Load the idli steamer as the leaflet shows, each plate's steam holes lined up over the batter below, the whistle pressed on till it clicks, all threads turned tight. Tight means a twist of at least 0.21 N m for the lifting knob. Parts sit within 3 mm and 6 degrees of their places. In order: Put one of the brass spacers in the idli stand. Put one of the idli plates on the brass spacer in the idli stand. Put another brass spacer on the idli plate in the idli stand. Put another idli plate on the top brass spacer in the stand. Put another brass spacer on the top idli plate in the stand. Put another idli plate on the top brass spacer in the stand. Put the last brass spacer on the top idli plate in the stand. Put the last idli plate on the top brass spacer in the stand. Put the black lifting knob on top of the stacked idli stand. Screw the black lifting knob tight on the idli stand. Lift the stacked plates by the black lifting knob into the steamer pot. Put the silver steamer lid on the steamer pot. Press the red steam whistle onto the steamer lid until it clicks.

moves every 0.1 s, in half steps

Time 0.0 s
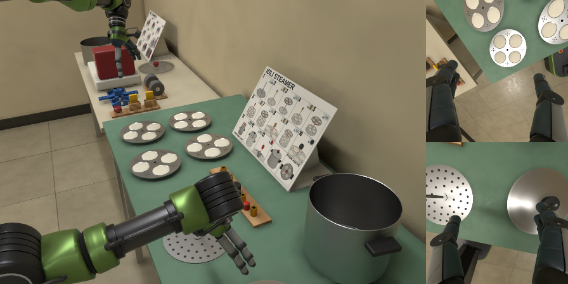C530 R500658404525595517566496425126t500425646i512574647m488574647e418609348 L415619599514599508476512404126t500575645i512426647m488426647e388534533

R499498498 L497496495
L499498494
L506502495503498501500
L518510496506494504500
L536518496510488506500
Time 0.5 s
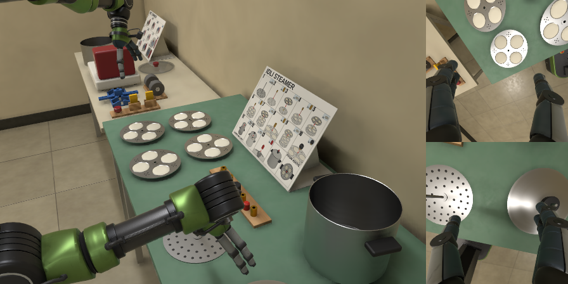C530 R500658404525595516566496425126t500425646i512574647m488574647e418609349 L417620600513599510478513403126t500575645i512426647m488426647e388535532

L552528497514482506500
R498500496 L571536494517476507500
L584542490520470508500e548564465
L598548481522464509500e554576456
L609550468523458506500e556578446
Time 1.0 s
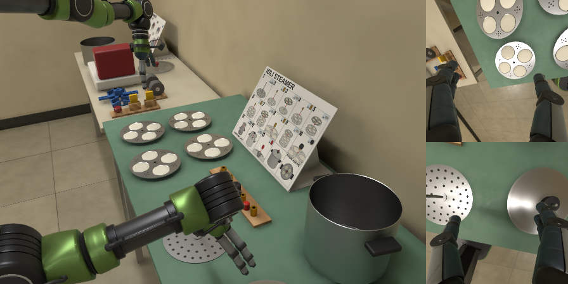C530 R500658404525595516566496425126t500425646i512574647m488574647e418610349 L435629599502597525497525403126t500575645i512426647m488426647e397547526

L619552452524454504500e558584438
L624554434522448500500e556586428
L627554415521444497500
L627554395516440492500
L625554374512440488500
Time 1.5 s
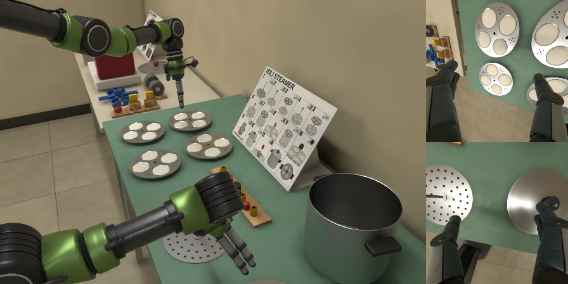C530 R500658404525595516566496425126t500425646i512574647m488574647e418609348 L463641583489592538536539415126t500575645i512426647m488426647e410566511

L619552357505438484500
L611550340499438480500
L600544328494440479500
L589540320489442478500
L580536318484446477500
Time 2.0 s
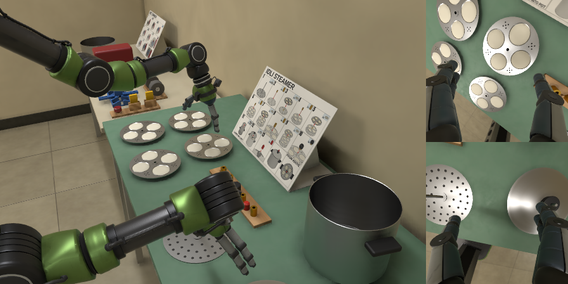C530 R500658404525595516566496425126t500425646i512574647m488574647e418609349 L486652548486595530574529440126t500575645i512426647m488426647e414586489

L568530321480450477500
L555524328476456478500
L544516340475460481500
L535510358476466483500
L527506378478472486500
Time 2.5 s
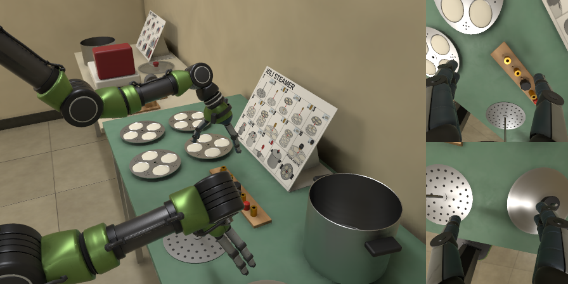C530 R500658404525595516566496425126t500425646i512574647m488574647e418609349 L498657512494599510593509464126t500575645i512426647m488426647e410598471

L518504402481480489500
L510500426485486492500
L506500453488490495500
hold
hold
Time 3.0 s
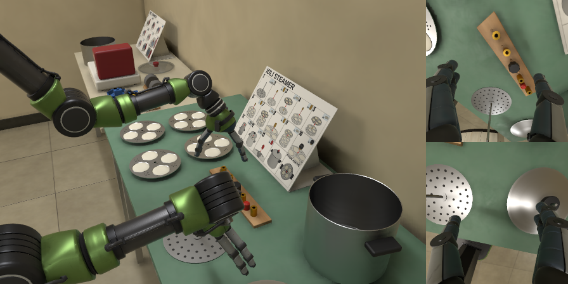C530 R500658404525595516566496425126t500425646i512574647m488574647e418609349 L500657499499600500596501472126t500575645i512426647m488426647e406602466

hold
L497498499
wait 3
L496496497
hold
L496496497
hold
hold
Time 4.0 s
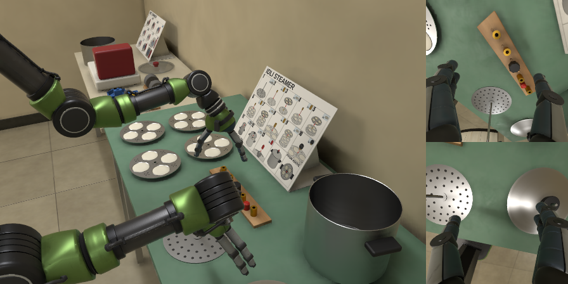C530 R500658404525595516566496425126t500425646i512574647m488574647e418609349 L500657499499600500596501472126t500575645i512426647m488426647e406602465

R497492499497492499500t500507500i500493500m500493500 L500496496t500492500i500508500m500508500
R499484498495484498500t500512500i500488500m500488500 L499498494t500488500i500512500m500512500
R504478500492474497500t500511500i500489500m500489500 Lt500488500i500511500m500511500
R511478499489466496500t500511499i500490499m500490499 L498498496t500489500i500511500m500511500
R521484501488460495500t500511500i500489500m500489500 Lt500492500i500506500m500506500
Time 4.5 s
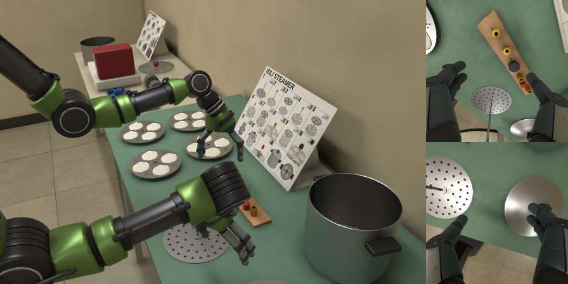C530 R501655404524596516578491438102t500440646i512559647m488559647e421608350 L500657499499600500596501472103t500560646i512441647m488441647e406602465

R530490498487456495500t500511500i500489500m500489500 Lt500493501i500505501m500505501
R536492500487456495500t500512500i500488500m500488500 Lt500499500i500502500m500502500
R538494499487456495500t500511500i500489500m500489500 Lt500497500i500504500m500504500
R536494500487456495500t500511500i500489500m500489500 Lt500498499i500503499m500503499
R536494500487456495500t500512500i500488500m500488500 Lt500500499i500500499m500500499
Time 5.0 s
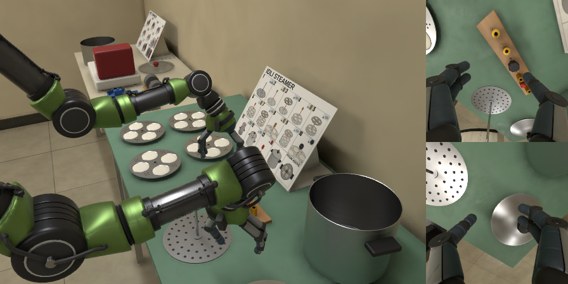C530 R510654404523596514593483468069t500456646i512543647m488543647e432600356 L500657499499600500596501472091t500555646i512446647m488446647e406602465

R536492500486456494500t500512500i500488500m500488500 Lt500488500i500508500m500508500
R535492498486458494500t500512500i500488500m500488500 Lt500499500i500501500m500501500
R535494498484458495500t500512500i500488500m500488500
R535494498485456496500t500512500i500488500m500488500
R532494497487456495500t500505499i500496499m500496499 Lt500503500
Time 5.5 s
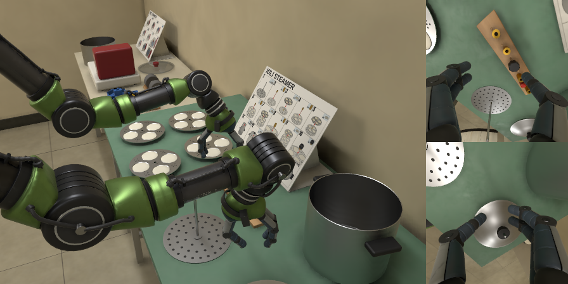C530 R517653404522597511597478499037t500473646i512527647m488527647e443591362 L500657499499600500596501472088t500553646i512448647m488448647e406602465

R531494496487456495500t500513496i500490497m500490497
R528494493486456494500t500502499i500498499m500498499
R525494492486456494500t500509498i500492499m500492499
R522494489486456494500t500497502i500500502m500500502
R520494486486458494500t500503500i500498500m500498500
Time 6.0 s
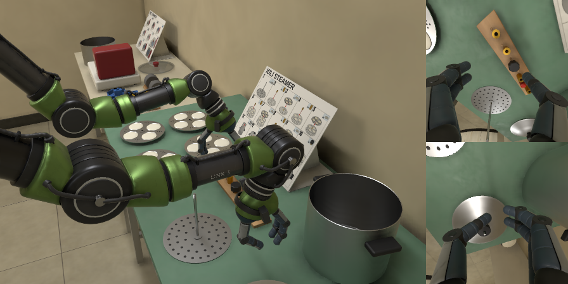C530 R524653403523597509590476537022t500481644i512519646m488519646e449582367 L500657499499600500596501472090t500554646i512447647m488447647e406602465

R519494484486458494500t500496502i500502501m500502501
R516496483487456495500
R513496480487456495500t500497501
R509496478487456495500
R505496475486456494500
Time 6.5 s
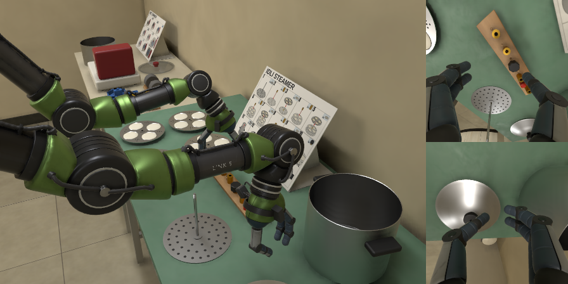C530 R528652399524597507571478567025t500478646i512521646m488521646e451580369 L500657499499600500596501472090t500554646i512447647m488447647e406602465

R505496475486456494500
R504496471486456494500
R501498470484458495500
R497498468486458494500 L499498498
R497498466486456494500
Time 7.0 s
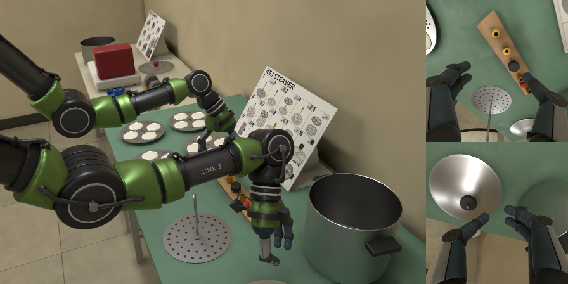C530 R529652394526596505544484588026t500478646i512521646m488521646e446586367 L500657499499600500596501472090t500554646i512447647m488447647e406602465

R493498463486456494500
R492498461486456494500
R489498461486456494500
R489498459486458494500
R489498459486458494500
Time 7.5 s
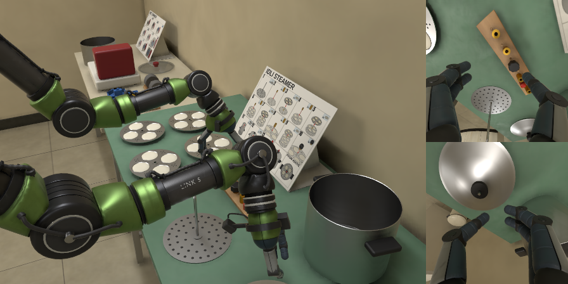C530 R528652385529596504512493599026t500478646i512521646m488521646e437595362 L500657499499600500596501472090t500554646i512447647m488447647e406602465

R489500461487456495500
R489500461487456495500
R489500461486456494500
R489498461486458494500
R489498465487460495500
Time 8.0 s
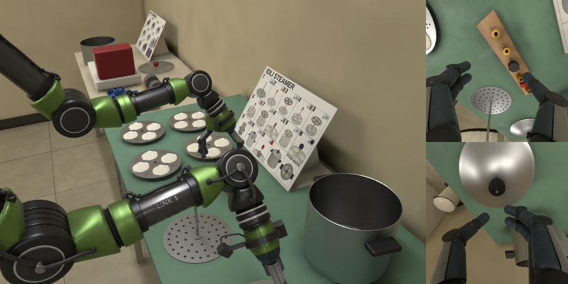C530 R526652377531595504479503598026t500478646i512521646m488521646e427603356 L500657499499600500596501472090t500554646i512447647m488447647e406602465

R492498470489468496500
R494500479492476497500
R496500487
R496500493
hold
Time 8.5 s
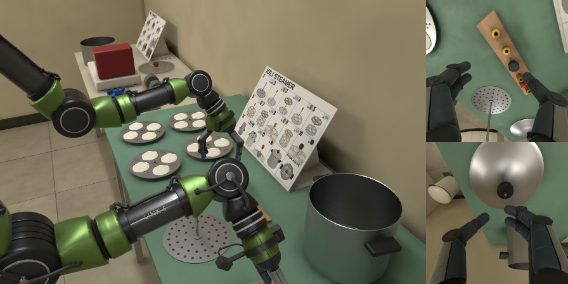C530 R525652374532595504466508594026t500478646i512521646m488521646e423606352 L500657499499600500596501472090t500554646i512447647m488447647e406602465

hold
hold
hold
hold
R496498497
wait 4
B500503500
B500509500
B500516500
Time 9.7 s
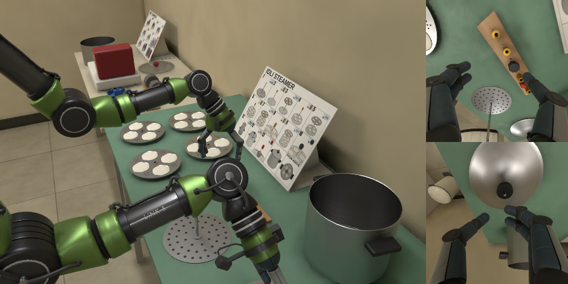C530 R525652374532595504466508594026t500478646i512521646m488521646e422607354 L500657499498600500596502472090t500554646i512447647m488447647e406602467

B500523500
R496496506499500498500 B501529500
B501535500
B501541500
B500546500
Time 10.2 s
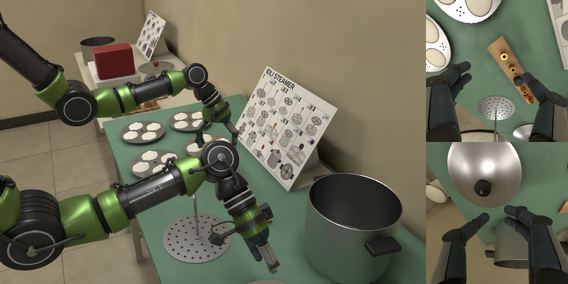C530 R522652391532595504466508594026t500478646i512521646m488521646e419607370 L497657516498600500596501472090t500554646i512447647m488447647e403602483

B500550501
B501555501
B501559500
B501562500
B501564501
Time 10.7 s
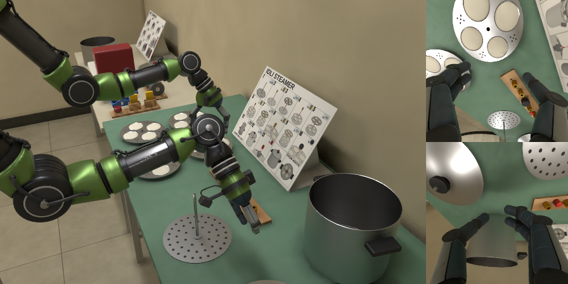C530 R516652420532595504466508594026t500478646i512521646m488521646e413607399 L491657545498600500596501472090t500554646i512447647m488447647e397602512

B501566501
B501567500
B501568500
B501568500
B501567500
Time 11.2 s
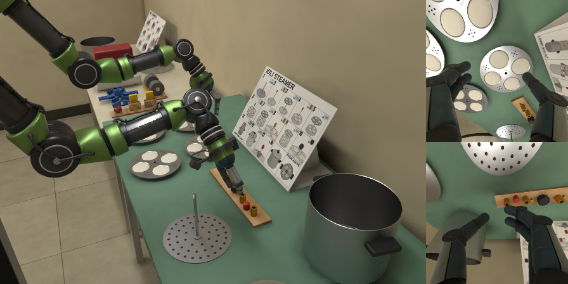C530 R509652456533594504466508594026t500478646i512521646m488521646e406607434 L484657581499600500596501472090t500554646i512447647m488447647e390602547

B501565500
B501563501
B501561501
B501557500
B501553500
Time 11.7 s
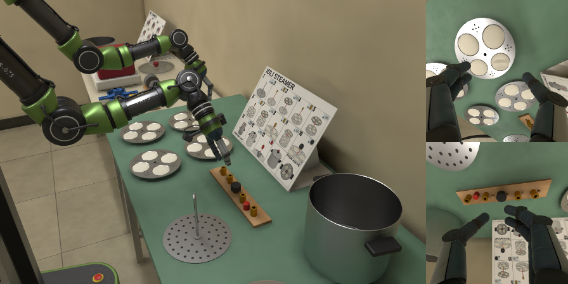C530 R502651489533594503466508593026t500478646i512521646m488521646e399607466 L477657614499600500596501472090t500554646i512447647m488447647e383602579

B500548500
B500544500
B500538500
B501532501
B501526501
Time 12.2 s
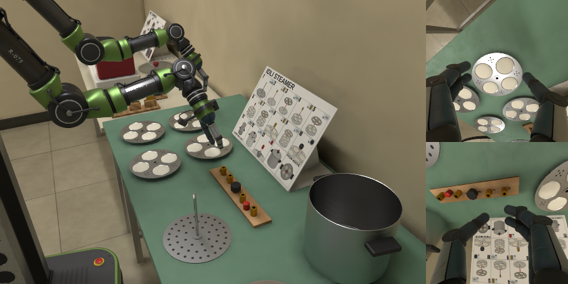C530 R498651510533594504465508593026t500478646i512521646m488521646e395607488 L472657635499600500596501473090t500554646i512447647m488447647e378602601

B500520500
B500513500
B500506500
hold
hold
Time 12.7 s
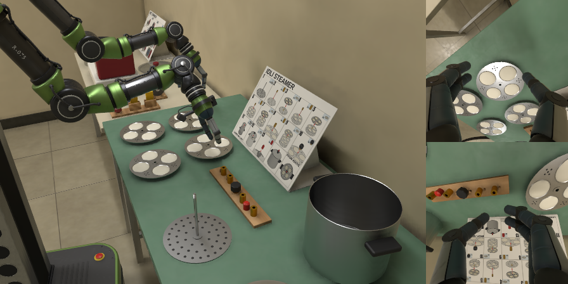C530 R496651516533594504465508593026t500478646i512521646m488521646e393607494 L471657641499600500596501473090t500554646i512447647m488447647e377602607

hold
hold
hold
R498500501 L498500501
R497512499e503512501 L497510499e503510501
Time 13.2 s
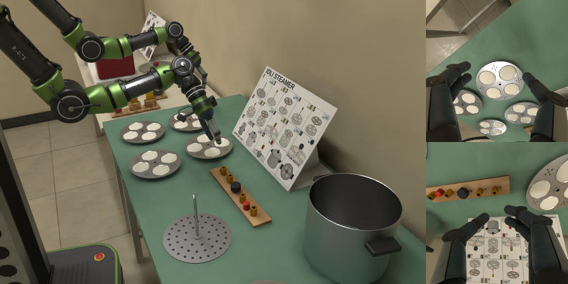C530 R497652516532595504465508593026t500478646i512521646m488521646e394607494 L471657641499600500596501473090t500554646i512447647m488447647e377602607

R498528496e503528501 L498528496e503528501
R498548496e503544501 L498546496e503544501
R498556496e503550501 L498556496e505550502
R499556498e503550501 L499554498e504550503
R497544499e504550503 L497546499e504548503
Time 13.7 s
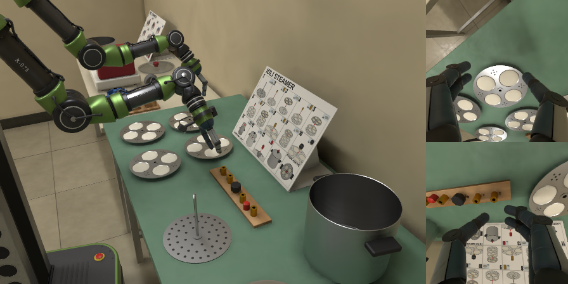C530 R497661516532595504465508593026t500478646i512521646m488521646e393615494 L471667641499600500596501473090t500554646i512447647m488447647e377610607

R497526499e505536502 L497528499e504536503
R497510499
hold
hold
hold
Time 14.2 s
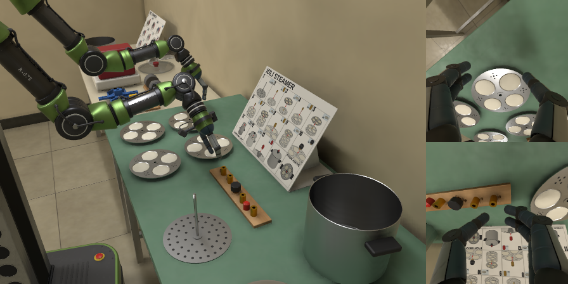C530 R496665516533594504465508593026t500478646i512521646m488521646e394620494 L471671641499600500596501473090t500554646i512447647m488447647e377615607

hold
R503514496
R508528494
R513544489
R516550488
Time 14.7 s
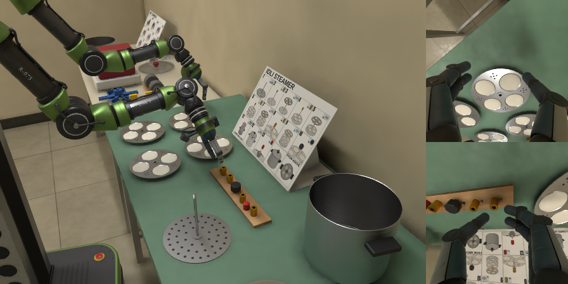C530 R498670515532595504465508593026t500478646i512521646m488521646e394620494 L471671641499600500596501473090t500554646i512447647m488447647e377615607

R514552488
R513550489
R505544493
R503534496
R499520498
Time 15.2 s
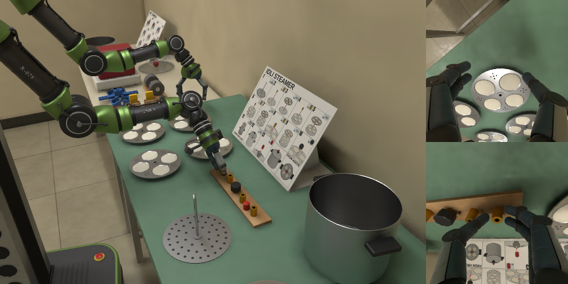C530 R501680514532595504465508593026t500478646i512521646m488521646e397619494 L471671641499600500596501473090t500554646i512447647m488447647e377615607

hold
hold
Rt500505500i500496500m500496500
R497500499i500495500m500495500
Rt500505500
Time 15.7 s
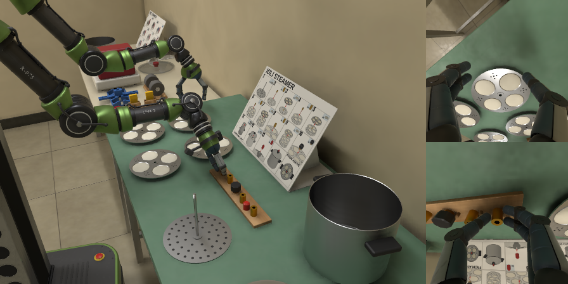C530 R501681514533594504465508593018t500482646i512517647m488517647e397619494 L471671641499600500596501473090t500554646i512447647m488447647e377615607

Rt500501500i500499500m500499500
Rt500504498i500497499m500497499
Rt500508497i500495498m500495498
Rt500509497i500493498m500493498
hold
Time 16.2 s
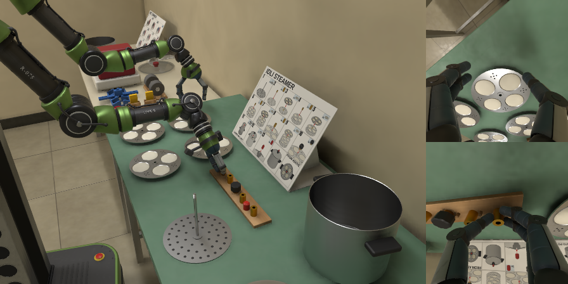C530 R501681514532595504465508593010t500487644i512511645m488516646e397619494 L471671641499600500596501473090t500554646i512447647m488447647e377615607

Rt500505498
Rm500491498
Rt500504499m500491497
hold
R499496498500502500500i500501500m500492497
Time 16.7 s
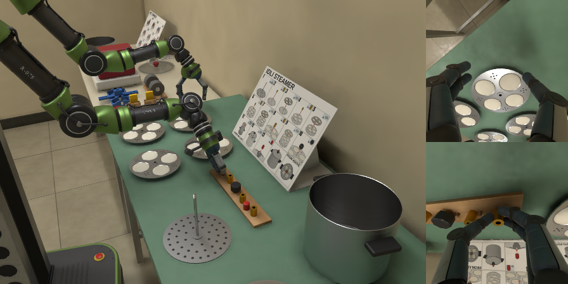C530 R501681514532595504465508593009t500487645i512509644m488516647e397619494 L471671641499600500596501473090t500554646i512447647m488447647e377615607

R498478496t500504499m500494498
R494456492t500503499i500501501
R474440470500504500500i500501501
R452438443500508500500i500501501
R433440419500510500500t500502499i500501500m500495498
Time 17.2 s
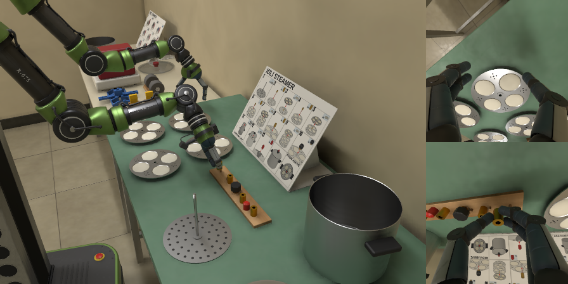C530 R496671508533594503469508595010t500486645i512511645m488516647e393621492 L471671641499600500596501473090t500554646i512447647m488447647e377615607

R425444407500512500500
R426446400500512500500i500501500
R432446398500514500500
R442446392500514500500t500504499i500499500m500494498
R452446390498514501500t500505498
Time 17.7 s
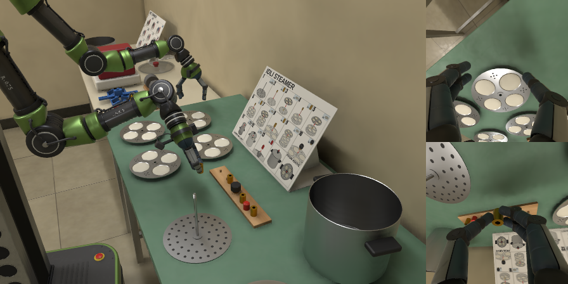C530 R481659486533594500478508597011t500486645i512511645m488516646e378627483 L471671641499600500596501473090t500554646i512447647m488447647e377615607

R468446384498514501500
R479444381498514501500
R493444378500514500500t500504499
R502446378500514500500
R509448382500512500500
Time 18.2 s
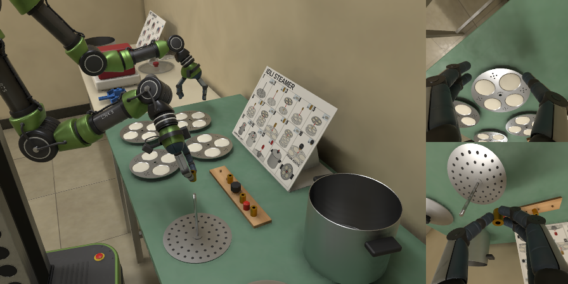C530 R479647460533594497488507599010t500486645i512511645m488516646e377627478 L471671641499600500596501473090t500554646i512447647m488447647e377615607

R509452391498512501500
R507470414498510501500
R505488442498508501500t500503499
R501500470i500501500
Rm500495498
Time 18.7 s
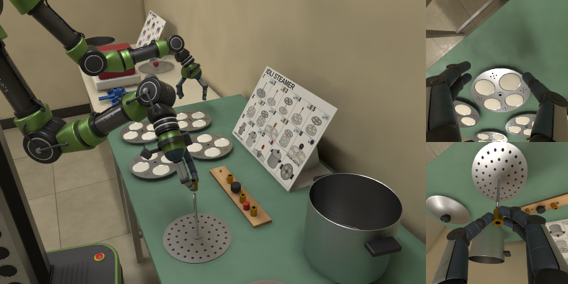C530 R481643445532595495493508599010t500486645i512511645m488516646e382626474 L471671641499600500596501473090t500554646i512447647m488447647e377615607

hold
Rt500502499
Rt500503499m500494498
hold
R498508496t500504499i500499500m500493498
R500516496t500505499
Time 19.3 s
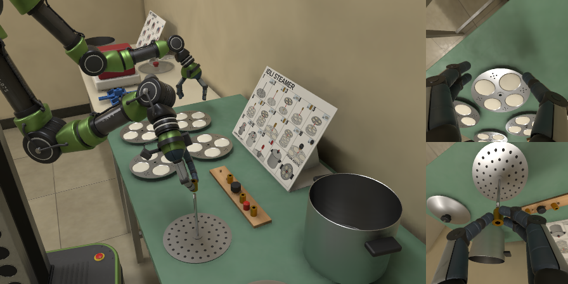C530 R480643445532595494494508599011t500486645i512511645m488516646e382626474 L471671641499600500596501473090t500554646i512447647m488447647e377615607

R500522496
R499524498t500504499
R499536498t500503499m500495499
R497552499t500502500i500501501
R497574499t500501500i500502501m500496499
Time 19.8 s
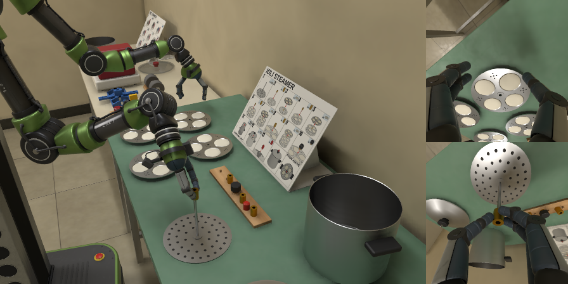C530 R481651444532595494494508599010t500486645i512511645m488516647e380627474 L471671641499600500596501473090t500554646i512447647m488447647e377615607

R497590499i500502501
R497598499t500500499i500502500m500497499
R497600499i500502500
R497598499m500498499
R497592499t500501500m500497499
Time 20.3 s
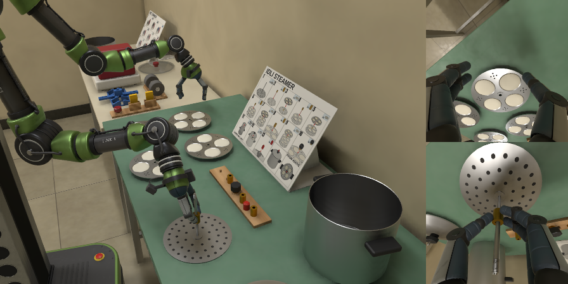C530 R481672444531595494494508599013t500485645i512513646m488516647e376628474 L471671641499600500596501473090t500554646i512447647m488447647e377615607

R498572501t500504499i500498500m500495499
R498550501m500496499
R498526501t500501500i500499500m500499500
Rt500498500i500502500m500501500
Rt500497500i500504500m500503500
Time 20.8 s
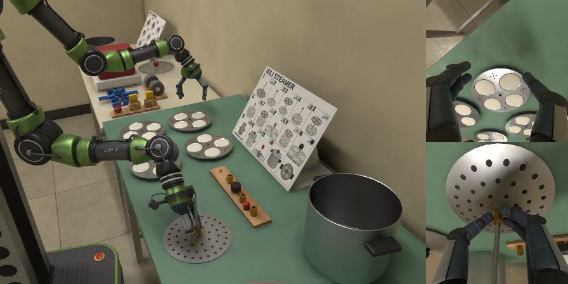C530 R481683444532595494494508599013t500485645i512513646m488516647e376628475 L471671641499600500596501473090t500554646i512447647m488447647e377615607

Rt500496500i500505500m500504500
R499498498t500495500i500506500m500505500
Rm500503500
Rt500497500i500504501
hold
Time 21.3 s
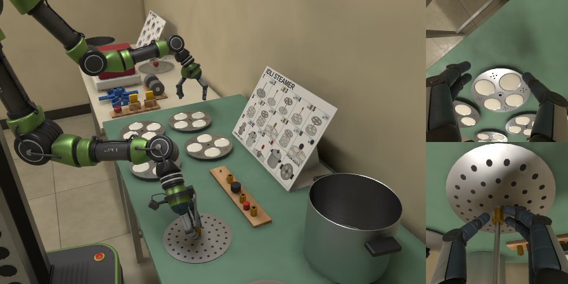C530 R481683444532595494494508599025t500478645i512520647m488521647e376628475 L471671641499600500596501473090t500554646i512447647m488447647e377615607

Rt500499500
Ri500501500
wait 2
R495478503t500492500i500508500m500508500 L501512493
R490460512500498500500t500484500i500516500m500516500 L505526488
R471458541498488501500t500476500i500524500m500523500 L507536483
R450474574497478504500t500474500i500526500m500526500 L506534486500502500500
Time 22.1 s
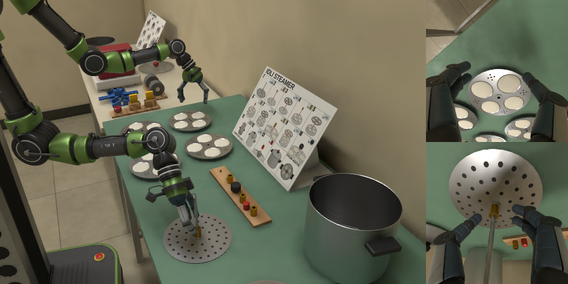C530 R478677448532595495490509599061t500460646i512538647m488538647e374628475 L472675639498600500596502473090t500554646i512447647m488447647e378615607

R432490598496470506500 L502522490
R426496608497468508500m500511499
R425498611495466509500
R425500611497466508500
R425502611497466508500
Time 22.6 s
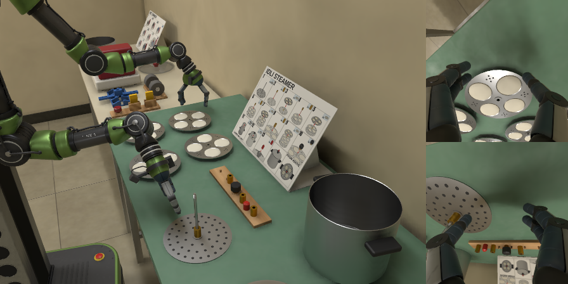C530 R462676472527596499466511593090t500446646i512552647m488553647e357630477 L472677638498600500596501472090t500554646i512447647m488447647e378615606

R426502612497466508500
R431500617497464508500 L499498498
R437500620497464508500
R447502624497464508500
R456502627498464510500
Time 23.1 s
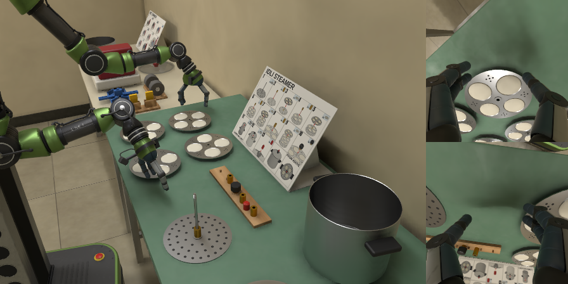C530 R449677498522598502442512581090t500446646i512553647m488553647e349629473 L473677638498600500596501472090t500554646i512447647m488447647e378615606

R466502630498462510500
R476500632496462511500
R489500635496462511500
R498500635496462511500
R509500636498462510500
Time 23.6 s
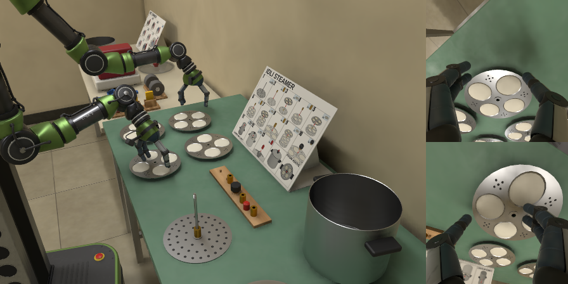C530 R445677527513599503421509560090t500446646i512553647m488553647e357630478 L473677638498600500596501472090t500554646i512447647m488447647e378615606

R517500634497462508500
R527500632497464508500
R537498629497464508500
R542498626497466508500
R547498626499466507500
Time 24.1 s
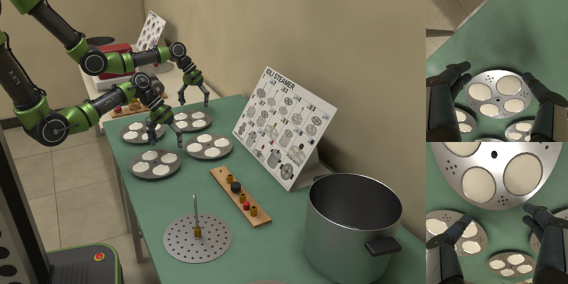C530 R452678556506600502407505536090t500446646i512553647m488553647e373626495 L473677638498600500596501472090t500554646i512447647m488447647e378615606

R546498625499466507500
R546498625499466507500
R546498620497468508500
R542498613498470505500
R534498592498476505500
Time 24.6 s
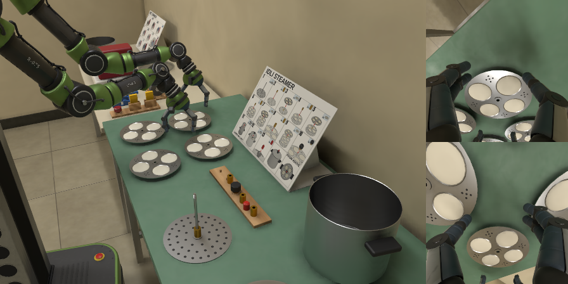C530 R462678583500600500401500513090t500446646i512553647m488553647e389615517 L473677638498600500596501472090t500554646i512447647m488447647e378615606

R524498566499482503500
R513496536501490502500
hold
hold
hold
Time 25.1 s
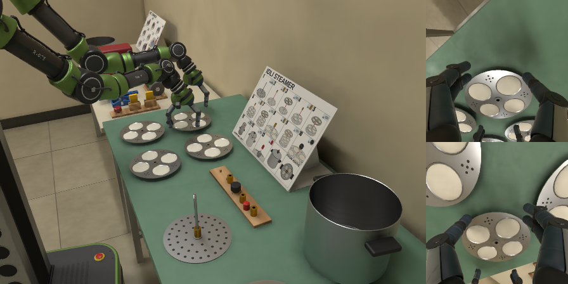C530 R465678590498600500400498507090t500446646i512553647m488553647e394607524 L473677638498600500596501472090t500554646i512447647m488447647e378615606

hold
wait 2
R499514498 L498512496
R498528501 L499528494
R498538501 L498540492
R499538503 L499540494
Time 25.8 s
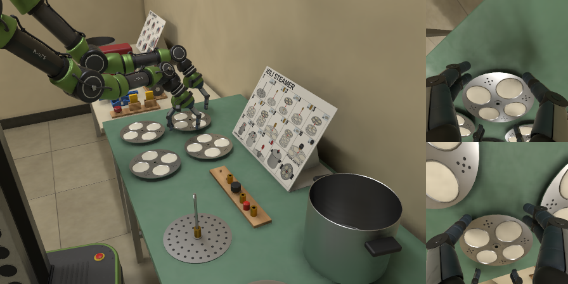C530 R465682590498600500400498507090t500446646i512553647m488553647e395606526 L473682638498600500596502472090t500554646i512447647m488447647e379615606

R498530505 L497530490
R498518510 L496518487
R500506513 L496508482
R501500511 L496502482
hold
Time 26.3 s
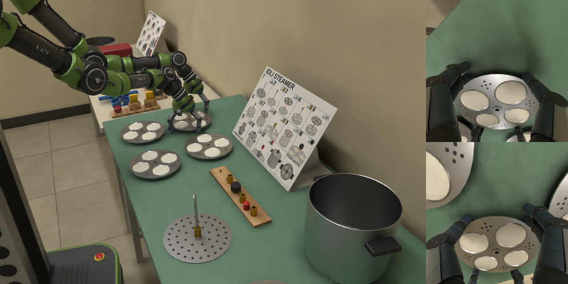C530 R465686593499600500400499507090t500446646i512553647m488553646e397602529 L472686636498600500596501472090t500554646i512447647m488447647e378615605

R499498503
L496498493500500500500
hold
Lm500502500
R498496501 L499494494
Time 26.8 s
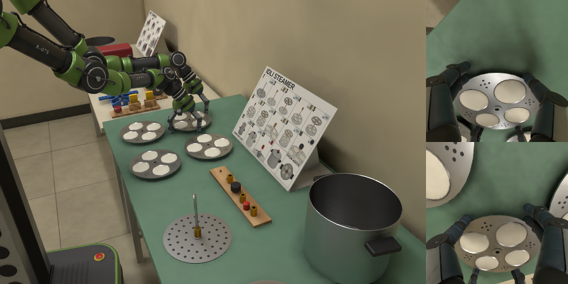C530 R465686593499600500400499507091t500446646i512553647m488554646e397601530 L472686635499600500596501472091t500555646i512447647m488446646e378616605

R498480501m500497501 L498480492t500499499
R498460496t500501500 L498460487t500498499m500503500
R497440477 L499442467500502500500
R496430451502504499500 L502432441500506500500
R491436419502508499500m500496500 L504438409500508500500m500504501
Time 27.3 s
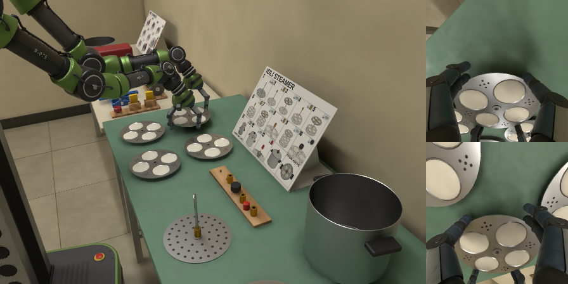C530 R465679590499600500400499507091t500446646i512553647m488554647e394608524 L473678632499600501596501471091t500554645i512447647m488445646e376617603

R492444399502510499500 L507446387498510501500t500499501m500505501
R493452387500510500500 L508454376498512501500
R493454385501510502500 L509456373498512501500m500506500
R493456387501512502500m500496500 L507458374498512501500
R492456388500512500500t500502500 L506458377498512501500m500506500
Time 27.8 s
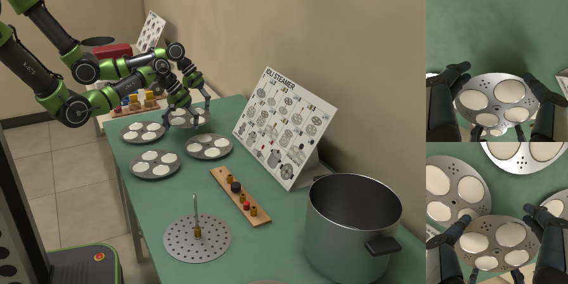C530 R464669566499600501401499516091t500445645i512553647m488553647e386620507 L475668607499600501593501463091t500555645i512447647m488446646e375619594

R493458392500510500500 L507460378498512501500t500498500
R492458394500510500500 L506460381500510500500
R492460399500510500500m500496500 L507462383500510500500
R493462401498510501500 L506462386498510501500m500506501
R493462405498508501500 L504464391498510501500t500497501
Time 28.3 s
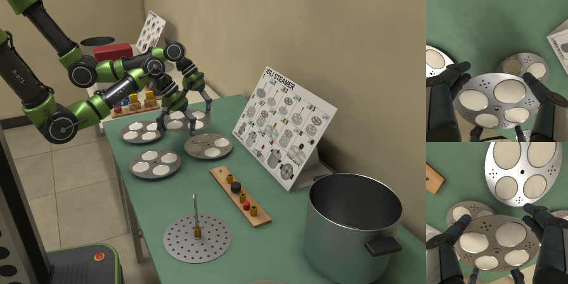C530 R462660543499600501403499524091t500445645i512553647m488553647e379625495 L477660583499600501590502456091t500555645i512447647m488446646e376619586

R494462407500508500500 L504464395498510501500
R494464411500508500500t500503500 L505464397498510501500
R493466414500508500500 L504464400498510501500t500497500m500507500
R494466416500508500500 L503466403498508501500t500499500i500501500m500504500
R493466419500508500500 L504468404497508499500t500496500i500503500
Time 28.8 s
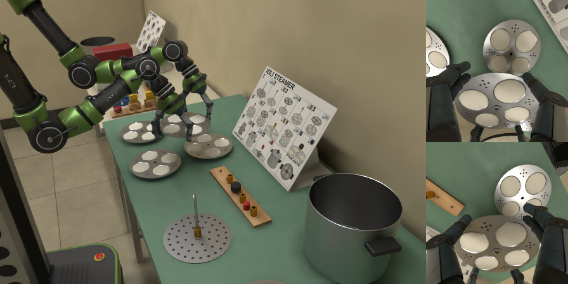C530 R461654523499600501405498530090t500446645i512553647m488553646e375627488 L479653562498600501586502450091t500554646i512447647m488446647e380617579

R495466422500508500500 L504468409499508498500t500494500i500505500m500505500
R494468425500508500500t500502501 L502470410500508500500t500495500i500504500
R495470427499508498500 L503468411498508501500t500498500i500501500m500504500
R494470425499508498500m500495500 L503470411498508501500t500500501i500499500
R497470426499508498500 L503468411497508499500t500501500i500498500m500503501
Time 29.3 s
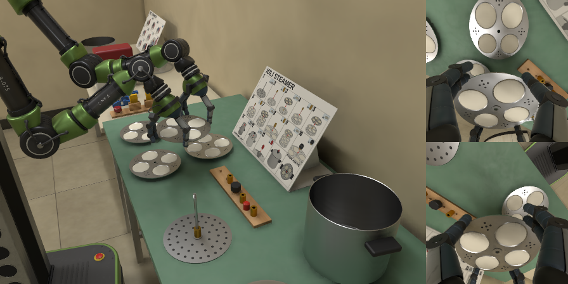C530 R461647506499600501407499536090t500446646i512553647m488554646e372628483 L480647544499600501583502445088t500553646i512451647m488444646e385613572

R495468427500508500500 L501470412500508500500i500498500
R495468427500508500500 L502468414500508500500i500498500
R495468427500508500500 L500470415498508501500
R495470427500506500500m500495501 L502468414497508499500i500500501m500504500
R494472429500506500500 L501470417497508499500t500498500i500501500m500504500
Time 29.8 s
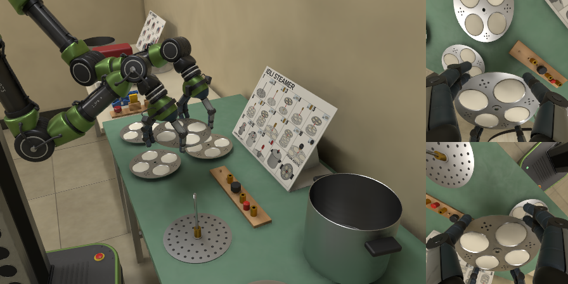C530 R460641489499600501409499541090t500446646i512553647m488553646e371629480 L482641526499600501580502440091t500555646i512449647m488444647e389608564

R495474440500506500500 L499474427497508499500t500497500m500505500
R495478453500506500500t500503500 L499478443t500496501i500502500m500506501
R496484473 L498486463t500497500i500501500m500505500
R497490490 L497490481500502500500t500499500i500499500m500504500
Lm500503500
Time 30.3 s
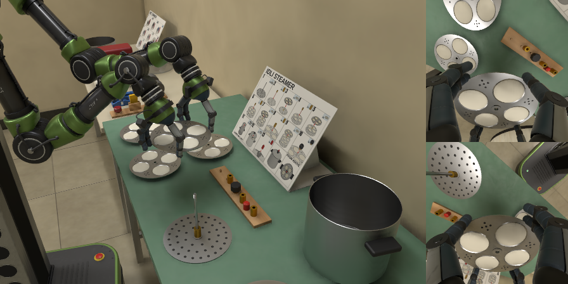C530 R459638479499600501410498545090t500446646i512553647m488553647e372628479 L483638515499600501578501437089t500554646i512451647m488444646e392603559

Rt500502499m500494500 Lt500501500i500498500
Lm500503501
B500499500
Rt500502500 Lt500499500 B501493498
Lt500496500i500502500m500505500 B503481495
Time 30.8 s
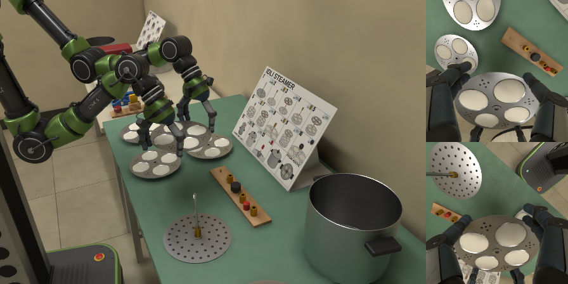C530 R459638478499600501411498545090t500446645i512553647m488553647e372628477 L483637514499600501578501437092t500555646i512449647m488444647e393603557

Rt500502501 Lt500494500i500503500m500507500 B505468492
B507458489
Lt500497501i500501500m500505501 B508450486
Rt500503501 Lt500499501i500499500m500504501 B508446485
Li500498500m500503500 B508446486
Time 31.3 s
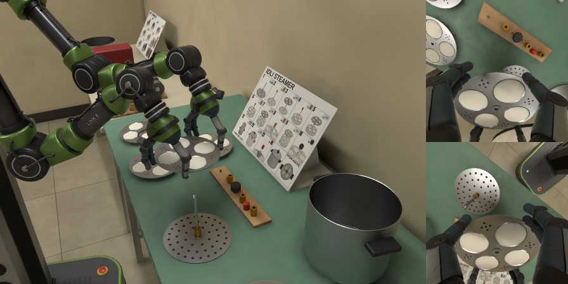C530 R466638451498600501413498548090t500445645i512553647m488553646e378628454 L491638485499600501575502434089t500554646i512451647m488444647e402603533

Lt500499500 B508451487
B507459489
Rm500495501 Lt500497500i500501500m500506501 B505470492
Lm500505501 B502483495
Rt500503500 Li500501500
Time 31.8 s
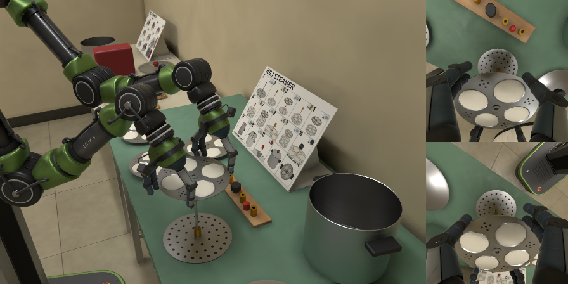C530 R470638427498600501414498552090t500446646i512553647m488553647e382628434 L496638461499600502572502431090t500554646i512450647m488445647e409604513

Lt500499500i500499500m500504500
Rm500495500
Lm500503500
hold
Li500499500
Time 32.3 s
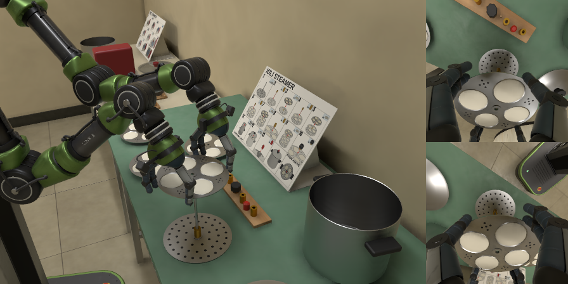C530 R469638428499600501414498552090t500446646i512553647m488553647e382628434 L495638462499600501572502431090t500554646i512450647m488444646e409603512

hold
Rt500502500
Lt500499500
hold
Lm500504501
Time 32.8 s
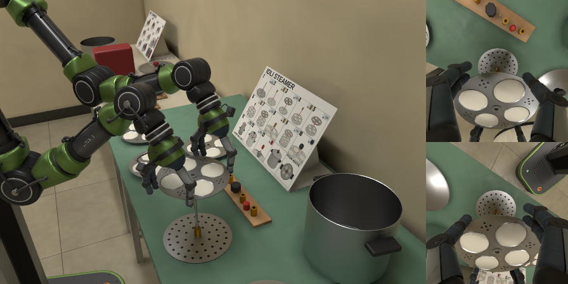C530 R470638428499600501414498552090t500446646i512553647m488553647e382628434 L496637462499600501572502431091t500554646i512449647m488444646e409603512

hold
R499500503 L494498496i500501500
R500510504 L496508496t500498500m500505500
R498522505499502498500 L496522496498502501500t500497500i500502500m500506500
R498538505m500494500 L497538495498504501500m500505500
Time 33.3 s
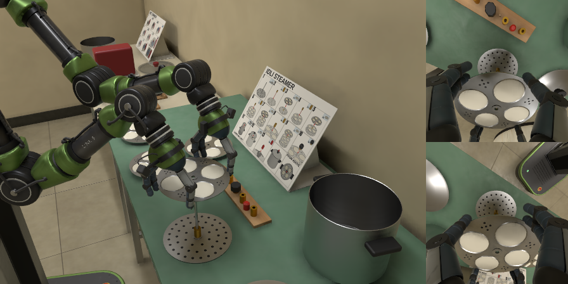C530 R470640427499600501415498552090t500446645i512553647m488553647e381629434 L496639461499600501572502431090t500554646i512450647m488444646e409603512

R498546505499504498500 L496548493
R498544505 L496546493500504500500t500499501i500499500m500504501
R498536505502504499500 L496538493m500503500
R498522505 L496522496t500500501i500498500
L494510496497502499500t500499500i500499500m500504500
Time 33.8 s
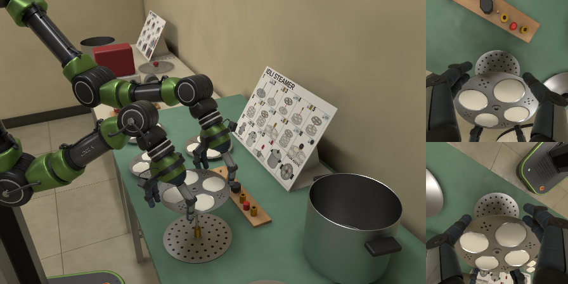C530 R469648428499600501416498554090t500446645i512553647m488553646e377629434 L496648461499600502571502429091t500555646i512450647m488444646e409604513

Lt500495500i500502500m500508501
Lt500491500i500505500m500510501
hold
L496498496t500495500i500501500m500506501
R501502506 L496504496t500499500i500498500m500504500
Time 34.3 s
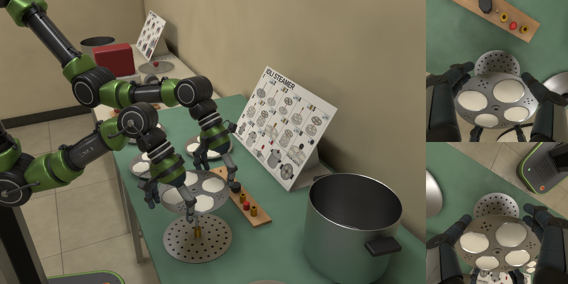C530 R469649428499600501416498554090t500446645i512553647m488553646e376629434 L496649461499600501570501429086t500552646i512454647m488445647e408604513

R501510506 L496512496t500501500i500497500
R501522506m500494501 L495522498i500497500m500503500
R501530506 L495530498t500501500i500497500
R500548504 L494546496
R498564505 L494564496
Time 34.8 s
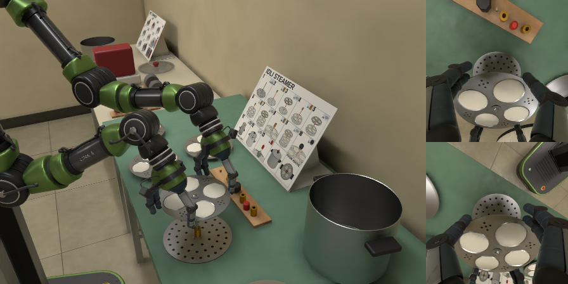C530 R470655428499600501416498554090t500446645i512553647m488553647e374629434 L497655461499600501570501429090t500554646i512450647m488444646e408605513

R498578505 L494580496t500499500
R500584504 L494586496t500498500i500501500m500504501
R500586504499500498500 L494588496t500497500m500505501
R501584506 L495584498
R501570506 L495570498t500498500
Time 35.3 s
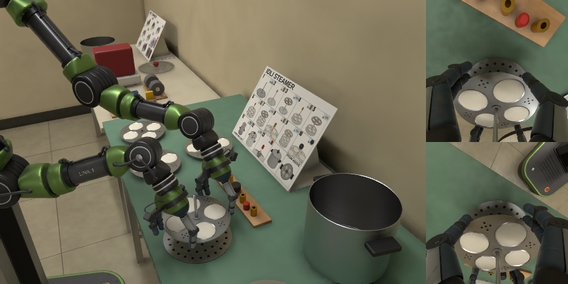C530 R470674428498600501416498554090t500446645i512553647m488553647e370630434 L497673461499600501570501429090t500554646i512450647m488444647e409604513

R500554504 L494554496t500499500m500504500
R500530504 L494530496i500499500m500503500
L494512496t500500501
Rm500494500 Lt500501500
Li500499500
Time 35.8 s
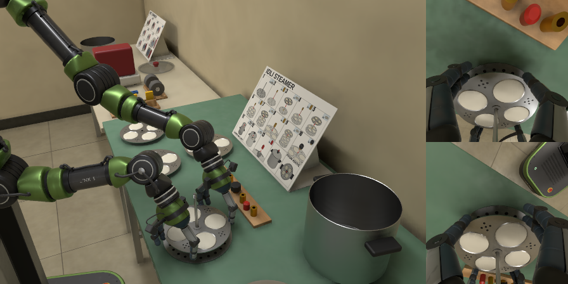C530 R470681428499600501416499554090t500446645i512553647m488553647e369630434 L497681460499600501570501429091t500554646i512450647m488444646e410602512

Lt500497500i500501500m500506501
R500498504t500500501i500503500m500498501 L496500500t500496500i500502500
R491496495t500499501m500499501 L504496507t500498500i500501500m500502500
R484490486t500505500i500497499m500497500 L511492522t500499500m500501500
R493468495502498499500t500511500i500489500m500500499 L512476539500498500500
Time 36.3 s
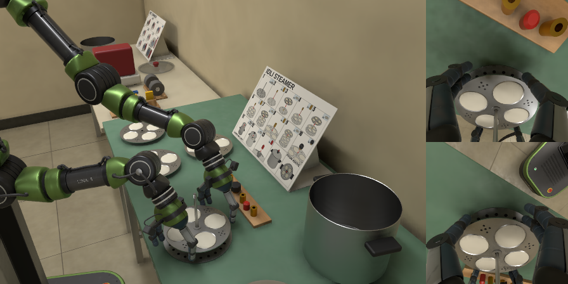C530 R468680426499600501416499554088t500447646i512553647m488551647e368630434 L498680462499600501570501429088t500553646i512450647m488446647e411602512

R514444515504498498500i500489500m500502500 L505460555500496500500i500498500
R542430544506494495500t500511500i500488500m500503500 L498456581500490500500i500497500m500501500
R562428567507492492500t500511500i500488500 L492464606500486500500t500501500
R574432582509490491500t500511500i500488500 L492474624501484502500
R578434586509490491500t500512500i500488500 L493478631501484502500
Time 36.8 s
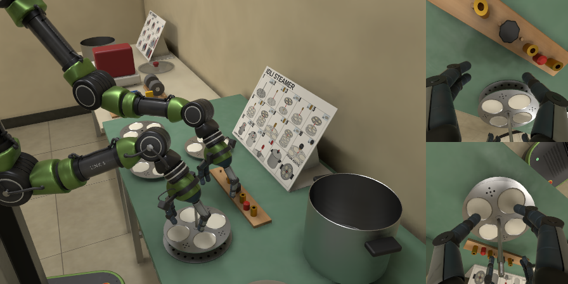C530 R480666438504600506413500550063t500464646i512535647m488554647e376629435 L498673482499600500576501435090t500554646i512448647m488446647e404611522

R577442589511490490500t500512500i500488500 L493480631501484502500
R574452595513490489500t500512500i500488500 L490482630500484500500
R567466605513490489500t500503499i500498499m500495500 L490484630500484500500
R562482612513490489500t500503500i500498500m500498500 L490486630500482500500
R553500617513490489500t500503500i500497500m500490500 L491490631503482501500
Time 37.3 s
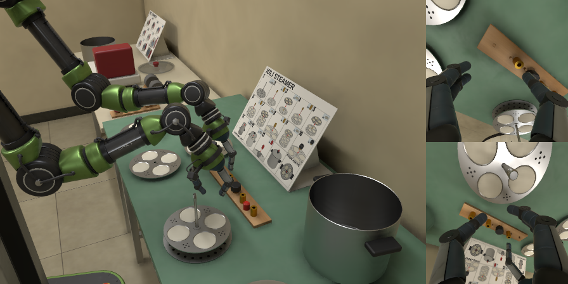C530 R496659460510598515410503543047t500474646i512525646m488551647e391626439 L496669511499600500583501445090t500554646i512448647m488447647e397617534

R544518621512488488500m500489500 L491494631503482501500
R533534622512488488500m500489500 L491500631503484501500
R525544619512490488500i500498500m500488500 L492502629500484500500
R521550615511492490500m500488500 L490508630500484500500
R517550607511492490500m500488500 L492510629500482500500
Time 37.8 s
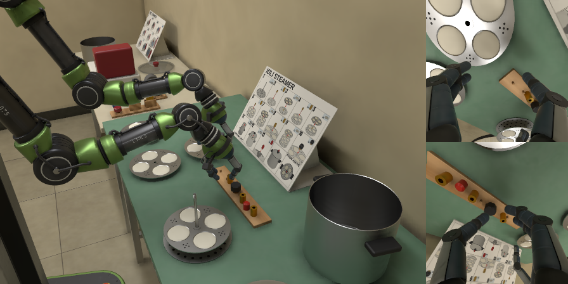C530 R503667487516596523407507537033t500478646i512521647m488534647e397624446 L495670540499600500590501456090t500554646i512448647m488447647e394620544

R515542589509492491500m500488500 L492516629502482499500
R510532564506494495500t500501500i500499500m500499500 L491518627502484499500
R504518536504496496500t500504498i500497499m500499499 L491520627502484499500
Rt500500499i500501500m500494500 L491520627500484500500
R497502504t500499500i500501500 L493520622500484500500
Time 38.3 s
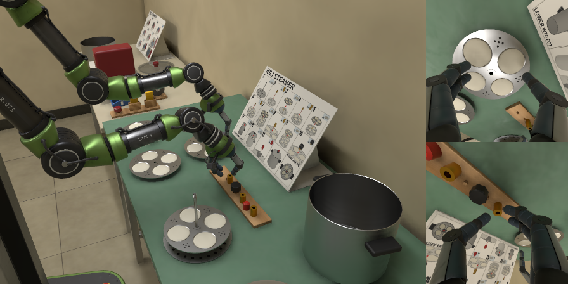C530 R505672498518594528406509534026t500480645i512520646m488526647e400622450 L494674568499600499595501468090t500554646i512448647m488447647e393620552

L491520614500484500500
L492516593503486501500
L494512570502490499500
L497504539
R498498496 L497502517
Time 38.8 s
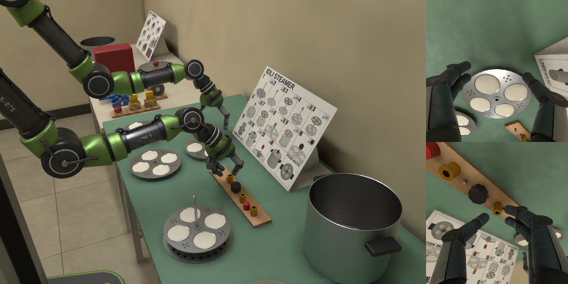C530 R505672498519594528406509534026t500478645i512521646m488521647e400622450 L493678585499600500597501475090t500554646i512448647m488447647e395618559

L497498504
hold
hold
R503508505
R505520511
R507530514
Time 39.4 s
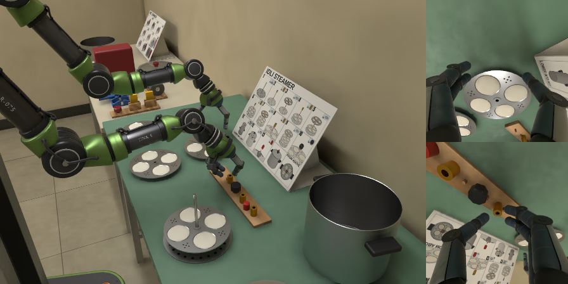C530 R506674499519594528406509534026t500478645i512521646m488521647e401622451 L493678585499600500597501475090t500554646i512448647m488447647e395618559

R504534513
R503532510
R500528504t500504500i500496500m500495500
Rt500505500m500494500
R497508499t500505500i500495500
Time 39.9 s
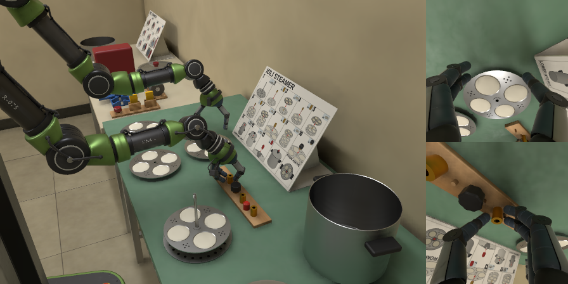C530 R507681501519594528406509534021t500481645i512519646m488518647e403620452 L493678585499600500597501475090t500554646i512448647m488447647e395618559

Rt500504500i500495500m500496500
Rt500503499i500498500m500497499
Rt500506498i500496499m500495498
Rt500508497i500495498m500493497
hold
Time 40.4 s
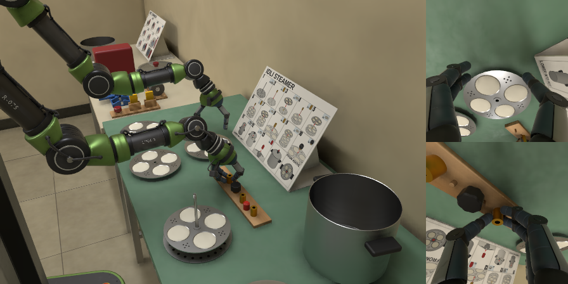C530 R507681501519594528406509534012t500485645i512513646m488515647e403620452 L493678585499600500597501475090t500554646i512448647m488447647e395618559

R498494496m500492498
R496476497
R491454491500502500500t500504499
R466438472500512500500m500492497
R439432450500520500500t500503499m500493497
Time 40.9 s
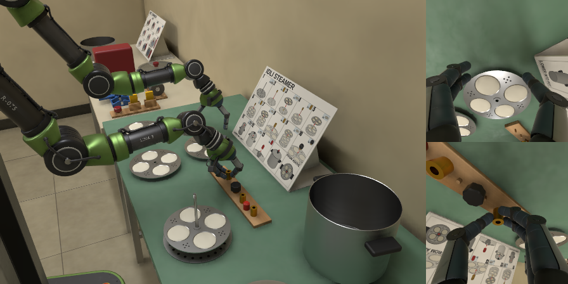C530 R505675500519594527407509535010t500486645i512510645m488515647e400622451 L493678585499600500597501475090t500554646i512448647m488447647e395618559

R416432430500528500500t500503499i500501501m500494498
R407434421500532500500
R409436411501534502500t500502499m500495498
R419438404501534502500i500501500
R437436395501536502500i500501500
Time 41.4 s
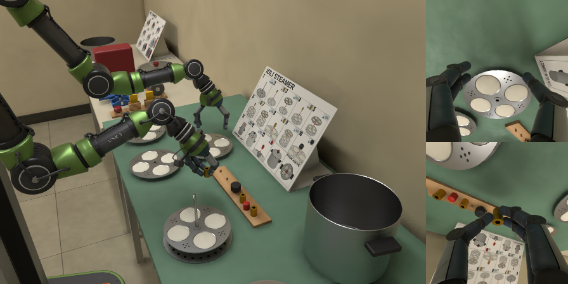C530 R487661482525594523418508556011t500485645i512512645m488515647e383628442 L493678585499600500597501475090t500554646i512448647m488447647e395617559

R451436388498536501500
R468436382498536501500t500504499m500494498
R482438377498536501500i500499500m500493498
R493440377498534501500t500505499
R499446385498532501500
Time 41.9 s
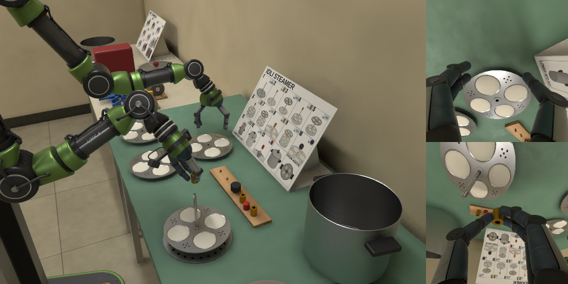C530 R481647457530594516435508576011t500485645i512512645m488515647e376629437 L493678585499600500597501475090t500554646i512448647m488447647e395617559

R501464408498526501500
R500484437500520500500t500503499m500494498
R499496467500512500500t500502499i500501500m500495498
Rt500501500i500502501
Rm500496499
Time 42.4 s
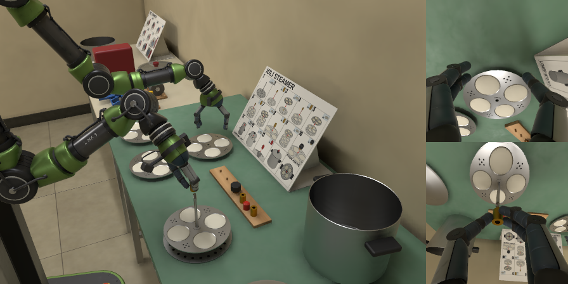C530 R481643444532594512446508584011t500485645i512512645m488515647e377629436 L493678585499600500597501475090t500554646i512448647m488447647e395617559

Rt500501500
Ri500501500
R499500498i500501500m500497499
R498508496t500501500
R500516496i500501500
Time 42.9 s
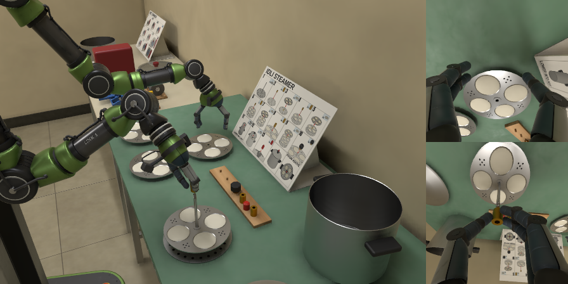C530 R481643444532594511446508584013t500484646i512513646m488515647e377629436 L493678585499600500597501475090t500554646i512448647m488447647e395617559

R498522496i500501500
R498528496m500498499
R496542497
R497558499t500501499
R497578499
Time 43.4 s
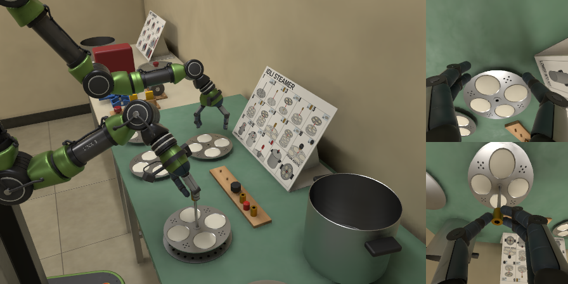C530 R481651443532594511446508584014t500484646i512514646m488515647e374629435 L493678585499600500597501475090t500554646i512448647m488447647e395617559

R497590499t500501499
R497594499t500503499i500499500m500496499
R497590499t500504499i500498500m500495499
R497570499t500505498i500497499m500494498
R497550499t500503499i500498499m500495498
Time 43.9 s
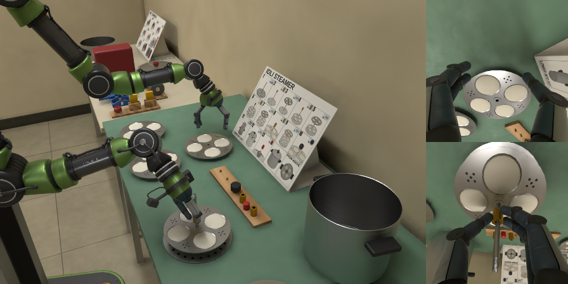C530 R481671443531594511446508584012t500485645i512513646m488515647e370630434 L493678585499600500597501475090t500554646i512448647m488447647e395617559

R497526499t500501500i500501500m500498500
Rt500498501i500503501m500501500
Rt500497500i500504501m500502500
Rt500496500i500505501m500504500
Rt500495500i500506500m500505500
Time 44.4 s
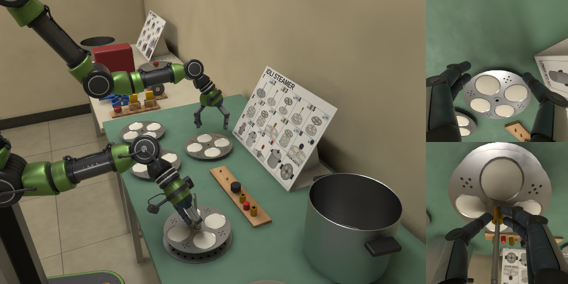C530 R481674443532594511446508584017t500482645i512516646m488517647e369630434 L493678585499600500597501475090t500554646i512448647m488447647e395617559

hold
Rt500497500m500503499
Ri500502500m500501499
hold
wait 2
R500480500t500492500i500509500m500508500
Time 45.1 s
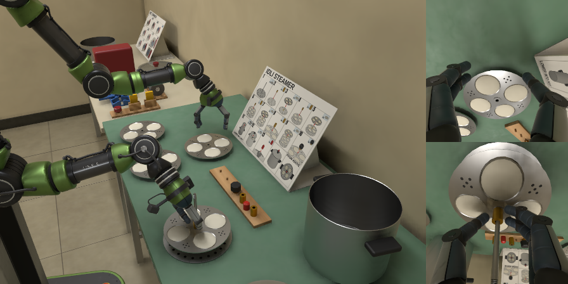C530 R481674443532594511446508584026t500478646i512521646m488521646e369630434 L493678585499600500597501475090t500554646i512448647m488447647e395617559

R504462507498498501500t500483500i500517500m500517500
R521456534497490504500t500476500i500524500m500524500
R539464565494480505500t500475500i500526500m500526500
R557474592493472508500
R563482605493468508500
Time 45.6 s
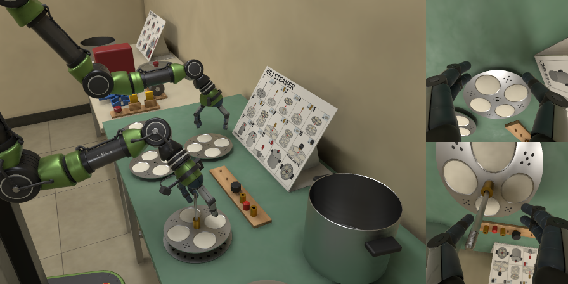C530 R488667455527596511436509576085t500448646i512551647m488551647e378629437 L493678585499600500597501475090t500554646i512448647m488447647e395617559

R563484609493468508500
R559486611493466508500
R554488614493466508500t500499500
R544494617491464509500
R531500621491464509500
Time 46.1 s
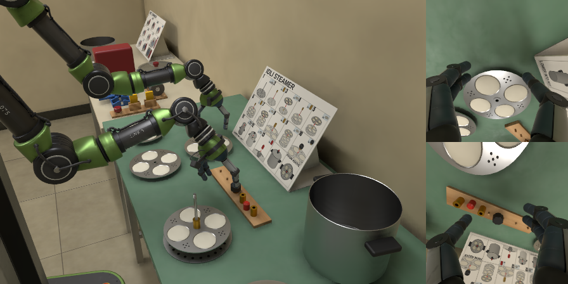C530 R501665480517598510418509557090t500446646i512553647m488553647e397624447 L493678585499600500597501475090t500554646i512448647m488447647e395618559

R516506624491464509500
R501512624494464510500
R487518622494464510500
R472522619493464508500
R461526615493466508500
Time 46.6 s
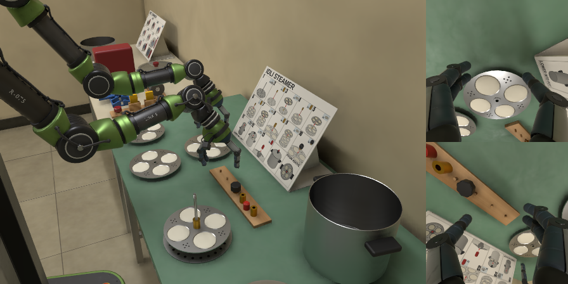C530 R499669507508599507405505532090t500446646i512553647m488553647e406617460 L493678585499600500597501475090t500554646i512448647m488447647e395618559

R451530613493466508500
R448532611493468508500
R449530605493468508500
R452528597493472508500
R460522578495476507500
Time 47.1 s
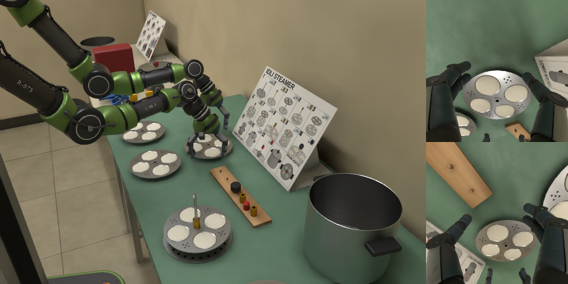C530 R489676531500600501400500509090t500446646i512553647m488553647e408611472 L493678585499600500597501475090t500554646i512448647m488447647e395618559

R470516557497482504500
R482508531
hold
hold
hold
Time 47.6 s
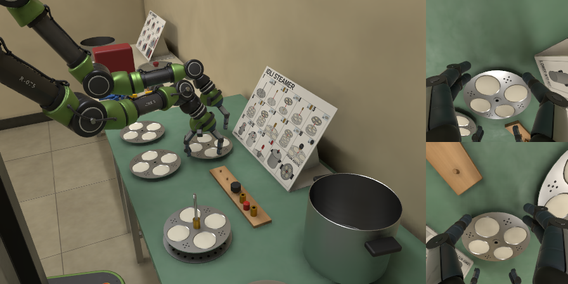C530 R486678537499600500400499503090t500446646i512553647m488553647e408609476 L493678585499600500597501475090t500554646i512448647m488447647e395618559

hold
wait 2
R499512498 L498512496
R498526501 L496526493501500502500
R498538501 L496538493
R499538503 L496538493
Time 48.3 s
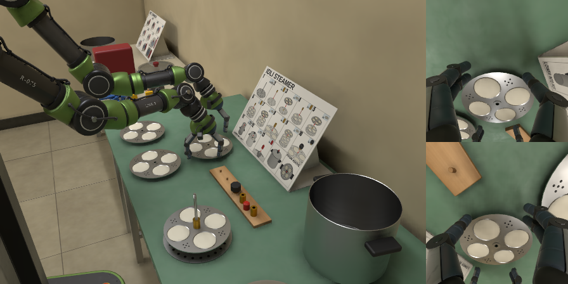C530 R486681537499600500400499503090t500446646i512553647m488553647e409608477 L492681585498600500597502475090t500554646i512448647m488447647e395617559

R500530504 L496528491
R500518509500500500500 L496516487
R499508512 L497506484
R499502512 L496502482
R499498507
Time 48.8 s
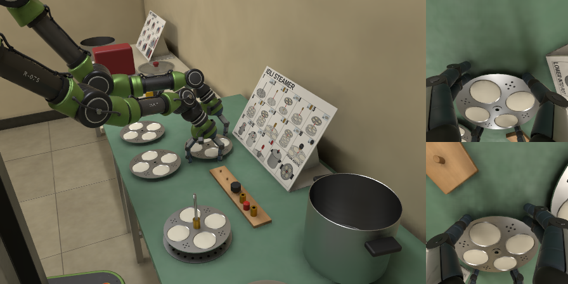C530 R486686540499600500400499503090t500446646i512553647m488553647e412604481 L492686583498600500597502475090t500554646i512448647m488446646e395618558

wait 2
R498496501 Lm500501500
Rm500499500
R498494501 L496494493
R498478501 L496478491m500502501
R497458499t500501499 L497460486t500499500
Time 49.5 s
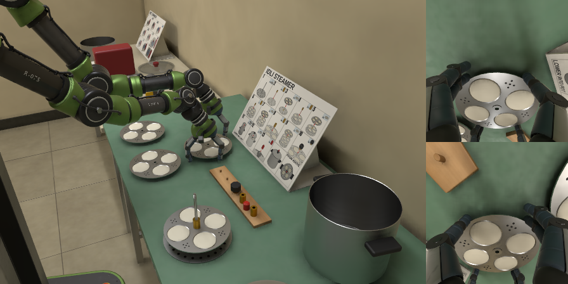C530 R486686540499600500400499503091t500445646i512553647m488554646e411604481 L492685582498600500597502476091t500554646i512448647m488446646e394618558

R496434482502502499500m500498500 L499438467500504500500
R490422458502508499500 L501426444500508500500m500503500
R485420429503512501500t500501500 L503422416500512500500t500497500i500501500m500502500
R482426409501516502500m500496501 L501428394498516501500t500494500i500504500m500505500
R481432398501516502500 L502432383498518501500t500493500
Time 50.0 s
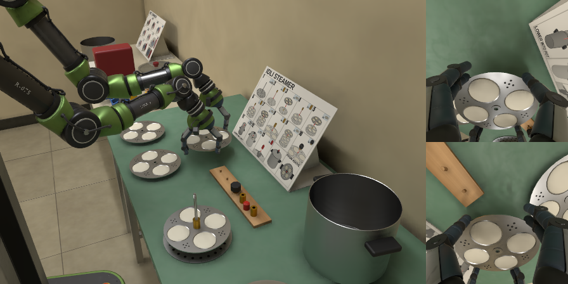C530 R484670527499600500401499510092t500446645i512553647m488556646e405613470 L493670568499600501595502469089t500553645i512450647m488445647e393620554

R480434396500518500500t500501501m500495501 L503436380498520501500t500495500
R480434396500518500500 L505436379498520501500t500498501i500499500m500503501
R480432396500518500500m500494501 L504436377498518501500t500499501
R482432395500518500500m500493500 L503434376498518501500t500500501i500497500m500502500
R481434393500520500500 L502434377498518501500
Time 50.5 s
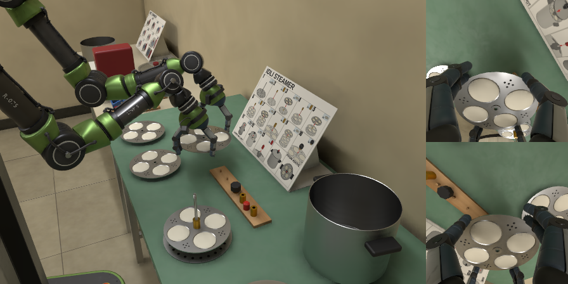C530 R480656504499600501403499523092t500445646i512553647m488554647e397621458 L495656544499600502590502456090t500553646i512449647m488444647e394619546

R481438393500520500500t500503500i500498500m500497500 L502438374498520501500i500499500m500504500
R480444392500520500500t500507500i500495500m500496500 L502444372498520501500t500495500i500502500m500506501
R479452390498520501500 L502452368498520501500t500493500i500504500m500507501
R480458387498520501500t500504500i500497500m500496500 L501460366498522501500t500492500
R480466387500520500500t500502500i500501500m500497500 L502468363498522501500t500495500
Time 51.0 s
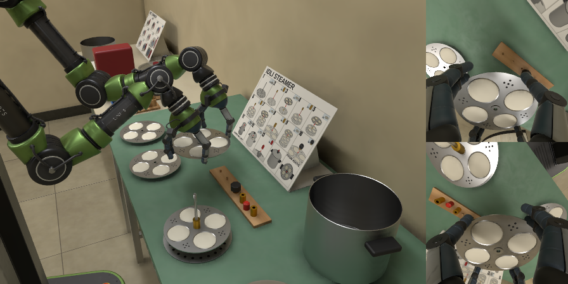C530 R476646480499600501407499537088t500448645i512549647m488557646e391625448 L496646517499600502582502443086t500550646i512452647m488444647e399616538

R479474385500520500500t500500501m500497501 L501474361498522501500t500498500i500499500m500505500
R479480385500520500500i500502500 L500480360498520501500t500500499i500498500m500504500
R479486385500522500500t500499500i500502500m500497501 L500486360497520499500t500501500i500497500
R481492389500520500500 L500492364497520499500t500501500i500497500m500503500
R481496393500520500500t500501499 L500496369497520499500
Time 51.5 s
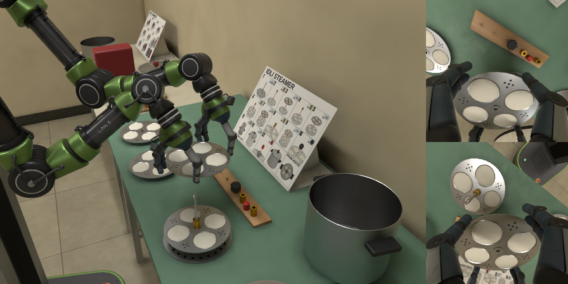C530 R472643454499600501414498551091t500446646i512551647m488557646e385628440 L497643488499600502573502431090t500553646i512449647m488443646e405611526

R483502402498518501500t500502500i500499500m500496500 L500502377498520501500
R483506408498518501500 L499506385498518501500t500501500i500498500
R486510418500516500500t500501500i500501500m500497500 L497510394498516501500t500499500i500499500
R488512426499514498500i500501500 L497512403497514499500
R488512439499512498500 L496512419497512499500t500497500i500501500m500504501
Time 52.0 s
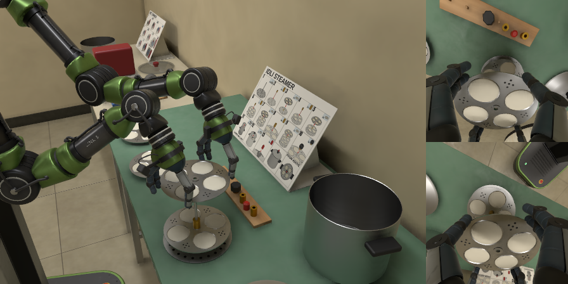C530 R469646435499600501421498562091t500446645i512551647m488557646e379629436 L498646465499600502564502423091t500553646i512448647m488443646e410604515

R490510453t500500501i500501500 L494510438497510499500i500502500
R494504474500506500500m500498500 L495504462
L494500483
Rt500502500i500499500m500497501 L495498494t500499500i500499500m500503500
Rt500505500i500497500m500494501
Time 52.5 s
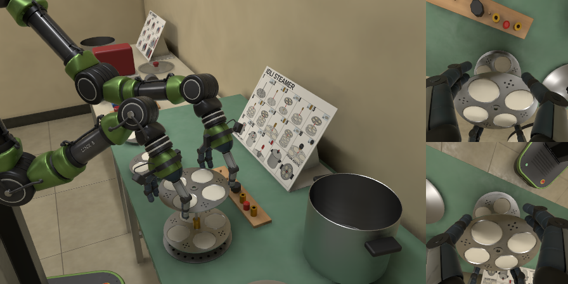C530 R468647430499600501423498564091t500446646i512551647m488557646e377629435 L498647459499600502561502421089t500553646i512449647m488443647e411601512

Rt500508500i500495500m500492501 Lt500501500m500502500
R499498503t500506500i500496500m500493501 L494498496i500498499
R501506502t500503500i500499500m500494500 L493506495
R500516500t500501500i500502500m500496500 L495514494t500499500i500499500
R501520502t500499500i500503500 L495520494t500498500i500501500m500504500
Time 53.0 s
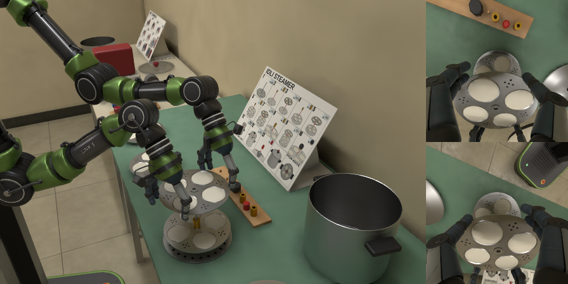C530 R468649429499600501423498564088t500448646i512549647m488557646e377629434 L498649459499600502561502421092t500554646i512447647m488443646e411601512

R501520502m500497501 L496520496
R500524504i500502500 L494526496
R500534504i500502500 L495534498m500504501
R498552505t500499500m500497500 L492552497t500499500m500503501
R500566504t500501500 L495568498i500499500
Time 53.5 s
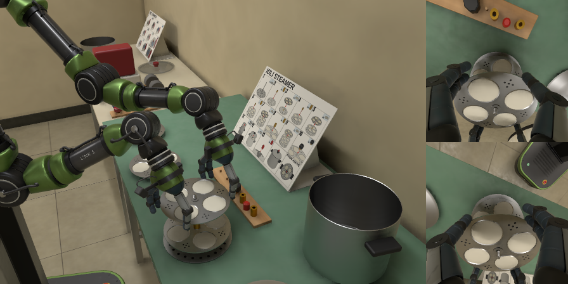C530 R468658429498600501423498564091t500446646i512551647m488557647e374629434 L498657458499600501561502421091t500553645i512448647m488443646e411601512

R499576503t500502500i500499500m500496500 L492578497
R499574503t500504500i500498500m500495500 L495576498t500500501m500503500
R499562503 L492564497
R500546504t500502500i500499500 L495546498t500499500
R500524504t500501500i500501500m500497501 L495526498t500496500i500502501m500505501
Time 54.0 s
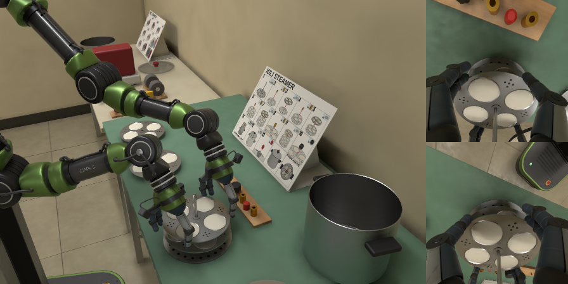C530 R468671429498600501423498564089t500447645i512550647m488557646e370630434 L498671458499600502561502421092t500554646i512448647m488443646e412600511

Rt500500501 Lt500492500i500505501m500508501
R500500504m500497501
Ri500501500m500497500 Li500504500
Rt500502500m500496500 Lt500497500i500500499m500506501
R497498504t500503499i500499500m500495500 L496498500t500498500
R488494495t500502500i500501500m500496501 L504496509t500499500i500497500m500504501
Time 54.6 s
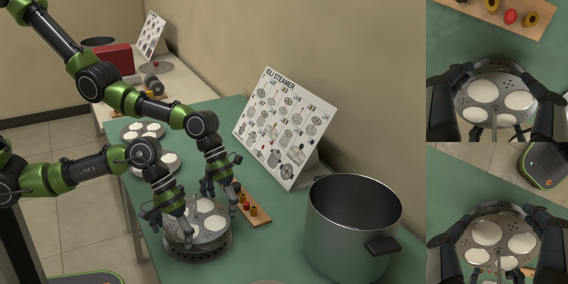C530 R468673429499600501423498564090t500447646i512551647m488557646e370630434 L499672458499600501561501421087t500551646i512452647m488444647e413600511

R480486486t500502500i500496500m500499501 L511492522t500501500i500496500m500504500
R483456488500498500500t500510500i500488500 L503480538t500503500i500496500m500503500
R499430503501496497500t500511500m500501500 L486470558500498500500
R533430535504488496500t500511500i500488500m500501500 L463478583500494500500
R565454564507482492500t500511500i500488500 L448492603500492500500
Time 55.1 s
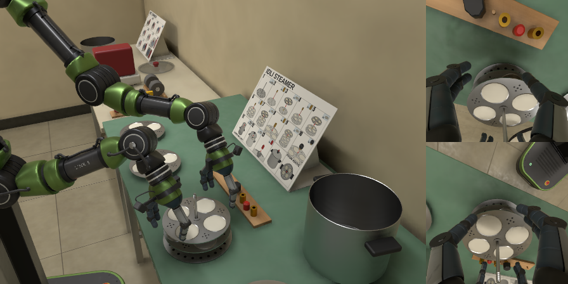C530 R468663429500600502422499562073t500458646i512540647m488556647e370630434 L498669467499600501562501422089t500554646i512448647m488447647e409606517

R586478585511476490500t500512500i500488500 L442508618500492500500i500499500
R594492592513474489500t500512500i500488500 L441512620501492502500
R596496591514472488500t500512500i500488500m500501500 L439514621501492502500
R596498591514472488500t500502499i500498499m500498499 L439512620501492502500
R596498591514472488500t500505498i500496499m500492500 L439512620500492500500
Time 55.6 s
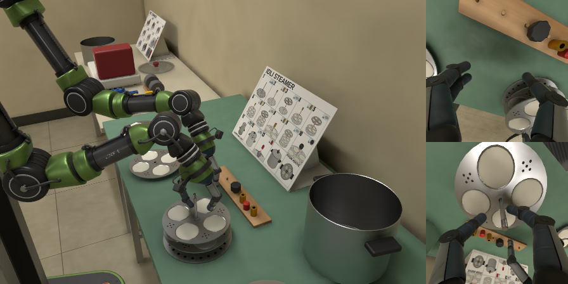C530 R488661448506599512411500546050t500473646i512524647m488556647e386628437 L485671493499600501567501426090t500554646i512447647m488447647e391620531

R594498592514472488500t500504500i500497500m500494500 L439512620500492500500
R596498591513472487500m500488500 L439512620501492502500
R595504589513472487500t500503501m500489500 L439512621501492502500
R584524579515472486500m500489500 L441512620501492502500
R566548561515472486500m500488500 L440512619501492502500
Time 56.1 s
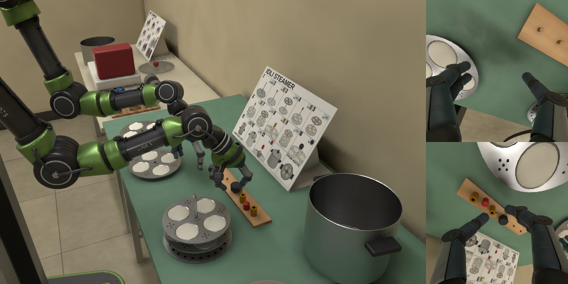C530 R510662468510597523403504526037t500477646i512521647m488542647e403622442 L472674520499600500571501430090t500554646i512447647m488447647e375627541

R537560535513478489500m500488500 L440512619503492501500
R516556514509484491500m500488500 L439512617502492499500
R501536502m500488500 L440512614502492499500
Rt500502499i500499499m500499499 L443510606
R497504499t500505498i500496499m500499499 L454508587501494502500
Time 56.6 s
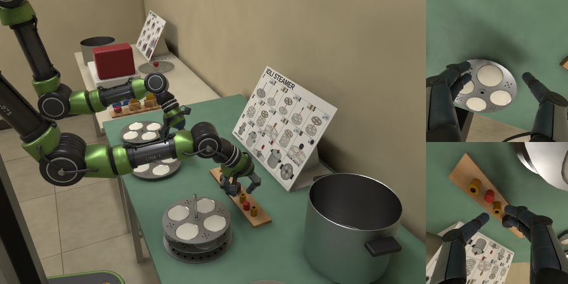C530 R515672473512595530401508515029t500478646i512521647m488527647e405621442 L461676543499600500575501434090t500554646i512447647m488447647e361629544

R499500498502500499500t500501500i500499500m500498500 L467506565
Rt500502500i500498500m500495500 L482504536
Rt500504499i500497499m500493499
Rt500498500i500502500m500496500
hold
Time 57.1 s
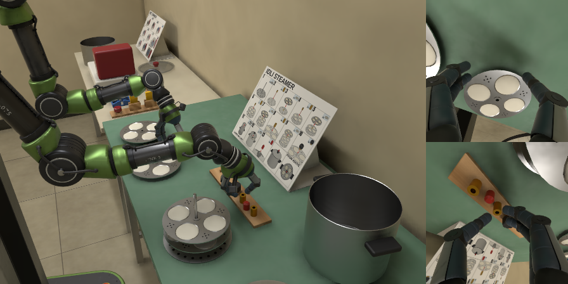C530 R515672473512594531401508515020t500482644i512518646m488522646e405621441 L456677554499600500576501435090t500554646i512447647m488447647e359629545

Rm500499501
R498500501t500498501
R500510509
R503520514
R504530518
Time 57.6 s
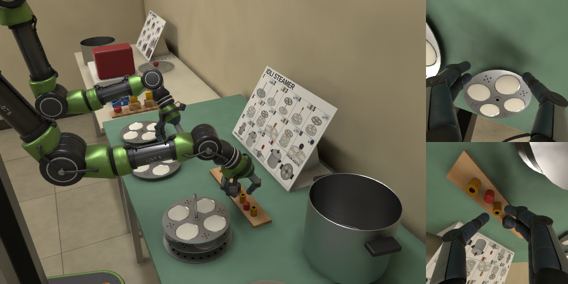C530 R515674474512594531401508515026t500478646i512521646m488521647e406621442 L455677553498600501576502435090t500554646i512447647m488447647e359629545

R503534514
R500534509
R499528503
R498518501
hold
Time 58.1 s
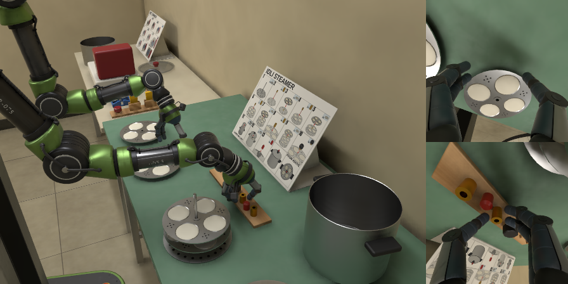C530 R516681476512594531401508515026t500478646i512521646m488521647e407620443 L456677553498600501576502435090t500554646i512447647m488447647e359629545

hold
Rt500504500i500497501m500495500
Rt500505500i500496501
Rt500505500i500496500m500494500
Rt500501500i500499500m500499500
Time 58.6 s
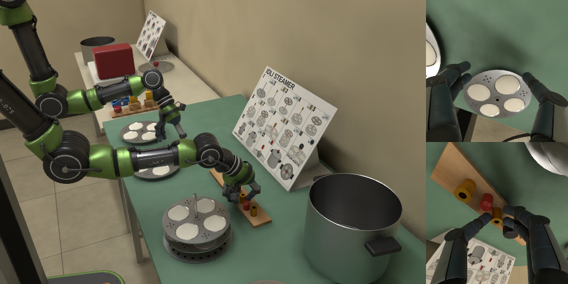C530 R516681476512594531401508515018t500482646i512518647m488517647e407620443 L456677553498600501576502435090t500554646i512447647m488447647e359629545

Rt500504499i500496499m500496499
Rt500508497i500494498m500494498
Rt500509497i500492498m500493498
Rm500493497
Rm500492497
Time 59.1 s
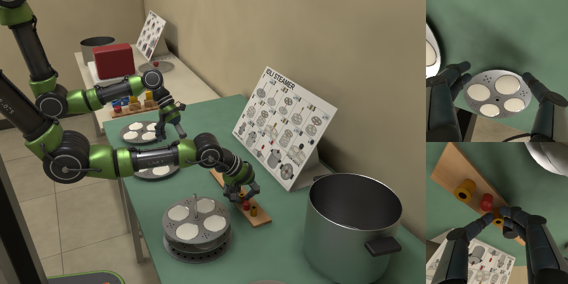C530 R516681476512594531401508515010t500486644i512511645m488516647e407620443 L456677553498600501576502435090t500554646i512447647m488447647e359629545

hold
Rt500504499m500493498
Rt500503499i500501500
R498496501t500502499m500494498
R497476499t500502500i500502501
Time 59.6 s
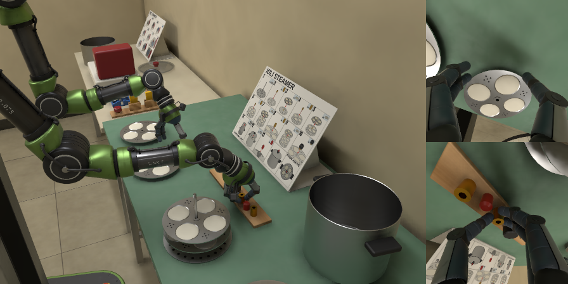C530 R516681476512594531401508515010t500486645i512510645m488516647e407620443 L456677553498600501576502435090t500554646i512447647m488447647e359629545

R497450499m500495499
R494416496500502500500m500494498
R488392488500506500500
R470384475500518500500t500502499i500501500m500495498
R452392457500532500500t500501499m500496499
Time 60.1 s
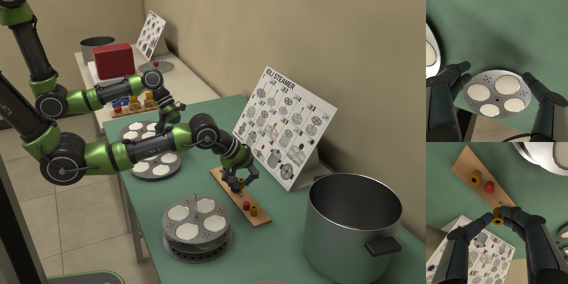C530 R514664474514594530402508519011t500485645i512511646m488515647e404621442 L456677553498600501576502435090t500554646i512447647m488447647e359629545

R438406446500542500500i500502500
R430418439498546501500t500501500
R426430436498548501500t500503499i500501500
R424442433499548503500t500504499i500499500m500494498
R421456430501548502500i500498500
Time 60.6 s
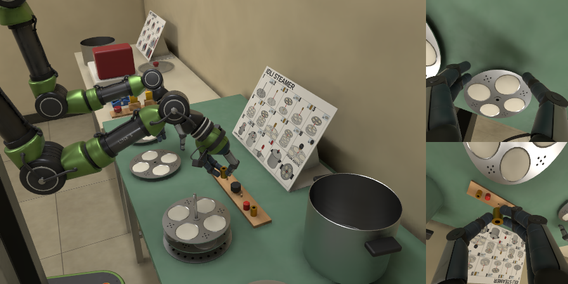C530 R500646461523594524414509550012t500485645i512513646m488515647e392626439 L455677553498600501576502435090t500554646i512447647m488447647e359629545

R418468424500548500500
R416478425498548501500i500499500m500495498
R420486428498544501500t500502499
R438500446499536503500t500502500i500501500m500496499
R460510464498526501500t500501500
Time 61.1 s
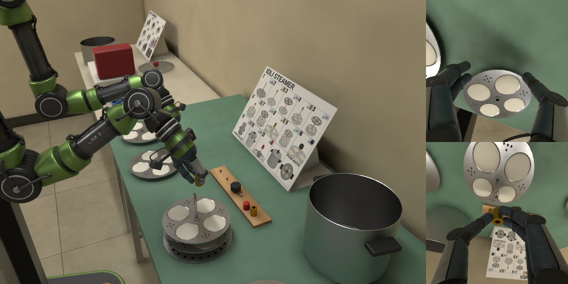C530 R483641446530594515435508576011t500485645i512512646m488515647e379629436 L455677553498600501576502435090t500554646i512447647m488447647e359629545

R480512483498516501500
Ri500501501m500497499
Ri500501501
hold
R497498499t500501500i500501500
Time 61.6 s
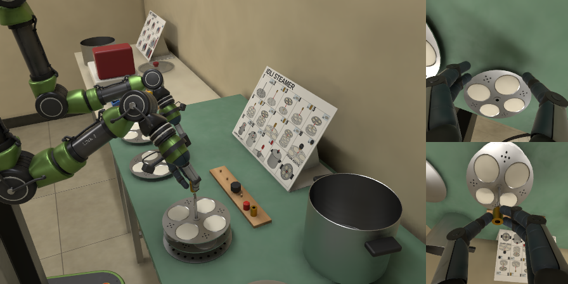C530 R481643444531594513441509580013t500485646i512513647m488515647e377629436 L456677553498600501576502435090t500554646i512447647m488447647e359629545

R497500499m500498499
R498506496
R498516496
R498524496
R497528499
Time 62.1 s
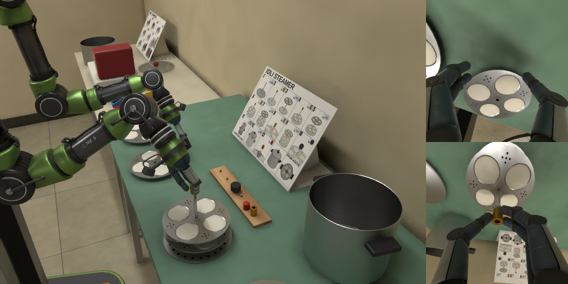C530 R481645443531594513441509580014t500484646i512514646m488515647e376629435 L456677553498600501576502435090t500554646i512447647m488447647e359629545

R497544499
R497560499
R497576499
R497582499
R497570499
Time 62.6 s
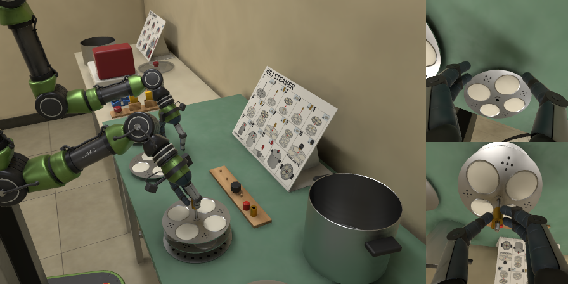C530 R481657443530594513440509580013t500484646i512514646m488515647e371630435 L456677553498600501576502435090t500554646i512447647m488447647e359629545

R497550499m500498500
R497526499t500501500m500499500
Rt500499500i500501500m500501500
Rt500497500i500503500m500502500
Rt500496500i500504500m500504500
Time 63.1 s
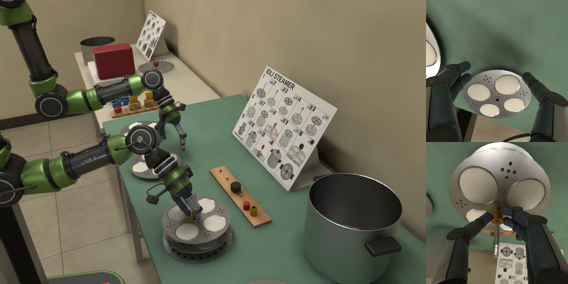C530 R481666443531594513441509580015t500484646i512514646m488516647e370630434 L456677553498600501576502435090t500554646i512447647m488447647e359629545

Rt500495500i500505500m500505500
Rt500495499i500505500
hold
Rt500499499
hold
Rm500500499
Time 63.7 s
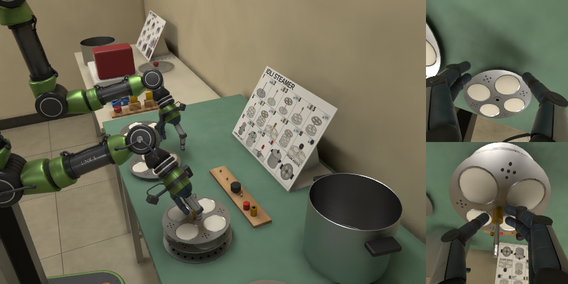C530 R481665443531594513441509580026t500478645i512521646m488521646e370630434 L456677553498600501576502435090t500554646i512447647m488447647e359629545

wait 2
R496478500t500491500i500509500m500509500
R486462503501498502500t500483500i500517500m500517500
R453466510499494503500t500476500i500525500m500524500
R417486517496492506500t500475500i500525500m500525500
R387506524495488507500i500518500
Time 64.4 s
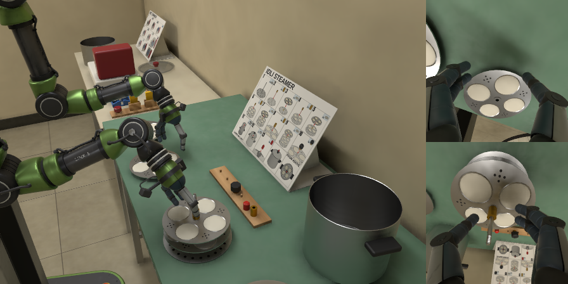C530 R474661445529595513438508578071t500455645i512543647m488543647e365630433 L456677553498600501576502435090t500554646i512447647m488447647e359629545

R375514526494486510500
R373518527494486510500
R375520531495486512500
R378522538495484512500
R384524550495484512500
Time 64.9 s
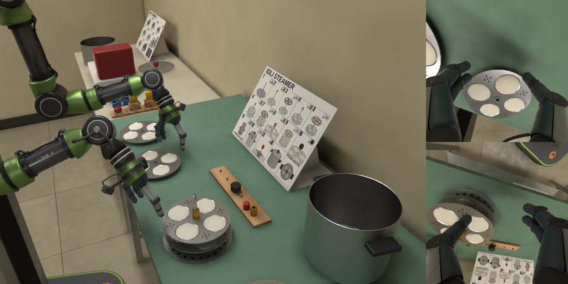C530 R447665452521597510430507571090t500446645i512552647m488552647e345627424 L455677553498600501576502435090t500554646i512447647m488447647e359629545

R395524567495482512500
R408524585493482512500
R428524602493482512500
R448526617493482512500
R471524626495482512500
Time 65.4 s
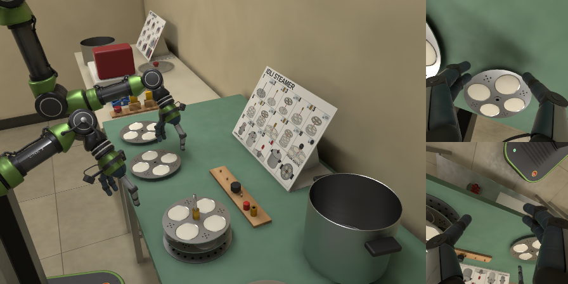C530 R428670470512599507421505561090t500446645i512553647m488553647e349626415 L455677553498600501576502435090t500554646i512447647m488447647e359629545

R487522631495484512500
R498520632495486512500
R504520634495486512500
R506518629496486511500
R506516620496486511500
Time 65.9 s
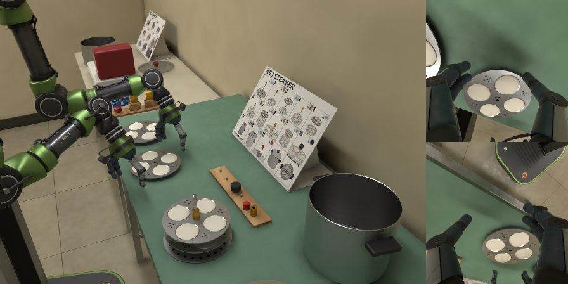C530 R427675496504600503415502552090t500446645i512553647m488553647e366630433 L456677553498600501576502435090t500554646i512447647m488447647e359629545

R505512596497490508500
R503508570498492505500
R501504538
hold
hold
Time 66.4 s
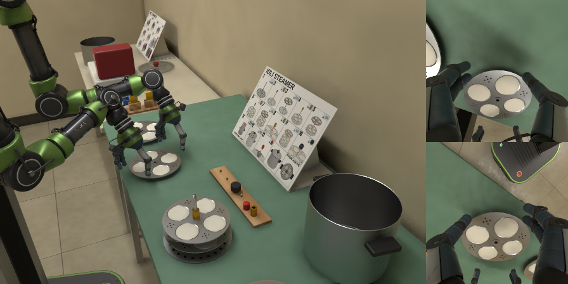C530 R428678513499600500411499546090t500446645i512553647m488553647e372629445 L456677554498600501576502435090t500554646i512447647m488447647e359629545

hold
hold
hold
R500514500 L497514499
R503528501 L496530497
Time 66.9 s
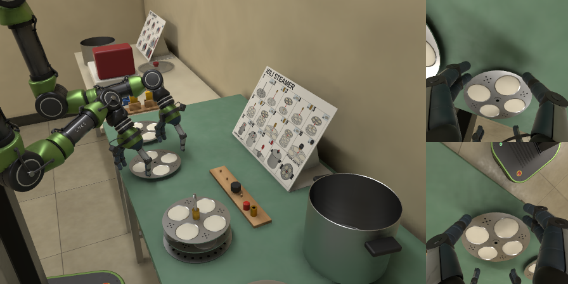C530 R428679513499600501411499546090t500446645i512553647m488553647e372629445 L455679554498600501576502435090t500554646i512447647m488447647e359629545

R503540501 L494540496
R504540503 L495540494
R503532505 L494532492
R504520509 L492520488
R505508511 L489510487
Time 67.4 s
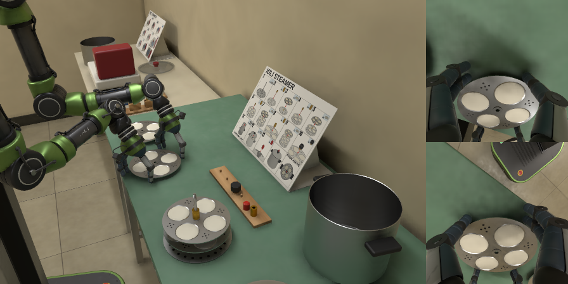C530 R429686515499600501411499546090t500446645i512553647m488553647e373629446 L454686552498600501576502435090t500554646i512447647m488447647e358630544

R508502512 L488502486
hold
hold
hold
R502480504 L495482494
R503460501 L496462491
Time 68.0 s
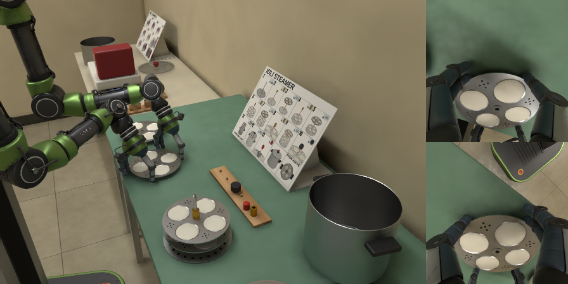C530 R430686515499600500411499546091t500446645i512553647m488554646e374628447 L454686551499600501577502436091t500555646i512447647m488446647e356630544

R508438489m500498500 L504438476
R514424471 L511426459500502500500t500497500i500502500m500503500
R526422445502502499500t500501501m500496501 L524422435t500494500i500505500m500506500
R535424427502504499500 L533426417500504500500t500492500i500506500m500509500
R538426414500504500500 L540428405498504501500t500494500i500504500m500507500
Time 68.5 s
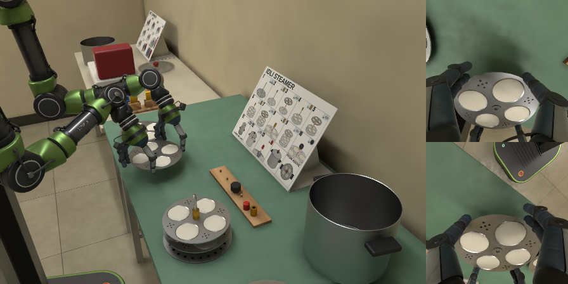C530 R434672508499600501412498547092t500445646i512553647m488555647e373629443 L458671543499600501576501435088t500553645i512451647m488445646e360629544

R541428411500504500500m500497500 L541430402498504501500t500497500i500501500m500505500
R541428411t500504500i500497500m500496500 L540428400498504501500t500499500i500498500m500504501
R541428411499504498500t500508500i500494500m500493500 L540430400498504501500t500500501i500497500m500504501
R539428412499504498500t500509500i500493500m500492501 L540430400498504501500i500497500m500503501
R541430411499504498500 L540432400498504501500t500501500i500497500
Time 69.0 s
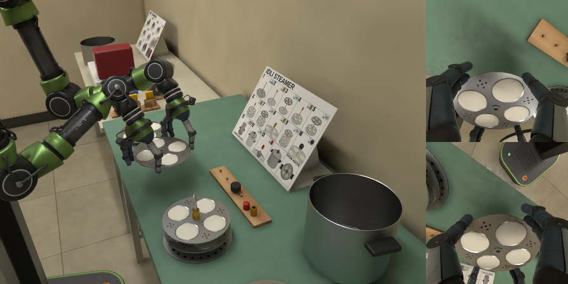C530 R443657488498600501413498549086t500448646i512548647m488555646e371630438 L467657522499600501574502433090t500554646i512450647m488443646e373627541

R542436408500504500500t500505500i500499500m500494500 L541436397498504501500
R543444405500504500500t500502500i500502500m500495500 L543442394498504501500t500498500i500501500m500506501
R545454402499504498500t500501500i500503500 L546452390498504501500t500496500i500502500m500507501
R546462399499504498500t500499500i500503500m500496501 L547460388499504498500
R545472397499504498500 L548470385499504498500
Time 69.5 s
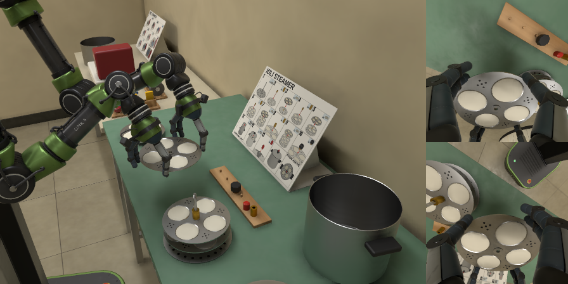C530 R452646467498600501415498552087t500448646i512548647m488556646e372630437 L478646500499600502572502430090t500553646i512450647m488444647e389621533

R545480397499504498500i500502500m500497501 L545480384497504499500t500499500m500506500
R544488400499504498500m500497500 L545488388498504501500i500499500m500505500
R544496405499504498500i500502500 L543496394498504501500t500500501i500498500m500504500
R541502411499504498500t500501500 L540500400499504498500
R537506417499504498500 L536506406497504499500i500498500
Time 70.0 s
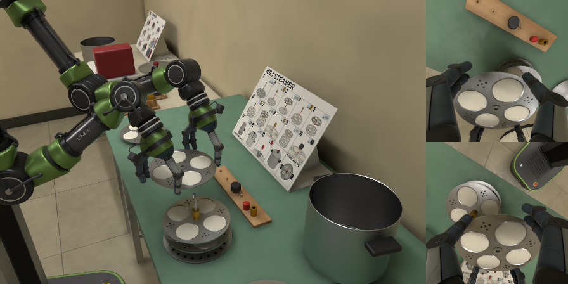C530 R462644445498600501416498555089t500447646i512551647m488555646e375629436 L489644478498600502570503428091t500555646i512449647m488443646e401613522

R534508425 L534510414497504499500t500498500i500501500m500506501
R531512431499502498500t500501500m500498500 L530512421t500494500i500503500m500509501
R526512445499502498500 L524510435499502498500t500490500i500506500m500512501
R520508459t500501500 L517506449t500492500m500511501
R512502479 L507502470t500496500i500502500m500508501
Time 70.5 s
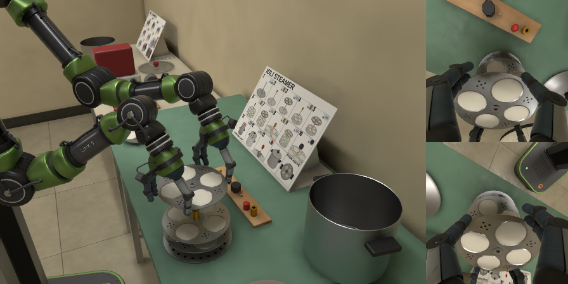C530 R468647430498600501418498557090t500446646i512551647m488556646e377629434 L496647462499600502568502427085t500551646i512453647m488445647e409604513

R505498493 Lt500498500i500498500m500506500
L495498494t500499500i500496500m500504500
Lt500501500
Li500497500m500503501
R499498503 L495498494498502501500t500501500i500497500
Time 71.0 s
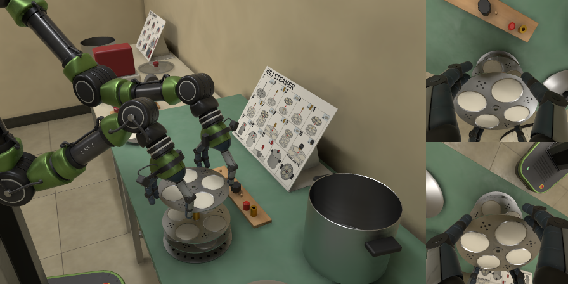C530 R469647429498600501418498557090t500446646i512551647m488556646e378629434 L497647461499600502568502427089t500553646i512450647m488444646e409603513

R499504503499504498500 L498504492498504501500t500501500
R498512501499506498500 L499510489498506501500m500503500
R499516503500508500500 L499516489498506501500t500499500i500501500m500505500
R497518504 L498518492t500496500i500503500m500506500
R498522505 L496522493500504500500t500495500m500506500
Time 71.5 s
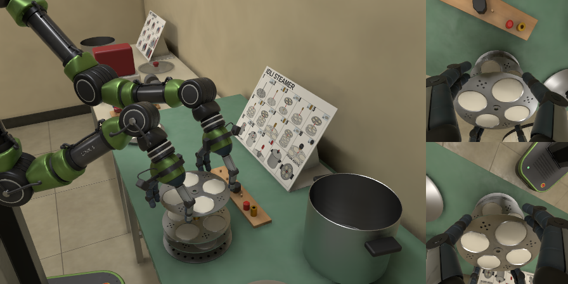C530 R469650428498600501420498560090t500446646i512551647m488556646e377629434 L498650459499600501565502424090t500554646i512449647m488445647e410602512

R500530504 L496530496t500496500
R500548504 L496546496t500498500i500499500m500504500
R500560504 L494560496t500499500
R499560503 L494558496t500501500i500498500m500503501
R500546504 L494546496i500498500
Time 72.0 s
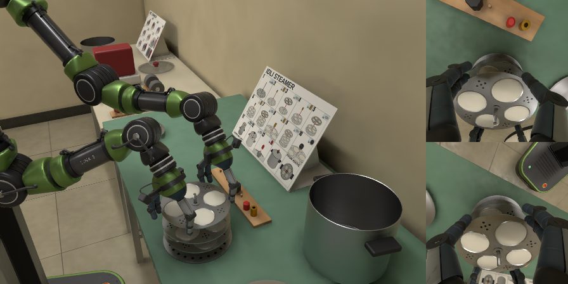C530 R469661428498600501420498560090t500446646i512551647m488557646e373630434 L498661459499600502565502424089t500553645i512450647m488444646e410602512

R499526503 L494526496
Lt500501500m500503500
R500500504 Lt500499500
L495500498i500501500m500504500
Lt500497501m500505501
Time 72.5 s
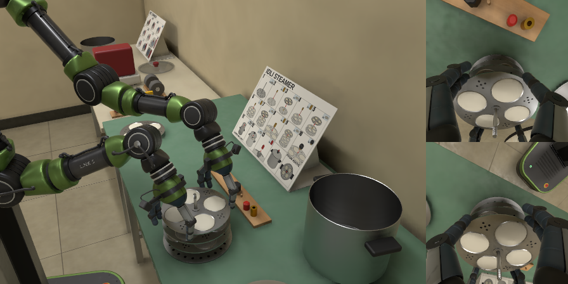C530 R469664428498600501420498560090t500446645i512551647m488556646e372630434 L498664459499600502565502424091t500554645i512449647m488444646e410602512

hold
R498498501t500501500 L496498500t500499501m500504501
R489494492t500499500i500502500m500498501 L504494509t500500499i500499500m500503500
R483488484501502497500t500504500i500497500 L511490522498498501500t500501499i500500499m500501500
R498470483501508497500t500512500i500489500 L502478541498496501500t500497500i500503500m500503500
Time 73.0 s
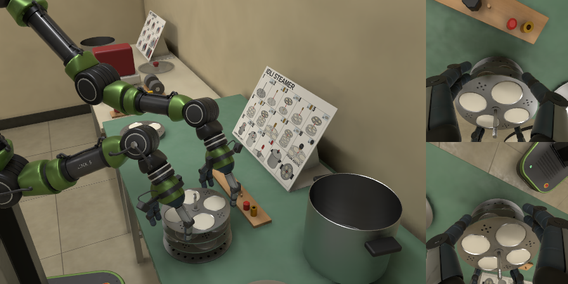C530 R468663426499600501420499561088t500448645i512550647m488555647e371630434 L499664461499600501565502424089t500553645i512449647m488446647e411602512

R525452488502518495500t500512500 L483472560500492500500t500501500i500498500
R559446493505528493500t500512500i500489500 L459480585500486500500
R581450496506538490500t500512500i500488500m500501500 L444496603500482500500
R594458496508542489500t500512500i500488500 L437508616500480500500
R597462497505544488500t500512500i500488500 L434512620500480500500
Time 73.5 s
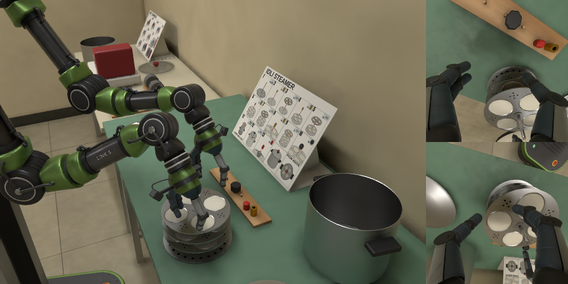C530 R483654425506600505437500578060t500467646i512532647m488555647e385628434 L490662481499600501573501432090t500554646i512447647m488447647e399614523

R594466500507544488500t500512500i500487500 L434512620500480500500
R588472506507546488500t500502499i500498499m500497500 L432514620501480502500
R580480514507546488500t500505499i500496499m500492500 L432514620501480502500
R574490524507544488500t500504500i500496500m500494500 L432514620503480501500
R566502534507544488500t500504500m500489499 L434514620503478501500
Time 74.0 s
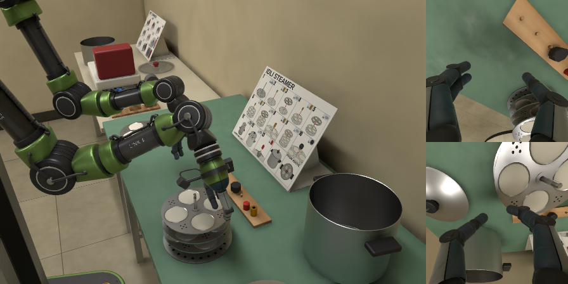C530 R502649427517598507467499594043t500476645i512523647m488549647e403622435 L476665507499600500583501444090t500554646i512447647m488447647e381625535

R560512544507544488500m500489500 L434514620501478502500
R551522553508544489500t500501500m500488500 L434514620500480500500
R544532563508544489500m500488500 L434512620500480500500
R537542571508544489500m500488500 L434512620502480499500
R532548578507544488500m500488500 L433512618503480501500
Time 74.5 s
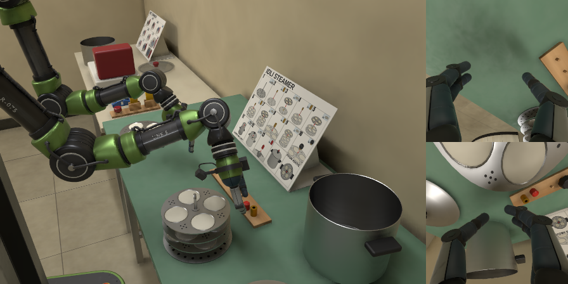C530 R513656440527596506500494600032t500478645i512521647m488532647e413617440 L462668533499600500591501458090t500554646i512447647m488447647e363629542

R527554582507544488500m500488500 L433514618503480501500
R526556585507544488500t500502500i500498500m500500499 L435514617501480502500
R526554583507544488500t500506499i500496499m500500499 L435514617501478502500
R523550578508542489500t500499500i500500499m500499500 L436514619501478502500
R518540563507534492500t500502499i500498499m500495500 L435514617502480499500
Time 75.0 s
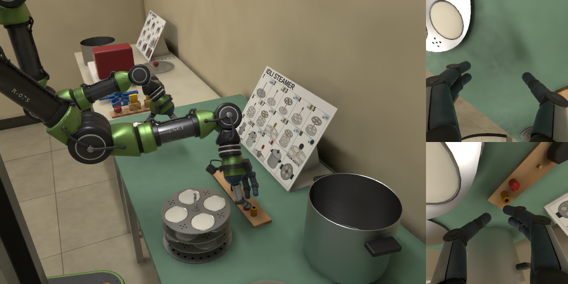C530 R519668458536593500532488594025t500480645i512519646m488526646e421611449 L448671559499600499596501473090t500554646i512447647m488447647e350630543

R513530545505524493500t500497501i500502501m500494501 L435512617502480499500
R506516526503514496500i500502501 L433512618503480501500
L433512618501480502500
Ri500501500m500499500 L433514618501480502500
L435514617503480501500
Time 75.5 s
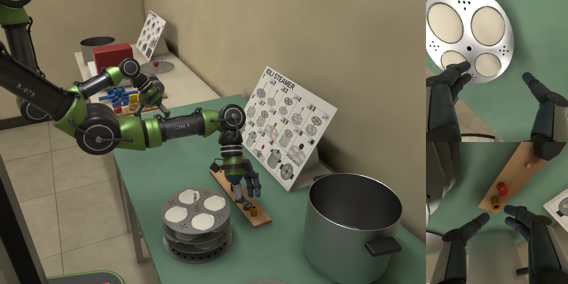C530 R521671463538592498540486591026t500478646i512521647m488521647e425607453 L433674585499600499599501488090t500554646i512447647m488447647e346630539

L435514617503480501500
L435512617503480501500
L439512615503480501500
L441510607501480502500
L452508588501484502500
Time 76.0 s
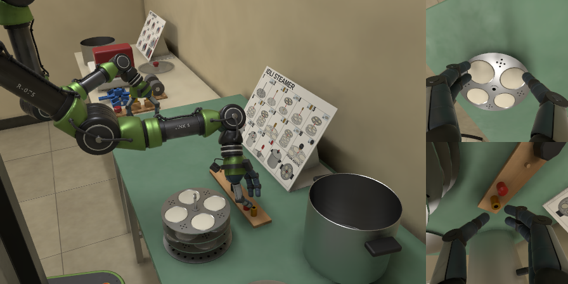C530 R521671463538592498540486591026t500478646i512521647m488521647e425607453 L420677610499600499600501503090t500554646i512447647m488447647e350630541

L463504565503488501500
L479502535
L489500514
hold
L499498498500500500500
hold
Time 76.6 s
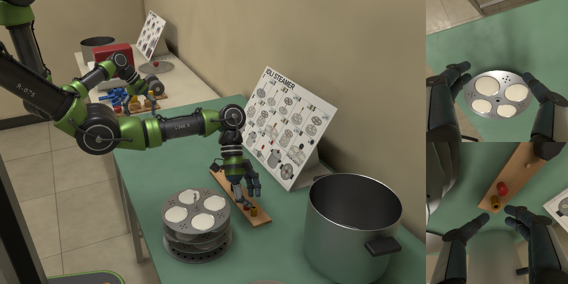C530 R521671463538592498540486591026t500478646i512521647m488521647e425607453 L416678617499600500600501507090t500554646i512447647m488447647e352630544

R499500498
R506510499
R513520498
R514530497
R512536496
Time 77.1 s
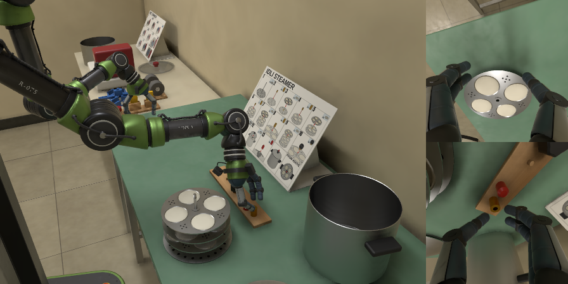C530 R523675463538593498540486591026t500478646i512521647m488521647e428604453 L417678617499600500600501507090t500554646i512447647m488447647e352630544

R507532496
R501528497t500505500i500495500m500495500
R499516498
Rt500505500i500494500m500494500
R497502499t500502499i500498499m500498499
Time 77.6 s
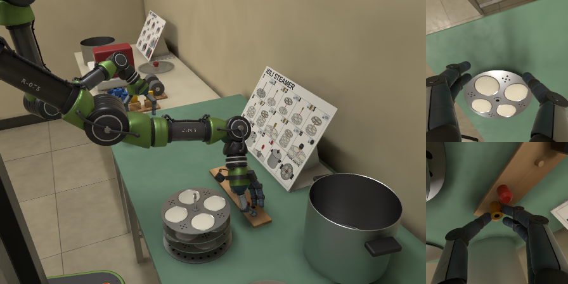C530 R524680462538593498540486591016t500483646i512516647m488516647e431601454 L417677616499600500600501507090t500554646i512447647m488447647e352630544

Rt500506498i500495498m500495498
Rt500509497i500493498m500494498
Rt500507498i500494499
Ri500494498
R496494497i500492498
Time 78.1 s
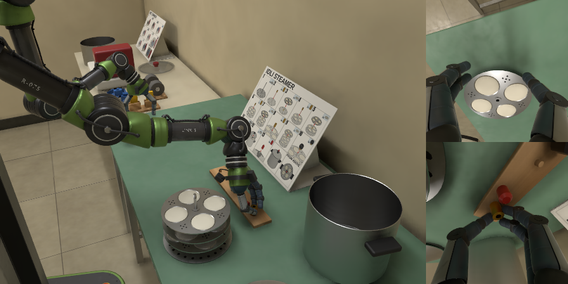C530 R524680463538592498540486591010t500486645i512516647m488510645e431601454 L417678616499600500600501507090t500554646i512447647m488447647e352630544

R496478497t500503499i500493498
R498456496i500494498
R496428497500498500500t500502500m500501501
R491404495500496500500
R474394488500488500500i500495498
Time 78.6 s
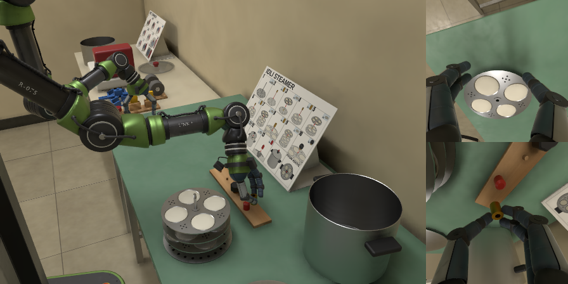C530 R523667462538592499538486591011t500485645i512516647m488511646e427605453 L417678617499600500600501507090t500554646i512447647m488447647e352630544

R456392479500480500500t500502499m500501500
R436402469500470500500t500501499i500496499m500502500
R421412463500462500500i500497499
R413424458500458500500t500501500
R407434457500456500500t500503499i500495498m500499500
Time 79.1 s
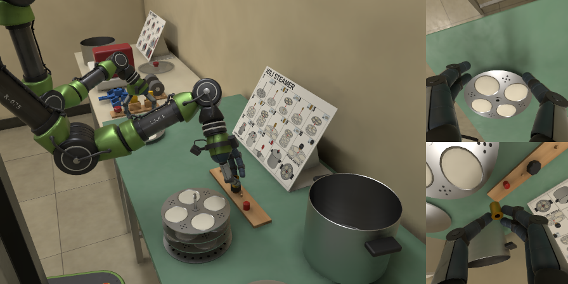C530 R509647456538592509514485598013t500485645i512516647m488513646e412617447 L416677616499600500600501507090t500554646i512447647m488447647e352630544

R404448454500456500500t500505499i500493498
R398462452500458500500m500498499
R398476452500460500500i500494498
R405486456500462500500t500503499i500495498m500499500
R428498467498468501500t500502499m500501500
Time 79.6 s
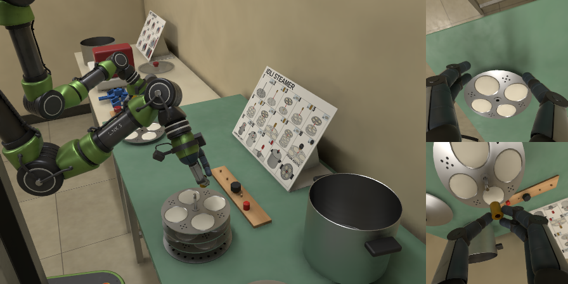C530 R488640446533592520483485597011t500486645i512516647m488511645e393626439 L416677616499600500600501507090t500554646i512447647m488447647e352630544

R454508480498478501500t500501500i500496499m500502501
R479510490500488500500
hold
hold
R497500499i500497499
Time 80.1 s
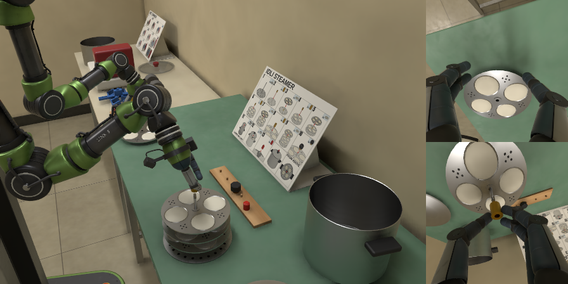C530 R484642445532592522476485596013t500485646i512516647m488512646e386628437 L417678616499600500600501507090t500554646i512447647m488447647e352630544

Rt500501499m500501500
Ri500498499
R496508497
R496518496i500497499
R496524496t500504499i500495499m500498500
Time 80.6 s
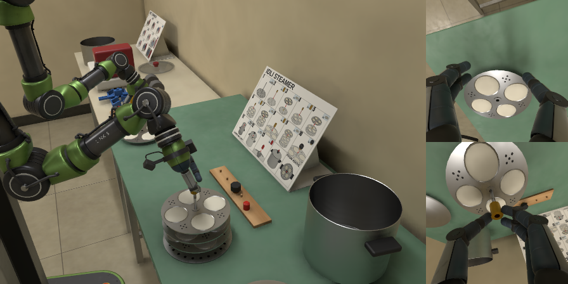C530 R483644444532592522476485596013t500484645i512516647m488513646e385628437 L417677616499600500600501507090t500554646i512447647m488447647e352630544

R496528497t500506498i500494498m500497499
R497542499i500494498
R497556499t500504499
R497556499t500503499i500495498m500500501
R497546499t500502500i500496499m500501501
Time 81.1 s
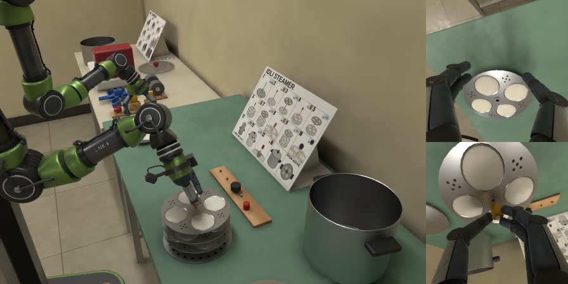C530 R483654444532592522476485596011t500486645i512516647m488511646e381629436 L417678616499600500600501507090t500554646i512447647m488447647e352630544

R497528499t500501500i500499500m500501500
Rt500499500i500501500
Rt500498499i500502500m500502499
Rt500497500i500504500m500504500
Rt500496500i500505500m500505500
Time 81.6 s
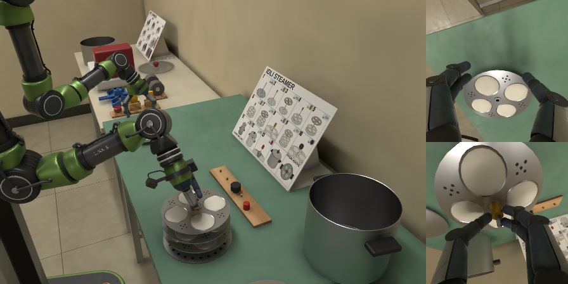C530 R483657444532592522476485596016t500483645i512518647m488514645e380629436 L417677616499600500600501507090t500554646i512447647m488447647e352630544

Rt500495500m500506501
Rt500496500m500506501
Ri500500499
hold
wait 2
R497476499t500491500i500509500m500509500
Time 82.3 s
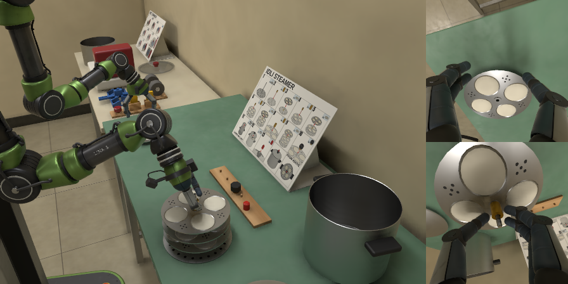C530 R483657444532592522476485596025t500478645i512521646m488520646e380629436 L417677616499600500600501507090t500554646i512447647m488447647e352630544

R498452501500498500500t500483500i500517500m500518500
R494420514498494501500t500476500i500524500m500525500
R488408535496490502500t500475500i500526500m500526500
R479418571494480501500t500482500
R474442600492472502500
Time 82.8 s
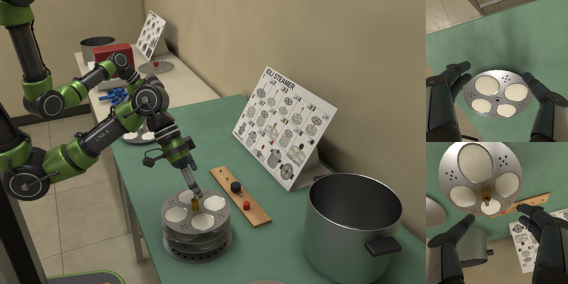C530 R482642450530593522471487595082t500450646i512549647m488549647e385628438 L417677616499600500600501507090t500554646i512447647m488447647e352630544

R468462621492464502500
R464468627492462502500
R464470627492462502500
R463472628490462503500
R463474628490462503500
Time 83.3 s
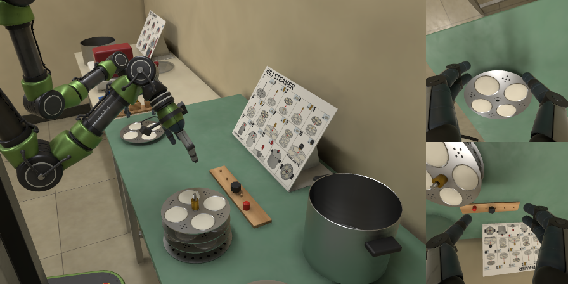C530 R475635474524595522449493585089t500446646i512553647m488552646e388627445 L417678617499600500600501507090t500554646i512447647m488447647e352630544

R458478628490462503500
R456484627492462502500
R452490624492460502500
R447498622492460502500
R444504621492460502500
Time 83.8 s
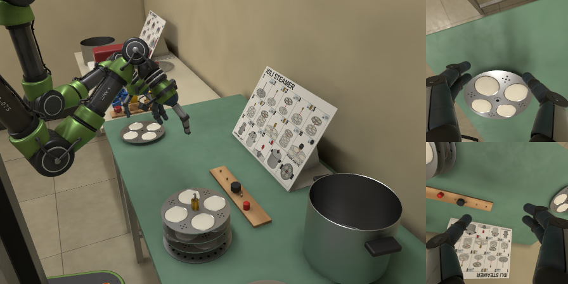C530 R465631505515597520424499565090t500446646i512553647m488552646e390624456 L417678617499600500600501507090t500554646i512447647m488447647e352630544

R439514620493460504500
R437520616491460504500
R433526613490460503500
R430532611492462502500
R428538607492462502500
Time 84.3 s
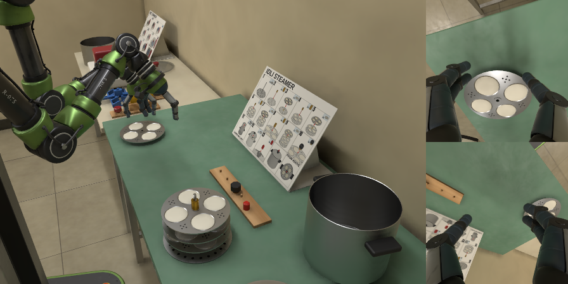C530 R451636532508598516408501539090t500446646i512553647m488552646e388621466 L417678617499600500600501507090t500554646i512447647m488447647e352630544

R426542603492462502500
R425542602492462502500
R424546600492462502500
R426550599492462502500
R429560595492460502500
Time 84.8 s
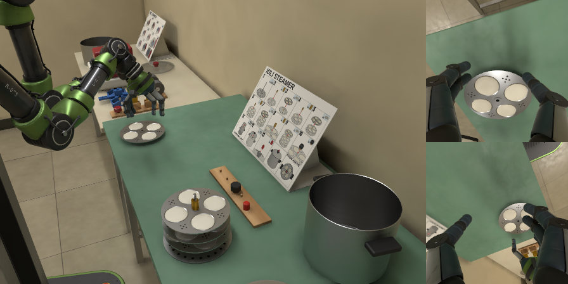C530 R435647555503600509401502511090t500446646i512553647m488552646e384618475 L417678617499600500600501507090t500554646i512447647m488447647e352630544

R440578581492460502500
R451598564490458503500
R470612539490460503500
R485616519492462502500
R496598504496470502500
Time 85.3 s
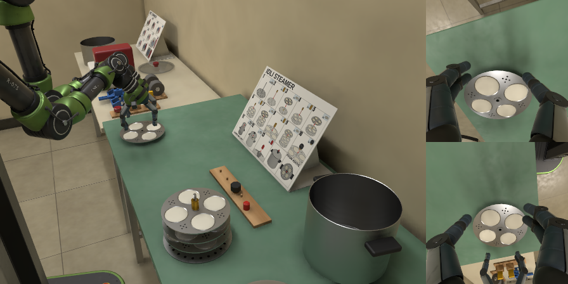C530 R425668568499600501402499481090t500446646i512553646m488552646e382615482 L416678617499600500600501507090t500554646i512447647m488447647e352630544

R499574498498478501500
R500542496
hold
hold
hold
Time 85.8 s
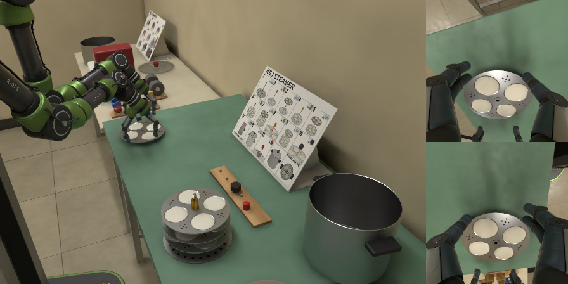C530 R425678568499600500404499471090t500446646i512553646m488552646e382616481 L416678617499600500600501507090t500554646i512447647m488447647e352630544

R499498498500500500500
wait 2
R498512501 L498514496
R499526503 L499528494
R497538504 L500540491
R497540504 L500538491
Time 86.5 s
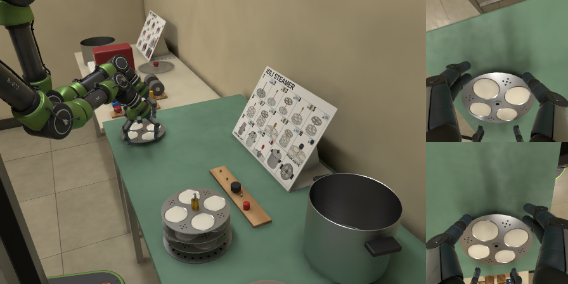C530 R425681569499600500404499471090t500446646i512553646m488552646e382615482 L417682616499600500600501507090t500554646i512447647m488447647e352630543

R496530506 L500530491
R495518509 L500518487
R495506513 L501508484
R495502512 L501502484
R497500508 L501498488
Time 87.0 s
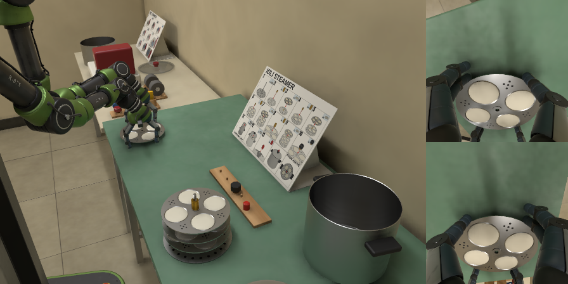C530 R425686571499600499404498472090t500446646i512553646m488553646e383613485 L417686614499600500600501507090t500554646i512447647m488447647e350630542

L500498491
hold
hold
R496478502 L498480492
R497458499t500501500m500498501 L500460487
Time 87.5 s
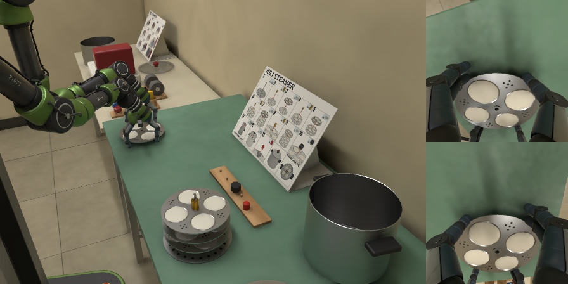C530 R425685571499600499404498472092t500445645i512553646m488555646e383612486 L417685613499600500600501507091t500554646i512447647m488446647e350630541

R504438480502504499500 L512440470500504500500
R510428457502508499500m500497501 L524432448498510501500m500502500
R518432429500514500500m500496501 L540434422498514501500m500503500
R522438409501516502500t500502500m500495500 L550440402498518501500
R526446398501520502500 L555448390498520501500m500504500
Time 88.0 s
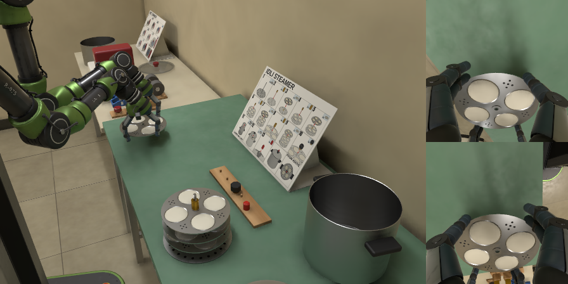C530 R428673561499600500402499479092t500445645i512553646m488556647e382619476 L423673603498600500600502500091t500555645i512447647m488445646e348630540

R526448395500520500500t500504500i500497500m500497500 L558450387497522499500
R528448395500520500500t500507501i500495501m500496501 L558452387497522499500
R528448395500520500500t500506501m500496501 L558452387497520499500t500499500m500505501
R526448395500520500500t500503500i500498500m500497500 L558450387497520499500
R526448395500520500500t500501500i500501500m500497500 L557450385497520499500m500506501
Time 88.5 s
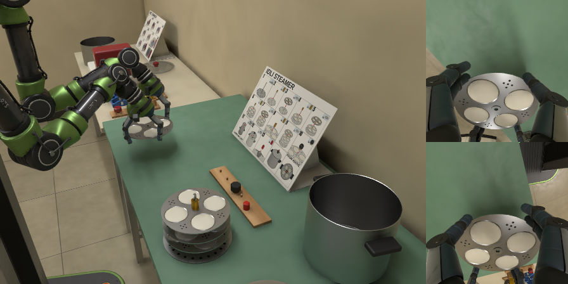C530 R435661535498600500400498496089t500447646i512549647m488557646e380625461 L437661577498600501598502483091t500554645i512447647m488445647e347630541

R527448397500520500500m500498500 L557450385497520499500
R529450396500520500500t500501500 L559450384499520498500
R529452396499520498500i500502499 L558452382498522501500m500506500
R528456395499520498500t500501500 L559454380498522501500m500507500
R528458395500520500500 L559458380497522499500
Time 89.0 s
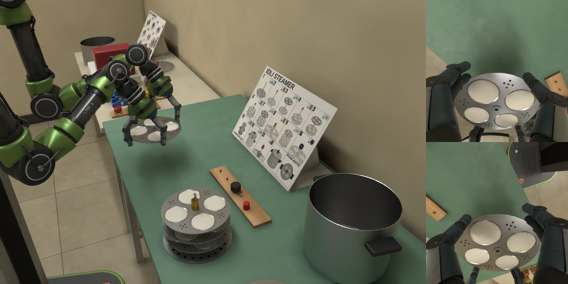C530 R441653515499600500400499510091t500446645i512551646m488557646e378628450 L449653556498600501595502469091t500555645i512447647m488446647e356630544

R530462394500520500500i500501500 L560462377497520499500
R530466394500520500500t500501500m500498500 L560468377497520499500
R530470394499520498500 L559470375497522499500
R530474394500522500500 L558474373497522499500t500498500m500507500
R532476393500522500500 L560476372497522499500
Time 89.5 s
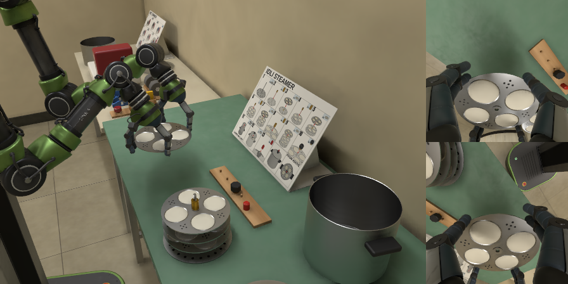C530 R448646489498600501404498527092t500445645i512552646m488557646e375629442 L464646528499600501588502452091t500555645i512447647m488447646e370628542

R532482393500522500500 L560482372498522501500
R532486393499520498500m500497501 L560486372498522501500
R533488395499520498500 L559488371497522499500
R533490395499522498500i500499500 L559490371497522499500t500498501m500507501
R534492396499522498500t500502500 L557492371497522499500
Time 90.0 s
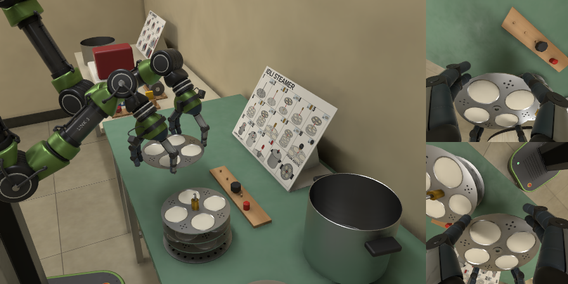C530 R456643465498600501410498543092t500445645i512552646m488557647e374629438 L478644501498600501579502439091t500555645i512447647m488447646e387622534

R532492397499522498500t500503500i500498500m500496500 L557494371499522498500
R532496402499520498500 L554496375499522498500
R531498404499520498500 L550498380497520499500t500497500
R530504412499518498500m500497500 L547502388497518499500i500502500m500504500
R527506420499516498500t500502500i500501500m500498500 L544506396497518499500t500494500i500504500m500506500
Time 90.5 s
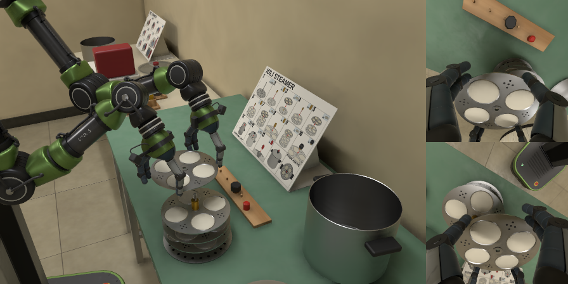C530 R463644444499600501417498556091t500446645i512550646m488557646e375629436 L490644476499600502568502427090t500554646i512448647m488446647e401613522

R525510428499516498500t500501500 L539510403497516499500m500505500
R524512435499514498500 L534512412497516499500t500496500
R520512446499512498500 L526510427497512499500t500499500i500499500m500504500
R515508459499510498500m500498501 L519508444499510498500t500501500
R509504478 L509504464i500498500m500503500
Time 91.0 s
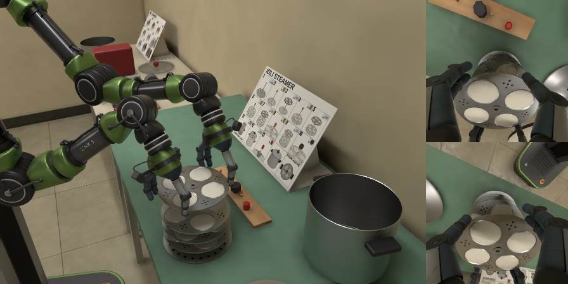C530 R468647430499600501423498564092t500445645i512551646m488558646e377629435 L498647460499600502561502421089t500554646i512450647m488445646e411602513

Ri500501500 Li500498500
hold
Lt500501500
L495496498498500501500i500499500m500503501
R499496503
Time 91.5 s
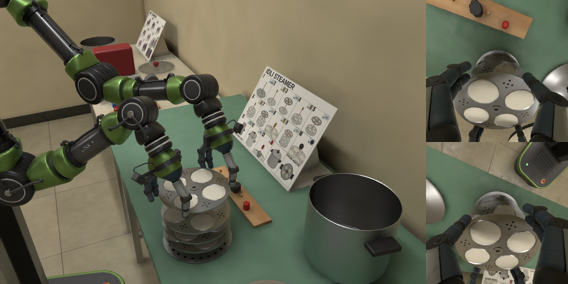C530 R468647430499600501424499565092t500445645i512552646m488558647e377629435 L498647459499600501560501420091t500555646i512448647m488445646e411601512

Lt500499500
R499498503 L495498498t500497500i500502500m500505500
R501504502500496500500 L493504499500498500500t500495500i500503500m500506500
R503512501500494500500 L491512500500496500500
R502516499500494500500 L491518500500494500500t500498500i500501500
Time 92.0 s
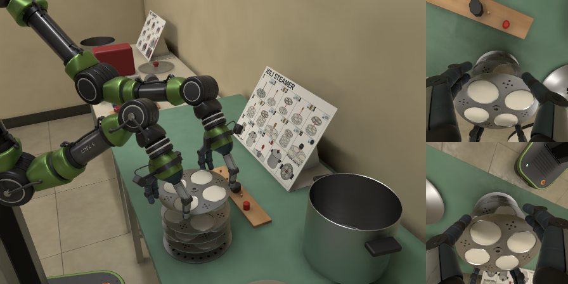C530 R468649429499600501423498563092t500445645i512552646m488558647e377629434 L498649459499600501562502421088t500553645i512450647m488445646e411601512

R502518499m500497500 L493520499t500499501i500499500m500504501
R501520502 L495522498t500500501i500498500
R500522504501498497500 L495524498m500503500
R500526504 L495526498t500501500i500498500
R500526504 L493526499t500497500i500501500m500505500
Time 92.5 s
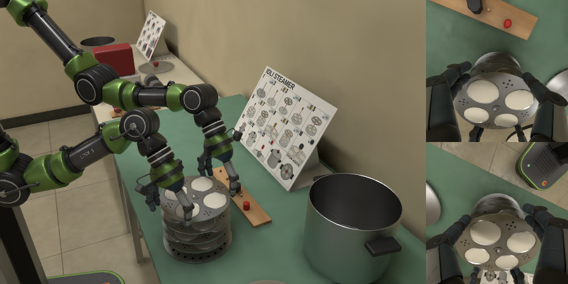C530 R468654429499600501422498562092t500445645i512552646m488557646e375629434 L498654459499600502563502422091t500554646i512449647m488445646e411602512

R497518504m500498500 L493518499t500495500i500503500m500507501
Lt500494500
hold
R500498504 Lt500498500i500499500m500505500
L495500498t500499500
R499498503t500500501m500499500 L496500500t500500501m500504500
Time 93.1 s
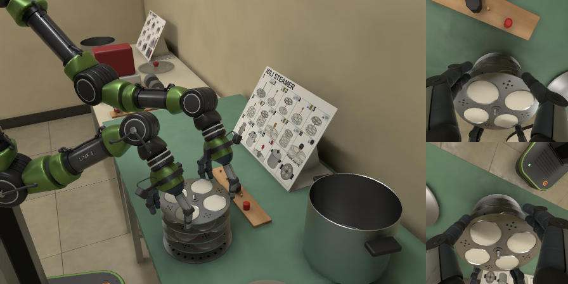C530 R468656429499600501422499562092t500445645i512552646m488558646e374629434 L498656459500600501563501422088t500553646i512450647m488446646e410602512

R488496495t500500501m500499500 L504496509t500501500i500498500m500503500
R482490486t500502500i500495500 L513492522i500498500
R496470496502502499500t500501500i500488500 L508478543499502498500i500497499m500501500
R520450514501506497500t500499500i500488500 L493472563499502494500i500498500
R554440542504510494500i500488500 L478480591499506489500
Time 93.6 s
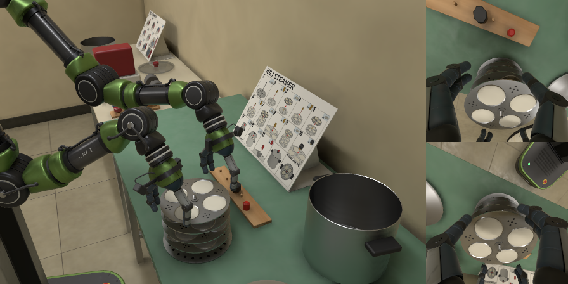C530 R469651429501600502423499564087t500445646i512541646m488557646e375629434 L499653466502600501562500421089t500554646i512448647m488447646e410604515

R577444562505512493500t500499500i500488500 L466496613500506487500i500499500
R591450576507514492500t500505500i500499500m500496501 L463508628502508486500
R595456580507516492500t500503500i500498500m500495501 L460514631502508486500
R593472585508518489500t500511500i500496500m500487500 L460514631502508486500
R587488591508518489500t500512500i500495500m500488500 L460514631501508484500
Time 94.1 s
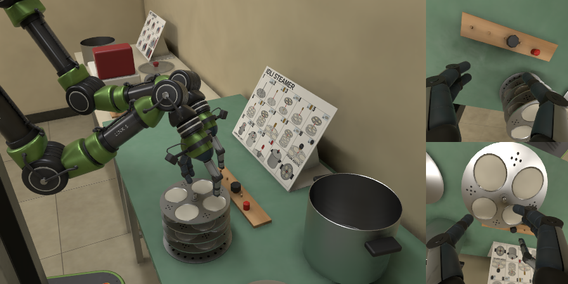C530 R490642445507600507431500572073t500452646i512534647m488549647e395625439 L492655494513599501557493418090t500554646i512447647m488447646e395618530

R575514597509518487500t500512500m500489500 L460514631501508484500
R563534601509518487500t500512500m500488500 L460514631501508484500
R550558600507516488500t500510500m500488500 L460514631502508486500
R540572599508516489500t500505500m500490500 L461514629502508486500
R530582597508516489500t500504500m500495500 L464514625502508486500
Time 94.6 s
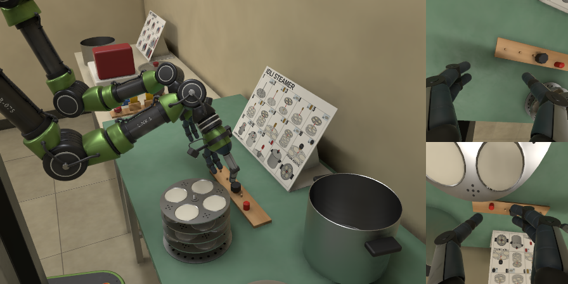C530 R503652467516598511441501581049t500466646i512531647m488533647e404621447 L484658523525597500550487414090t500554646i512447647m488447646e378626541

R526586594508516489500i500498500m500499500 L465512618502508486500
R522586590508514489500t500506498i500496499m500497499 L471510595501506488500
R521578583508512489500t500501500i500499500m500498500 L478506569501504493500
R516564568507510492500i500501500m500499500 L487504538500502496500
R513546549504508494500 L493500517
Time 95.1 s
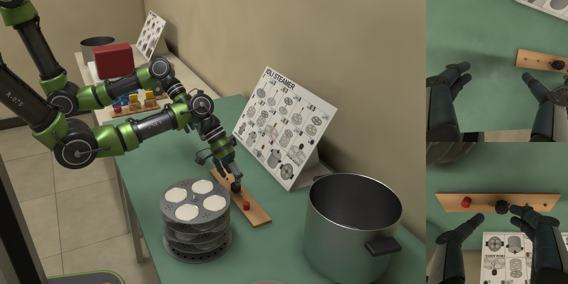C530 R508669486524596514449500586045t500469645i512530646m488531647e408618454 L479660540532595499546484413090t500554646i512447647m488447646e369628545

R506526526503506496500t500499500
hold
hold
hold
R501510502
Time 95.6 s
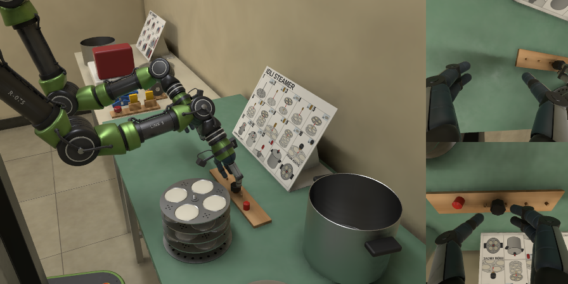C530 R509672488525596514451500587046t500468645i512531646m488531647e409617456 L479660540532595499546484413090t500554646i512447647m488447646e369628545

R507522505
R511534508
R510536506
R504532504
R500526500t500504500i500496500m500496500
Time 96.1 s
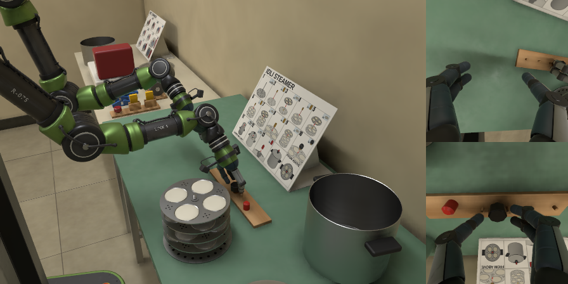C530 R511679490525596514451500587046t500468645i512531646m488531647e412615457 L479660540532595499546484413090t500554646i512447647m488447646e369628545

R497516499t500512500i500488500m500488500
R497508499m500488500
R497502499t500502500i500499500m500498500
Rt500505499i500497499m500496499
Rt500509497i500494498m500494498
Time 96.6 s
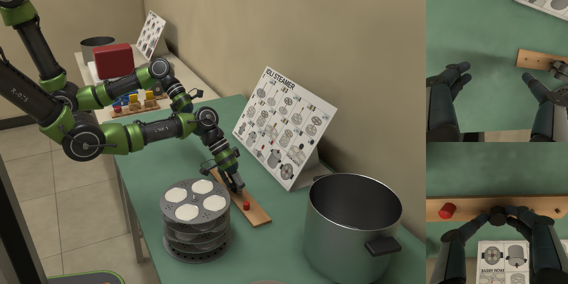C530 R511681490525596514451500587029t500476645i512523646m488523647e412614457 L479660540532595499546484413090t500554646i512447647m488447646e369628545

Rt500512497i500491498m500491498
Rt500510497i500492498m500491498
R499494498i500492498
R497478499500498500500
R499458498500496500500m500491497
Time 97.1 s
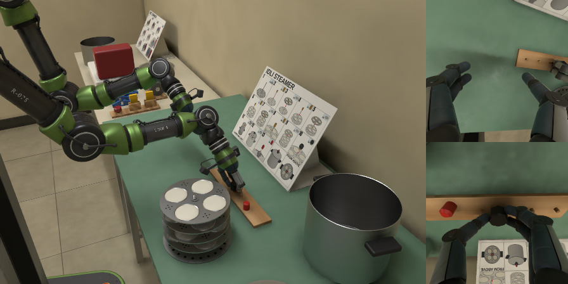C530 R511679490525596514451500587025t500479645i512521646m488521647e412615457 L479660540532595499546484413090t500554646i512447647m488447646e369628545

R499438498500484500500
R500430496500472500500
R500430487500462500500
R504434476500458500500
R507444461500456500500
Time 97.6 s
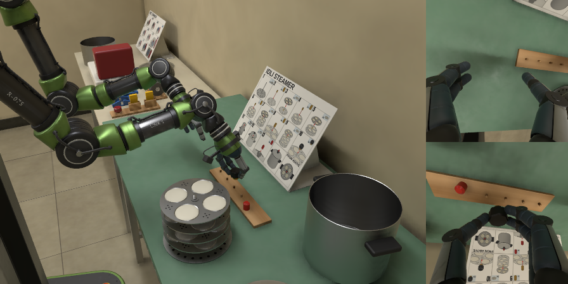C530 R512665487521596520432500573025t500479645i512521646m488521646e409617454 L479660540532595499546484413090t500554646i512447647m488447646e369628545

R511450450502456499500 L499500498
R513458440502456499500
R513464436502456499500
R514470433500456500500
R514478433499456498500
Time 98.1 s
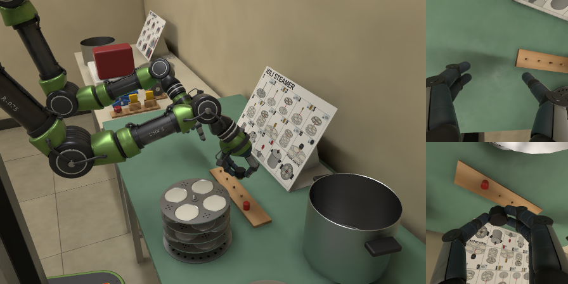C530 R515657474513596526411500546025t500479645i512521646m488521646e409619446 L479660540532595499546484413090t500554646i512447647m488447646e369628545

R514486433499458498500
R513492436501462497500
R511494445502470499500
R507496461500478500500
R503498479500486500500
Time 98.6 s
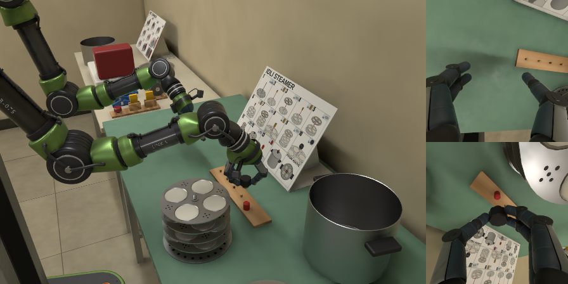C530 R517655463507596529403500524025t500479645i512521646m488521646e411618440 L479660540532595499546484413090t500554646i512447647m488447646e369628545

hold
hold
hold
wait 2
R497494499 L497494499
R497482499e504482500 L498482501e504484500
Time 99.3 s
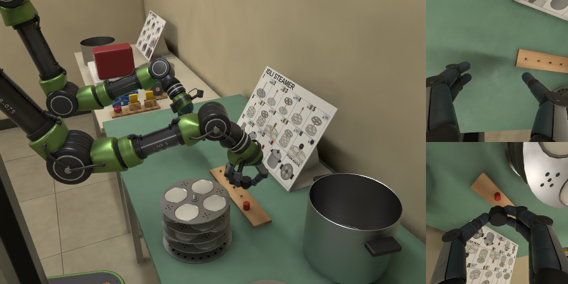C530 R517655462507596529402500522025t500479645i512521646m488521646e412618439 L479660540532595499546484413090t500554646i512447647m488447646e369628545

R498466501e504464500 L498466501e504466500
R498448501e505448502 L498448501e504450500
R497436499e505444502 L497438499e504446500
R497436499e505444502 L497436499e504446500
R497440499e505446502 L497440499e504446500
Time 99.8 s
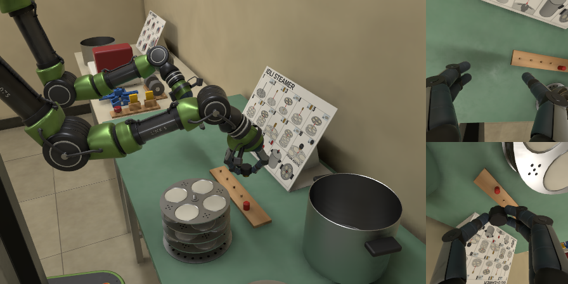C530 R517644462507596529402500522025t500479645i512521646m488521646e412609439 L479648540532595499546484413090t500554646i512447647m488447646e369619545

R498446501e504446500 L497446499e504448500
R498448501e503446501 L498448501e504448500
R498448501e503446501 L498450501e503448501
R497456499e503446501 L498456501e502448499
R497470499e502460499 L497472499e500460500
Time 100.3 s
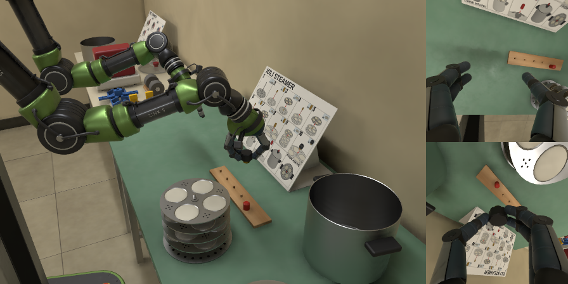C530 R518633462507596529402500522025t500479645i512521646m488521646e412597439 L479637540532595499546484413090t500554646i512447647m488447646e369607545

hold
hold
hold
hold
hold
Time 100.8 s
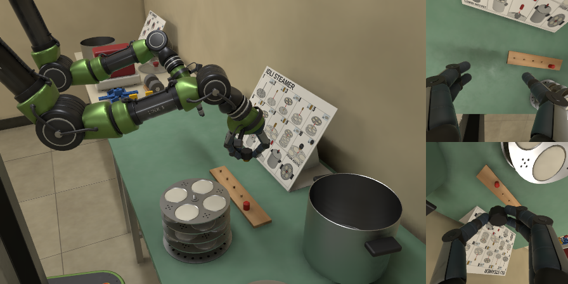C530 R518632462507596529402500522025t500479645i512521646m488521646e412595439 L479637540532595499546484413090t500554646i512447647m488447646e369605545

hold
B496498500
B485495500
B470490500
B457485500
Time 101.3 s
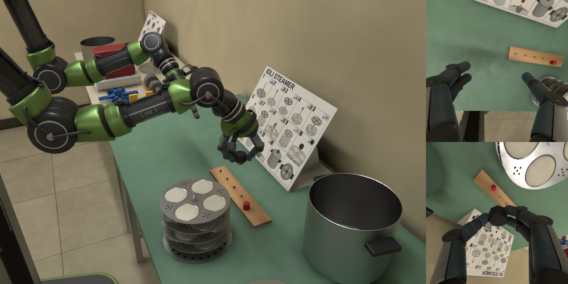C530 R511633459506596528402500522025t500479645i512521646m488521646e406595436 L473638537531595499546484413090t500554646i512447647m488447646e363605542

B449481500
B446480500
B448482500
B456485500
B469489500
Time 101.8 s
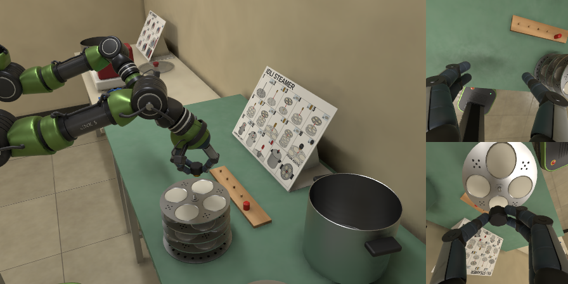C530 R484631444507595529402501522025t500479645i512521646m488521646e381595423 L445636522532595499546484413090t500554646i512447647m488447646e338605529

B484494500
hold
hold
hold
hold
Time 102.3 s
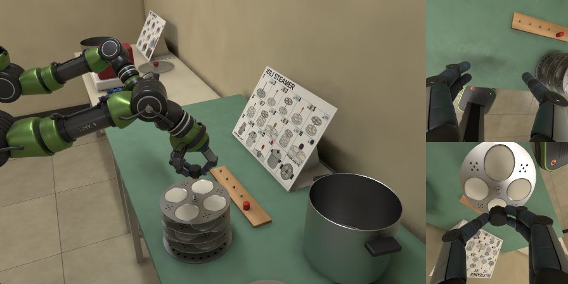C530 R484633445506596529402500522025t500479645i512521646m488521646e378594421 L446637522531595499546484413090t500554646i512447647m488447646e335605527

hold
hold
R495498498
hold
hold
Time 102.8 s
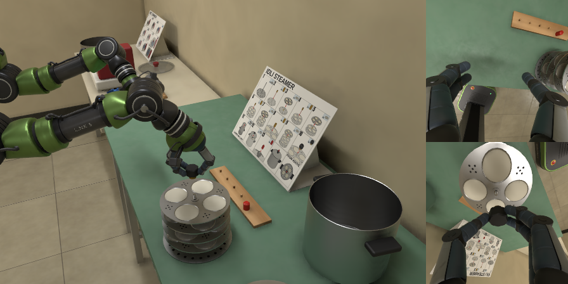C530 R483632444507595529402500522025t500479645i512521646m488521646e377595421 L444637522532595499546484413090t500554646i512447647m488447646e334605527

hold
hold
hold
R495510498
R496524497 L497498499
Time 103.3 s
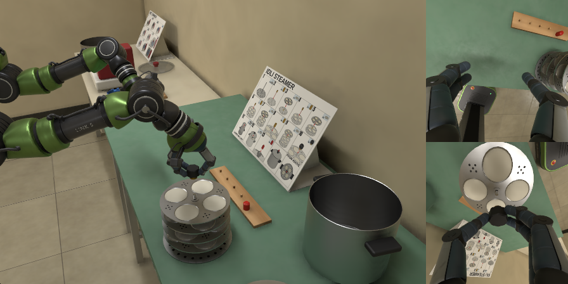C530 R483633444507596529402500522025t500479645i512521646m488521646e377595421 L444637522532595499546484413090t500554646i512447647m488447646e334605527

R497540499
R497546499
R497544499
R497534499
R497520499
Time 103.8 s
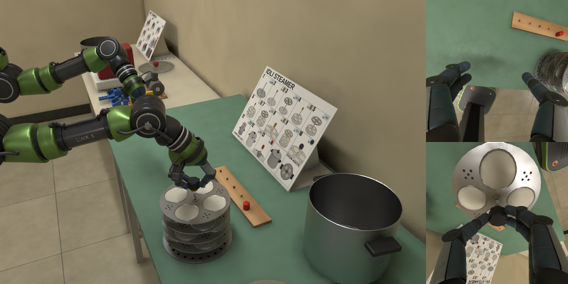C530 R483643444506596529402500522025t500479645i512521646m488521646e376595421 L445637522532595499546484413090t500554646i512447647m488447646e335605527

hold
hold
hold
R500504500i500491497m500490497
R500510500t500510497i500490497
R500514500
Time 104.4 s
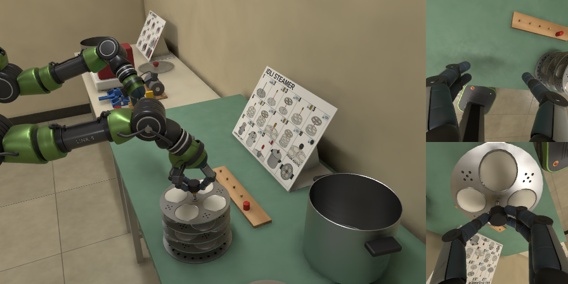C530 R483644444507596529402500522025t500479645i512521646m488521646e376595421 L445637522532595499546484413090t500554646i512447647m488447646e335605527

R498516501t500511496
R498516501
R498514501
R497510499
hold
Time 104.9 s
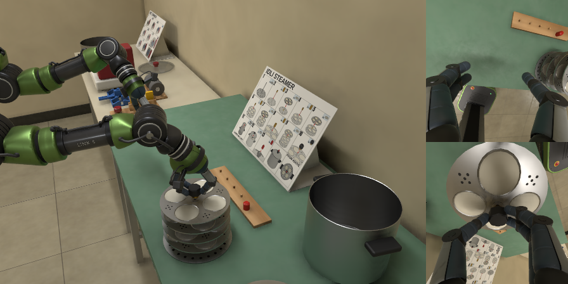C530 R483648444507596529402500522024t500479645i512520646m488521646e376595421 L445637522532595499546484413090t500554646i512447647m488447646e335605527

R497500499
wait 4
R498496501
hold
hold
R498496501500522500500
R497496499500548500500t500510497i500491497
R496496500500580500500
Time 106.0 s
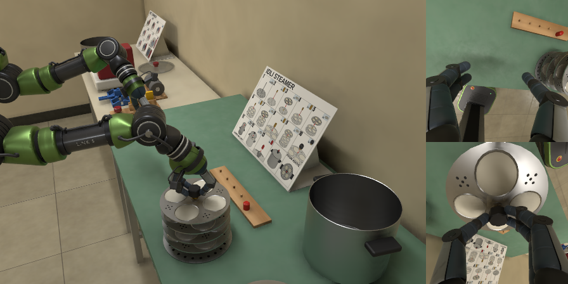C530 R483648444509596528405500533025t500479645i512520646m488521646e375596422 L445637522532595499546484413090t500554646i512447647m488447646e335605527

R495496498500604500500
R495496498499620498500
R495496498499628498500
R494496501497632499500
R494496501498632501500t500509497m500491497
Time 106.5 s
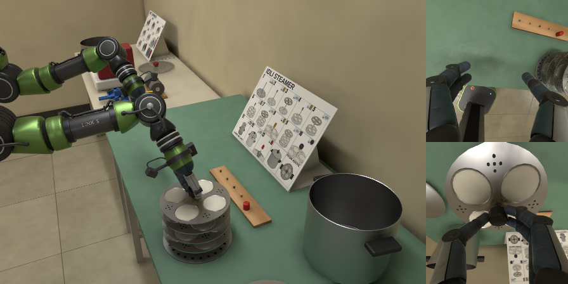C530 R482648444528595512463499593025t500479645i512520646m488521646e377594429 L444637522532595499546484413090t500554646i512447647m488447646e335605527

R494496501498632501500
R494496501498630501500t500507498i500493498m500493498
R496496502498612501500t500503499i500497499m500497499
R496496502499588503500t500499500i500501500m500501500
R496496500499554503500t500498500i500502500m500502500
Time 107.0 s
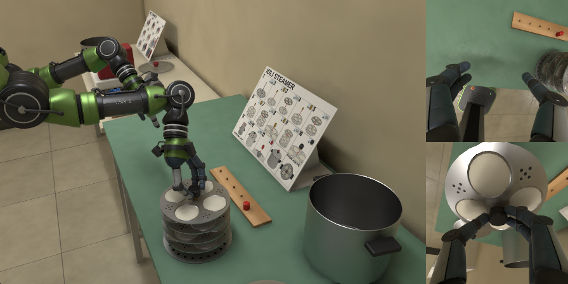C530 R482648444527595486549499587026t500478645i512521646m488522646e395578439 L445637522532595499546484413090t500554646i512447647m488447646e334605527

R496496497501522502500t500497500i500503500m500503500
R496498496501488502500t500496500i500504500m500504500
R495498494501460502500t500495500i500506500m500504500
R495498494503428501500
R498498492506402504500t500497500i500503500m500502500
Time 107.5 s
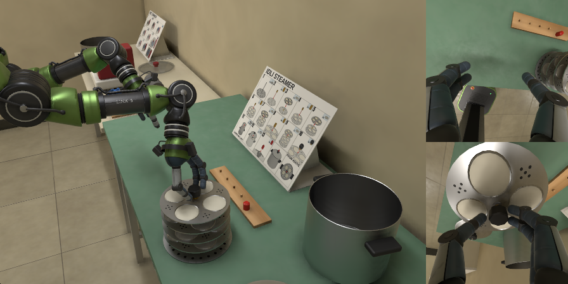C530 R482648444527596489540499592038t500472645i512527646m488527647e393581437 L445637522532595499546484413090t500554646i512447647m488447646e334605527

R500498491511386508500
R503498492513380513500
R504498494514378520500
R506500495512378525500
R508498498509378527500
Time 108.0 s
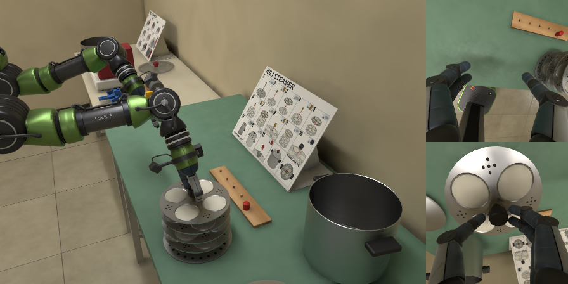C530 R483648444511598519454488588040t500471645i512528646m488528647e384589428 L444637522532595499546484413090t500554646i512447647m488447646e335605527

R507498501503376528500
R506496504498376528500
R504498504493378526500t500503500i500498500m500497500
R501498506492396520500t500504500i500496500m500495500
R498498505492418515500t500504500
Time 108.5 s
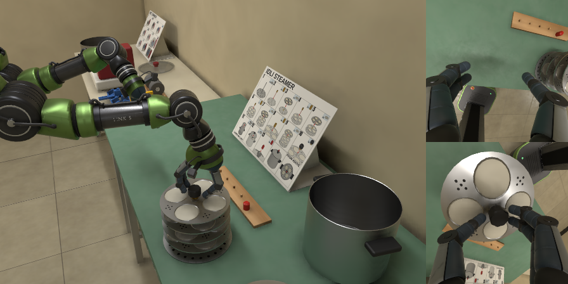C530 R484648444476596512407474527038t500472645i512528646m488527647e396580427 L445637522532595499546484413090t500554646i512447647m488447646e334605527

R495498503494450510500t500504500i500496500m500495500
R496496500t500504500i500496500m500496500
Rt500504500i500496500
Rt500499500i500496500m500499500
Rt500503499i500498500m500497499
Rt500509497i500495499m500493498
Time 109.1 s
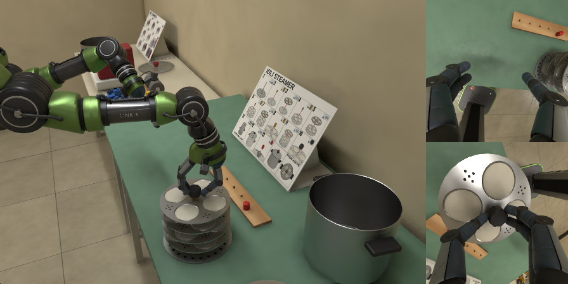C530 R483648445469595500405469500027t500477645i512522646m488521646e399577429 L444637522532595499546484413090t500554646i512447647m488447646e334605527

Rt500512496i500494498m500492497
R499498498500510500500
R500498496500532500500t500511497i500493498m500491498
R499498494500562500500i500492498
R499498489500596500500m500490497
R498498487500620500500
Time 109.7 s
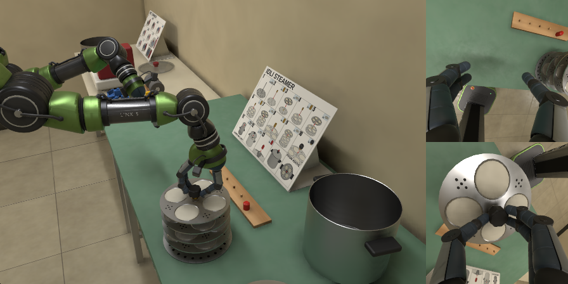C530 R484648444470595510410469530026t500479645i512522646m488521647e399577428 L444637522532595499546484413090t500554646i512447647m488447646e334605527

R496498487499632498500
R492498488499636498500i500491497m500489496
R490498489498636501500
R489498492499636503500
R488498493499636503500
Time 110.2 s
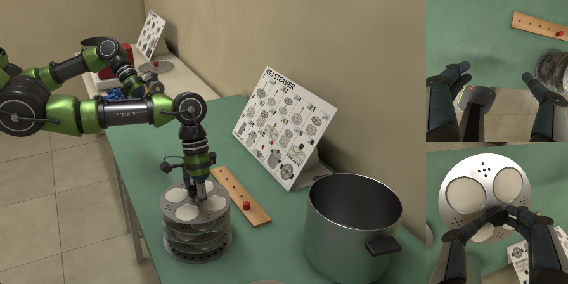C530 R483648443493595531478468592025t500479645i512522646m488521647e398579427 L444637522532595499546484413090t500554646i512447647m488447646e334605527

R485498496500638500500
R484498499501638502500
R486498503501636502500
R487498504502636504500
R487498506501636502500
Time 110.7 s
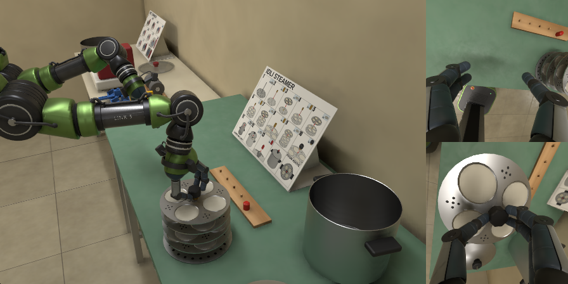C530 R482649443524595522568468566025t500479645i512522646m488521647e396581427 L445637522532595499546484413090t500554646i512447647m488447646e334605527

R488498508501636502500
R489498510501636502500
R492498511504636503500
R495498512503636501500
R497498513503636501500
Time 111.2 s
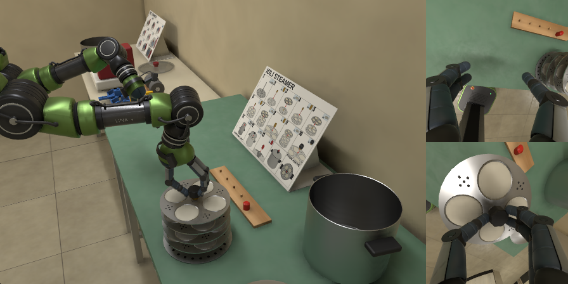C530 R482649444531595491591468475025t500479645i512522646m488521647e396580428 L445637522532595499546484413090t500554646i512447647m488447646e334605527

R499498512503636501500
R501498511504636498500
R503498510504636498500
R504498509504636498500
R508498507502636499500
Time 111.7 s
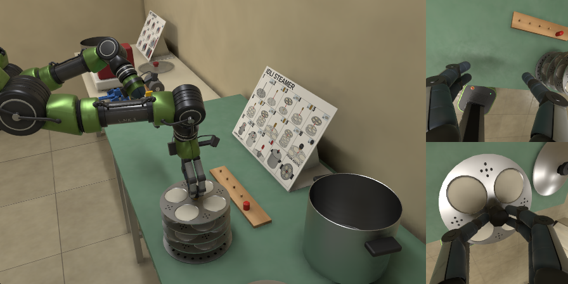C530 R482649445508595470525469409025t500479645i512522646m488521646e398578429 L445637522532595499546484413090t500554646i512447647m488447646e334605527

R507498505502636499500
R508498503501636497500
R509498500501636497500
R508498498501626497500t500506498i500494498m500494498
R503498496501604497500t500501500i500499500m500499500
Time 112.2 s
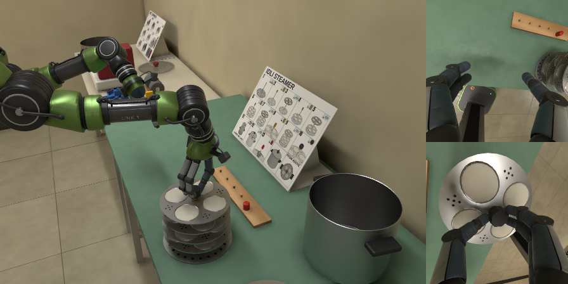C530 R483649445478595478435469430026t500479645i512522646m488521646e400576429 L444637522532595499546484413090t500554646i512447647m488447646e334605527

R500498496500572496500t500499500i500501500m500501500
R496498497499538498500t500497500i500502500m500502500
R496498500499504498500t500496500i500504500m500503500
R496498502499470498500t500495500i500505500m500505500
R496498504499436498500t500495500i500503500
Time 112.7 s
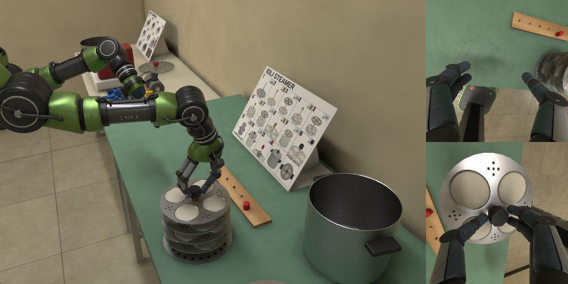C530 R483649445474595484419470449034t500475645i512526647m488525647e399577429 L445637522532595499546484413090t500554646i512447647m488447646e334605527

R495498507500404500500
R493498508500380500500
R490498507500368500500t500499501
R489498505500364500500
R487498502500364500500
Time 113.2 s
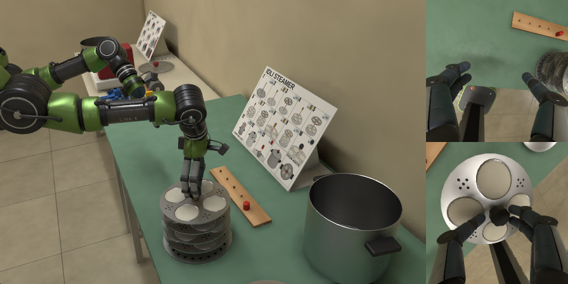C530 R483649446496595469486469406040t500471646i512528647m488528647e398578429 L445637522532595499546484413090t500554646i512447647m488447646e334605527

R487498497500364500500
R488498495501364502500
R490498494501366502500
R490498494501366502500
R492498493500366500500
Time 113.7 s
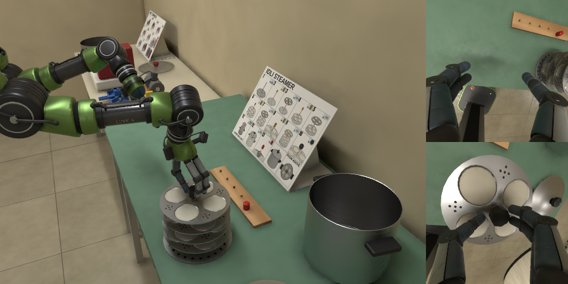C530 R482649445525595481573469440040t500471646i512528647m488528647e396580428 L444637522532595499546484413090t500554646i512447647m488447646e334605527

R493498490500364500500
R495498489498364501500
R496498491498364501500
R498498492498364501500
R500498491498364501500
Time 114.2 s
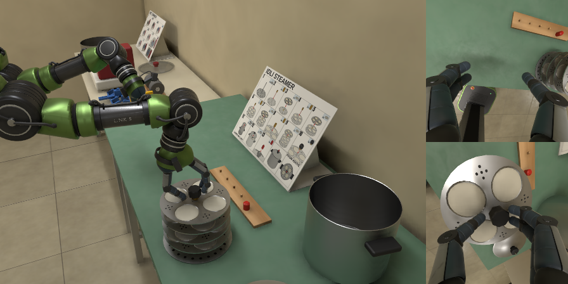C530 R481649444530595511589468532040t500471646i512528647m488528647e395581428 L445637522532595499546484413090t500554646i512447647m488447646e334605527

R503498492498364501500
R505498491500364500500
R506498495500364500500
R504498496499364498500
R506498499499364498500
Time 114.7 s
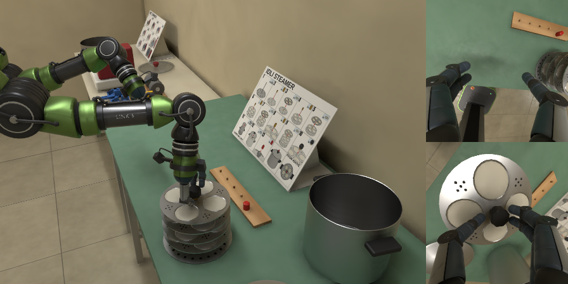C530 R482649443509595531528468591040t500471646i512528647m488528647e397579427 L445637522532595499546484413090t500554646i512447647m488447646e334605527

R507498501499364498500
R506498504497364499500
R504498504499364498500
R505498506499366498500
R504498507501366497500
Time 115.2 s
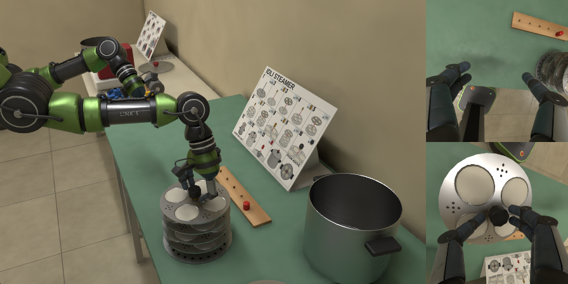C530 R484649444476595521429468563040t500471646i512528647m488528647e400576428 L445637522532595499546484413090t500554646i512447647m488447646e334605527

R501498506501376497500t500506500i500495500m500494500
R496498504501396497500
R493496504499426498500t500506500i500495500
R494498501499460498500t500501500i500499500m500499500
R496498500t500503499i500498499m500498499
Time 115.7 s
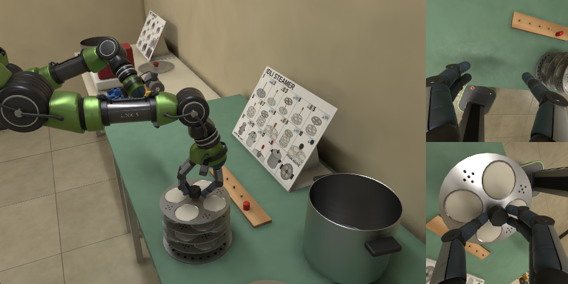C530 R484649444469595500405469501030t500477646i512524647m488523647e399577429 L444637522532595499546484413090t500554646i512447647m488447646e334605527

Rt500508497i500494498m500494498
Rt500513495i500491497m500491497
Rt500511496
Rt500511496i500491497m500490497
Ri500491498
R495496498
hold
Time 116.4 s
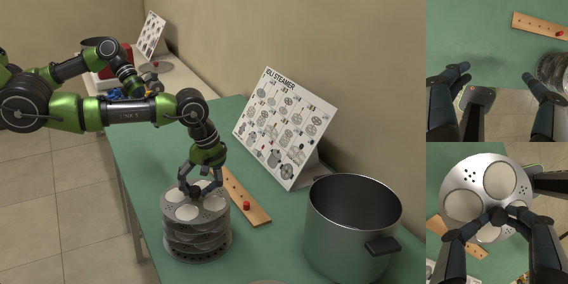C530 R484649444470595500405470500025t500479644i512522646m488521646e399577428 L445637522532595499546484413090t500554646i512447647m488447646e334605527

R495496498
hold
hold
R496496497500522500500
R496496496500550500500
R496496493500586500500
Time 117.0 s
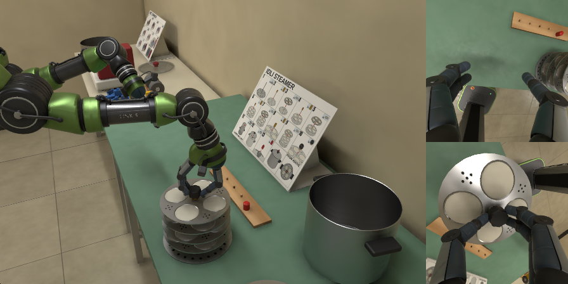C530 R483649444470595502405469507025t500479644i512521646m488520646e399577428 L445637522532595499546484413090t500554646i512447647m488447646e334605527

R496496488500612500500
R494496487500628500500
R492496488500634500500
R491496491500636500500
R489496492500636500500
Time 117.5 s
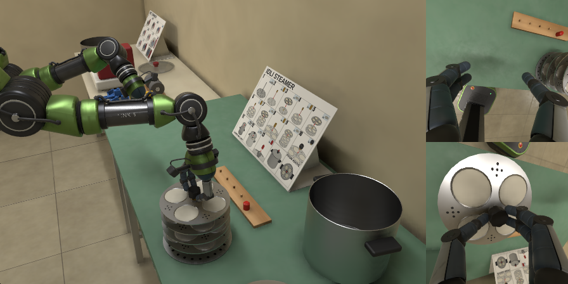C530 R483649443485595528452469582025t500479644i512521646m488521646e398579427 L445637522532595499546484413090t500554646i512447647m488447646e334605527

R487496495500636500500
R486496498501636502500
R487496500501636502500
R486496503501636502500
R487496506501636502500
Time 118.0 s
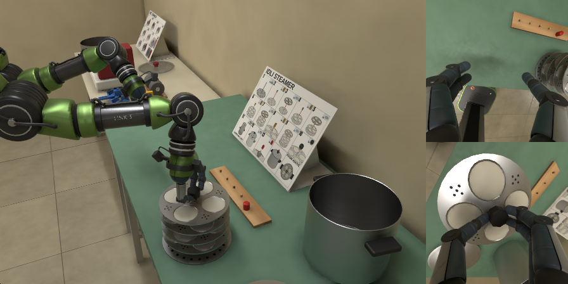C530 R482649443513595529538468587025t500479644i512521646m488521646e395581427 L445637522532595499546484413090t500554646i512447647m488447646e334605527

R488496508501636502500
R491496509501636502500
R492496511501636502500
R495496512501636502500
R497496513500636500500
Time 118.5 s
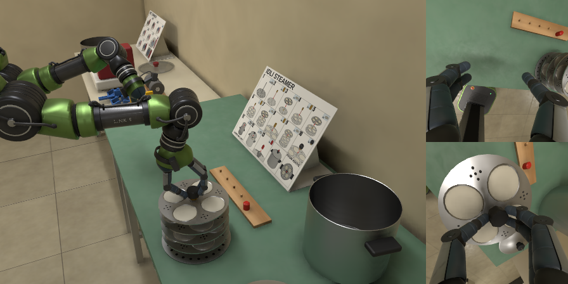C530 R481649444531595501595469502025t500479644i512521646m488521646e395581428 L445637522532595499546484413090t500554646i512447647m488447646e334605527

R499496512502636499500
R501496511502636499500
R504496509502636499500
R506496508502636499500
R507496505502636499500
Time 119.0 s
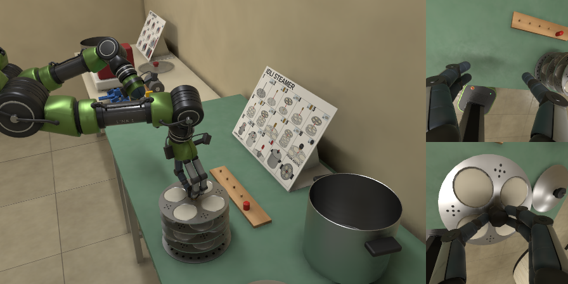C530 R481649445517595474550469419025t500479644i512521646m488521646e397579429 L444637522532595499546484413090t500554646i512447647m488447646e334605527

R509496505502636499500
R509496500502636499500
R508496498500636500500
R507496496499636498500
R506496495499632498500t500508498i500494498m500493498
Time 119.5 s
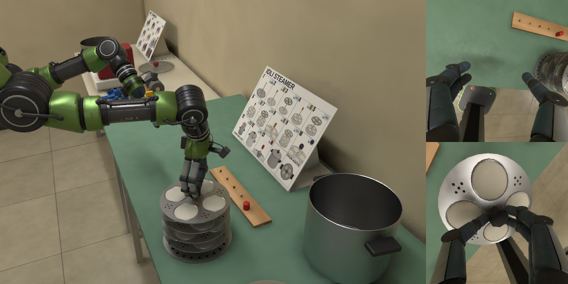C530 R483649446485595473456469416025t500479644i512521646m488521646e399577429 L445637522532595499546484413090t500554646i512447647m488447646e334605527

R503496492501612497500t500503499i500498499m500498499
R498496492501586497500t500499500i500501500m500501500
R496496493499550498500t500498500i500502500m500502500
R496496496500518500500t500497500i500504500m500503500
R495498498500482500500t500497500i500505500m500504500
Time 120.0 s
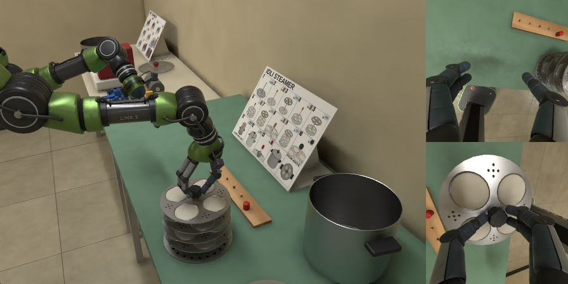C530 R484649445473595485417470454030t500476645i512523646m488523646e399577429 L445637522532595499546484413090t500554646i512447647m488447646e334605527

R495498503500452500500t500497500
R494498505498416501500i500502500
R493498508500388500500t500499500m500502500
R491498509500370500500t500499500i500501500
R487498506500366500500
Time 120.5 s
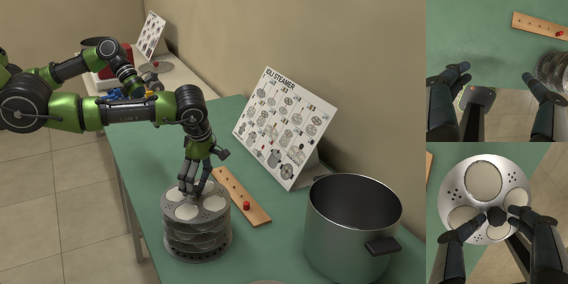C530 R483649445487595472460469414037t500473645i512527646m488527646e398578429 L445637522532595499546484413090t500554646i512447647m488447646e334605527

R487498504500364500500m500501500
R487498500500364500500t500499500
R487500497501364502500m500501500
R488498495501364502500
R490498494501366502500
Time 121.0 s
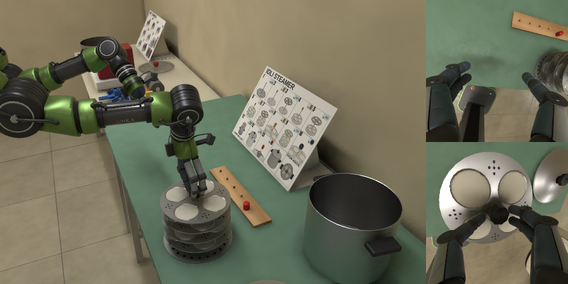C530 R481649445518595474553469421039t500472645i512528646m488528647e396580429 L444637522532595499546484413090t500554646i512447647m488447646e334605527

R491498491500366500500
R493500490500364500500
R493500490498364501500
R496498491498364501500
R498498492498364501500i500499500
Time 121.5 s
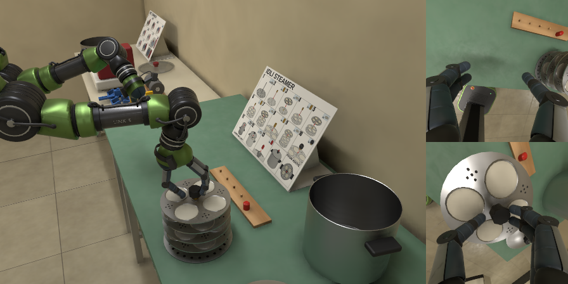C530 R481649444532595499595468496040t500472645i512529646m488528647e395581428 L445637522532595499546484413090t500554646i512447647m488447646e334605527

R500498491498364501500
R502498490498364501500
R503498492498364501500
R504498494498364501500
R504498496500364500500
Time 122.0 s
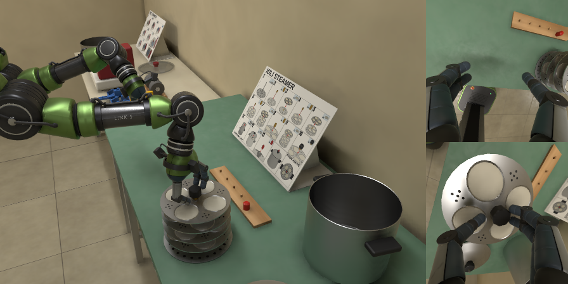C530 R482649443515595528544468584040t500472645i512529646m488528647e396580427 L445637522532595499546484413090t500554646i512447647m488447646e334605527

R505498497500364500500
R506496499499364498500t500499501
R507496501499364498500
R506498504499366498500m500499500
R505498506499366498500
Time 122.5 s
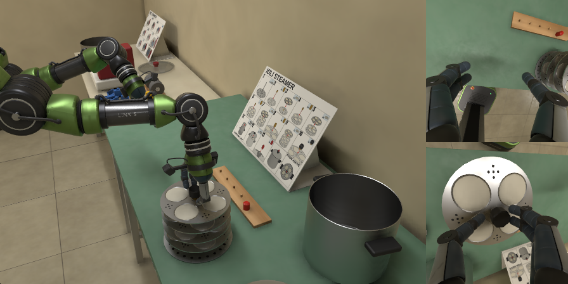C530 R483649443483595527450468581041t500470646i512528646m488529647e399577427 L445637522532595499546484413090t500554646i512447647m488447646e334605527

R504498509501364497500
R502496508501368497500t500505500i500496500m500496500
R499498507501388497500t500506500i500495500m500495500
R494498505499414498500t500506500m500495500
R492498502499448498500t500506500i500495500m500495500
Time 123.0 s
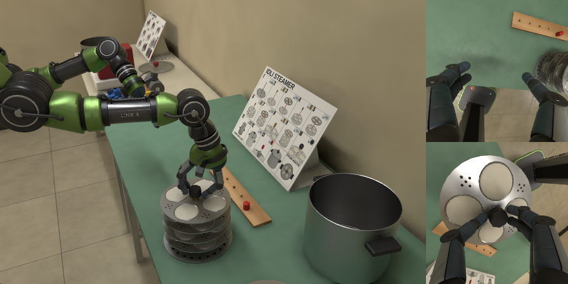C530 R484649444469595504406469510032t500476646i512524646m488524647e400577428 L445637522532595499546484413090t500554646i512447647m488447646e334605527

R494498501t500501500i500499500m500498500
Rt500506498i500497499m500497499
Rt500511496i500495498m500494498
Rt500514495i500492498m500491497
R496498500500504500500
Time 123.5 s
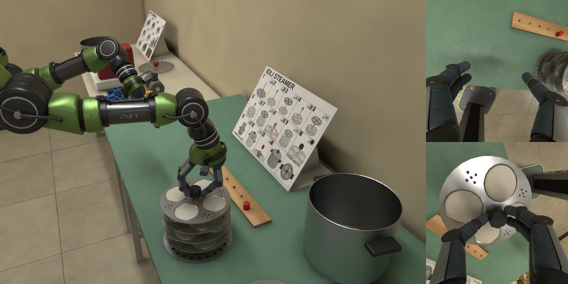C530 R484649444470595500405470500026t500478645i512520645m488522646e399577428 L445637522532595499546484413090t500554646i512447647m488447646e334605527

R496498500500522500500i500493498m500490497
R496498502500548500500
R497498499501584502500
R497498495502612499500
R496498493500630500500
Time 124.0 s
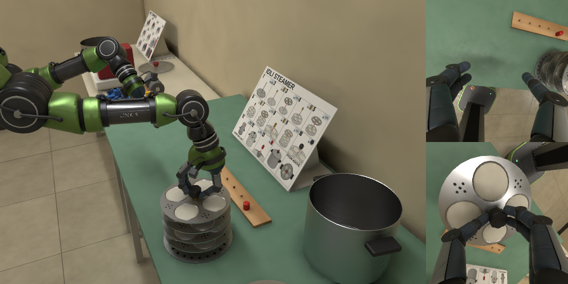C530 R483649444472595513413469539025t500479645i512519645m488522646e399577428 L444637522532595499546484413090t500554646i512447647m488447646e334605527

R494498492500638500500
R494498492500638500500
R492498493500638500500
R491498495498638501500
R489498496498640501500
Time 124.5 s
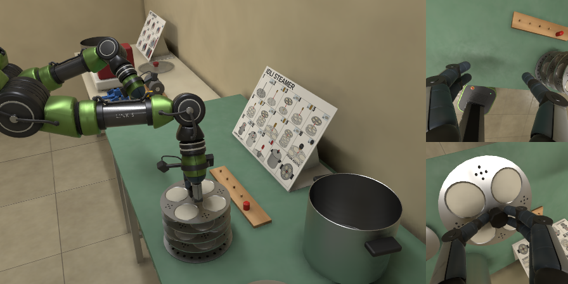C530 R482649444497595532488468594025t500479645i512520645m488523646e397579427 L444637522532595499546484413090t500554646i512447647m488447646e334605527

R490498498499638503500
R488498499499638503500
R489498501501638502500
R489498501501638502500
R490498503501638502500
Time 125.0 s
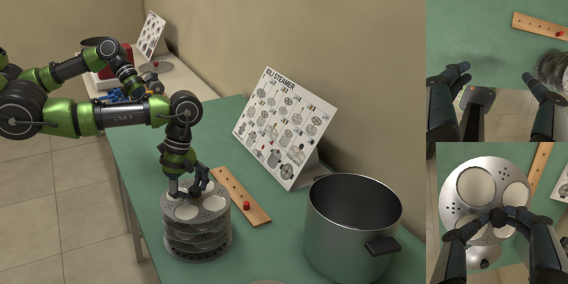C530 R482649445526595520575468558025t500480645i512520646m488523646e395581428 L445637522532595499546484413090t500554646i512447647m488447646e334605527

R491498504499638503500
R492498506499638503500t500510497m500488496
R494498505501638502500
R496498506503638501500
R497498508503638501500
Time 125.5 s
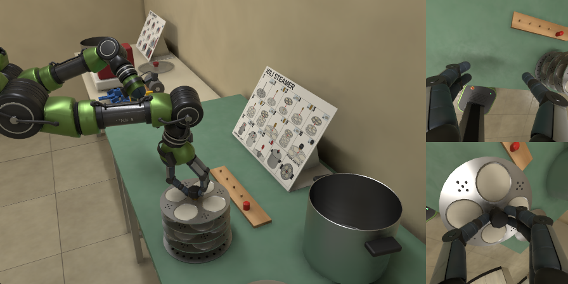C530 R482649446530595488588468465025t500480645i512520646m488523646e396580429 L445637522532595499546484413090t500554646i512447647m488447646e334605527

R499498507503638501500
R501498506503638501500
R503498505503638501500
R504498503502640499500
R504498503502640499500
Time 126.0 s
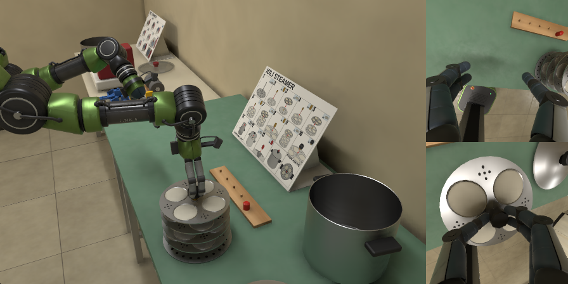C530 R483649446505595469515469406025t500480645i512520646m488523646e398578429 L445637522532595499546484413090t500554646i512447647m488447646e334605527

R504498503502638499500
R504498500502638499500t500509497i500491497m500487496
R504498498502634499500t500507498i500493498m500490497
R501498497501614497500t500502499i500498499m500497499
R498498496501588497500t500499500i500501500m500501500
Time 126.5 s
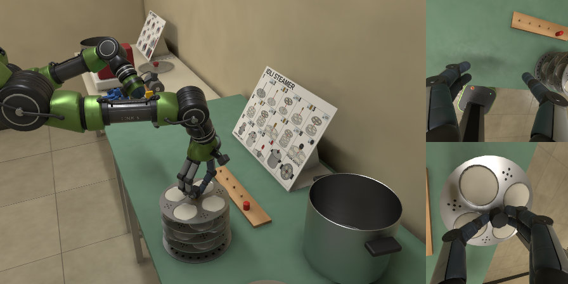C530 R483649445477595480429469437025t500479645i512521646m488523646e400576429 L444637522532595499546484413090t500554646i512447647m488447646e334605527

R497498499499552498500t500498500i500502500m500502500
R496498500500520500500t500497500i500503500m500503500
R496498504500484500500t500496500i500504500m500504500
R496498504500452500500t500494500i500505500m500504500
R495498507499416498500i500505501m500501500
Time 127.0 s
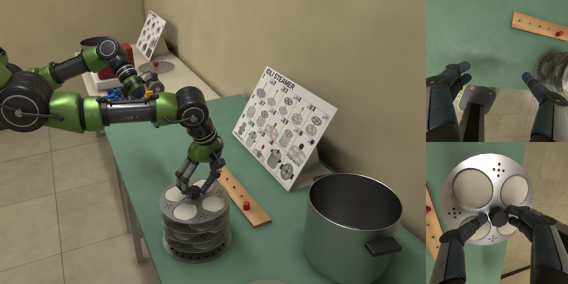C530 R483649445475595482423469444035t500475645i512526646m488528647e399577429 L445637522532595499546484413090t500554646i512447647m488447646e334605527

R495498507499388498500i500503501
R492498506500372500500t500498501i500501501
R491496504500366500500
R487496502500364500500
R487498500500364500500
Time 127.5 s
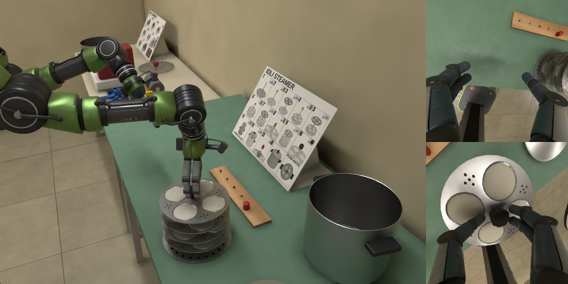C530 R483649446500595469498469405040t500471646i512528647m488528647e398578429 L445637522532595499546484413090t500554646i512447647m488447646e334605527

R487498497501364502500
R489498496501366502500
R490498494501366502500
R491498491500366500500
R493498490500364500500
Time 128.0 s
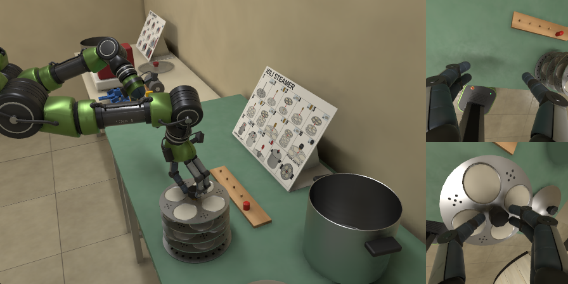C530 R481649446525595481574469441040t500471646i512528647m488528647e396580429 L445637522532595499546484413090t500554646i512447647m488447646e334605527

R493500490500364500500
R496498491498364501500
R497498490498364501500
R500498491498364501500
R503498492498364501500
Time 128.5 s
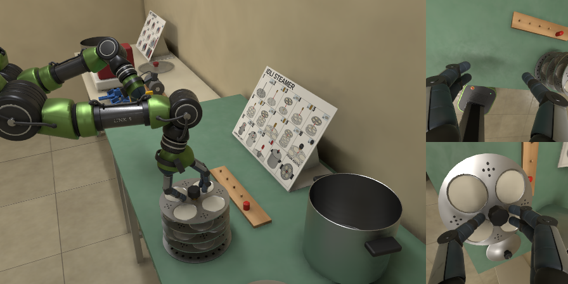C530 R481649444530595512588468534040t500471646i512528647m488528647e395581428 L444637522532595499546484413090t500554646i512447647m488447646e334605527

R503498492498364501500
R505498493498364501500
R504498496499364498500
R508498498499364498500
R506498499499364498500
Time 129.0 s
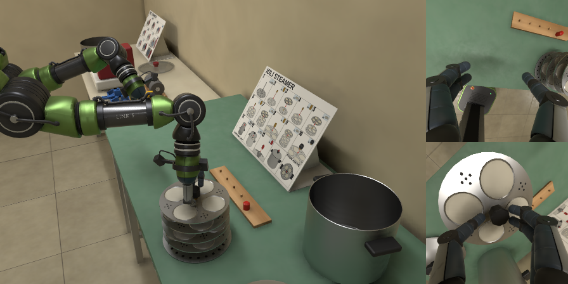C530 R483649443505595532516468593040t500471646i512528647m488528647e398579427 L445637522532595499546484413090t500554646i512447647m488447646e334605527

R507498501497366499500
R504498504499366498500
R505498506499364498500
R504498507499364498500
R501498506499368498500t500505500i500495500m500496500
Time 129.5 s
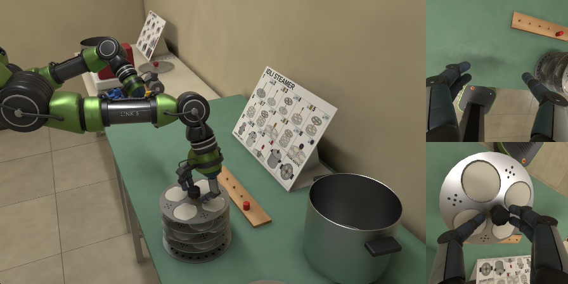C530 R484649444474595518422468554040t500471646i512528647m488528647e400576428 L445637522532595499546484413090t500554646i512447647m488447646e334605527

R498498505501388497500t500506500i500494500m500495500
R496496504501414497500t500506500m500495500
R495498503501448497500i500498500m500499500
Rt500503498i500496498m500498499
Rt500507497i500493497m500495498
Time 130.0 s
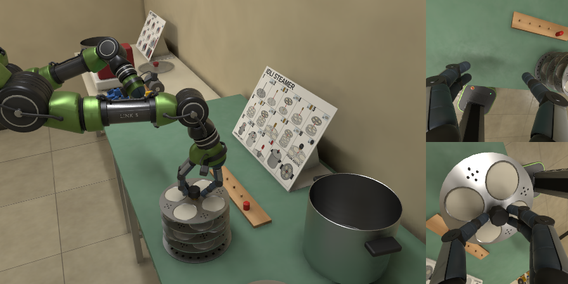C530 R484649445470595501405470500030t500477646i512525647m488524647e399577429 L444637522532595499546484413090t500554646i512447647m488447646e334605527

R496498497t500511496i500490497m500491498
Rm500492498
Rt500510497i500489498m500491498
R496496497500504500500t500507498i500492498m500494498
R496496496500522500500t500506498i500493498
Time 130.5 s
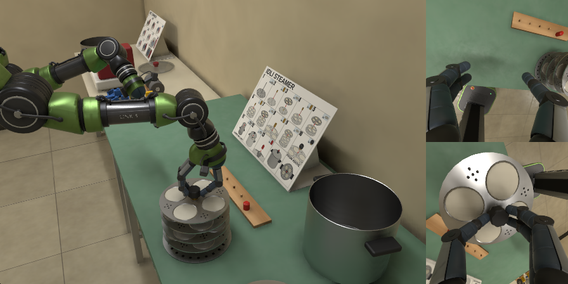C530 R483649445470595501405470500026t500479644i512523647m488522646e399577429 L445637522532595499546484413090t500554646i512447647m488447646e334605527

R495496494500548500500
R496496491501584502500m500495499
R496496488501612502500
R494496487500630500500t500509498m500494499
R492496488498634501500
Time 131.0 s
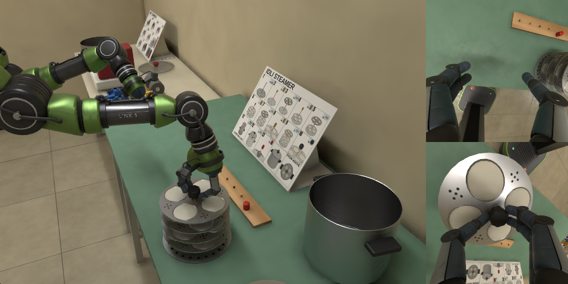C530 R483649444476595520423469556027t500479644i512522646m488523646e398578428 L445637522532595499546484413090t500554646i512447647m488447646e334605527

R490496489498636501500t500509497i500492498m500492497
R490498494501636502500t500509497i500491497m500489496
R488498495500636500500
R487496497501636502500
R487496500501636502500
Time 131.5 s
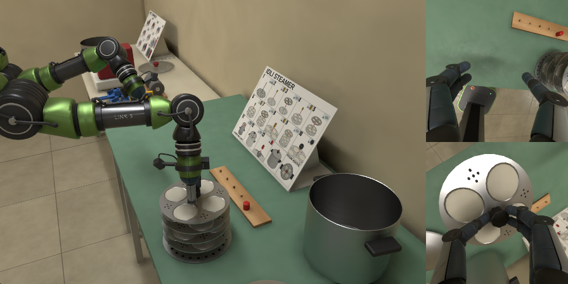C530 R482649443504595531509468594025t500480644i512522646m488523646e396580427 L444637522532595499546484413090t500554646i512447647m488447646e334605527

R487496502501636502500
R488496504501636502500
R489496505501636502500
R491496509503636501500
R492496511503636501500
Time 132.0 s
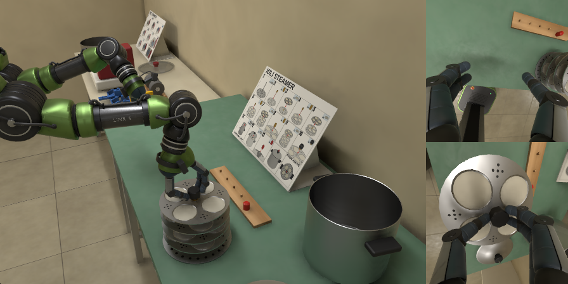C530 R481649444529595513586468541025t500480644i512522646m488523646e395581428 L445637522532595499546484413090t500554646i512447647m488447646e334605527

R495496512503636501500
R495496512503636501500
R497496513504636500500
R499496512504636498500
R502496513504638498500
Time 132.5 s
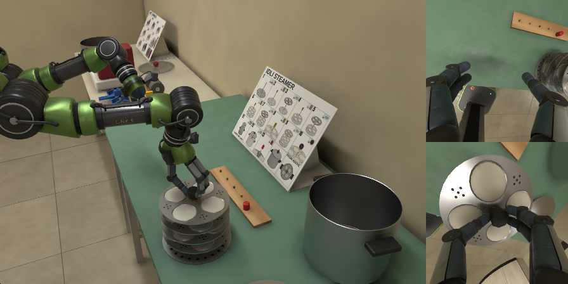C530 R481649445526595482579468447025t500480644i512522646m488523646e396580429 L445637522532595499546484413090t500554646i512447647m488447646e334605527

R504496512504638498500
R504496509504636498500
R506496508504636498500
R507496505502636499500
R507496505501638497500
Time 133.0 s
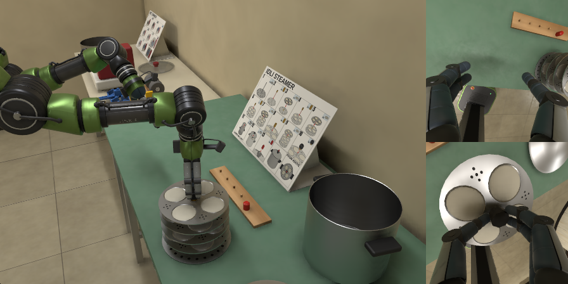C530 R482649445497595469495469405025t500480644i512522646m488523646e398578429 L445637522532595499546484413090t500554646i512447647m488447646e334605527

R508496503501636497500
R507496501501632497500t500506498i500493498m500491497
R504496498501614497500t500502499i500498499m500497499
R499496498500588496500t500499500i500501500m500501500
R498496501500552496500t500498500i500502500m500502500
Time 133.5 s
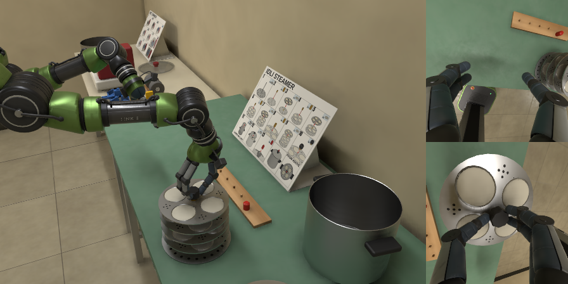C530 R483649445474595482425469442027t500479644i512522646m488524646e399577429 L444637522532595499546484413090t500554646i512447647m488447646e334605527

R497496504499518498500t500497500i500504500m500503500
R497498504499482498500t500497500i500504500m500504500
R496498506500450500500m500503500
R496498506500416500500m500501500
R495498509500390500500t500497501
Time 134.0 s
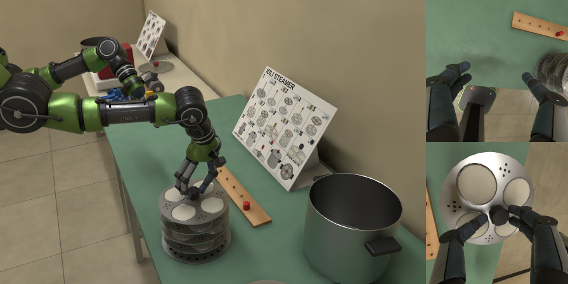C530 R483649445477595479430469435035t500476644i512527646m488528647e399577429 L444637522532595499546484413090t500554646i512447647m488447646e334605527

R493498508500374500500
R489498505502368499500
R487498502502366499500
R487498500502366499500t500499500
R487498497500368500500
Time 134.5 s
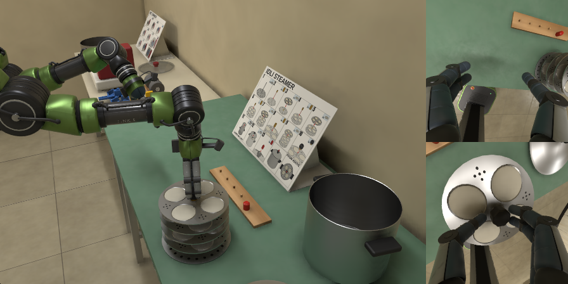C530 R482649446506595470515469406038t500473645i512528646m488528647e397579429 L444637522532595499546484413090t500554646i512447647m488447646e334605527

R489498496500368500500
R490498494498368501500
R491500491498366501500
R493498490499366503500
R493498490499368503500t500499500
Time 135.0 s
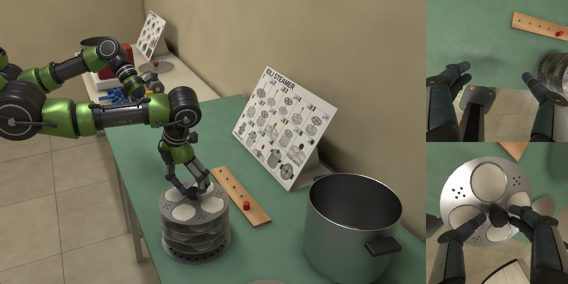C530 R481649445530595488587468463038t500472645i512528646m488528647e395581428 L445637522532595499546484413090t500554646i512447647m488447646e334605527

R496498491498368501500
R497498490500368500500
R500498491498366501500
R502498490498366501500t500499500
R503498492498366501500
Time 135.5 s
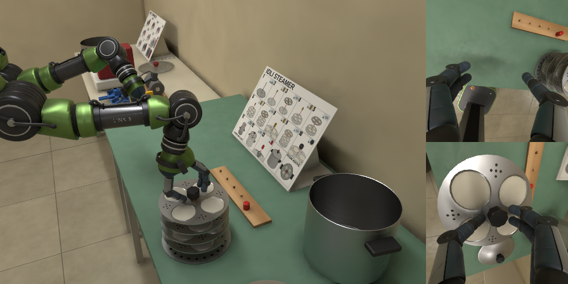C530 R481649444526595518577468555039t500471645i512528646m488528647e395581427 L444637522532595499546484413090t500554646i512447647m488447646e334605527

R504498494497366499500
R503498496491368495500
R502498499484370490500
R503498501478370482500
R502498504479370475500
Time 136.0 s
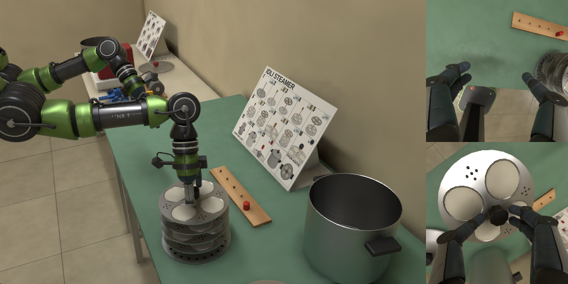C530 R482649443506596528503472596040t500471645i512528646m488528647e393583428 L445637522532595499546484413090t500554646i512447647m488447646e334605527

R502498504485370470500
R499498503490372467500
R498498501498372465500
R498498501505374464500t500504500i500496500m500496500
R497498499507392470500i500495500m500495500
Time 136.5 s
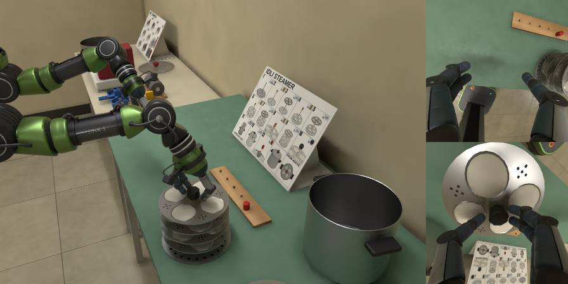C530 R483649444503597524412491547039t500471645i512527646m488527647e380593424 L444637522532595499546484413090t500554646i512447647m488447646e334605527

R497496499508418476500t500504500m500495500
R496496500508452485500t500504500i500495500m500495500
Rt500504500i500500501m500496500
R496498502504494498500t500502500i500499500m500499500
R498498501t500502499i500497499m500498499
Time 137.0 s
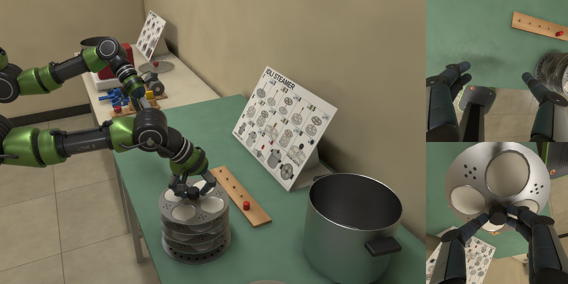C530 R482649444504596529401501511029t500477645i512524647m488522647e376595420 L445637522532595499546484413090t500554646i512447647m488447646e335605527

Rt500505498i500494498m500495498
Rt500507498i500493498m500494498
R497500499t500511496i500490497m500490497
R496502497500502500500t500515495i500486496m500487496
R495502498500516500500
R494504496500530500500t500516494i500485495m500486495
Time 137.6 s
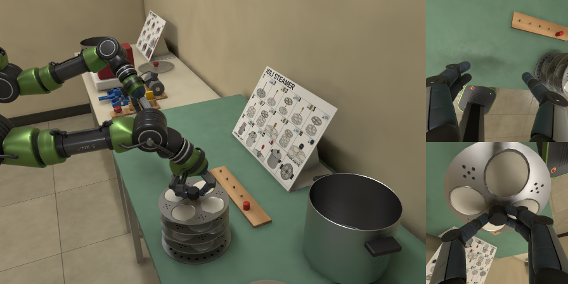C530 R482649444505595529401501515024t500479644i512521646m488519646e376595420 L445637522532595499546484413090t500554646i512447647m488447646e334605527

R495504498500542500500t500518493i500484495m500485495
R495504498500546500500t500521491i500482494m500483494
R493506499500548500500t500523490i500480493m500481493
R493506499499548503500
R493506499499548503500i500481493
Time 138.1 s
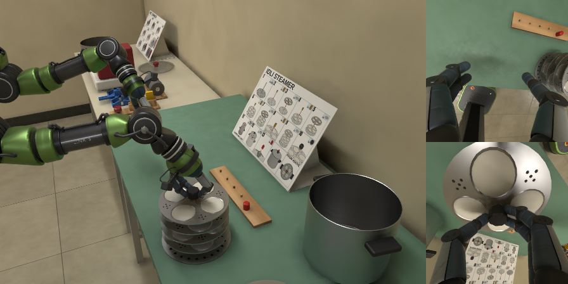C530 R482650444515595526412500548023t500480644i512521646m488519646e373597423 L444637522532595499546484413090t500554646i512447647m488447646e335605527

R493506499499548503500
R493506499500548500500
R493506499500548500500
R493506499500548500500
R493506499499548503500
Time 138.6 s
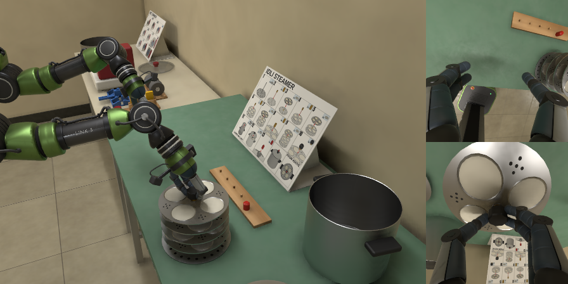C530 R482650444523595520434500575023t500480644i512521646m488519646e373597425 L444637522532595499546484413090t500554646i512447647m488447646e335605527

R491506500499548503500
R492506502499550503500
R492506502501550502500
R492506502501548502500
R492506502501548502500
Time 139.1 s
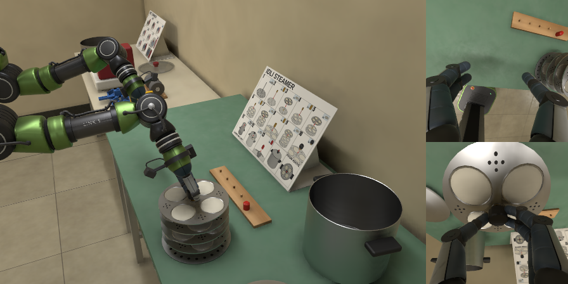C530 R482650444528595511465500594023t500480644i512521646m488519646e376594429 L445637522532595499546484413090t500554646i512447647m488447646e335605527

R492506502499548503500
R493506504499548503500
R493506504501548502500
R493506504501548502500
R493508504501548502500
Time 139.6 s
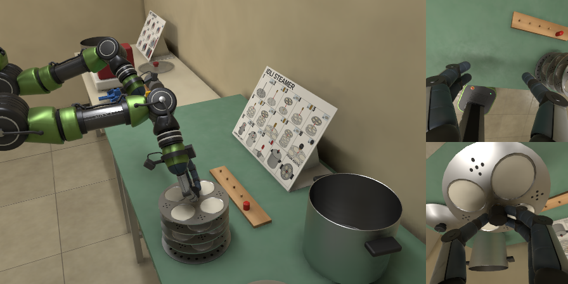C530 R482650444530595500500499600023t500480644i512521646m488519646e382590433 L444637522532595499546484413090t500554646i512447647m488447646e335605527

R493506504501548502500
R494506505501548502500
R494506505501548502500
R494506505501550502500
R494506505501550502500
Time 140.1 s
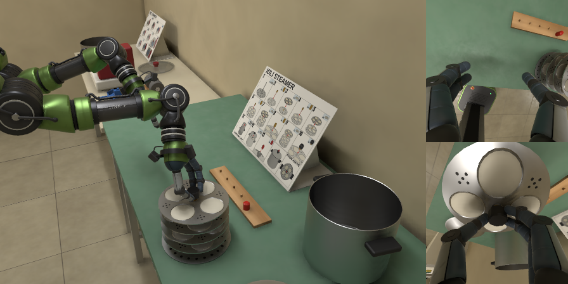C530 R482650444528595490535499594023t500479644i512520646m488519646e390583437 L444637522532595499546484413090t500554646i512447647m488447646e335605527

R496506504501546502500
R496504504501532502500
hold
hold
hold
R497498499500500500500
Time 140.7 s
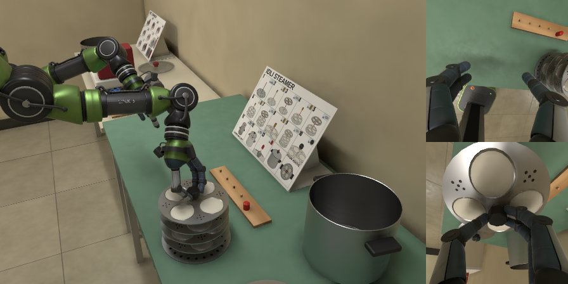C530 R482650444526595485551500586023t500479644i512520646m488518646e397577439 L444637522532595499546484413090t500554646i512447647m488447646e335605527

hold
hold
hold
R497498499500500500500
hold
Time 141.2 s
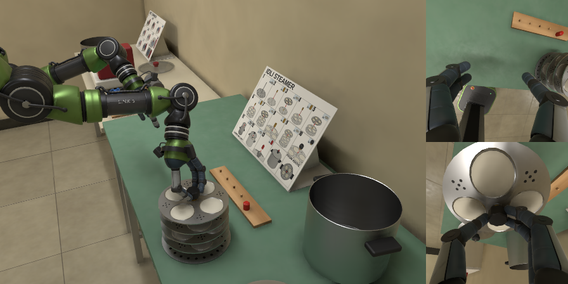C530 R482650444526595485549500587023t500480644i512520646m488519646e396577439 L444637522532595499546484413090t500554646i512447647m488447646e334605527

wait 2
Rt500522491i500483494m500483494
Rt500511496i500492497m500492497
Rt500499500i500500501m500500501
Rt500498500i500501500m500501500
Rt500497500i500503500m500502500
Rt500497500i500504500m500503500
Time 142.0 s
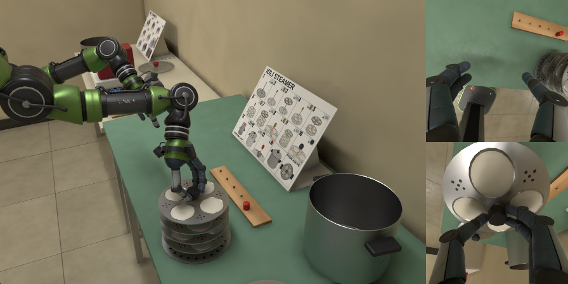C530 R482650444526595485550500587029t500476644i512523646m488521646e396577439 L444637522532595499546484413090t500554646i512447647m488447646e334605527

Rt500497500i500504500m500504500
Rm500504500
Rt500498501i500503500m500505500
Rt500498501
Rt500498501
hold
Rt500499500m500501500
Rt500499500
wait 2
R495500503502502499500t500505500i500496500m500496500
R491500504502504499500
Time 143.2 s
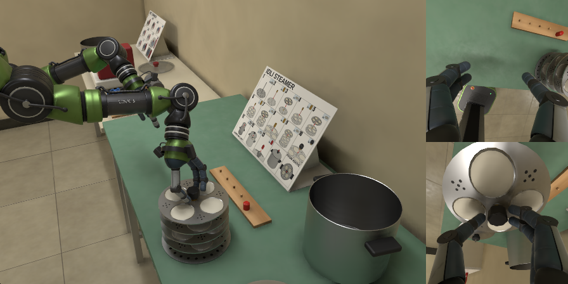C530 R482650444526596485550500587038t500472645i512527646m488527646e396577439 L445637522532595499546484413090t500554646i512447647m488447646e334605527

R491500504m500496500
Rt500504500i500496500m500496500
R496498500t500504500i500496500m500496500
Rt500499500i500496500m500496500
Rt500499500i500496500m500496500
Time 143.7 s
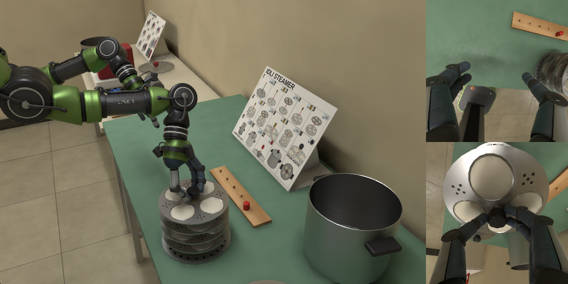C530 R481650445526596485551499586028t500476646i512520646m488522647e396577439 L445637522532595499546484413090t500554646i512447647m488447646e334605527

Ri500496500m500501500
Ri500496500
R497500499i500496500
Rt500505499i500498499m500496499
Rt500511497i500493498m500491498
Rt500513496i500492497m500489497
Rt500513495i500491497
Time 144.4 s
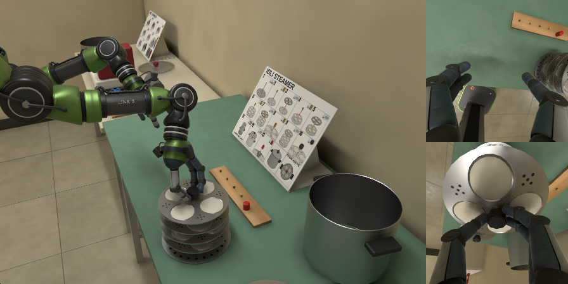C530 R481650445526596485551499586024t500478645i512517646m488520646e396577439 L444637522532595499546484413090t500554646i512447647m488447646e334605527

Rt500515494i500489496m500488496
Rt500517493i500487495m500486495
hold
hold
Rm500487496
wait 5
R497480499
R499460498
R509434487500490500500t500518493i500487495m500485495
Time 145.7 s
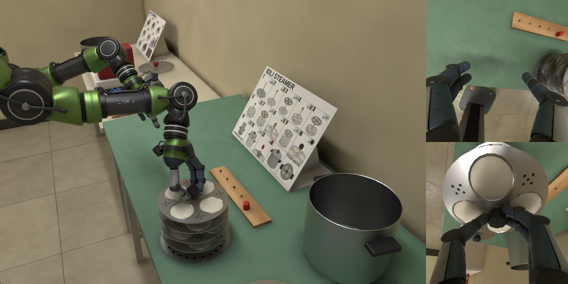C530 R481648444525596486551499586023t500478645i512517646m488520647e395578439 L445637522532595499546484413090t500554646i512447647m488447646e334605527

R524412472499480498500t500520492i500484494m500483494
R534400456499468498500t500522490i500482492m500480492
R544402445499460498500t500523490i500481492
R550408439499456498500t500524490i500480492m500479492
R552418439498454501500
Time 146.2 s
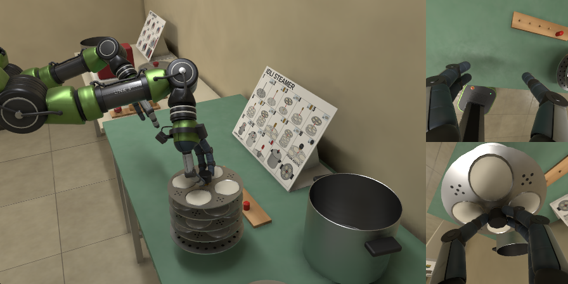C530 R491630434528596493527499596022t500479644i512517646m488520647e395580434 L444637522532595499546484413090t500554646i512447647m488447646e334605527

R551420437497454499500
R547420437499452498500
R538418432499454498500
R530418429499454498500
R524418426499454498500
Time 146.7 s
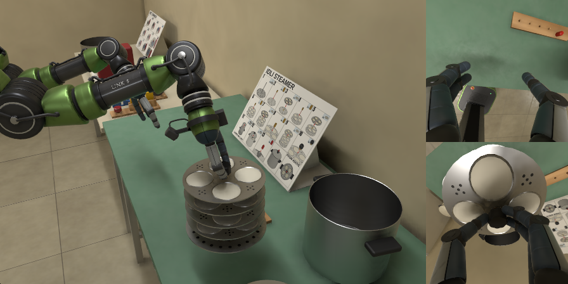C530 R500616422529596502495499600022t500479644i512517646m488520647e398579426 L445637522532595499546484413090t500554646i512447647m488447646e334605527

R519418426499454498500
R513418422499454498500
R508418420499454498500
R502418419501452497500
R500418418501454497500
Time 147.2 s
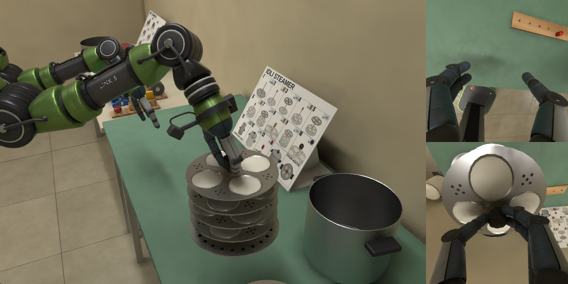C530 R504599403526596513457499590022t500479644i512517646m488520647e400577415 L445637522532595499546484413090t500554646i512447647m488447646e334605527

R496420419499454498500m500478491
R495424422499458498500
R494436438499466498500
R496448455499474498500
R496468478
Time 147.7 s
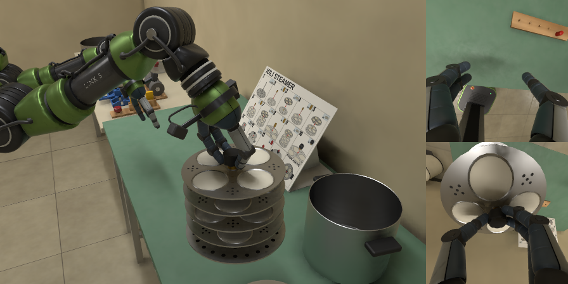C530 R504587388522596519434500575022t500479644i512516646m488520647e403573404 L445637521532595499546484413090t500554646i512447647m488447646e334605527

hold
R494488501
hold
hold
hold
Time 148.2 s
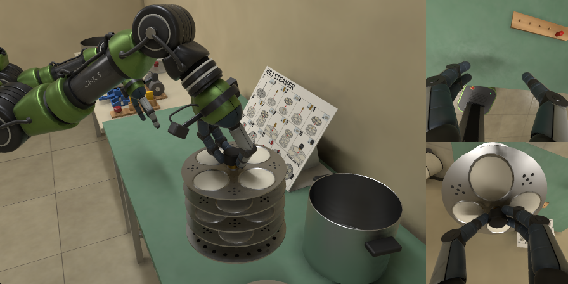C530 R504587388522596520433500574022t500479644i512516646m488520647e403572403 L445637522532595499546484413090t500554646i512447647m488447646e334605527

R494488501
R493486504
hold
hold
hold
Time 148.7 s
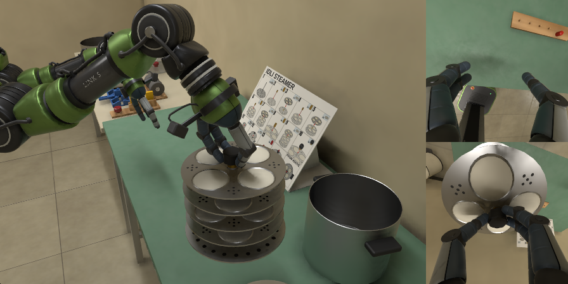C530 R504586388522596520433500574022t500479644i512516646m488520647e403572403 L445637521532595499546484413090t500554646i512447647m488447646e334605527

R493488504
hold
hold
hold
hold
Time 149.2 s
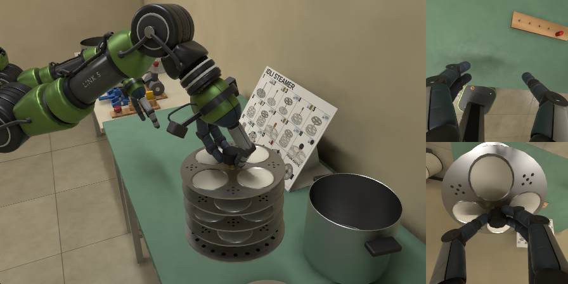C530 R504586388522596520433500574022t500479644i512516646m488520647e403572403 L445637521532595499546484413090t500554646i512447647m488447646e334605527

B501499501
B506497505
B515492511
Rt500523491i500480491m500478490 B525486517
B533481523
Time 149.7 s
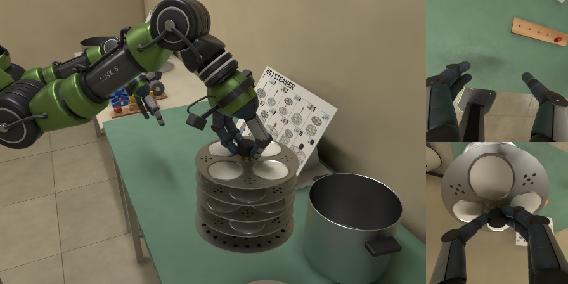C530 R513585393522596520431500572023t500478645i512516646m488520647e411572404 L449636524532595500549484414090t500554646i512447647m488447646e339605526

B540478528
B546475532
B549473535
B550473536
B550474535
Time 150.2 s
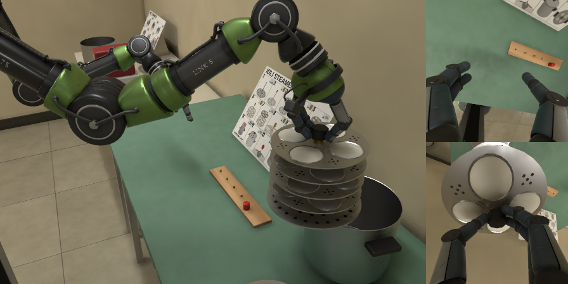C530 R550587409518596523422500563023t500478645i512516646m488520646e444572408 L470637532531595504559484421090t500554646i512447647m488447646e357605520

B547475533
B542477530
B536480526
B529484521
B520489515
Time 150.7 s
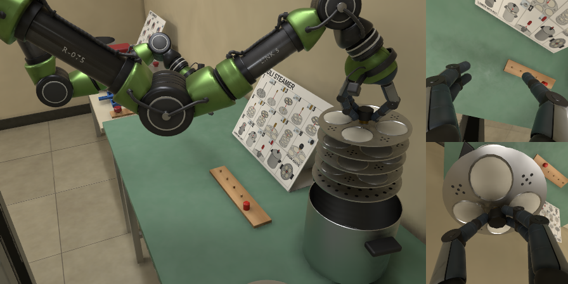C530 R576587426516596525416500555022t500478645i512516646m488519646e472573415 L484637540530595507567484427090t500554646i512447647m488447646e374605518

B510494507
hold
hold
hold
hold
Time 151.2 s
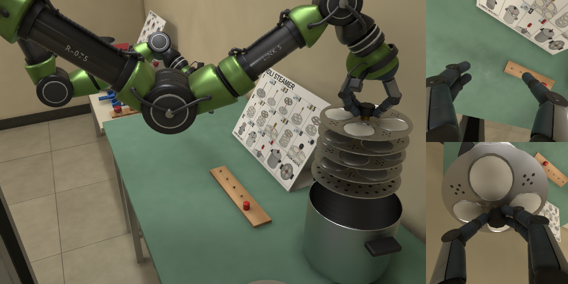C530 R575585427516596525416500554023t500478645i512516646m488519646e475573416 L483636541531595508567484428090t500554646i512447647m488447646e376605517

hold
hold
R498490501
hold
hold
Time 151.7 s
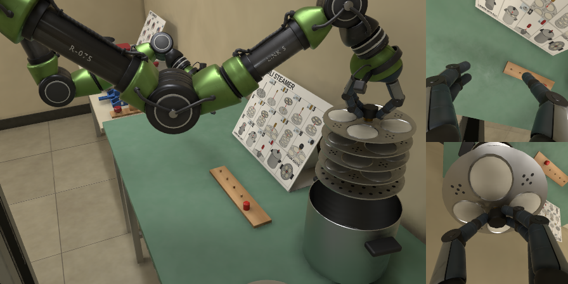C530 R577587427516596525416500554023t500478645i512516646m488519646e476572416 L485637541531595508567484428090t500554646i512447647m488447646e376605517

R489486501
hold
hold
hold
hold
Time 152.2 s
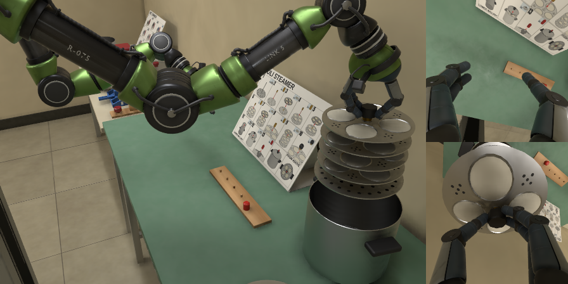C530 R577586428516596525416500554023t500478645i512516646m488519646e475572416 L485637541531595507567484428090t500554646i512447647m488447646e376605517

hold
hold
hold
hold
L496498502
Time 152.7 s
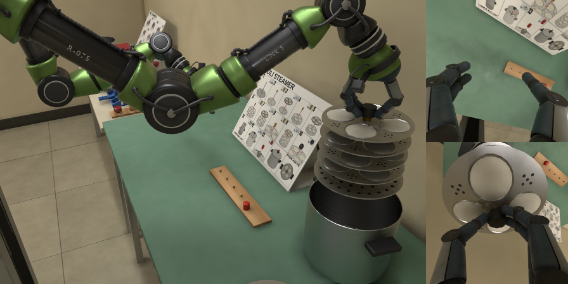C530 R576586427516596525416500554023t500478645i512516646m488519646e475572416 L484637541531595508567484428090t500554646i512447647m488447646e376605517

hold
R496492500
R496506500
R496524497
R496542497501500502500
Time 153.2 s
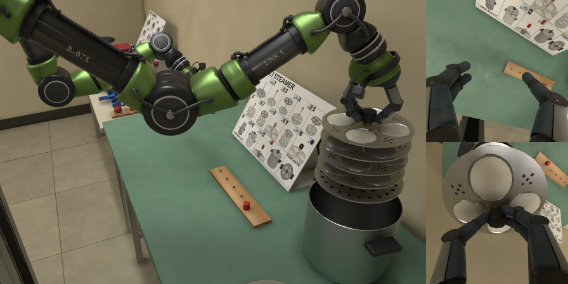C530 R577590427516596525416500554023t500478645i512516646m488519646e475573416 L485637541531595508567484428090t500554646i512447647m488447646e376605518

R498550496503500501500
R498554496503500501500
R499552498
R497544499
R496536500
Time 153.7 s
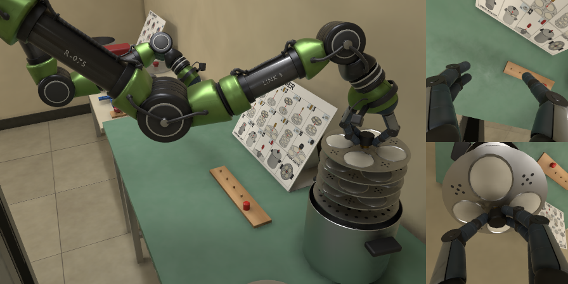C530 R578604427515595526416498554023t500478645i512516646m488519646e472576415 L485637541531595508567484428090t500554646i512447647m488447646e376605518

R496534500
R494542501
R494558501
R494574501
R496586500
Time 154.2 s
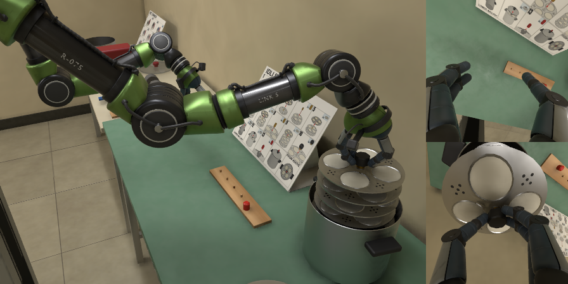C530 R578618427515595526416498554022t500478645i512516646m488519646e469579415 L485637541531595508567484428090t500554646i512447647m488447646e376605517

R496590500
R496590500
R494588501
R494584501i500482492m500478489
R494574501
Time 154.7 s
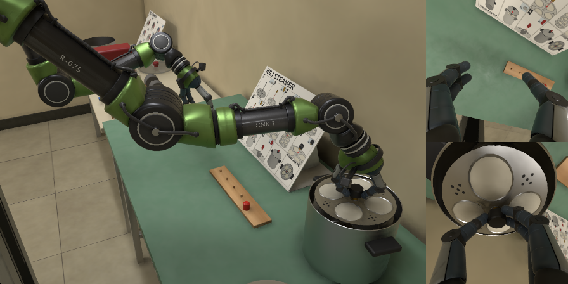C530 R578640427515595526416498554022t500478645i512516646m488519646e468581415 L485637541531595508567484428090t500554646i512447647m488447646e376605518

R494556501
R496538500
R496522500
R496512497
hold
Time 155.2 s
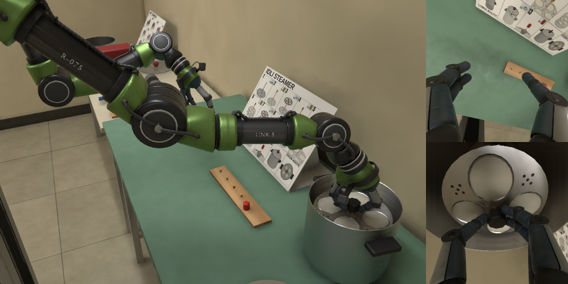C530 R578649427515595526416499554022t500478645i512516646m488519646e469579415 L485637541531595508567484428090t500554646i512447647m488447646e376605518

R495498498500500500500
hold
hold
hold
R495488498
R493482499
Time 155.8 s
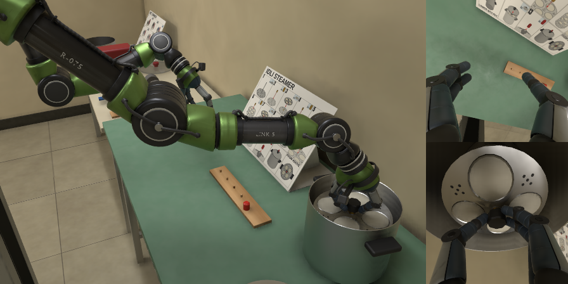C530 R578649427515595526416498554022t500478645i512515645m488519646e470579415 L484637541531595507567484428090t500554646i512447647m488447646e377605518

R493484499
R493488499
R494494501
R494498501
hold
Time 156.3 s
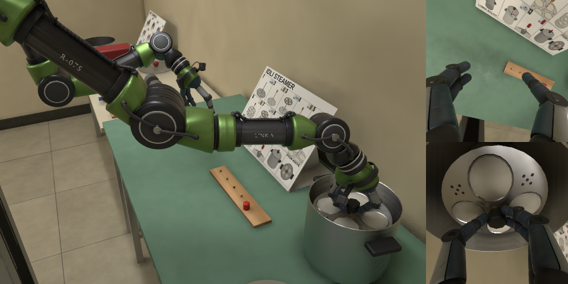C530 R578649426515595526416498554022t500478645i512515645m488519646e469580414 L485637541531595508567484428090t500554646i512447647m488447646e376605517

R496498500
hold
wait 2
R496490500
hold
hold
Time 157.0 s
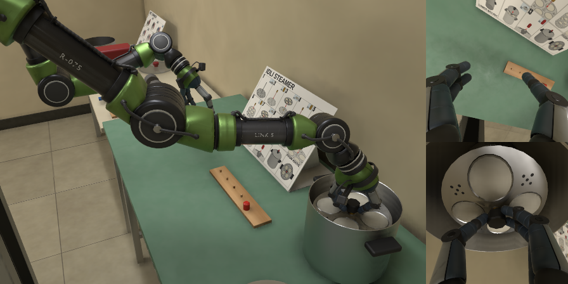C530 R578649426515595526416498554022t500478645i512515645m488519646e469579414 L485637541531595507567484428090t500554646i512447647m488447646e377605518

hold
R496490500
hold
hold
R496490500
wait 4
R496496500t500520493i500486495m500482493
R496500500t500508498i500495499m500493498
R496502502t500499500i500501500m500501500
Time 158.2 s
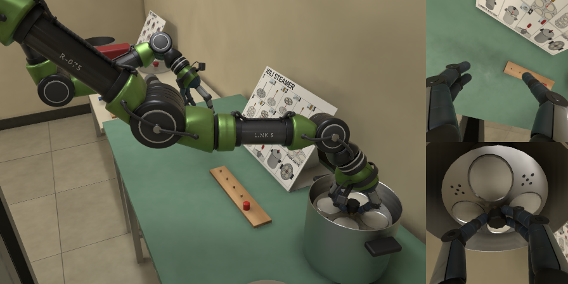C530 R578649426515595526416498554024t500477645i512516646m488520646e469579414 L484637541531595507567484428090t500554646i512447647m488447646e376605518

R496504502t500498500i500502500m500502500
Rt500497500i500503500m500503500
Rt500496500i500504500m500504500
Rt500489500i500516500m500511500
Rt500488500i500518500m500514500
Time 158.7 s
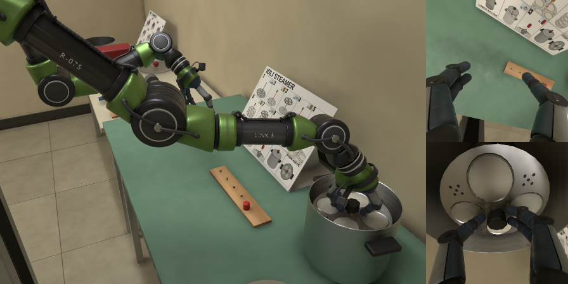C530 R578650426515595526416498554040t500469646i512526646m488527646e470579415 L485637541531595507567484428090t500554646i512447647m488447646e377605518

hold
Ri500508500
hold
hold
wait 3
R496494500
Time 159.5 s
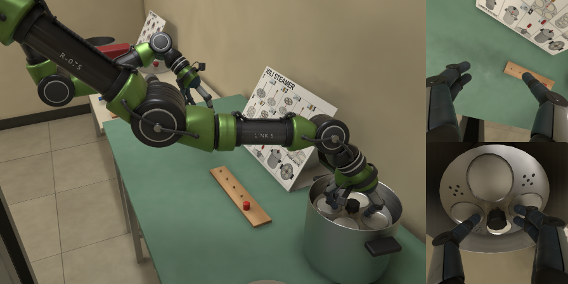C530 R578650426515595526416498554057t500462645i512537646m488536646e470579415 L484637541531595507567484428090t500554646i512447647m488447646e377605518

R496488500
R496472500
R495452498
R483438488500508500500
R464434473500516500500
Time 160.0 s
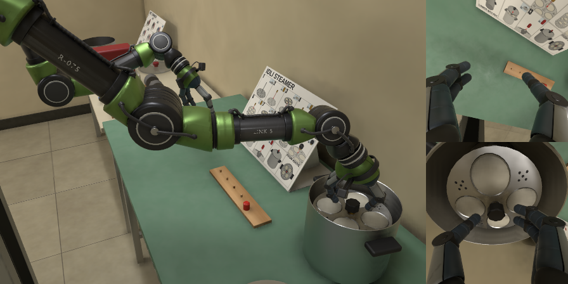C530 R577643426515595526417499555057t500462645i512537646m488536646e467581414 L484637541531595507567484428090t500554646i512447647m488447646e377605518

R439452452500528500500
R419474435500536500500
R407494425498544501500
R406504422498546501500
R409514424498548501500
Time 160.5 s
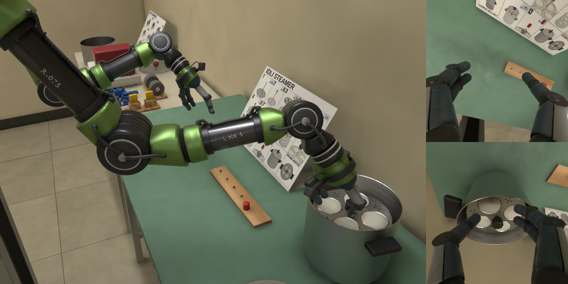C530 R561638413522595520434499575057t500462645i512537646m488536646e451593411 L484637541531595507567484428090t500554646i512447647m488447646e377605518

R412522425501548502500
R414534429498548501500
R414544431498546501500
R418556433498546501500
R422564436498546501500
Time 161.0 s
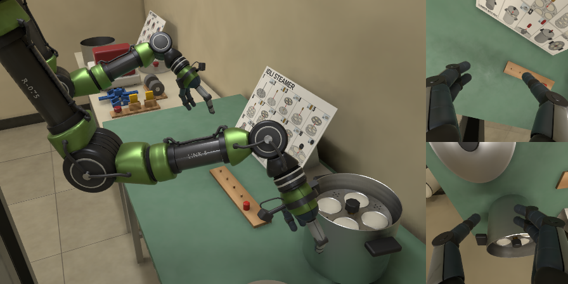C530 R543646397528595511465499594057t500462645i512537646m488536646e435601409 L484637541531595507567484428090t500554646i512447647m488447646e377605518

R424570437498546501500
R425572439498546501500
R429572441498544501500
R432568444498542501500
R442556455500536500500
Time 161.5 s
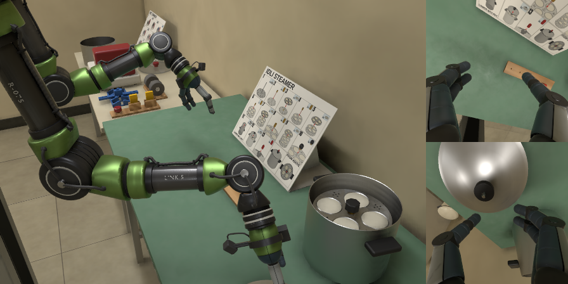C530 R527661383529596501498499600057t500462645i512537646m488536646e424604407 L484637541531595507567484428090t500554646i512447647m488447646e377605518

R456542466499528498500
R472524480
R487510491498506501500
hold
hold
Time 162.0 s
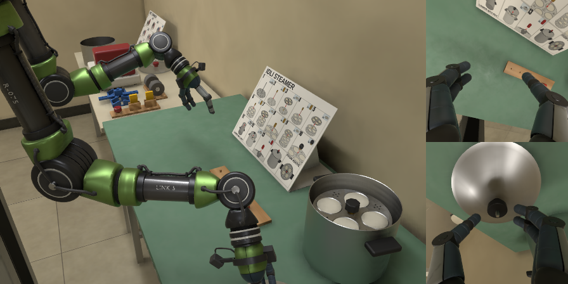C530 R522667378529596497511500599057t500462645i512537646m488536646e422605407 L484637541531595507567484428090t500554646i512447647m488447646e377605518

hold
hold
R498498501
R502500499
hold
hold
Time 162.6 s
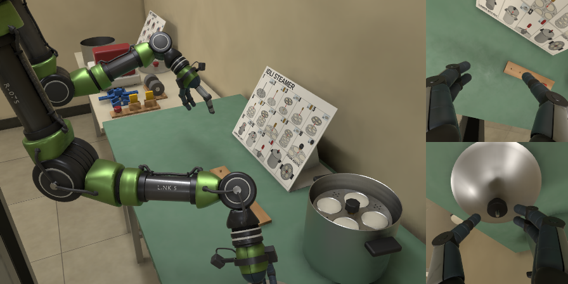C530 R522667378529596497511500599057t500462645i512537646m488536646e422605407 L484637541531595507567484428090t500554646i512447647m488447646e377605518

hold
R507514501
R515530499
R515540499
R508538498
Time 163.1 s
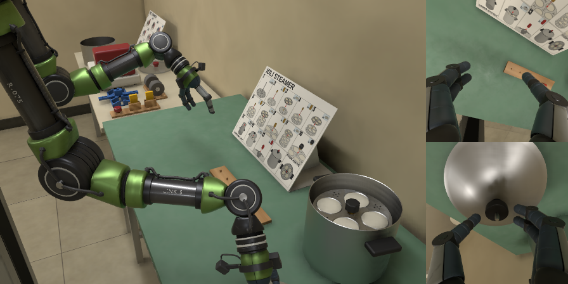C530 R525673378529596497511500599057t500462645i512537646m488536646e425604407 L484637541531595507567484428090t500554646i512447647m488447646e377605518

R502524499
hold
hold
R496498500t500504500i500496501m500496501
Rt500512500i500488501m500488501
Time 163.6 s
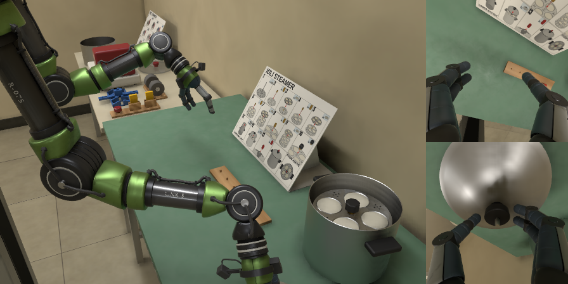C530 R525675378529596497511500599054t500464646i512535647m488535647e426604407 L484637541531595507567484428090t500554646i512447647m488447646e377605518

R498500501t500512500i500488500
Rt500511500i500489500m500489500
Rt500506498i500495498m500495498
R498500501t500515495i500489497m500489497
Rt500524490i500483494m500483494
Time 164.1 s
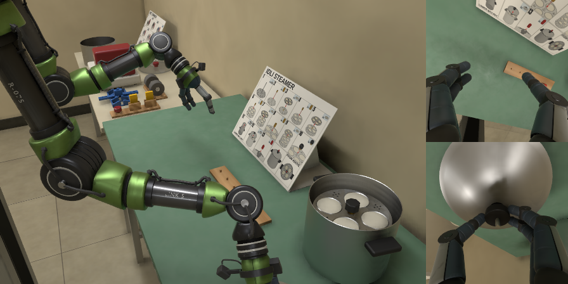C530 R525675378529596497511500599035t500474645i512526646m488526646e426604407 L484637541531595507567484428090t500554646i512447647m488447646e377605518

Rt500522492
Rt500523491i500481494m500481494
hold
Rt500523491
hold
R497494499
R497480499
R497462499
R498432501
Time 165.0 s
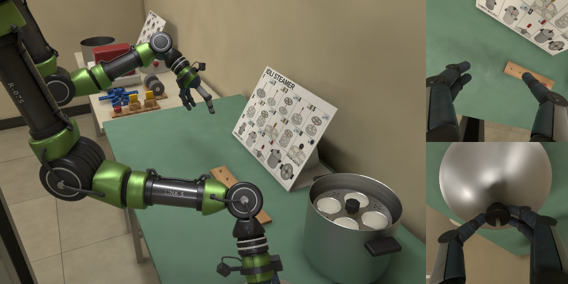C530 R525672378529596497511500599034t500474644i512526646m488525646e426604407 L484637541531595507567484428090t500554646i512447647m488447646e377605518

R496408502
R496388502
R496382502
R498380501
R498380501
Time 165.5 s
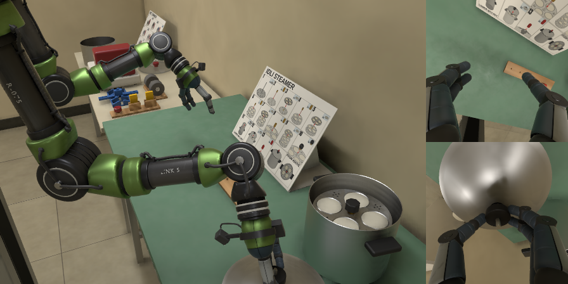C530 R525651378529596497511500599034t500474644i512526646m488525646e424604407 L484637541531595507567484428090t500554646i512447647m488447646e377605518

R501380502
R505384506
R522396522500496500500
R543416541500492500500
R563444560500490500500
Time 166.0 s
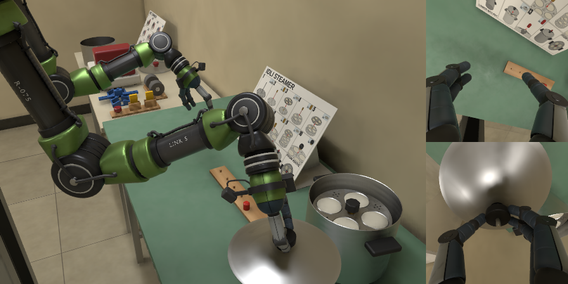C530 R530626382529596498508500600034t500474644i512526646m488525646e432602407 L484637541531595508567484428090t500554646i512447647m488447646e377605518

R576472572500488500500
R581488578500486500500
R582492580500486500500
R582492580502486499500
R581492578502486499500
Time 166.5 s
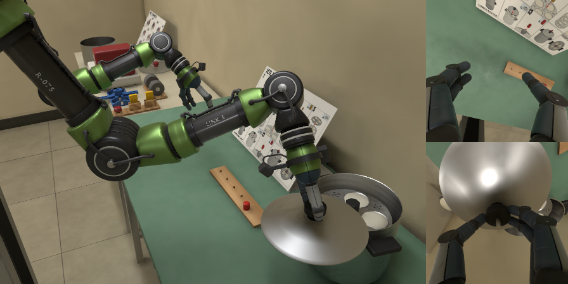C530 R548624399529596501498500600034t500474644i512526646m488525646e447596411 L485637541531595508567484428090t500554646i512447647m488447646e377605518

R581492578501484497500
R584492579499484498500
R582492580499486498500
R584492579500486500500
R580492576502486499500
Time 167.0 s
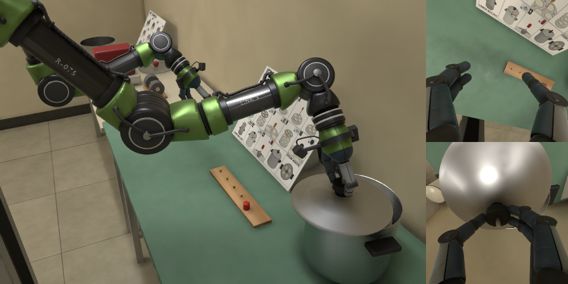C530 R567624417528596503487500599034t500474644i512526646m488525646e462585418 L484637541531595508567484428090t500554646i512447647m488447646e377605518

R577492574502486499500
R557498557501488497500
R538504541
R517504521499496498500
hold
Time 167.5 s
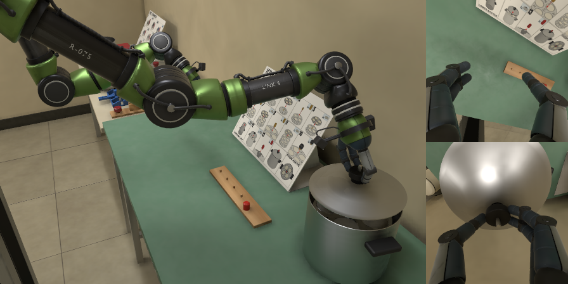C530 R578625427529596505480500598034t500474644i512526646m488525646e473574424 L484637541531595507567484428090t500554646i512447647m488447646e377605518

hold
hold
R497496499
hold
R497504499503500501500
R499518498
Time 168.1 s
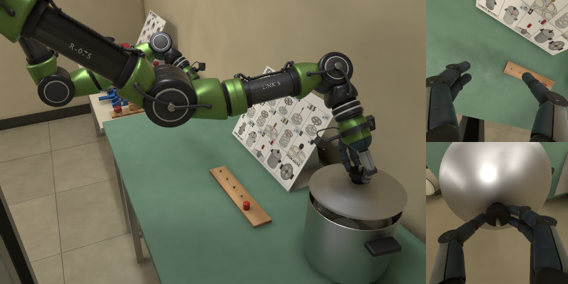C530 R578625427529596506480500598034t500474644i512526646m488525646e474573424 L484637541531595507567484428090t500554646i512447647m488447646e377605518

R500526496504500503500
R498528496
R496524497
R496522500
R496514500
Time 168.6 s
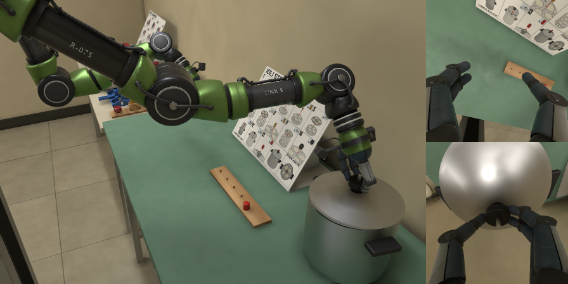C530 R579632427527596507480498598034t500474644i512526646m488525646e475572423 L484637541531595507567484428090t500554646i512447647m488447646e377605518

hold
hold
Rt500522492i500480493m500480493
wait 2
R496500500t500512497i500490498m500490498
Rt500501500i500500501m500500501
Rt500499500i500502500m500502500
Rt500498500i500503500m500503500
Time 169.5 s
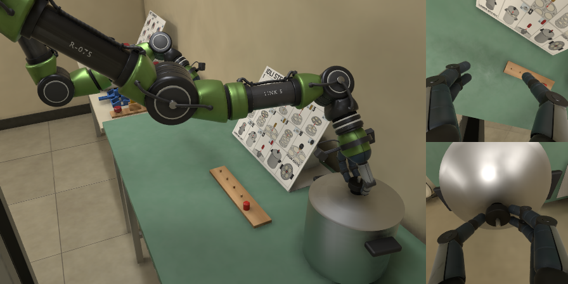C530 R579632427527596507480498598038t500472645i512528647m488527647e475572423 L484637541531595507567484428090t500554646i512447647m488447646e377605518

Rt500497499i500503499m500503499
Rt500493500i500507500m500507500
Rt500492501i500506500
Rt500494501
hold
hold
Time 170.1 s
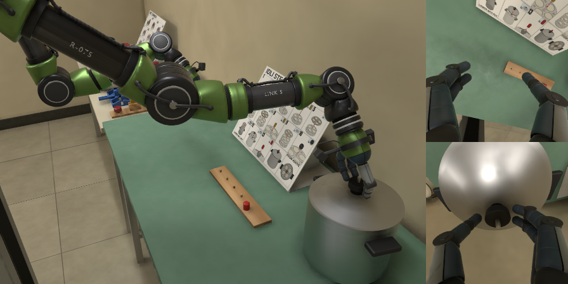C530 R579633427527596507480498598053t500464645i512535646m488534647e475572423 L484637541531595507567484428090t500554646i512447647m488447646e377605518

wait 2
R497494499
R497490499
R497474499
R496454500
R487438506500498500500t500508500i500492500m500491500
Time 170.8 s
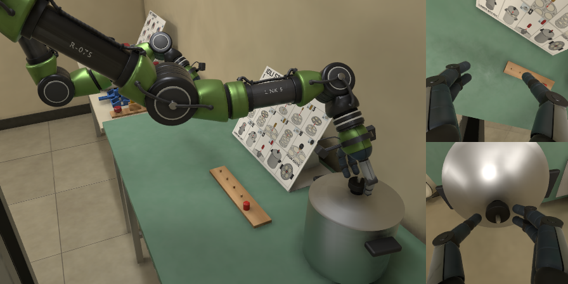C530 R579629427527596507480498598054t500464645i512535646m488534647e475572423 L484637541531595507567484428090t500554646i512447647m488447646e377605518

R472430516500496500500t500512500i500488500m500488500
R447440533500492500500t500512500i500488500m500488500
R420462551500490500500t500503499i500498499m500497499
R400486565500486500500t500511497i500492498m500491498
R390502570500484500500t500502500i500498500m500498500
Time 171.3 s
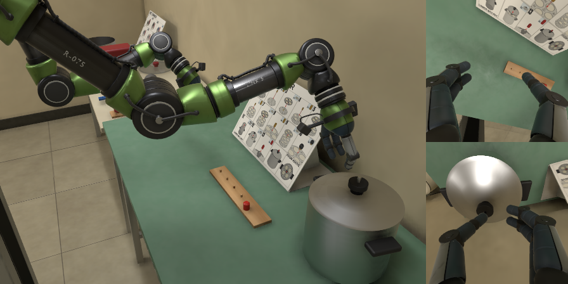C530 R567619434527596509474498597031t500476644i512524646m488523646e465582425 L484637541531595507567484428090t500554646i512447647m488447646e377605518

R390516570500484500500t500510497i500492498m500491498
R393532568500482500500t500498502i500500501m500501501
R400552565500482500500t500503500i500498500m500497500
R408572559500482500500t500496502i500502501m500503501
R418586551500484500500i500501501
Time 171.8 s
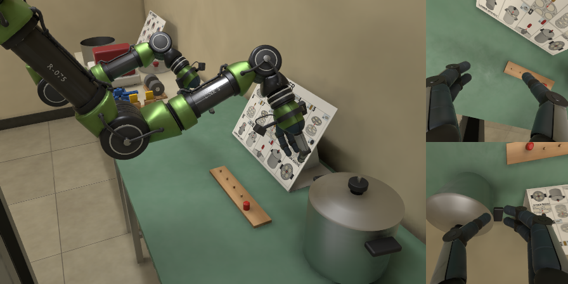C530 R545627449527596512462499592021t500481645i512520646m488518646e445595427 L484637541531595507567484428090t500554646i512447647m488447646e377605518

R426598545500484500500
R434604542500484500500
R435606541500484500500
R436606538500484500500m500501500
R436606538499484498500
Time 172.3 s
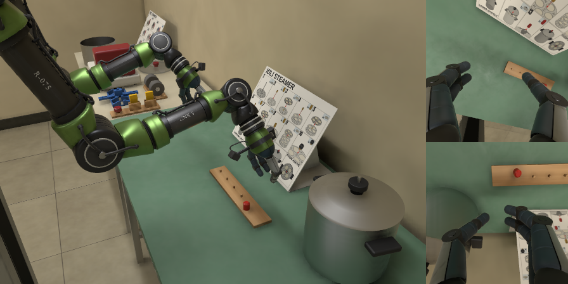C530 R530649459525596515451499587025t500478645i512521647m488520646e431601425 L484637541531595507567484428090t500554646i512447647m488447646e377605518

R436604538499484498500
R440600536499484498500
R448586530500486500500
R459568525502490499500
R472542516502494499500
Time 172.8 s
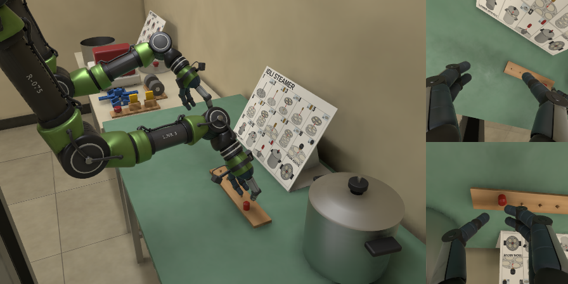C530 R518670467524596517442500581026t500478645i512521647m488521646e424603423 L484637541531595507567484428090t500554646i512447647m488447646e377605518

R486522507
hold
R497500499
hold
hold
R503510501
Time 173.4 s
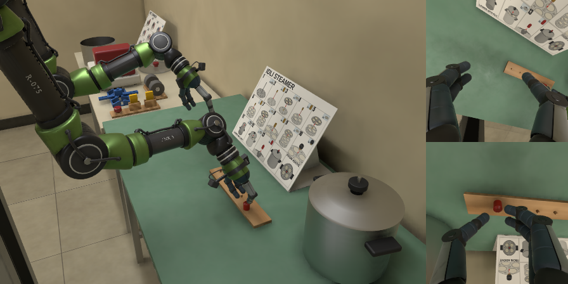C530 R516673468524596517441500581026t500478645i512521647m488521646e423603423 L484637541531595507567484428090t500554646i512447647m488447646e377605518

R506522504
R510532506
R508534507
R504532504
R500526500
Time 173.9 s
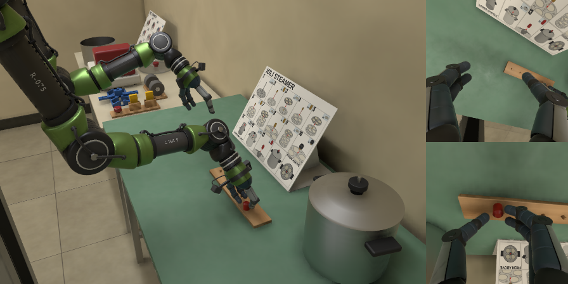C530 R518679469524596517441500581026t500478645i512521647m488521646e426602426 L484637541531595507567484428090t500554646i512447647m488447646e377605518

R497516499
hold
R497500499
Rt500504500i500496500m500496500
Ri500495500
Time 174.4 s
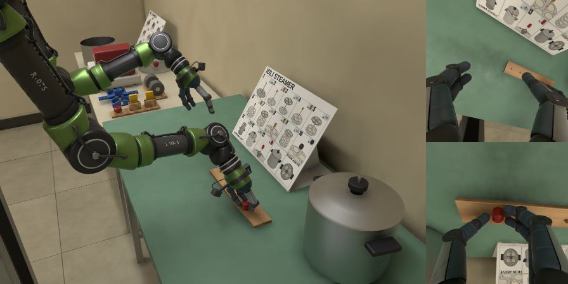C530 R518682469524596517441500581023t500480645i512519647m488520646e427602426 L484637541531595507567484428090t500554646i512447647m488447646e377605518

R499500498t500504500i500495500m500496500
Rt500504500i500495500m500496500
Rt500504500i500495500m500496500
Rt500504500i500495500m500496500
Rt500499500i500495500m500495500
Rt500504499i500497499m500497499
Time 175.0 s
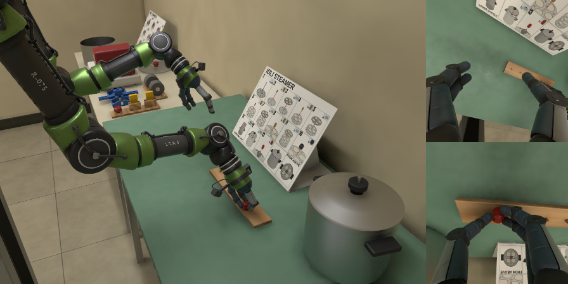C530 R518682469524596517441500581013t500484646i512513647m488515647e427602426 L484637541531595507567484428090t500554646i512447647m488447646e377605518

Rt500513495i500491496m500492497
Rt500521490i500487493m500487494
Rt500521489i500486493m500485493
Rt500520490i500484493m500483493
Rt500518492i500483493
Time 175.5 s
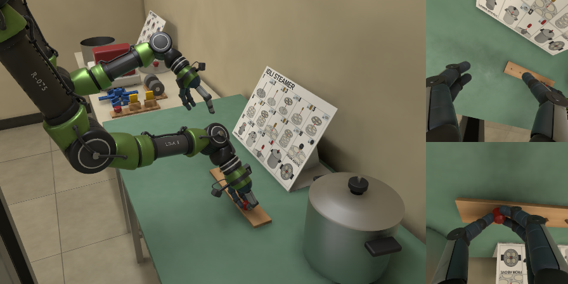C530 R518682469524596517441500581008t500488643i512512646m488515647e427602426 L484637541531595507567484428090t500554646i512447647m488447646e377605518

Rt500517493
Rm500482492
hold
hold
hold
hold
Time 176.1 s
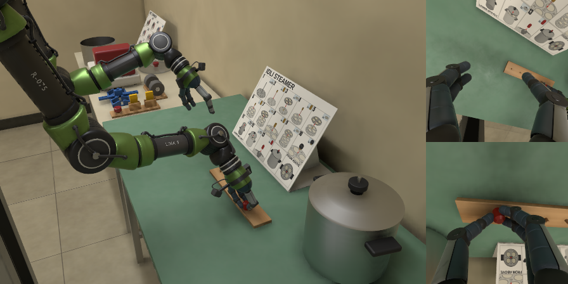C530 R518682469524596517441500581009t500488644i512512646m488514646e427602426 L484637541531595507567484428090t500554646i512447647m488447646e377605518

R499500498
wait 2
R499478498
R503454496
R514424488500502500500
R529406477500504500500
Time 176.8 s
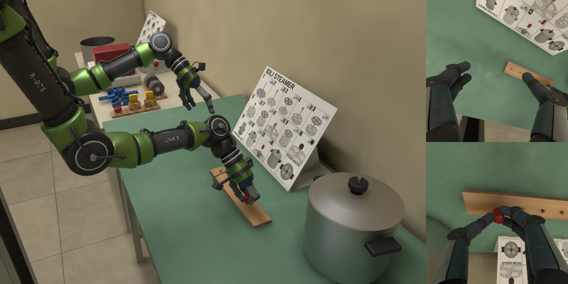C530 R520674468524596517441500581008t500488644i512512646m488514646e426602425 L484637541531595507567484428090t500554646i512447647m488447646e377605518

R542394468500506500500
R550390462500508500500
R555390462500508500500
R556388459500508500500
R556388459500508500500
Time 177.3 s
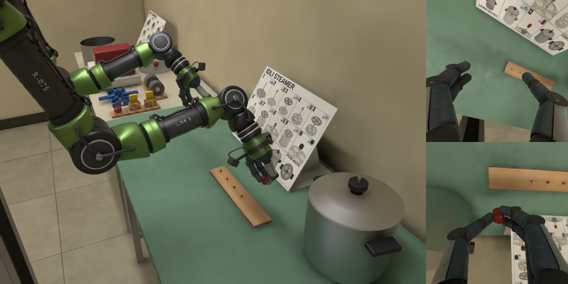C530 R531650460525596516446500584008t500488644i512512646m488514646e431601424 L484637541531595507567484428090t500554646i512447647m488447646e377605518

R556388459500508500500
R556390459500508500500
R557392456500508500500
R564398453500510500500
R572410447498510501500
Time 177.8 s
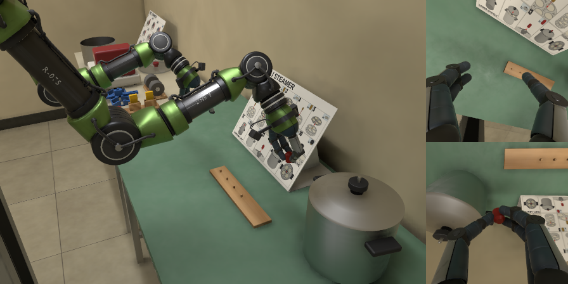C530 R545626450526595515452500588008t500488644i512512646m488514646e442596426 L484637541531595507567484428090t500554646i512447647m488447646e377605518

R584428441498510501500
R593448432500510500500
R599472429500508500500
R601490425499508498500
R598500427499508498500
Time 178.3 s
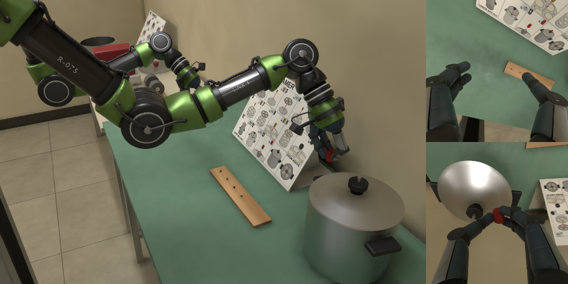C530 R566619435526596512458500591008t500488644i512512646m488514646e460586424 L484637541531595507567484428090t500554646i512447647m488447646e377605518

R592506432499508498500
R569512450499506498500
R544516467499504498500
R519514484
R504504496501502497500
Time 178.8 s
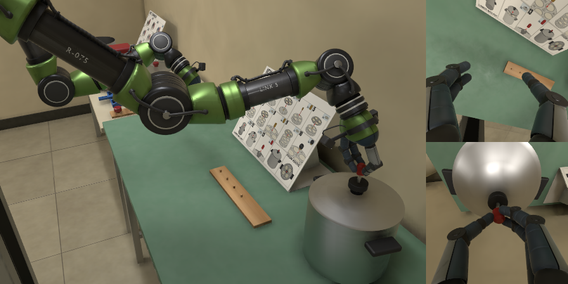C530 R579622426527596511461500592008t500488644i512512646m488514646e472576421 L484637541531595507567484428090t500554646i512447647m488447646e377605518

R497500499
Rt500516493i500483492m500481491
hold
hold
R498502501504500504500
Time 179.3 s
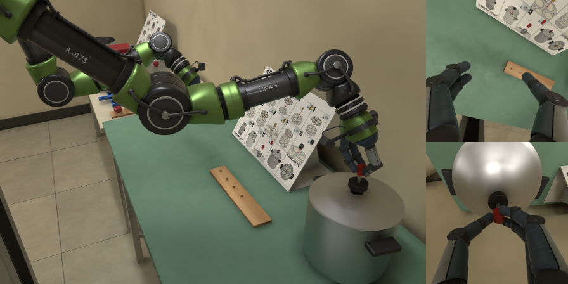C530 R579622426527596511461500592008t500487644i512512646m488514646e471576421 L484637541531595507567484428090t500554646i512447647m488447646e377605518

R500504500508500512500
R501506497512500516500
R501508497512500516500
R498512496
R497514499504500504500
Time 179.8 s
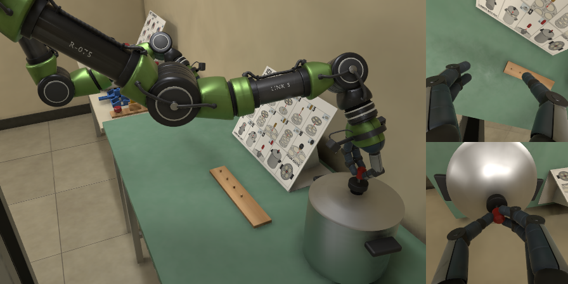C530 R579624426518597518462490592008t500487644i512512646m488514646e476571420 L484637541531595507567484428090t500554646i512447647m488447646e377605518

R496516500
R496518500
R498514501
hold
hold
hold
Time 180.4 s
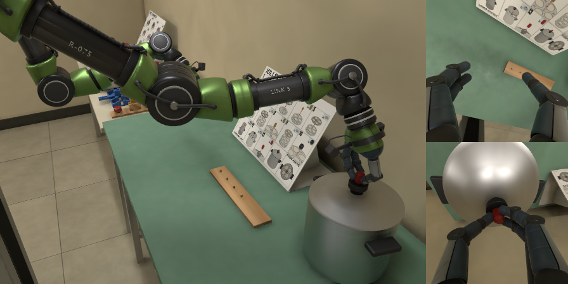C530 R579627426518597519462489592008t500487644i512511646m488514646e477571420 L484637541531595507567484428090t500554646i512447647m488447646e377605518

R497502499
R497506499
R497510499
R497512499
R497512499
R497514499
hold
R497514499
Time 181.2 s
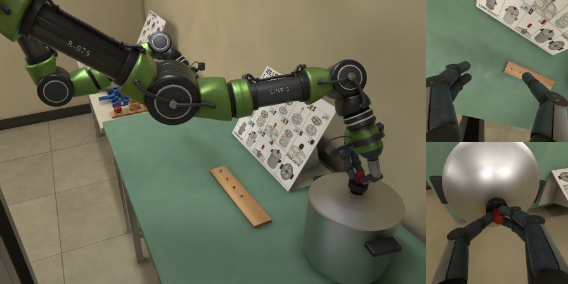C530 R579627426518596519462489592008t500487644i512511646m488513646e477570420 L484637541531595507567484428090t500554646i512447647m488447646e377605518

hold
R497514499
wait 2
R497516499504500503500
R498516496511500504500
R498516496510500506500
R499516498503500510500
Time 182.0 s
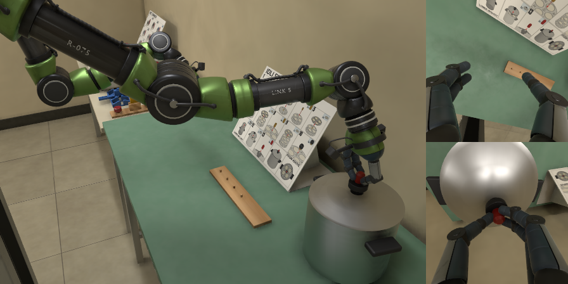C530 R579628426517596523462484591008t500487644i512511646m488513646e478569418 L484637541531595507567484428090t500554646i512447647m488447646e377605518

R500514500492500511500
R499514503485500505500
R497516504483500497500
R495516503487500491500
R494518501495500485500t500518491i500484493m500485494
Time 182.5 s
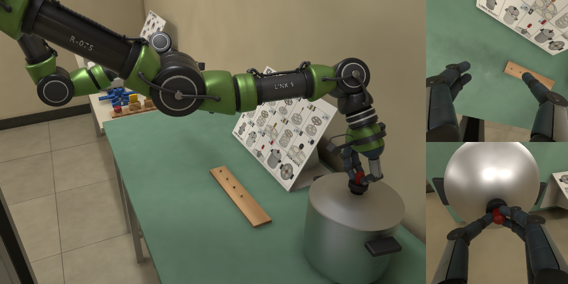C530 R579628426515598515462492592008t500487644i512511646m488513645e479567421 L484637541531595507567484428090t500554646i512447647m488447646e377605518

R495518498504500485500
R494516496510500488500
R496516496513500496500
R498516496515500504500
R500518496512500510500
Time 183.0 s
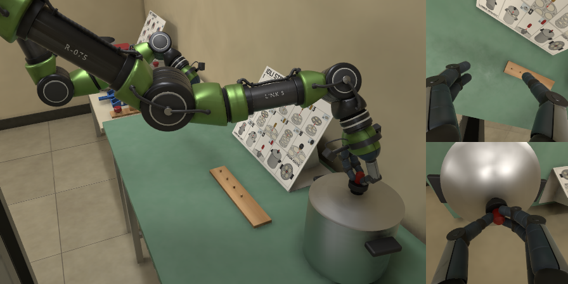C530 R579628426521595522461488591008t500487644i512511645m488514646e475573419 L484637541531595507567484428090t500554646i512447647m488447646e377605518

R499516498504500512500
R498516501494500505500
R496516502489500501500t500517493m500482493
R496516502
hold
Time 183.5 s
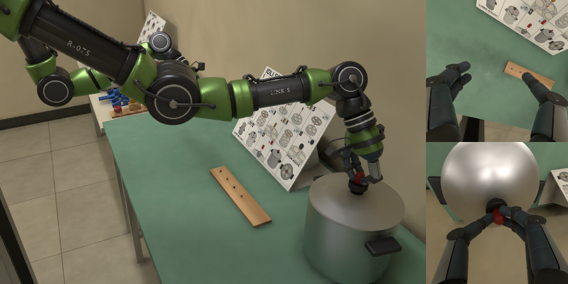C530 R579628426518596520462488592008t500488643i512512646m488514646e477570419 L484637541531595507567484428090t500554646i512447647m488447646e377605518

hold
R497516499
R497510499
R497504499
R497498499
R497494499
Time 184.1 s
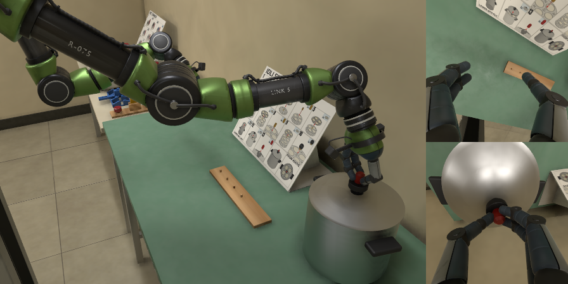C530 R579628426517596520462488592008t500488644i512512646m488514646e477570419 L484637541531595507567484428090t500554646i512447647m488447646e377605518

R497488499
R497486499
R497486499
hold
R496492500
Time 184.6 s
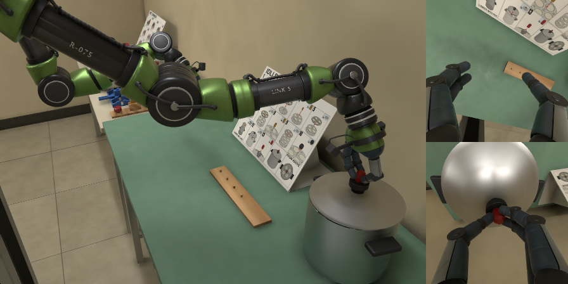C530 R579626426517597520462488592008t500487644i512511646m488514646e476571419 L484637541531595507567484428090t500554646i512447647m488447646e377605518

hold
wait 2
R496498502t500513494i500488495m500487494
R496500502t500505498i500496498m500495498
R496502500t500499500i500501500m500501500
R497502499t500498500i500502500m500502500
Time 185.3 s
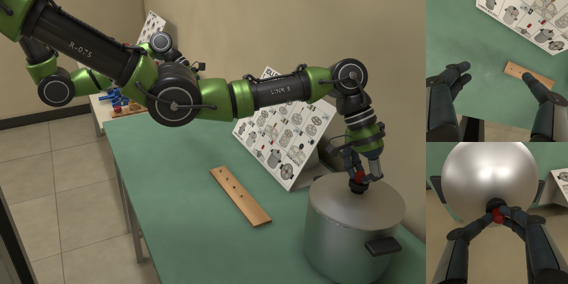C530 R579627426518597519462488592010t500486644i512512646m488515646e476571419 L484637541531595507567484428090t500554646i512447647m488447646e377605518

Rt500497500i500503500m500503500
R496494500499502498500t500496500i500504500m500504500
R496476500t500487501i500515500m500513500
R491458500498504496500t500495501i500509500m500505500
R470446499497504495500t500489501i500513500m500510500
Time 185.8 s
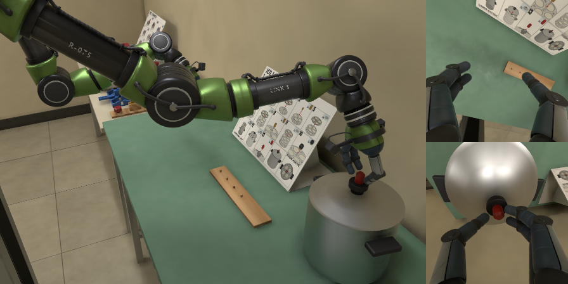C530 R579624426519596519463489592030t500477645i512524647m488524647e476571419 L484637541531595507567484428090t500554646i512447647m488447646e377605518

R440444496496506493500t500490500i500510500m500509500
R408450494496508491500t500490500i500508500m500508500
R386458491496510491500i500504500
R373464491494510492500
R371468488494508492500
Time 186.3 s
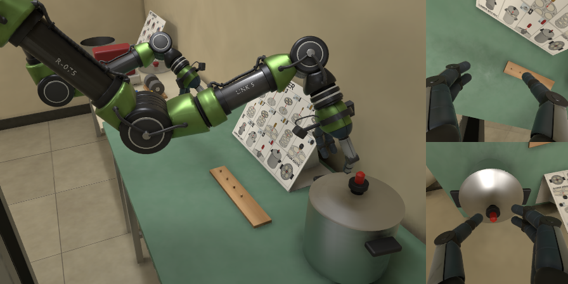C530 R561613424527595514468495595049t500467645i512533647m488533647e460587419 L484637541531595507567484428090t500554646i512447647m488447646e377605518

R377470490494508492500
R386472490496508493500
R407476492497506495500
R430484494498504496500
R458490496
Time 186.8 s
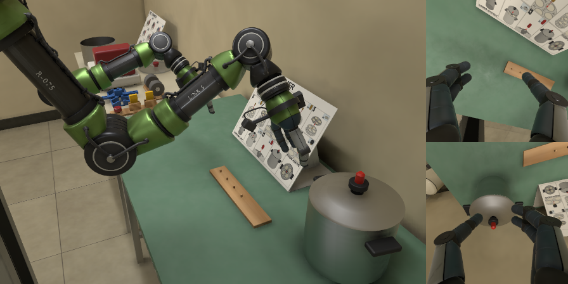C530 R539607422533594510473500596049t500466645i512533647m488533647e442598418 L484637541531595507567484428090t500554646i512447647m488447646e377605518

R479496497498502501500
R493498499
hold
hold
hold
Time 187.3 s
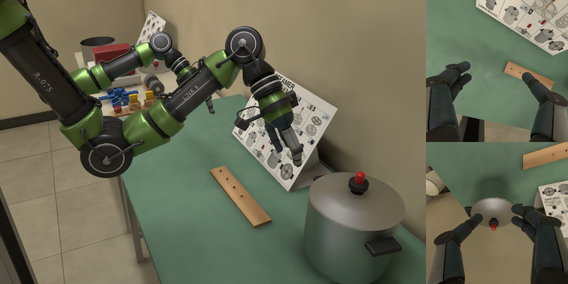C530 R537607422533594509473500596049t500466645i512533647m488533647e440598418 L484637541531595507567484428090t500554646i512447647m488447646e377605518

R497498499
hold
hold
hold
hold
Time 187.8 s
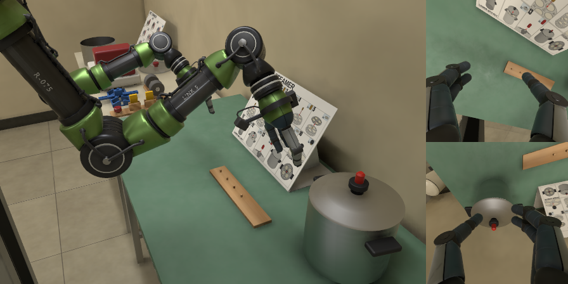C530 R537607422533594509473500596049t500466645i512533647m488533647e441598418 L484637541531595507567484428090t500554646i512447647m488447646e377605518

hold
hold
hold
hold
hold
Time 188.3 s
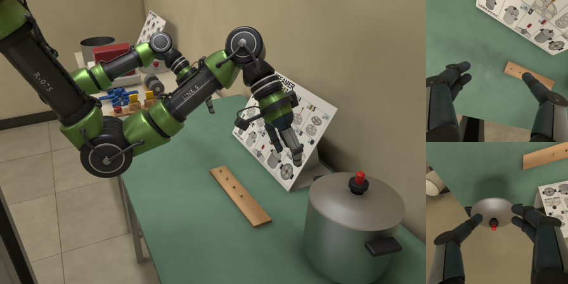C530 R537607422533594509473500596049t500466645i512533647m488533647e441598418 L484637541531595507567484428090t500554646i512447647m488447646e377605518

done
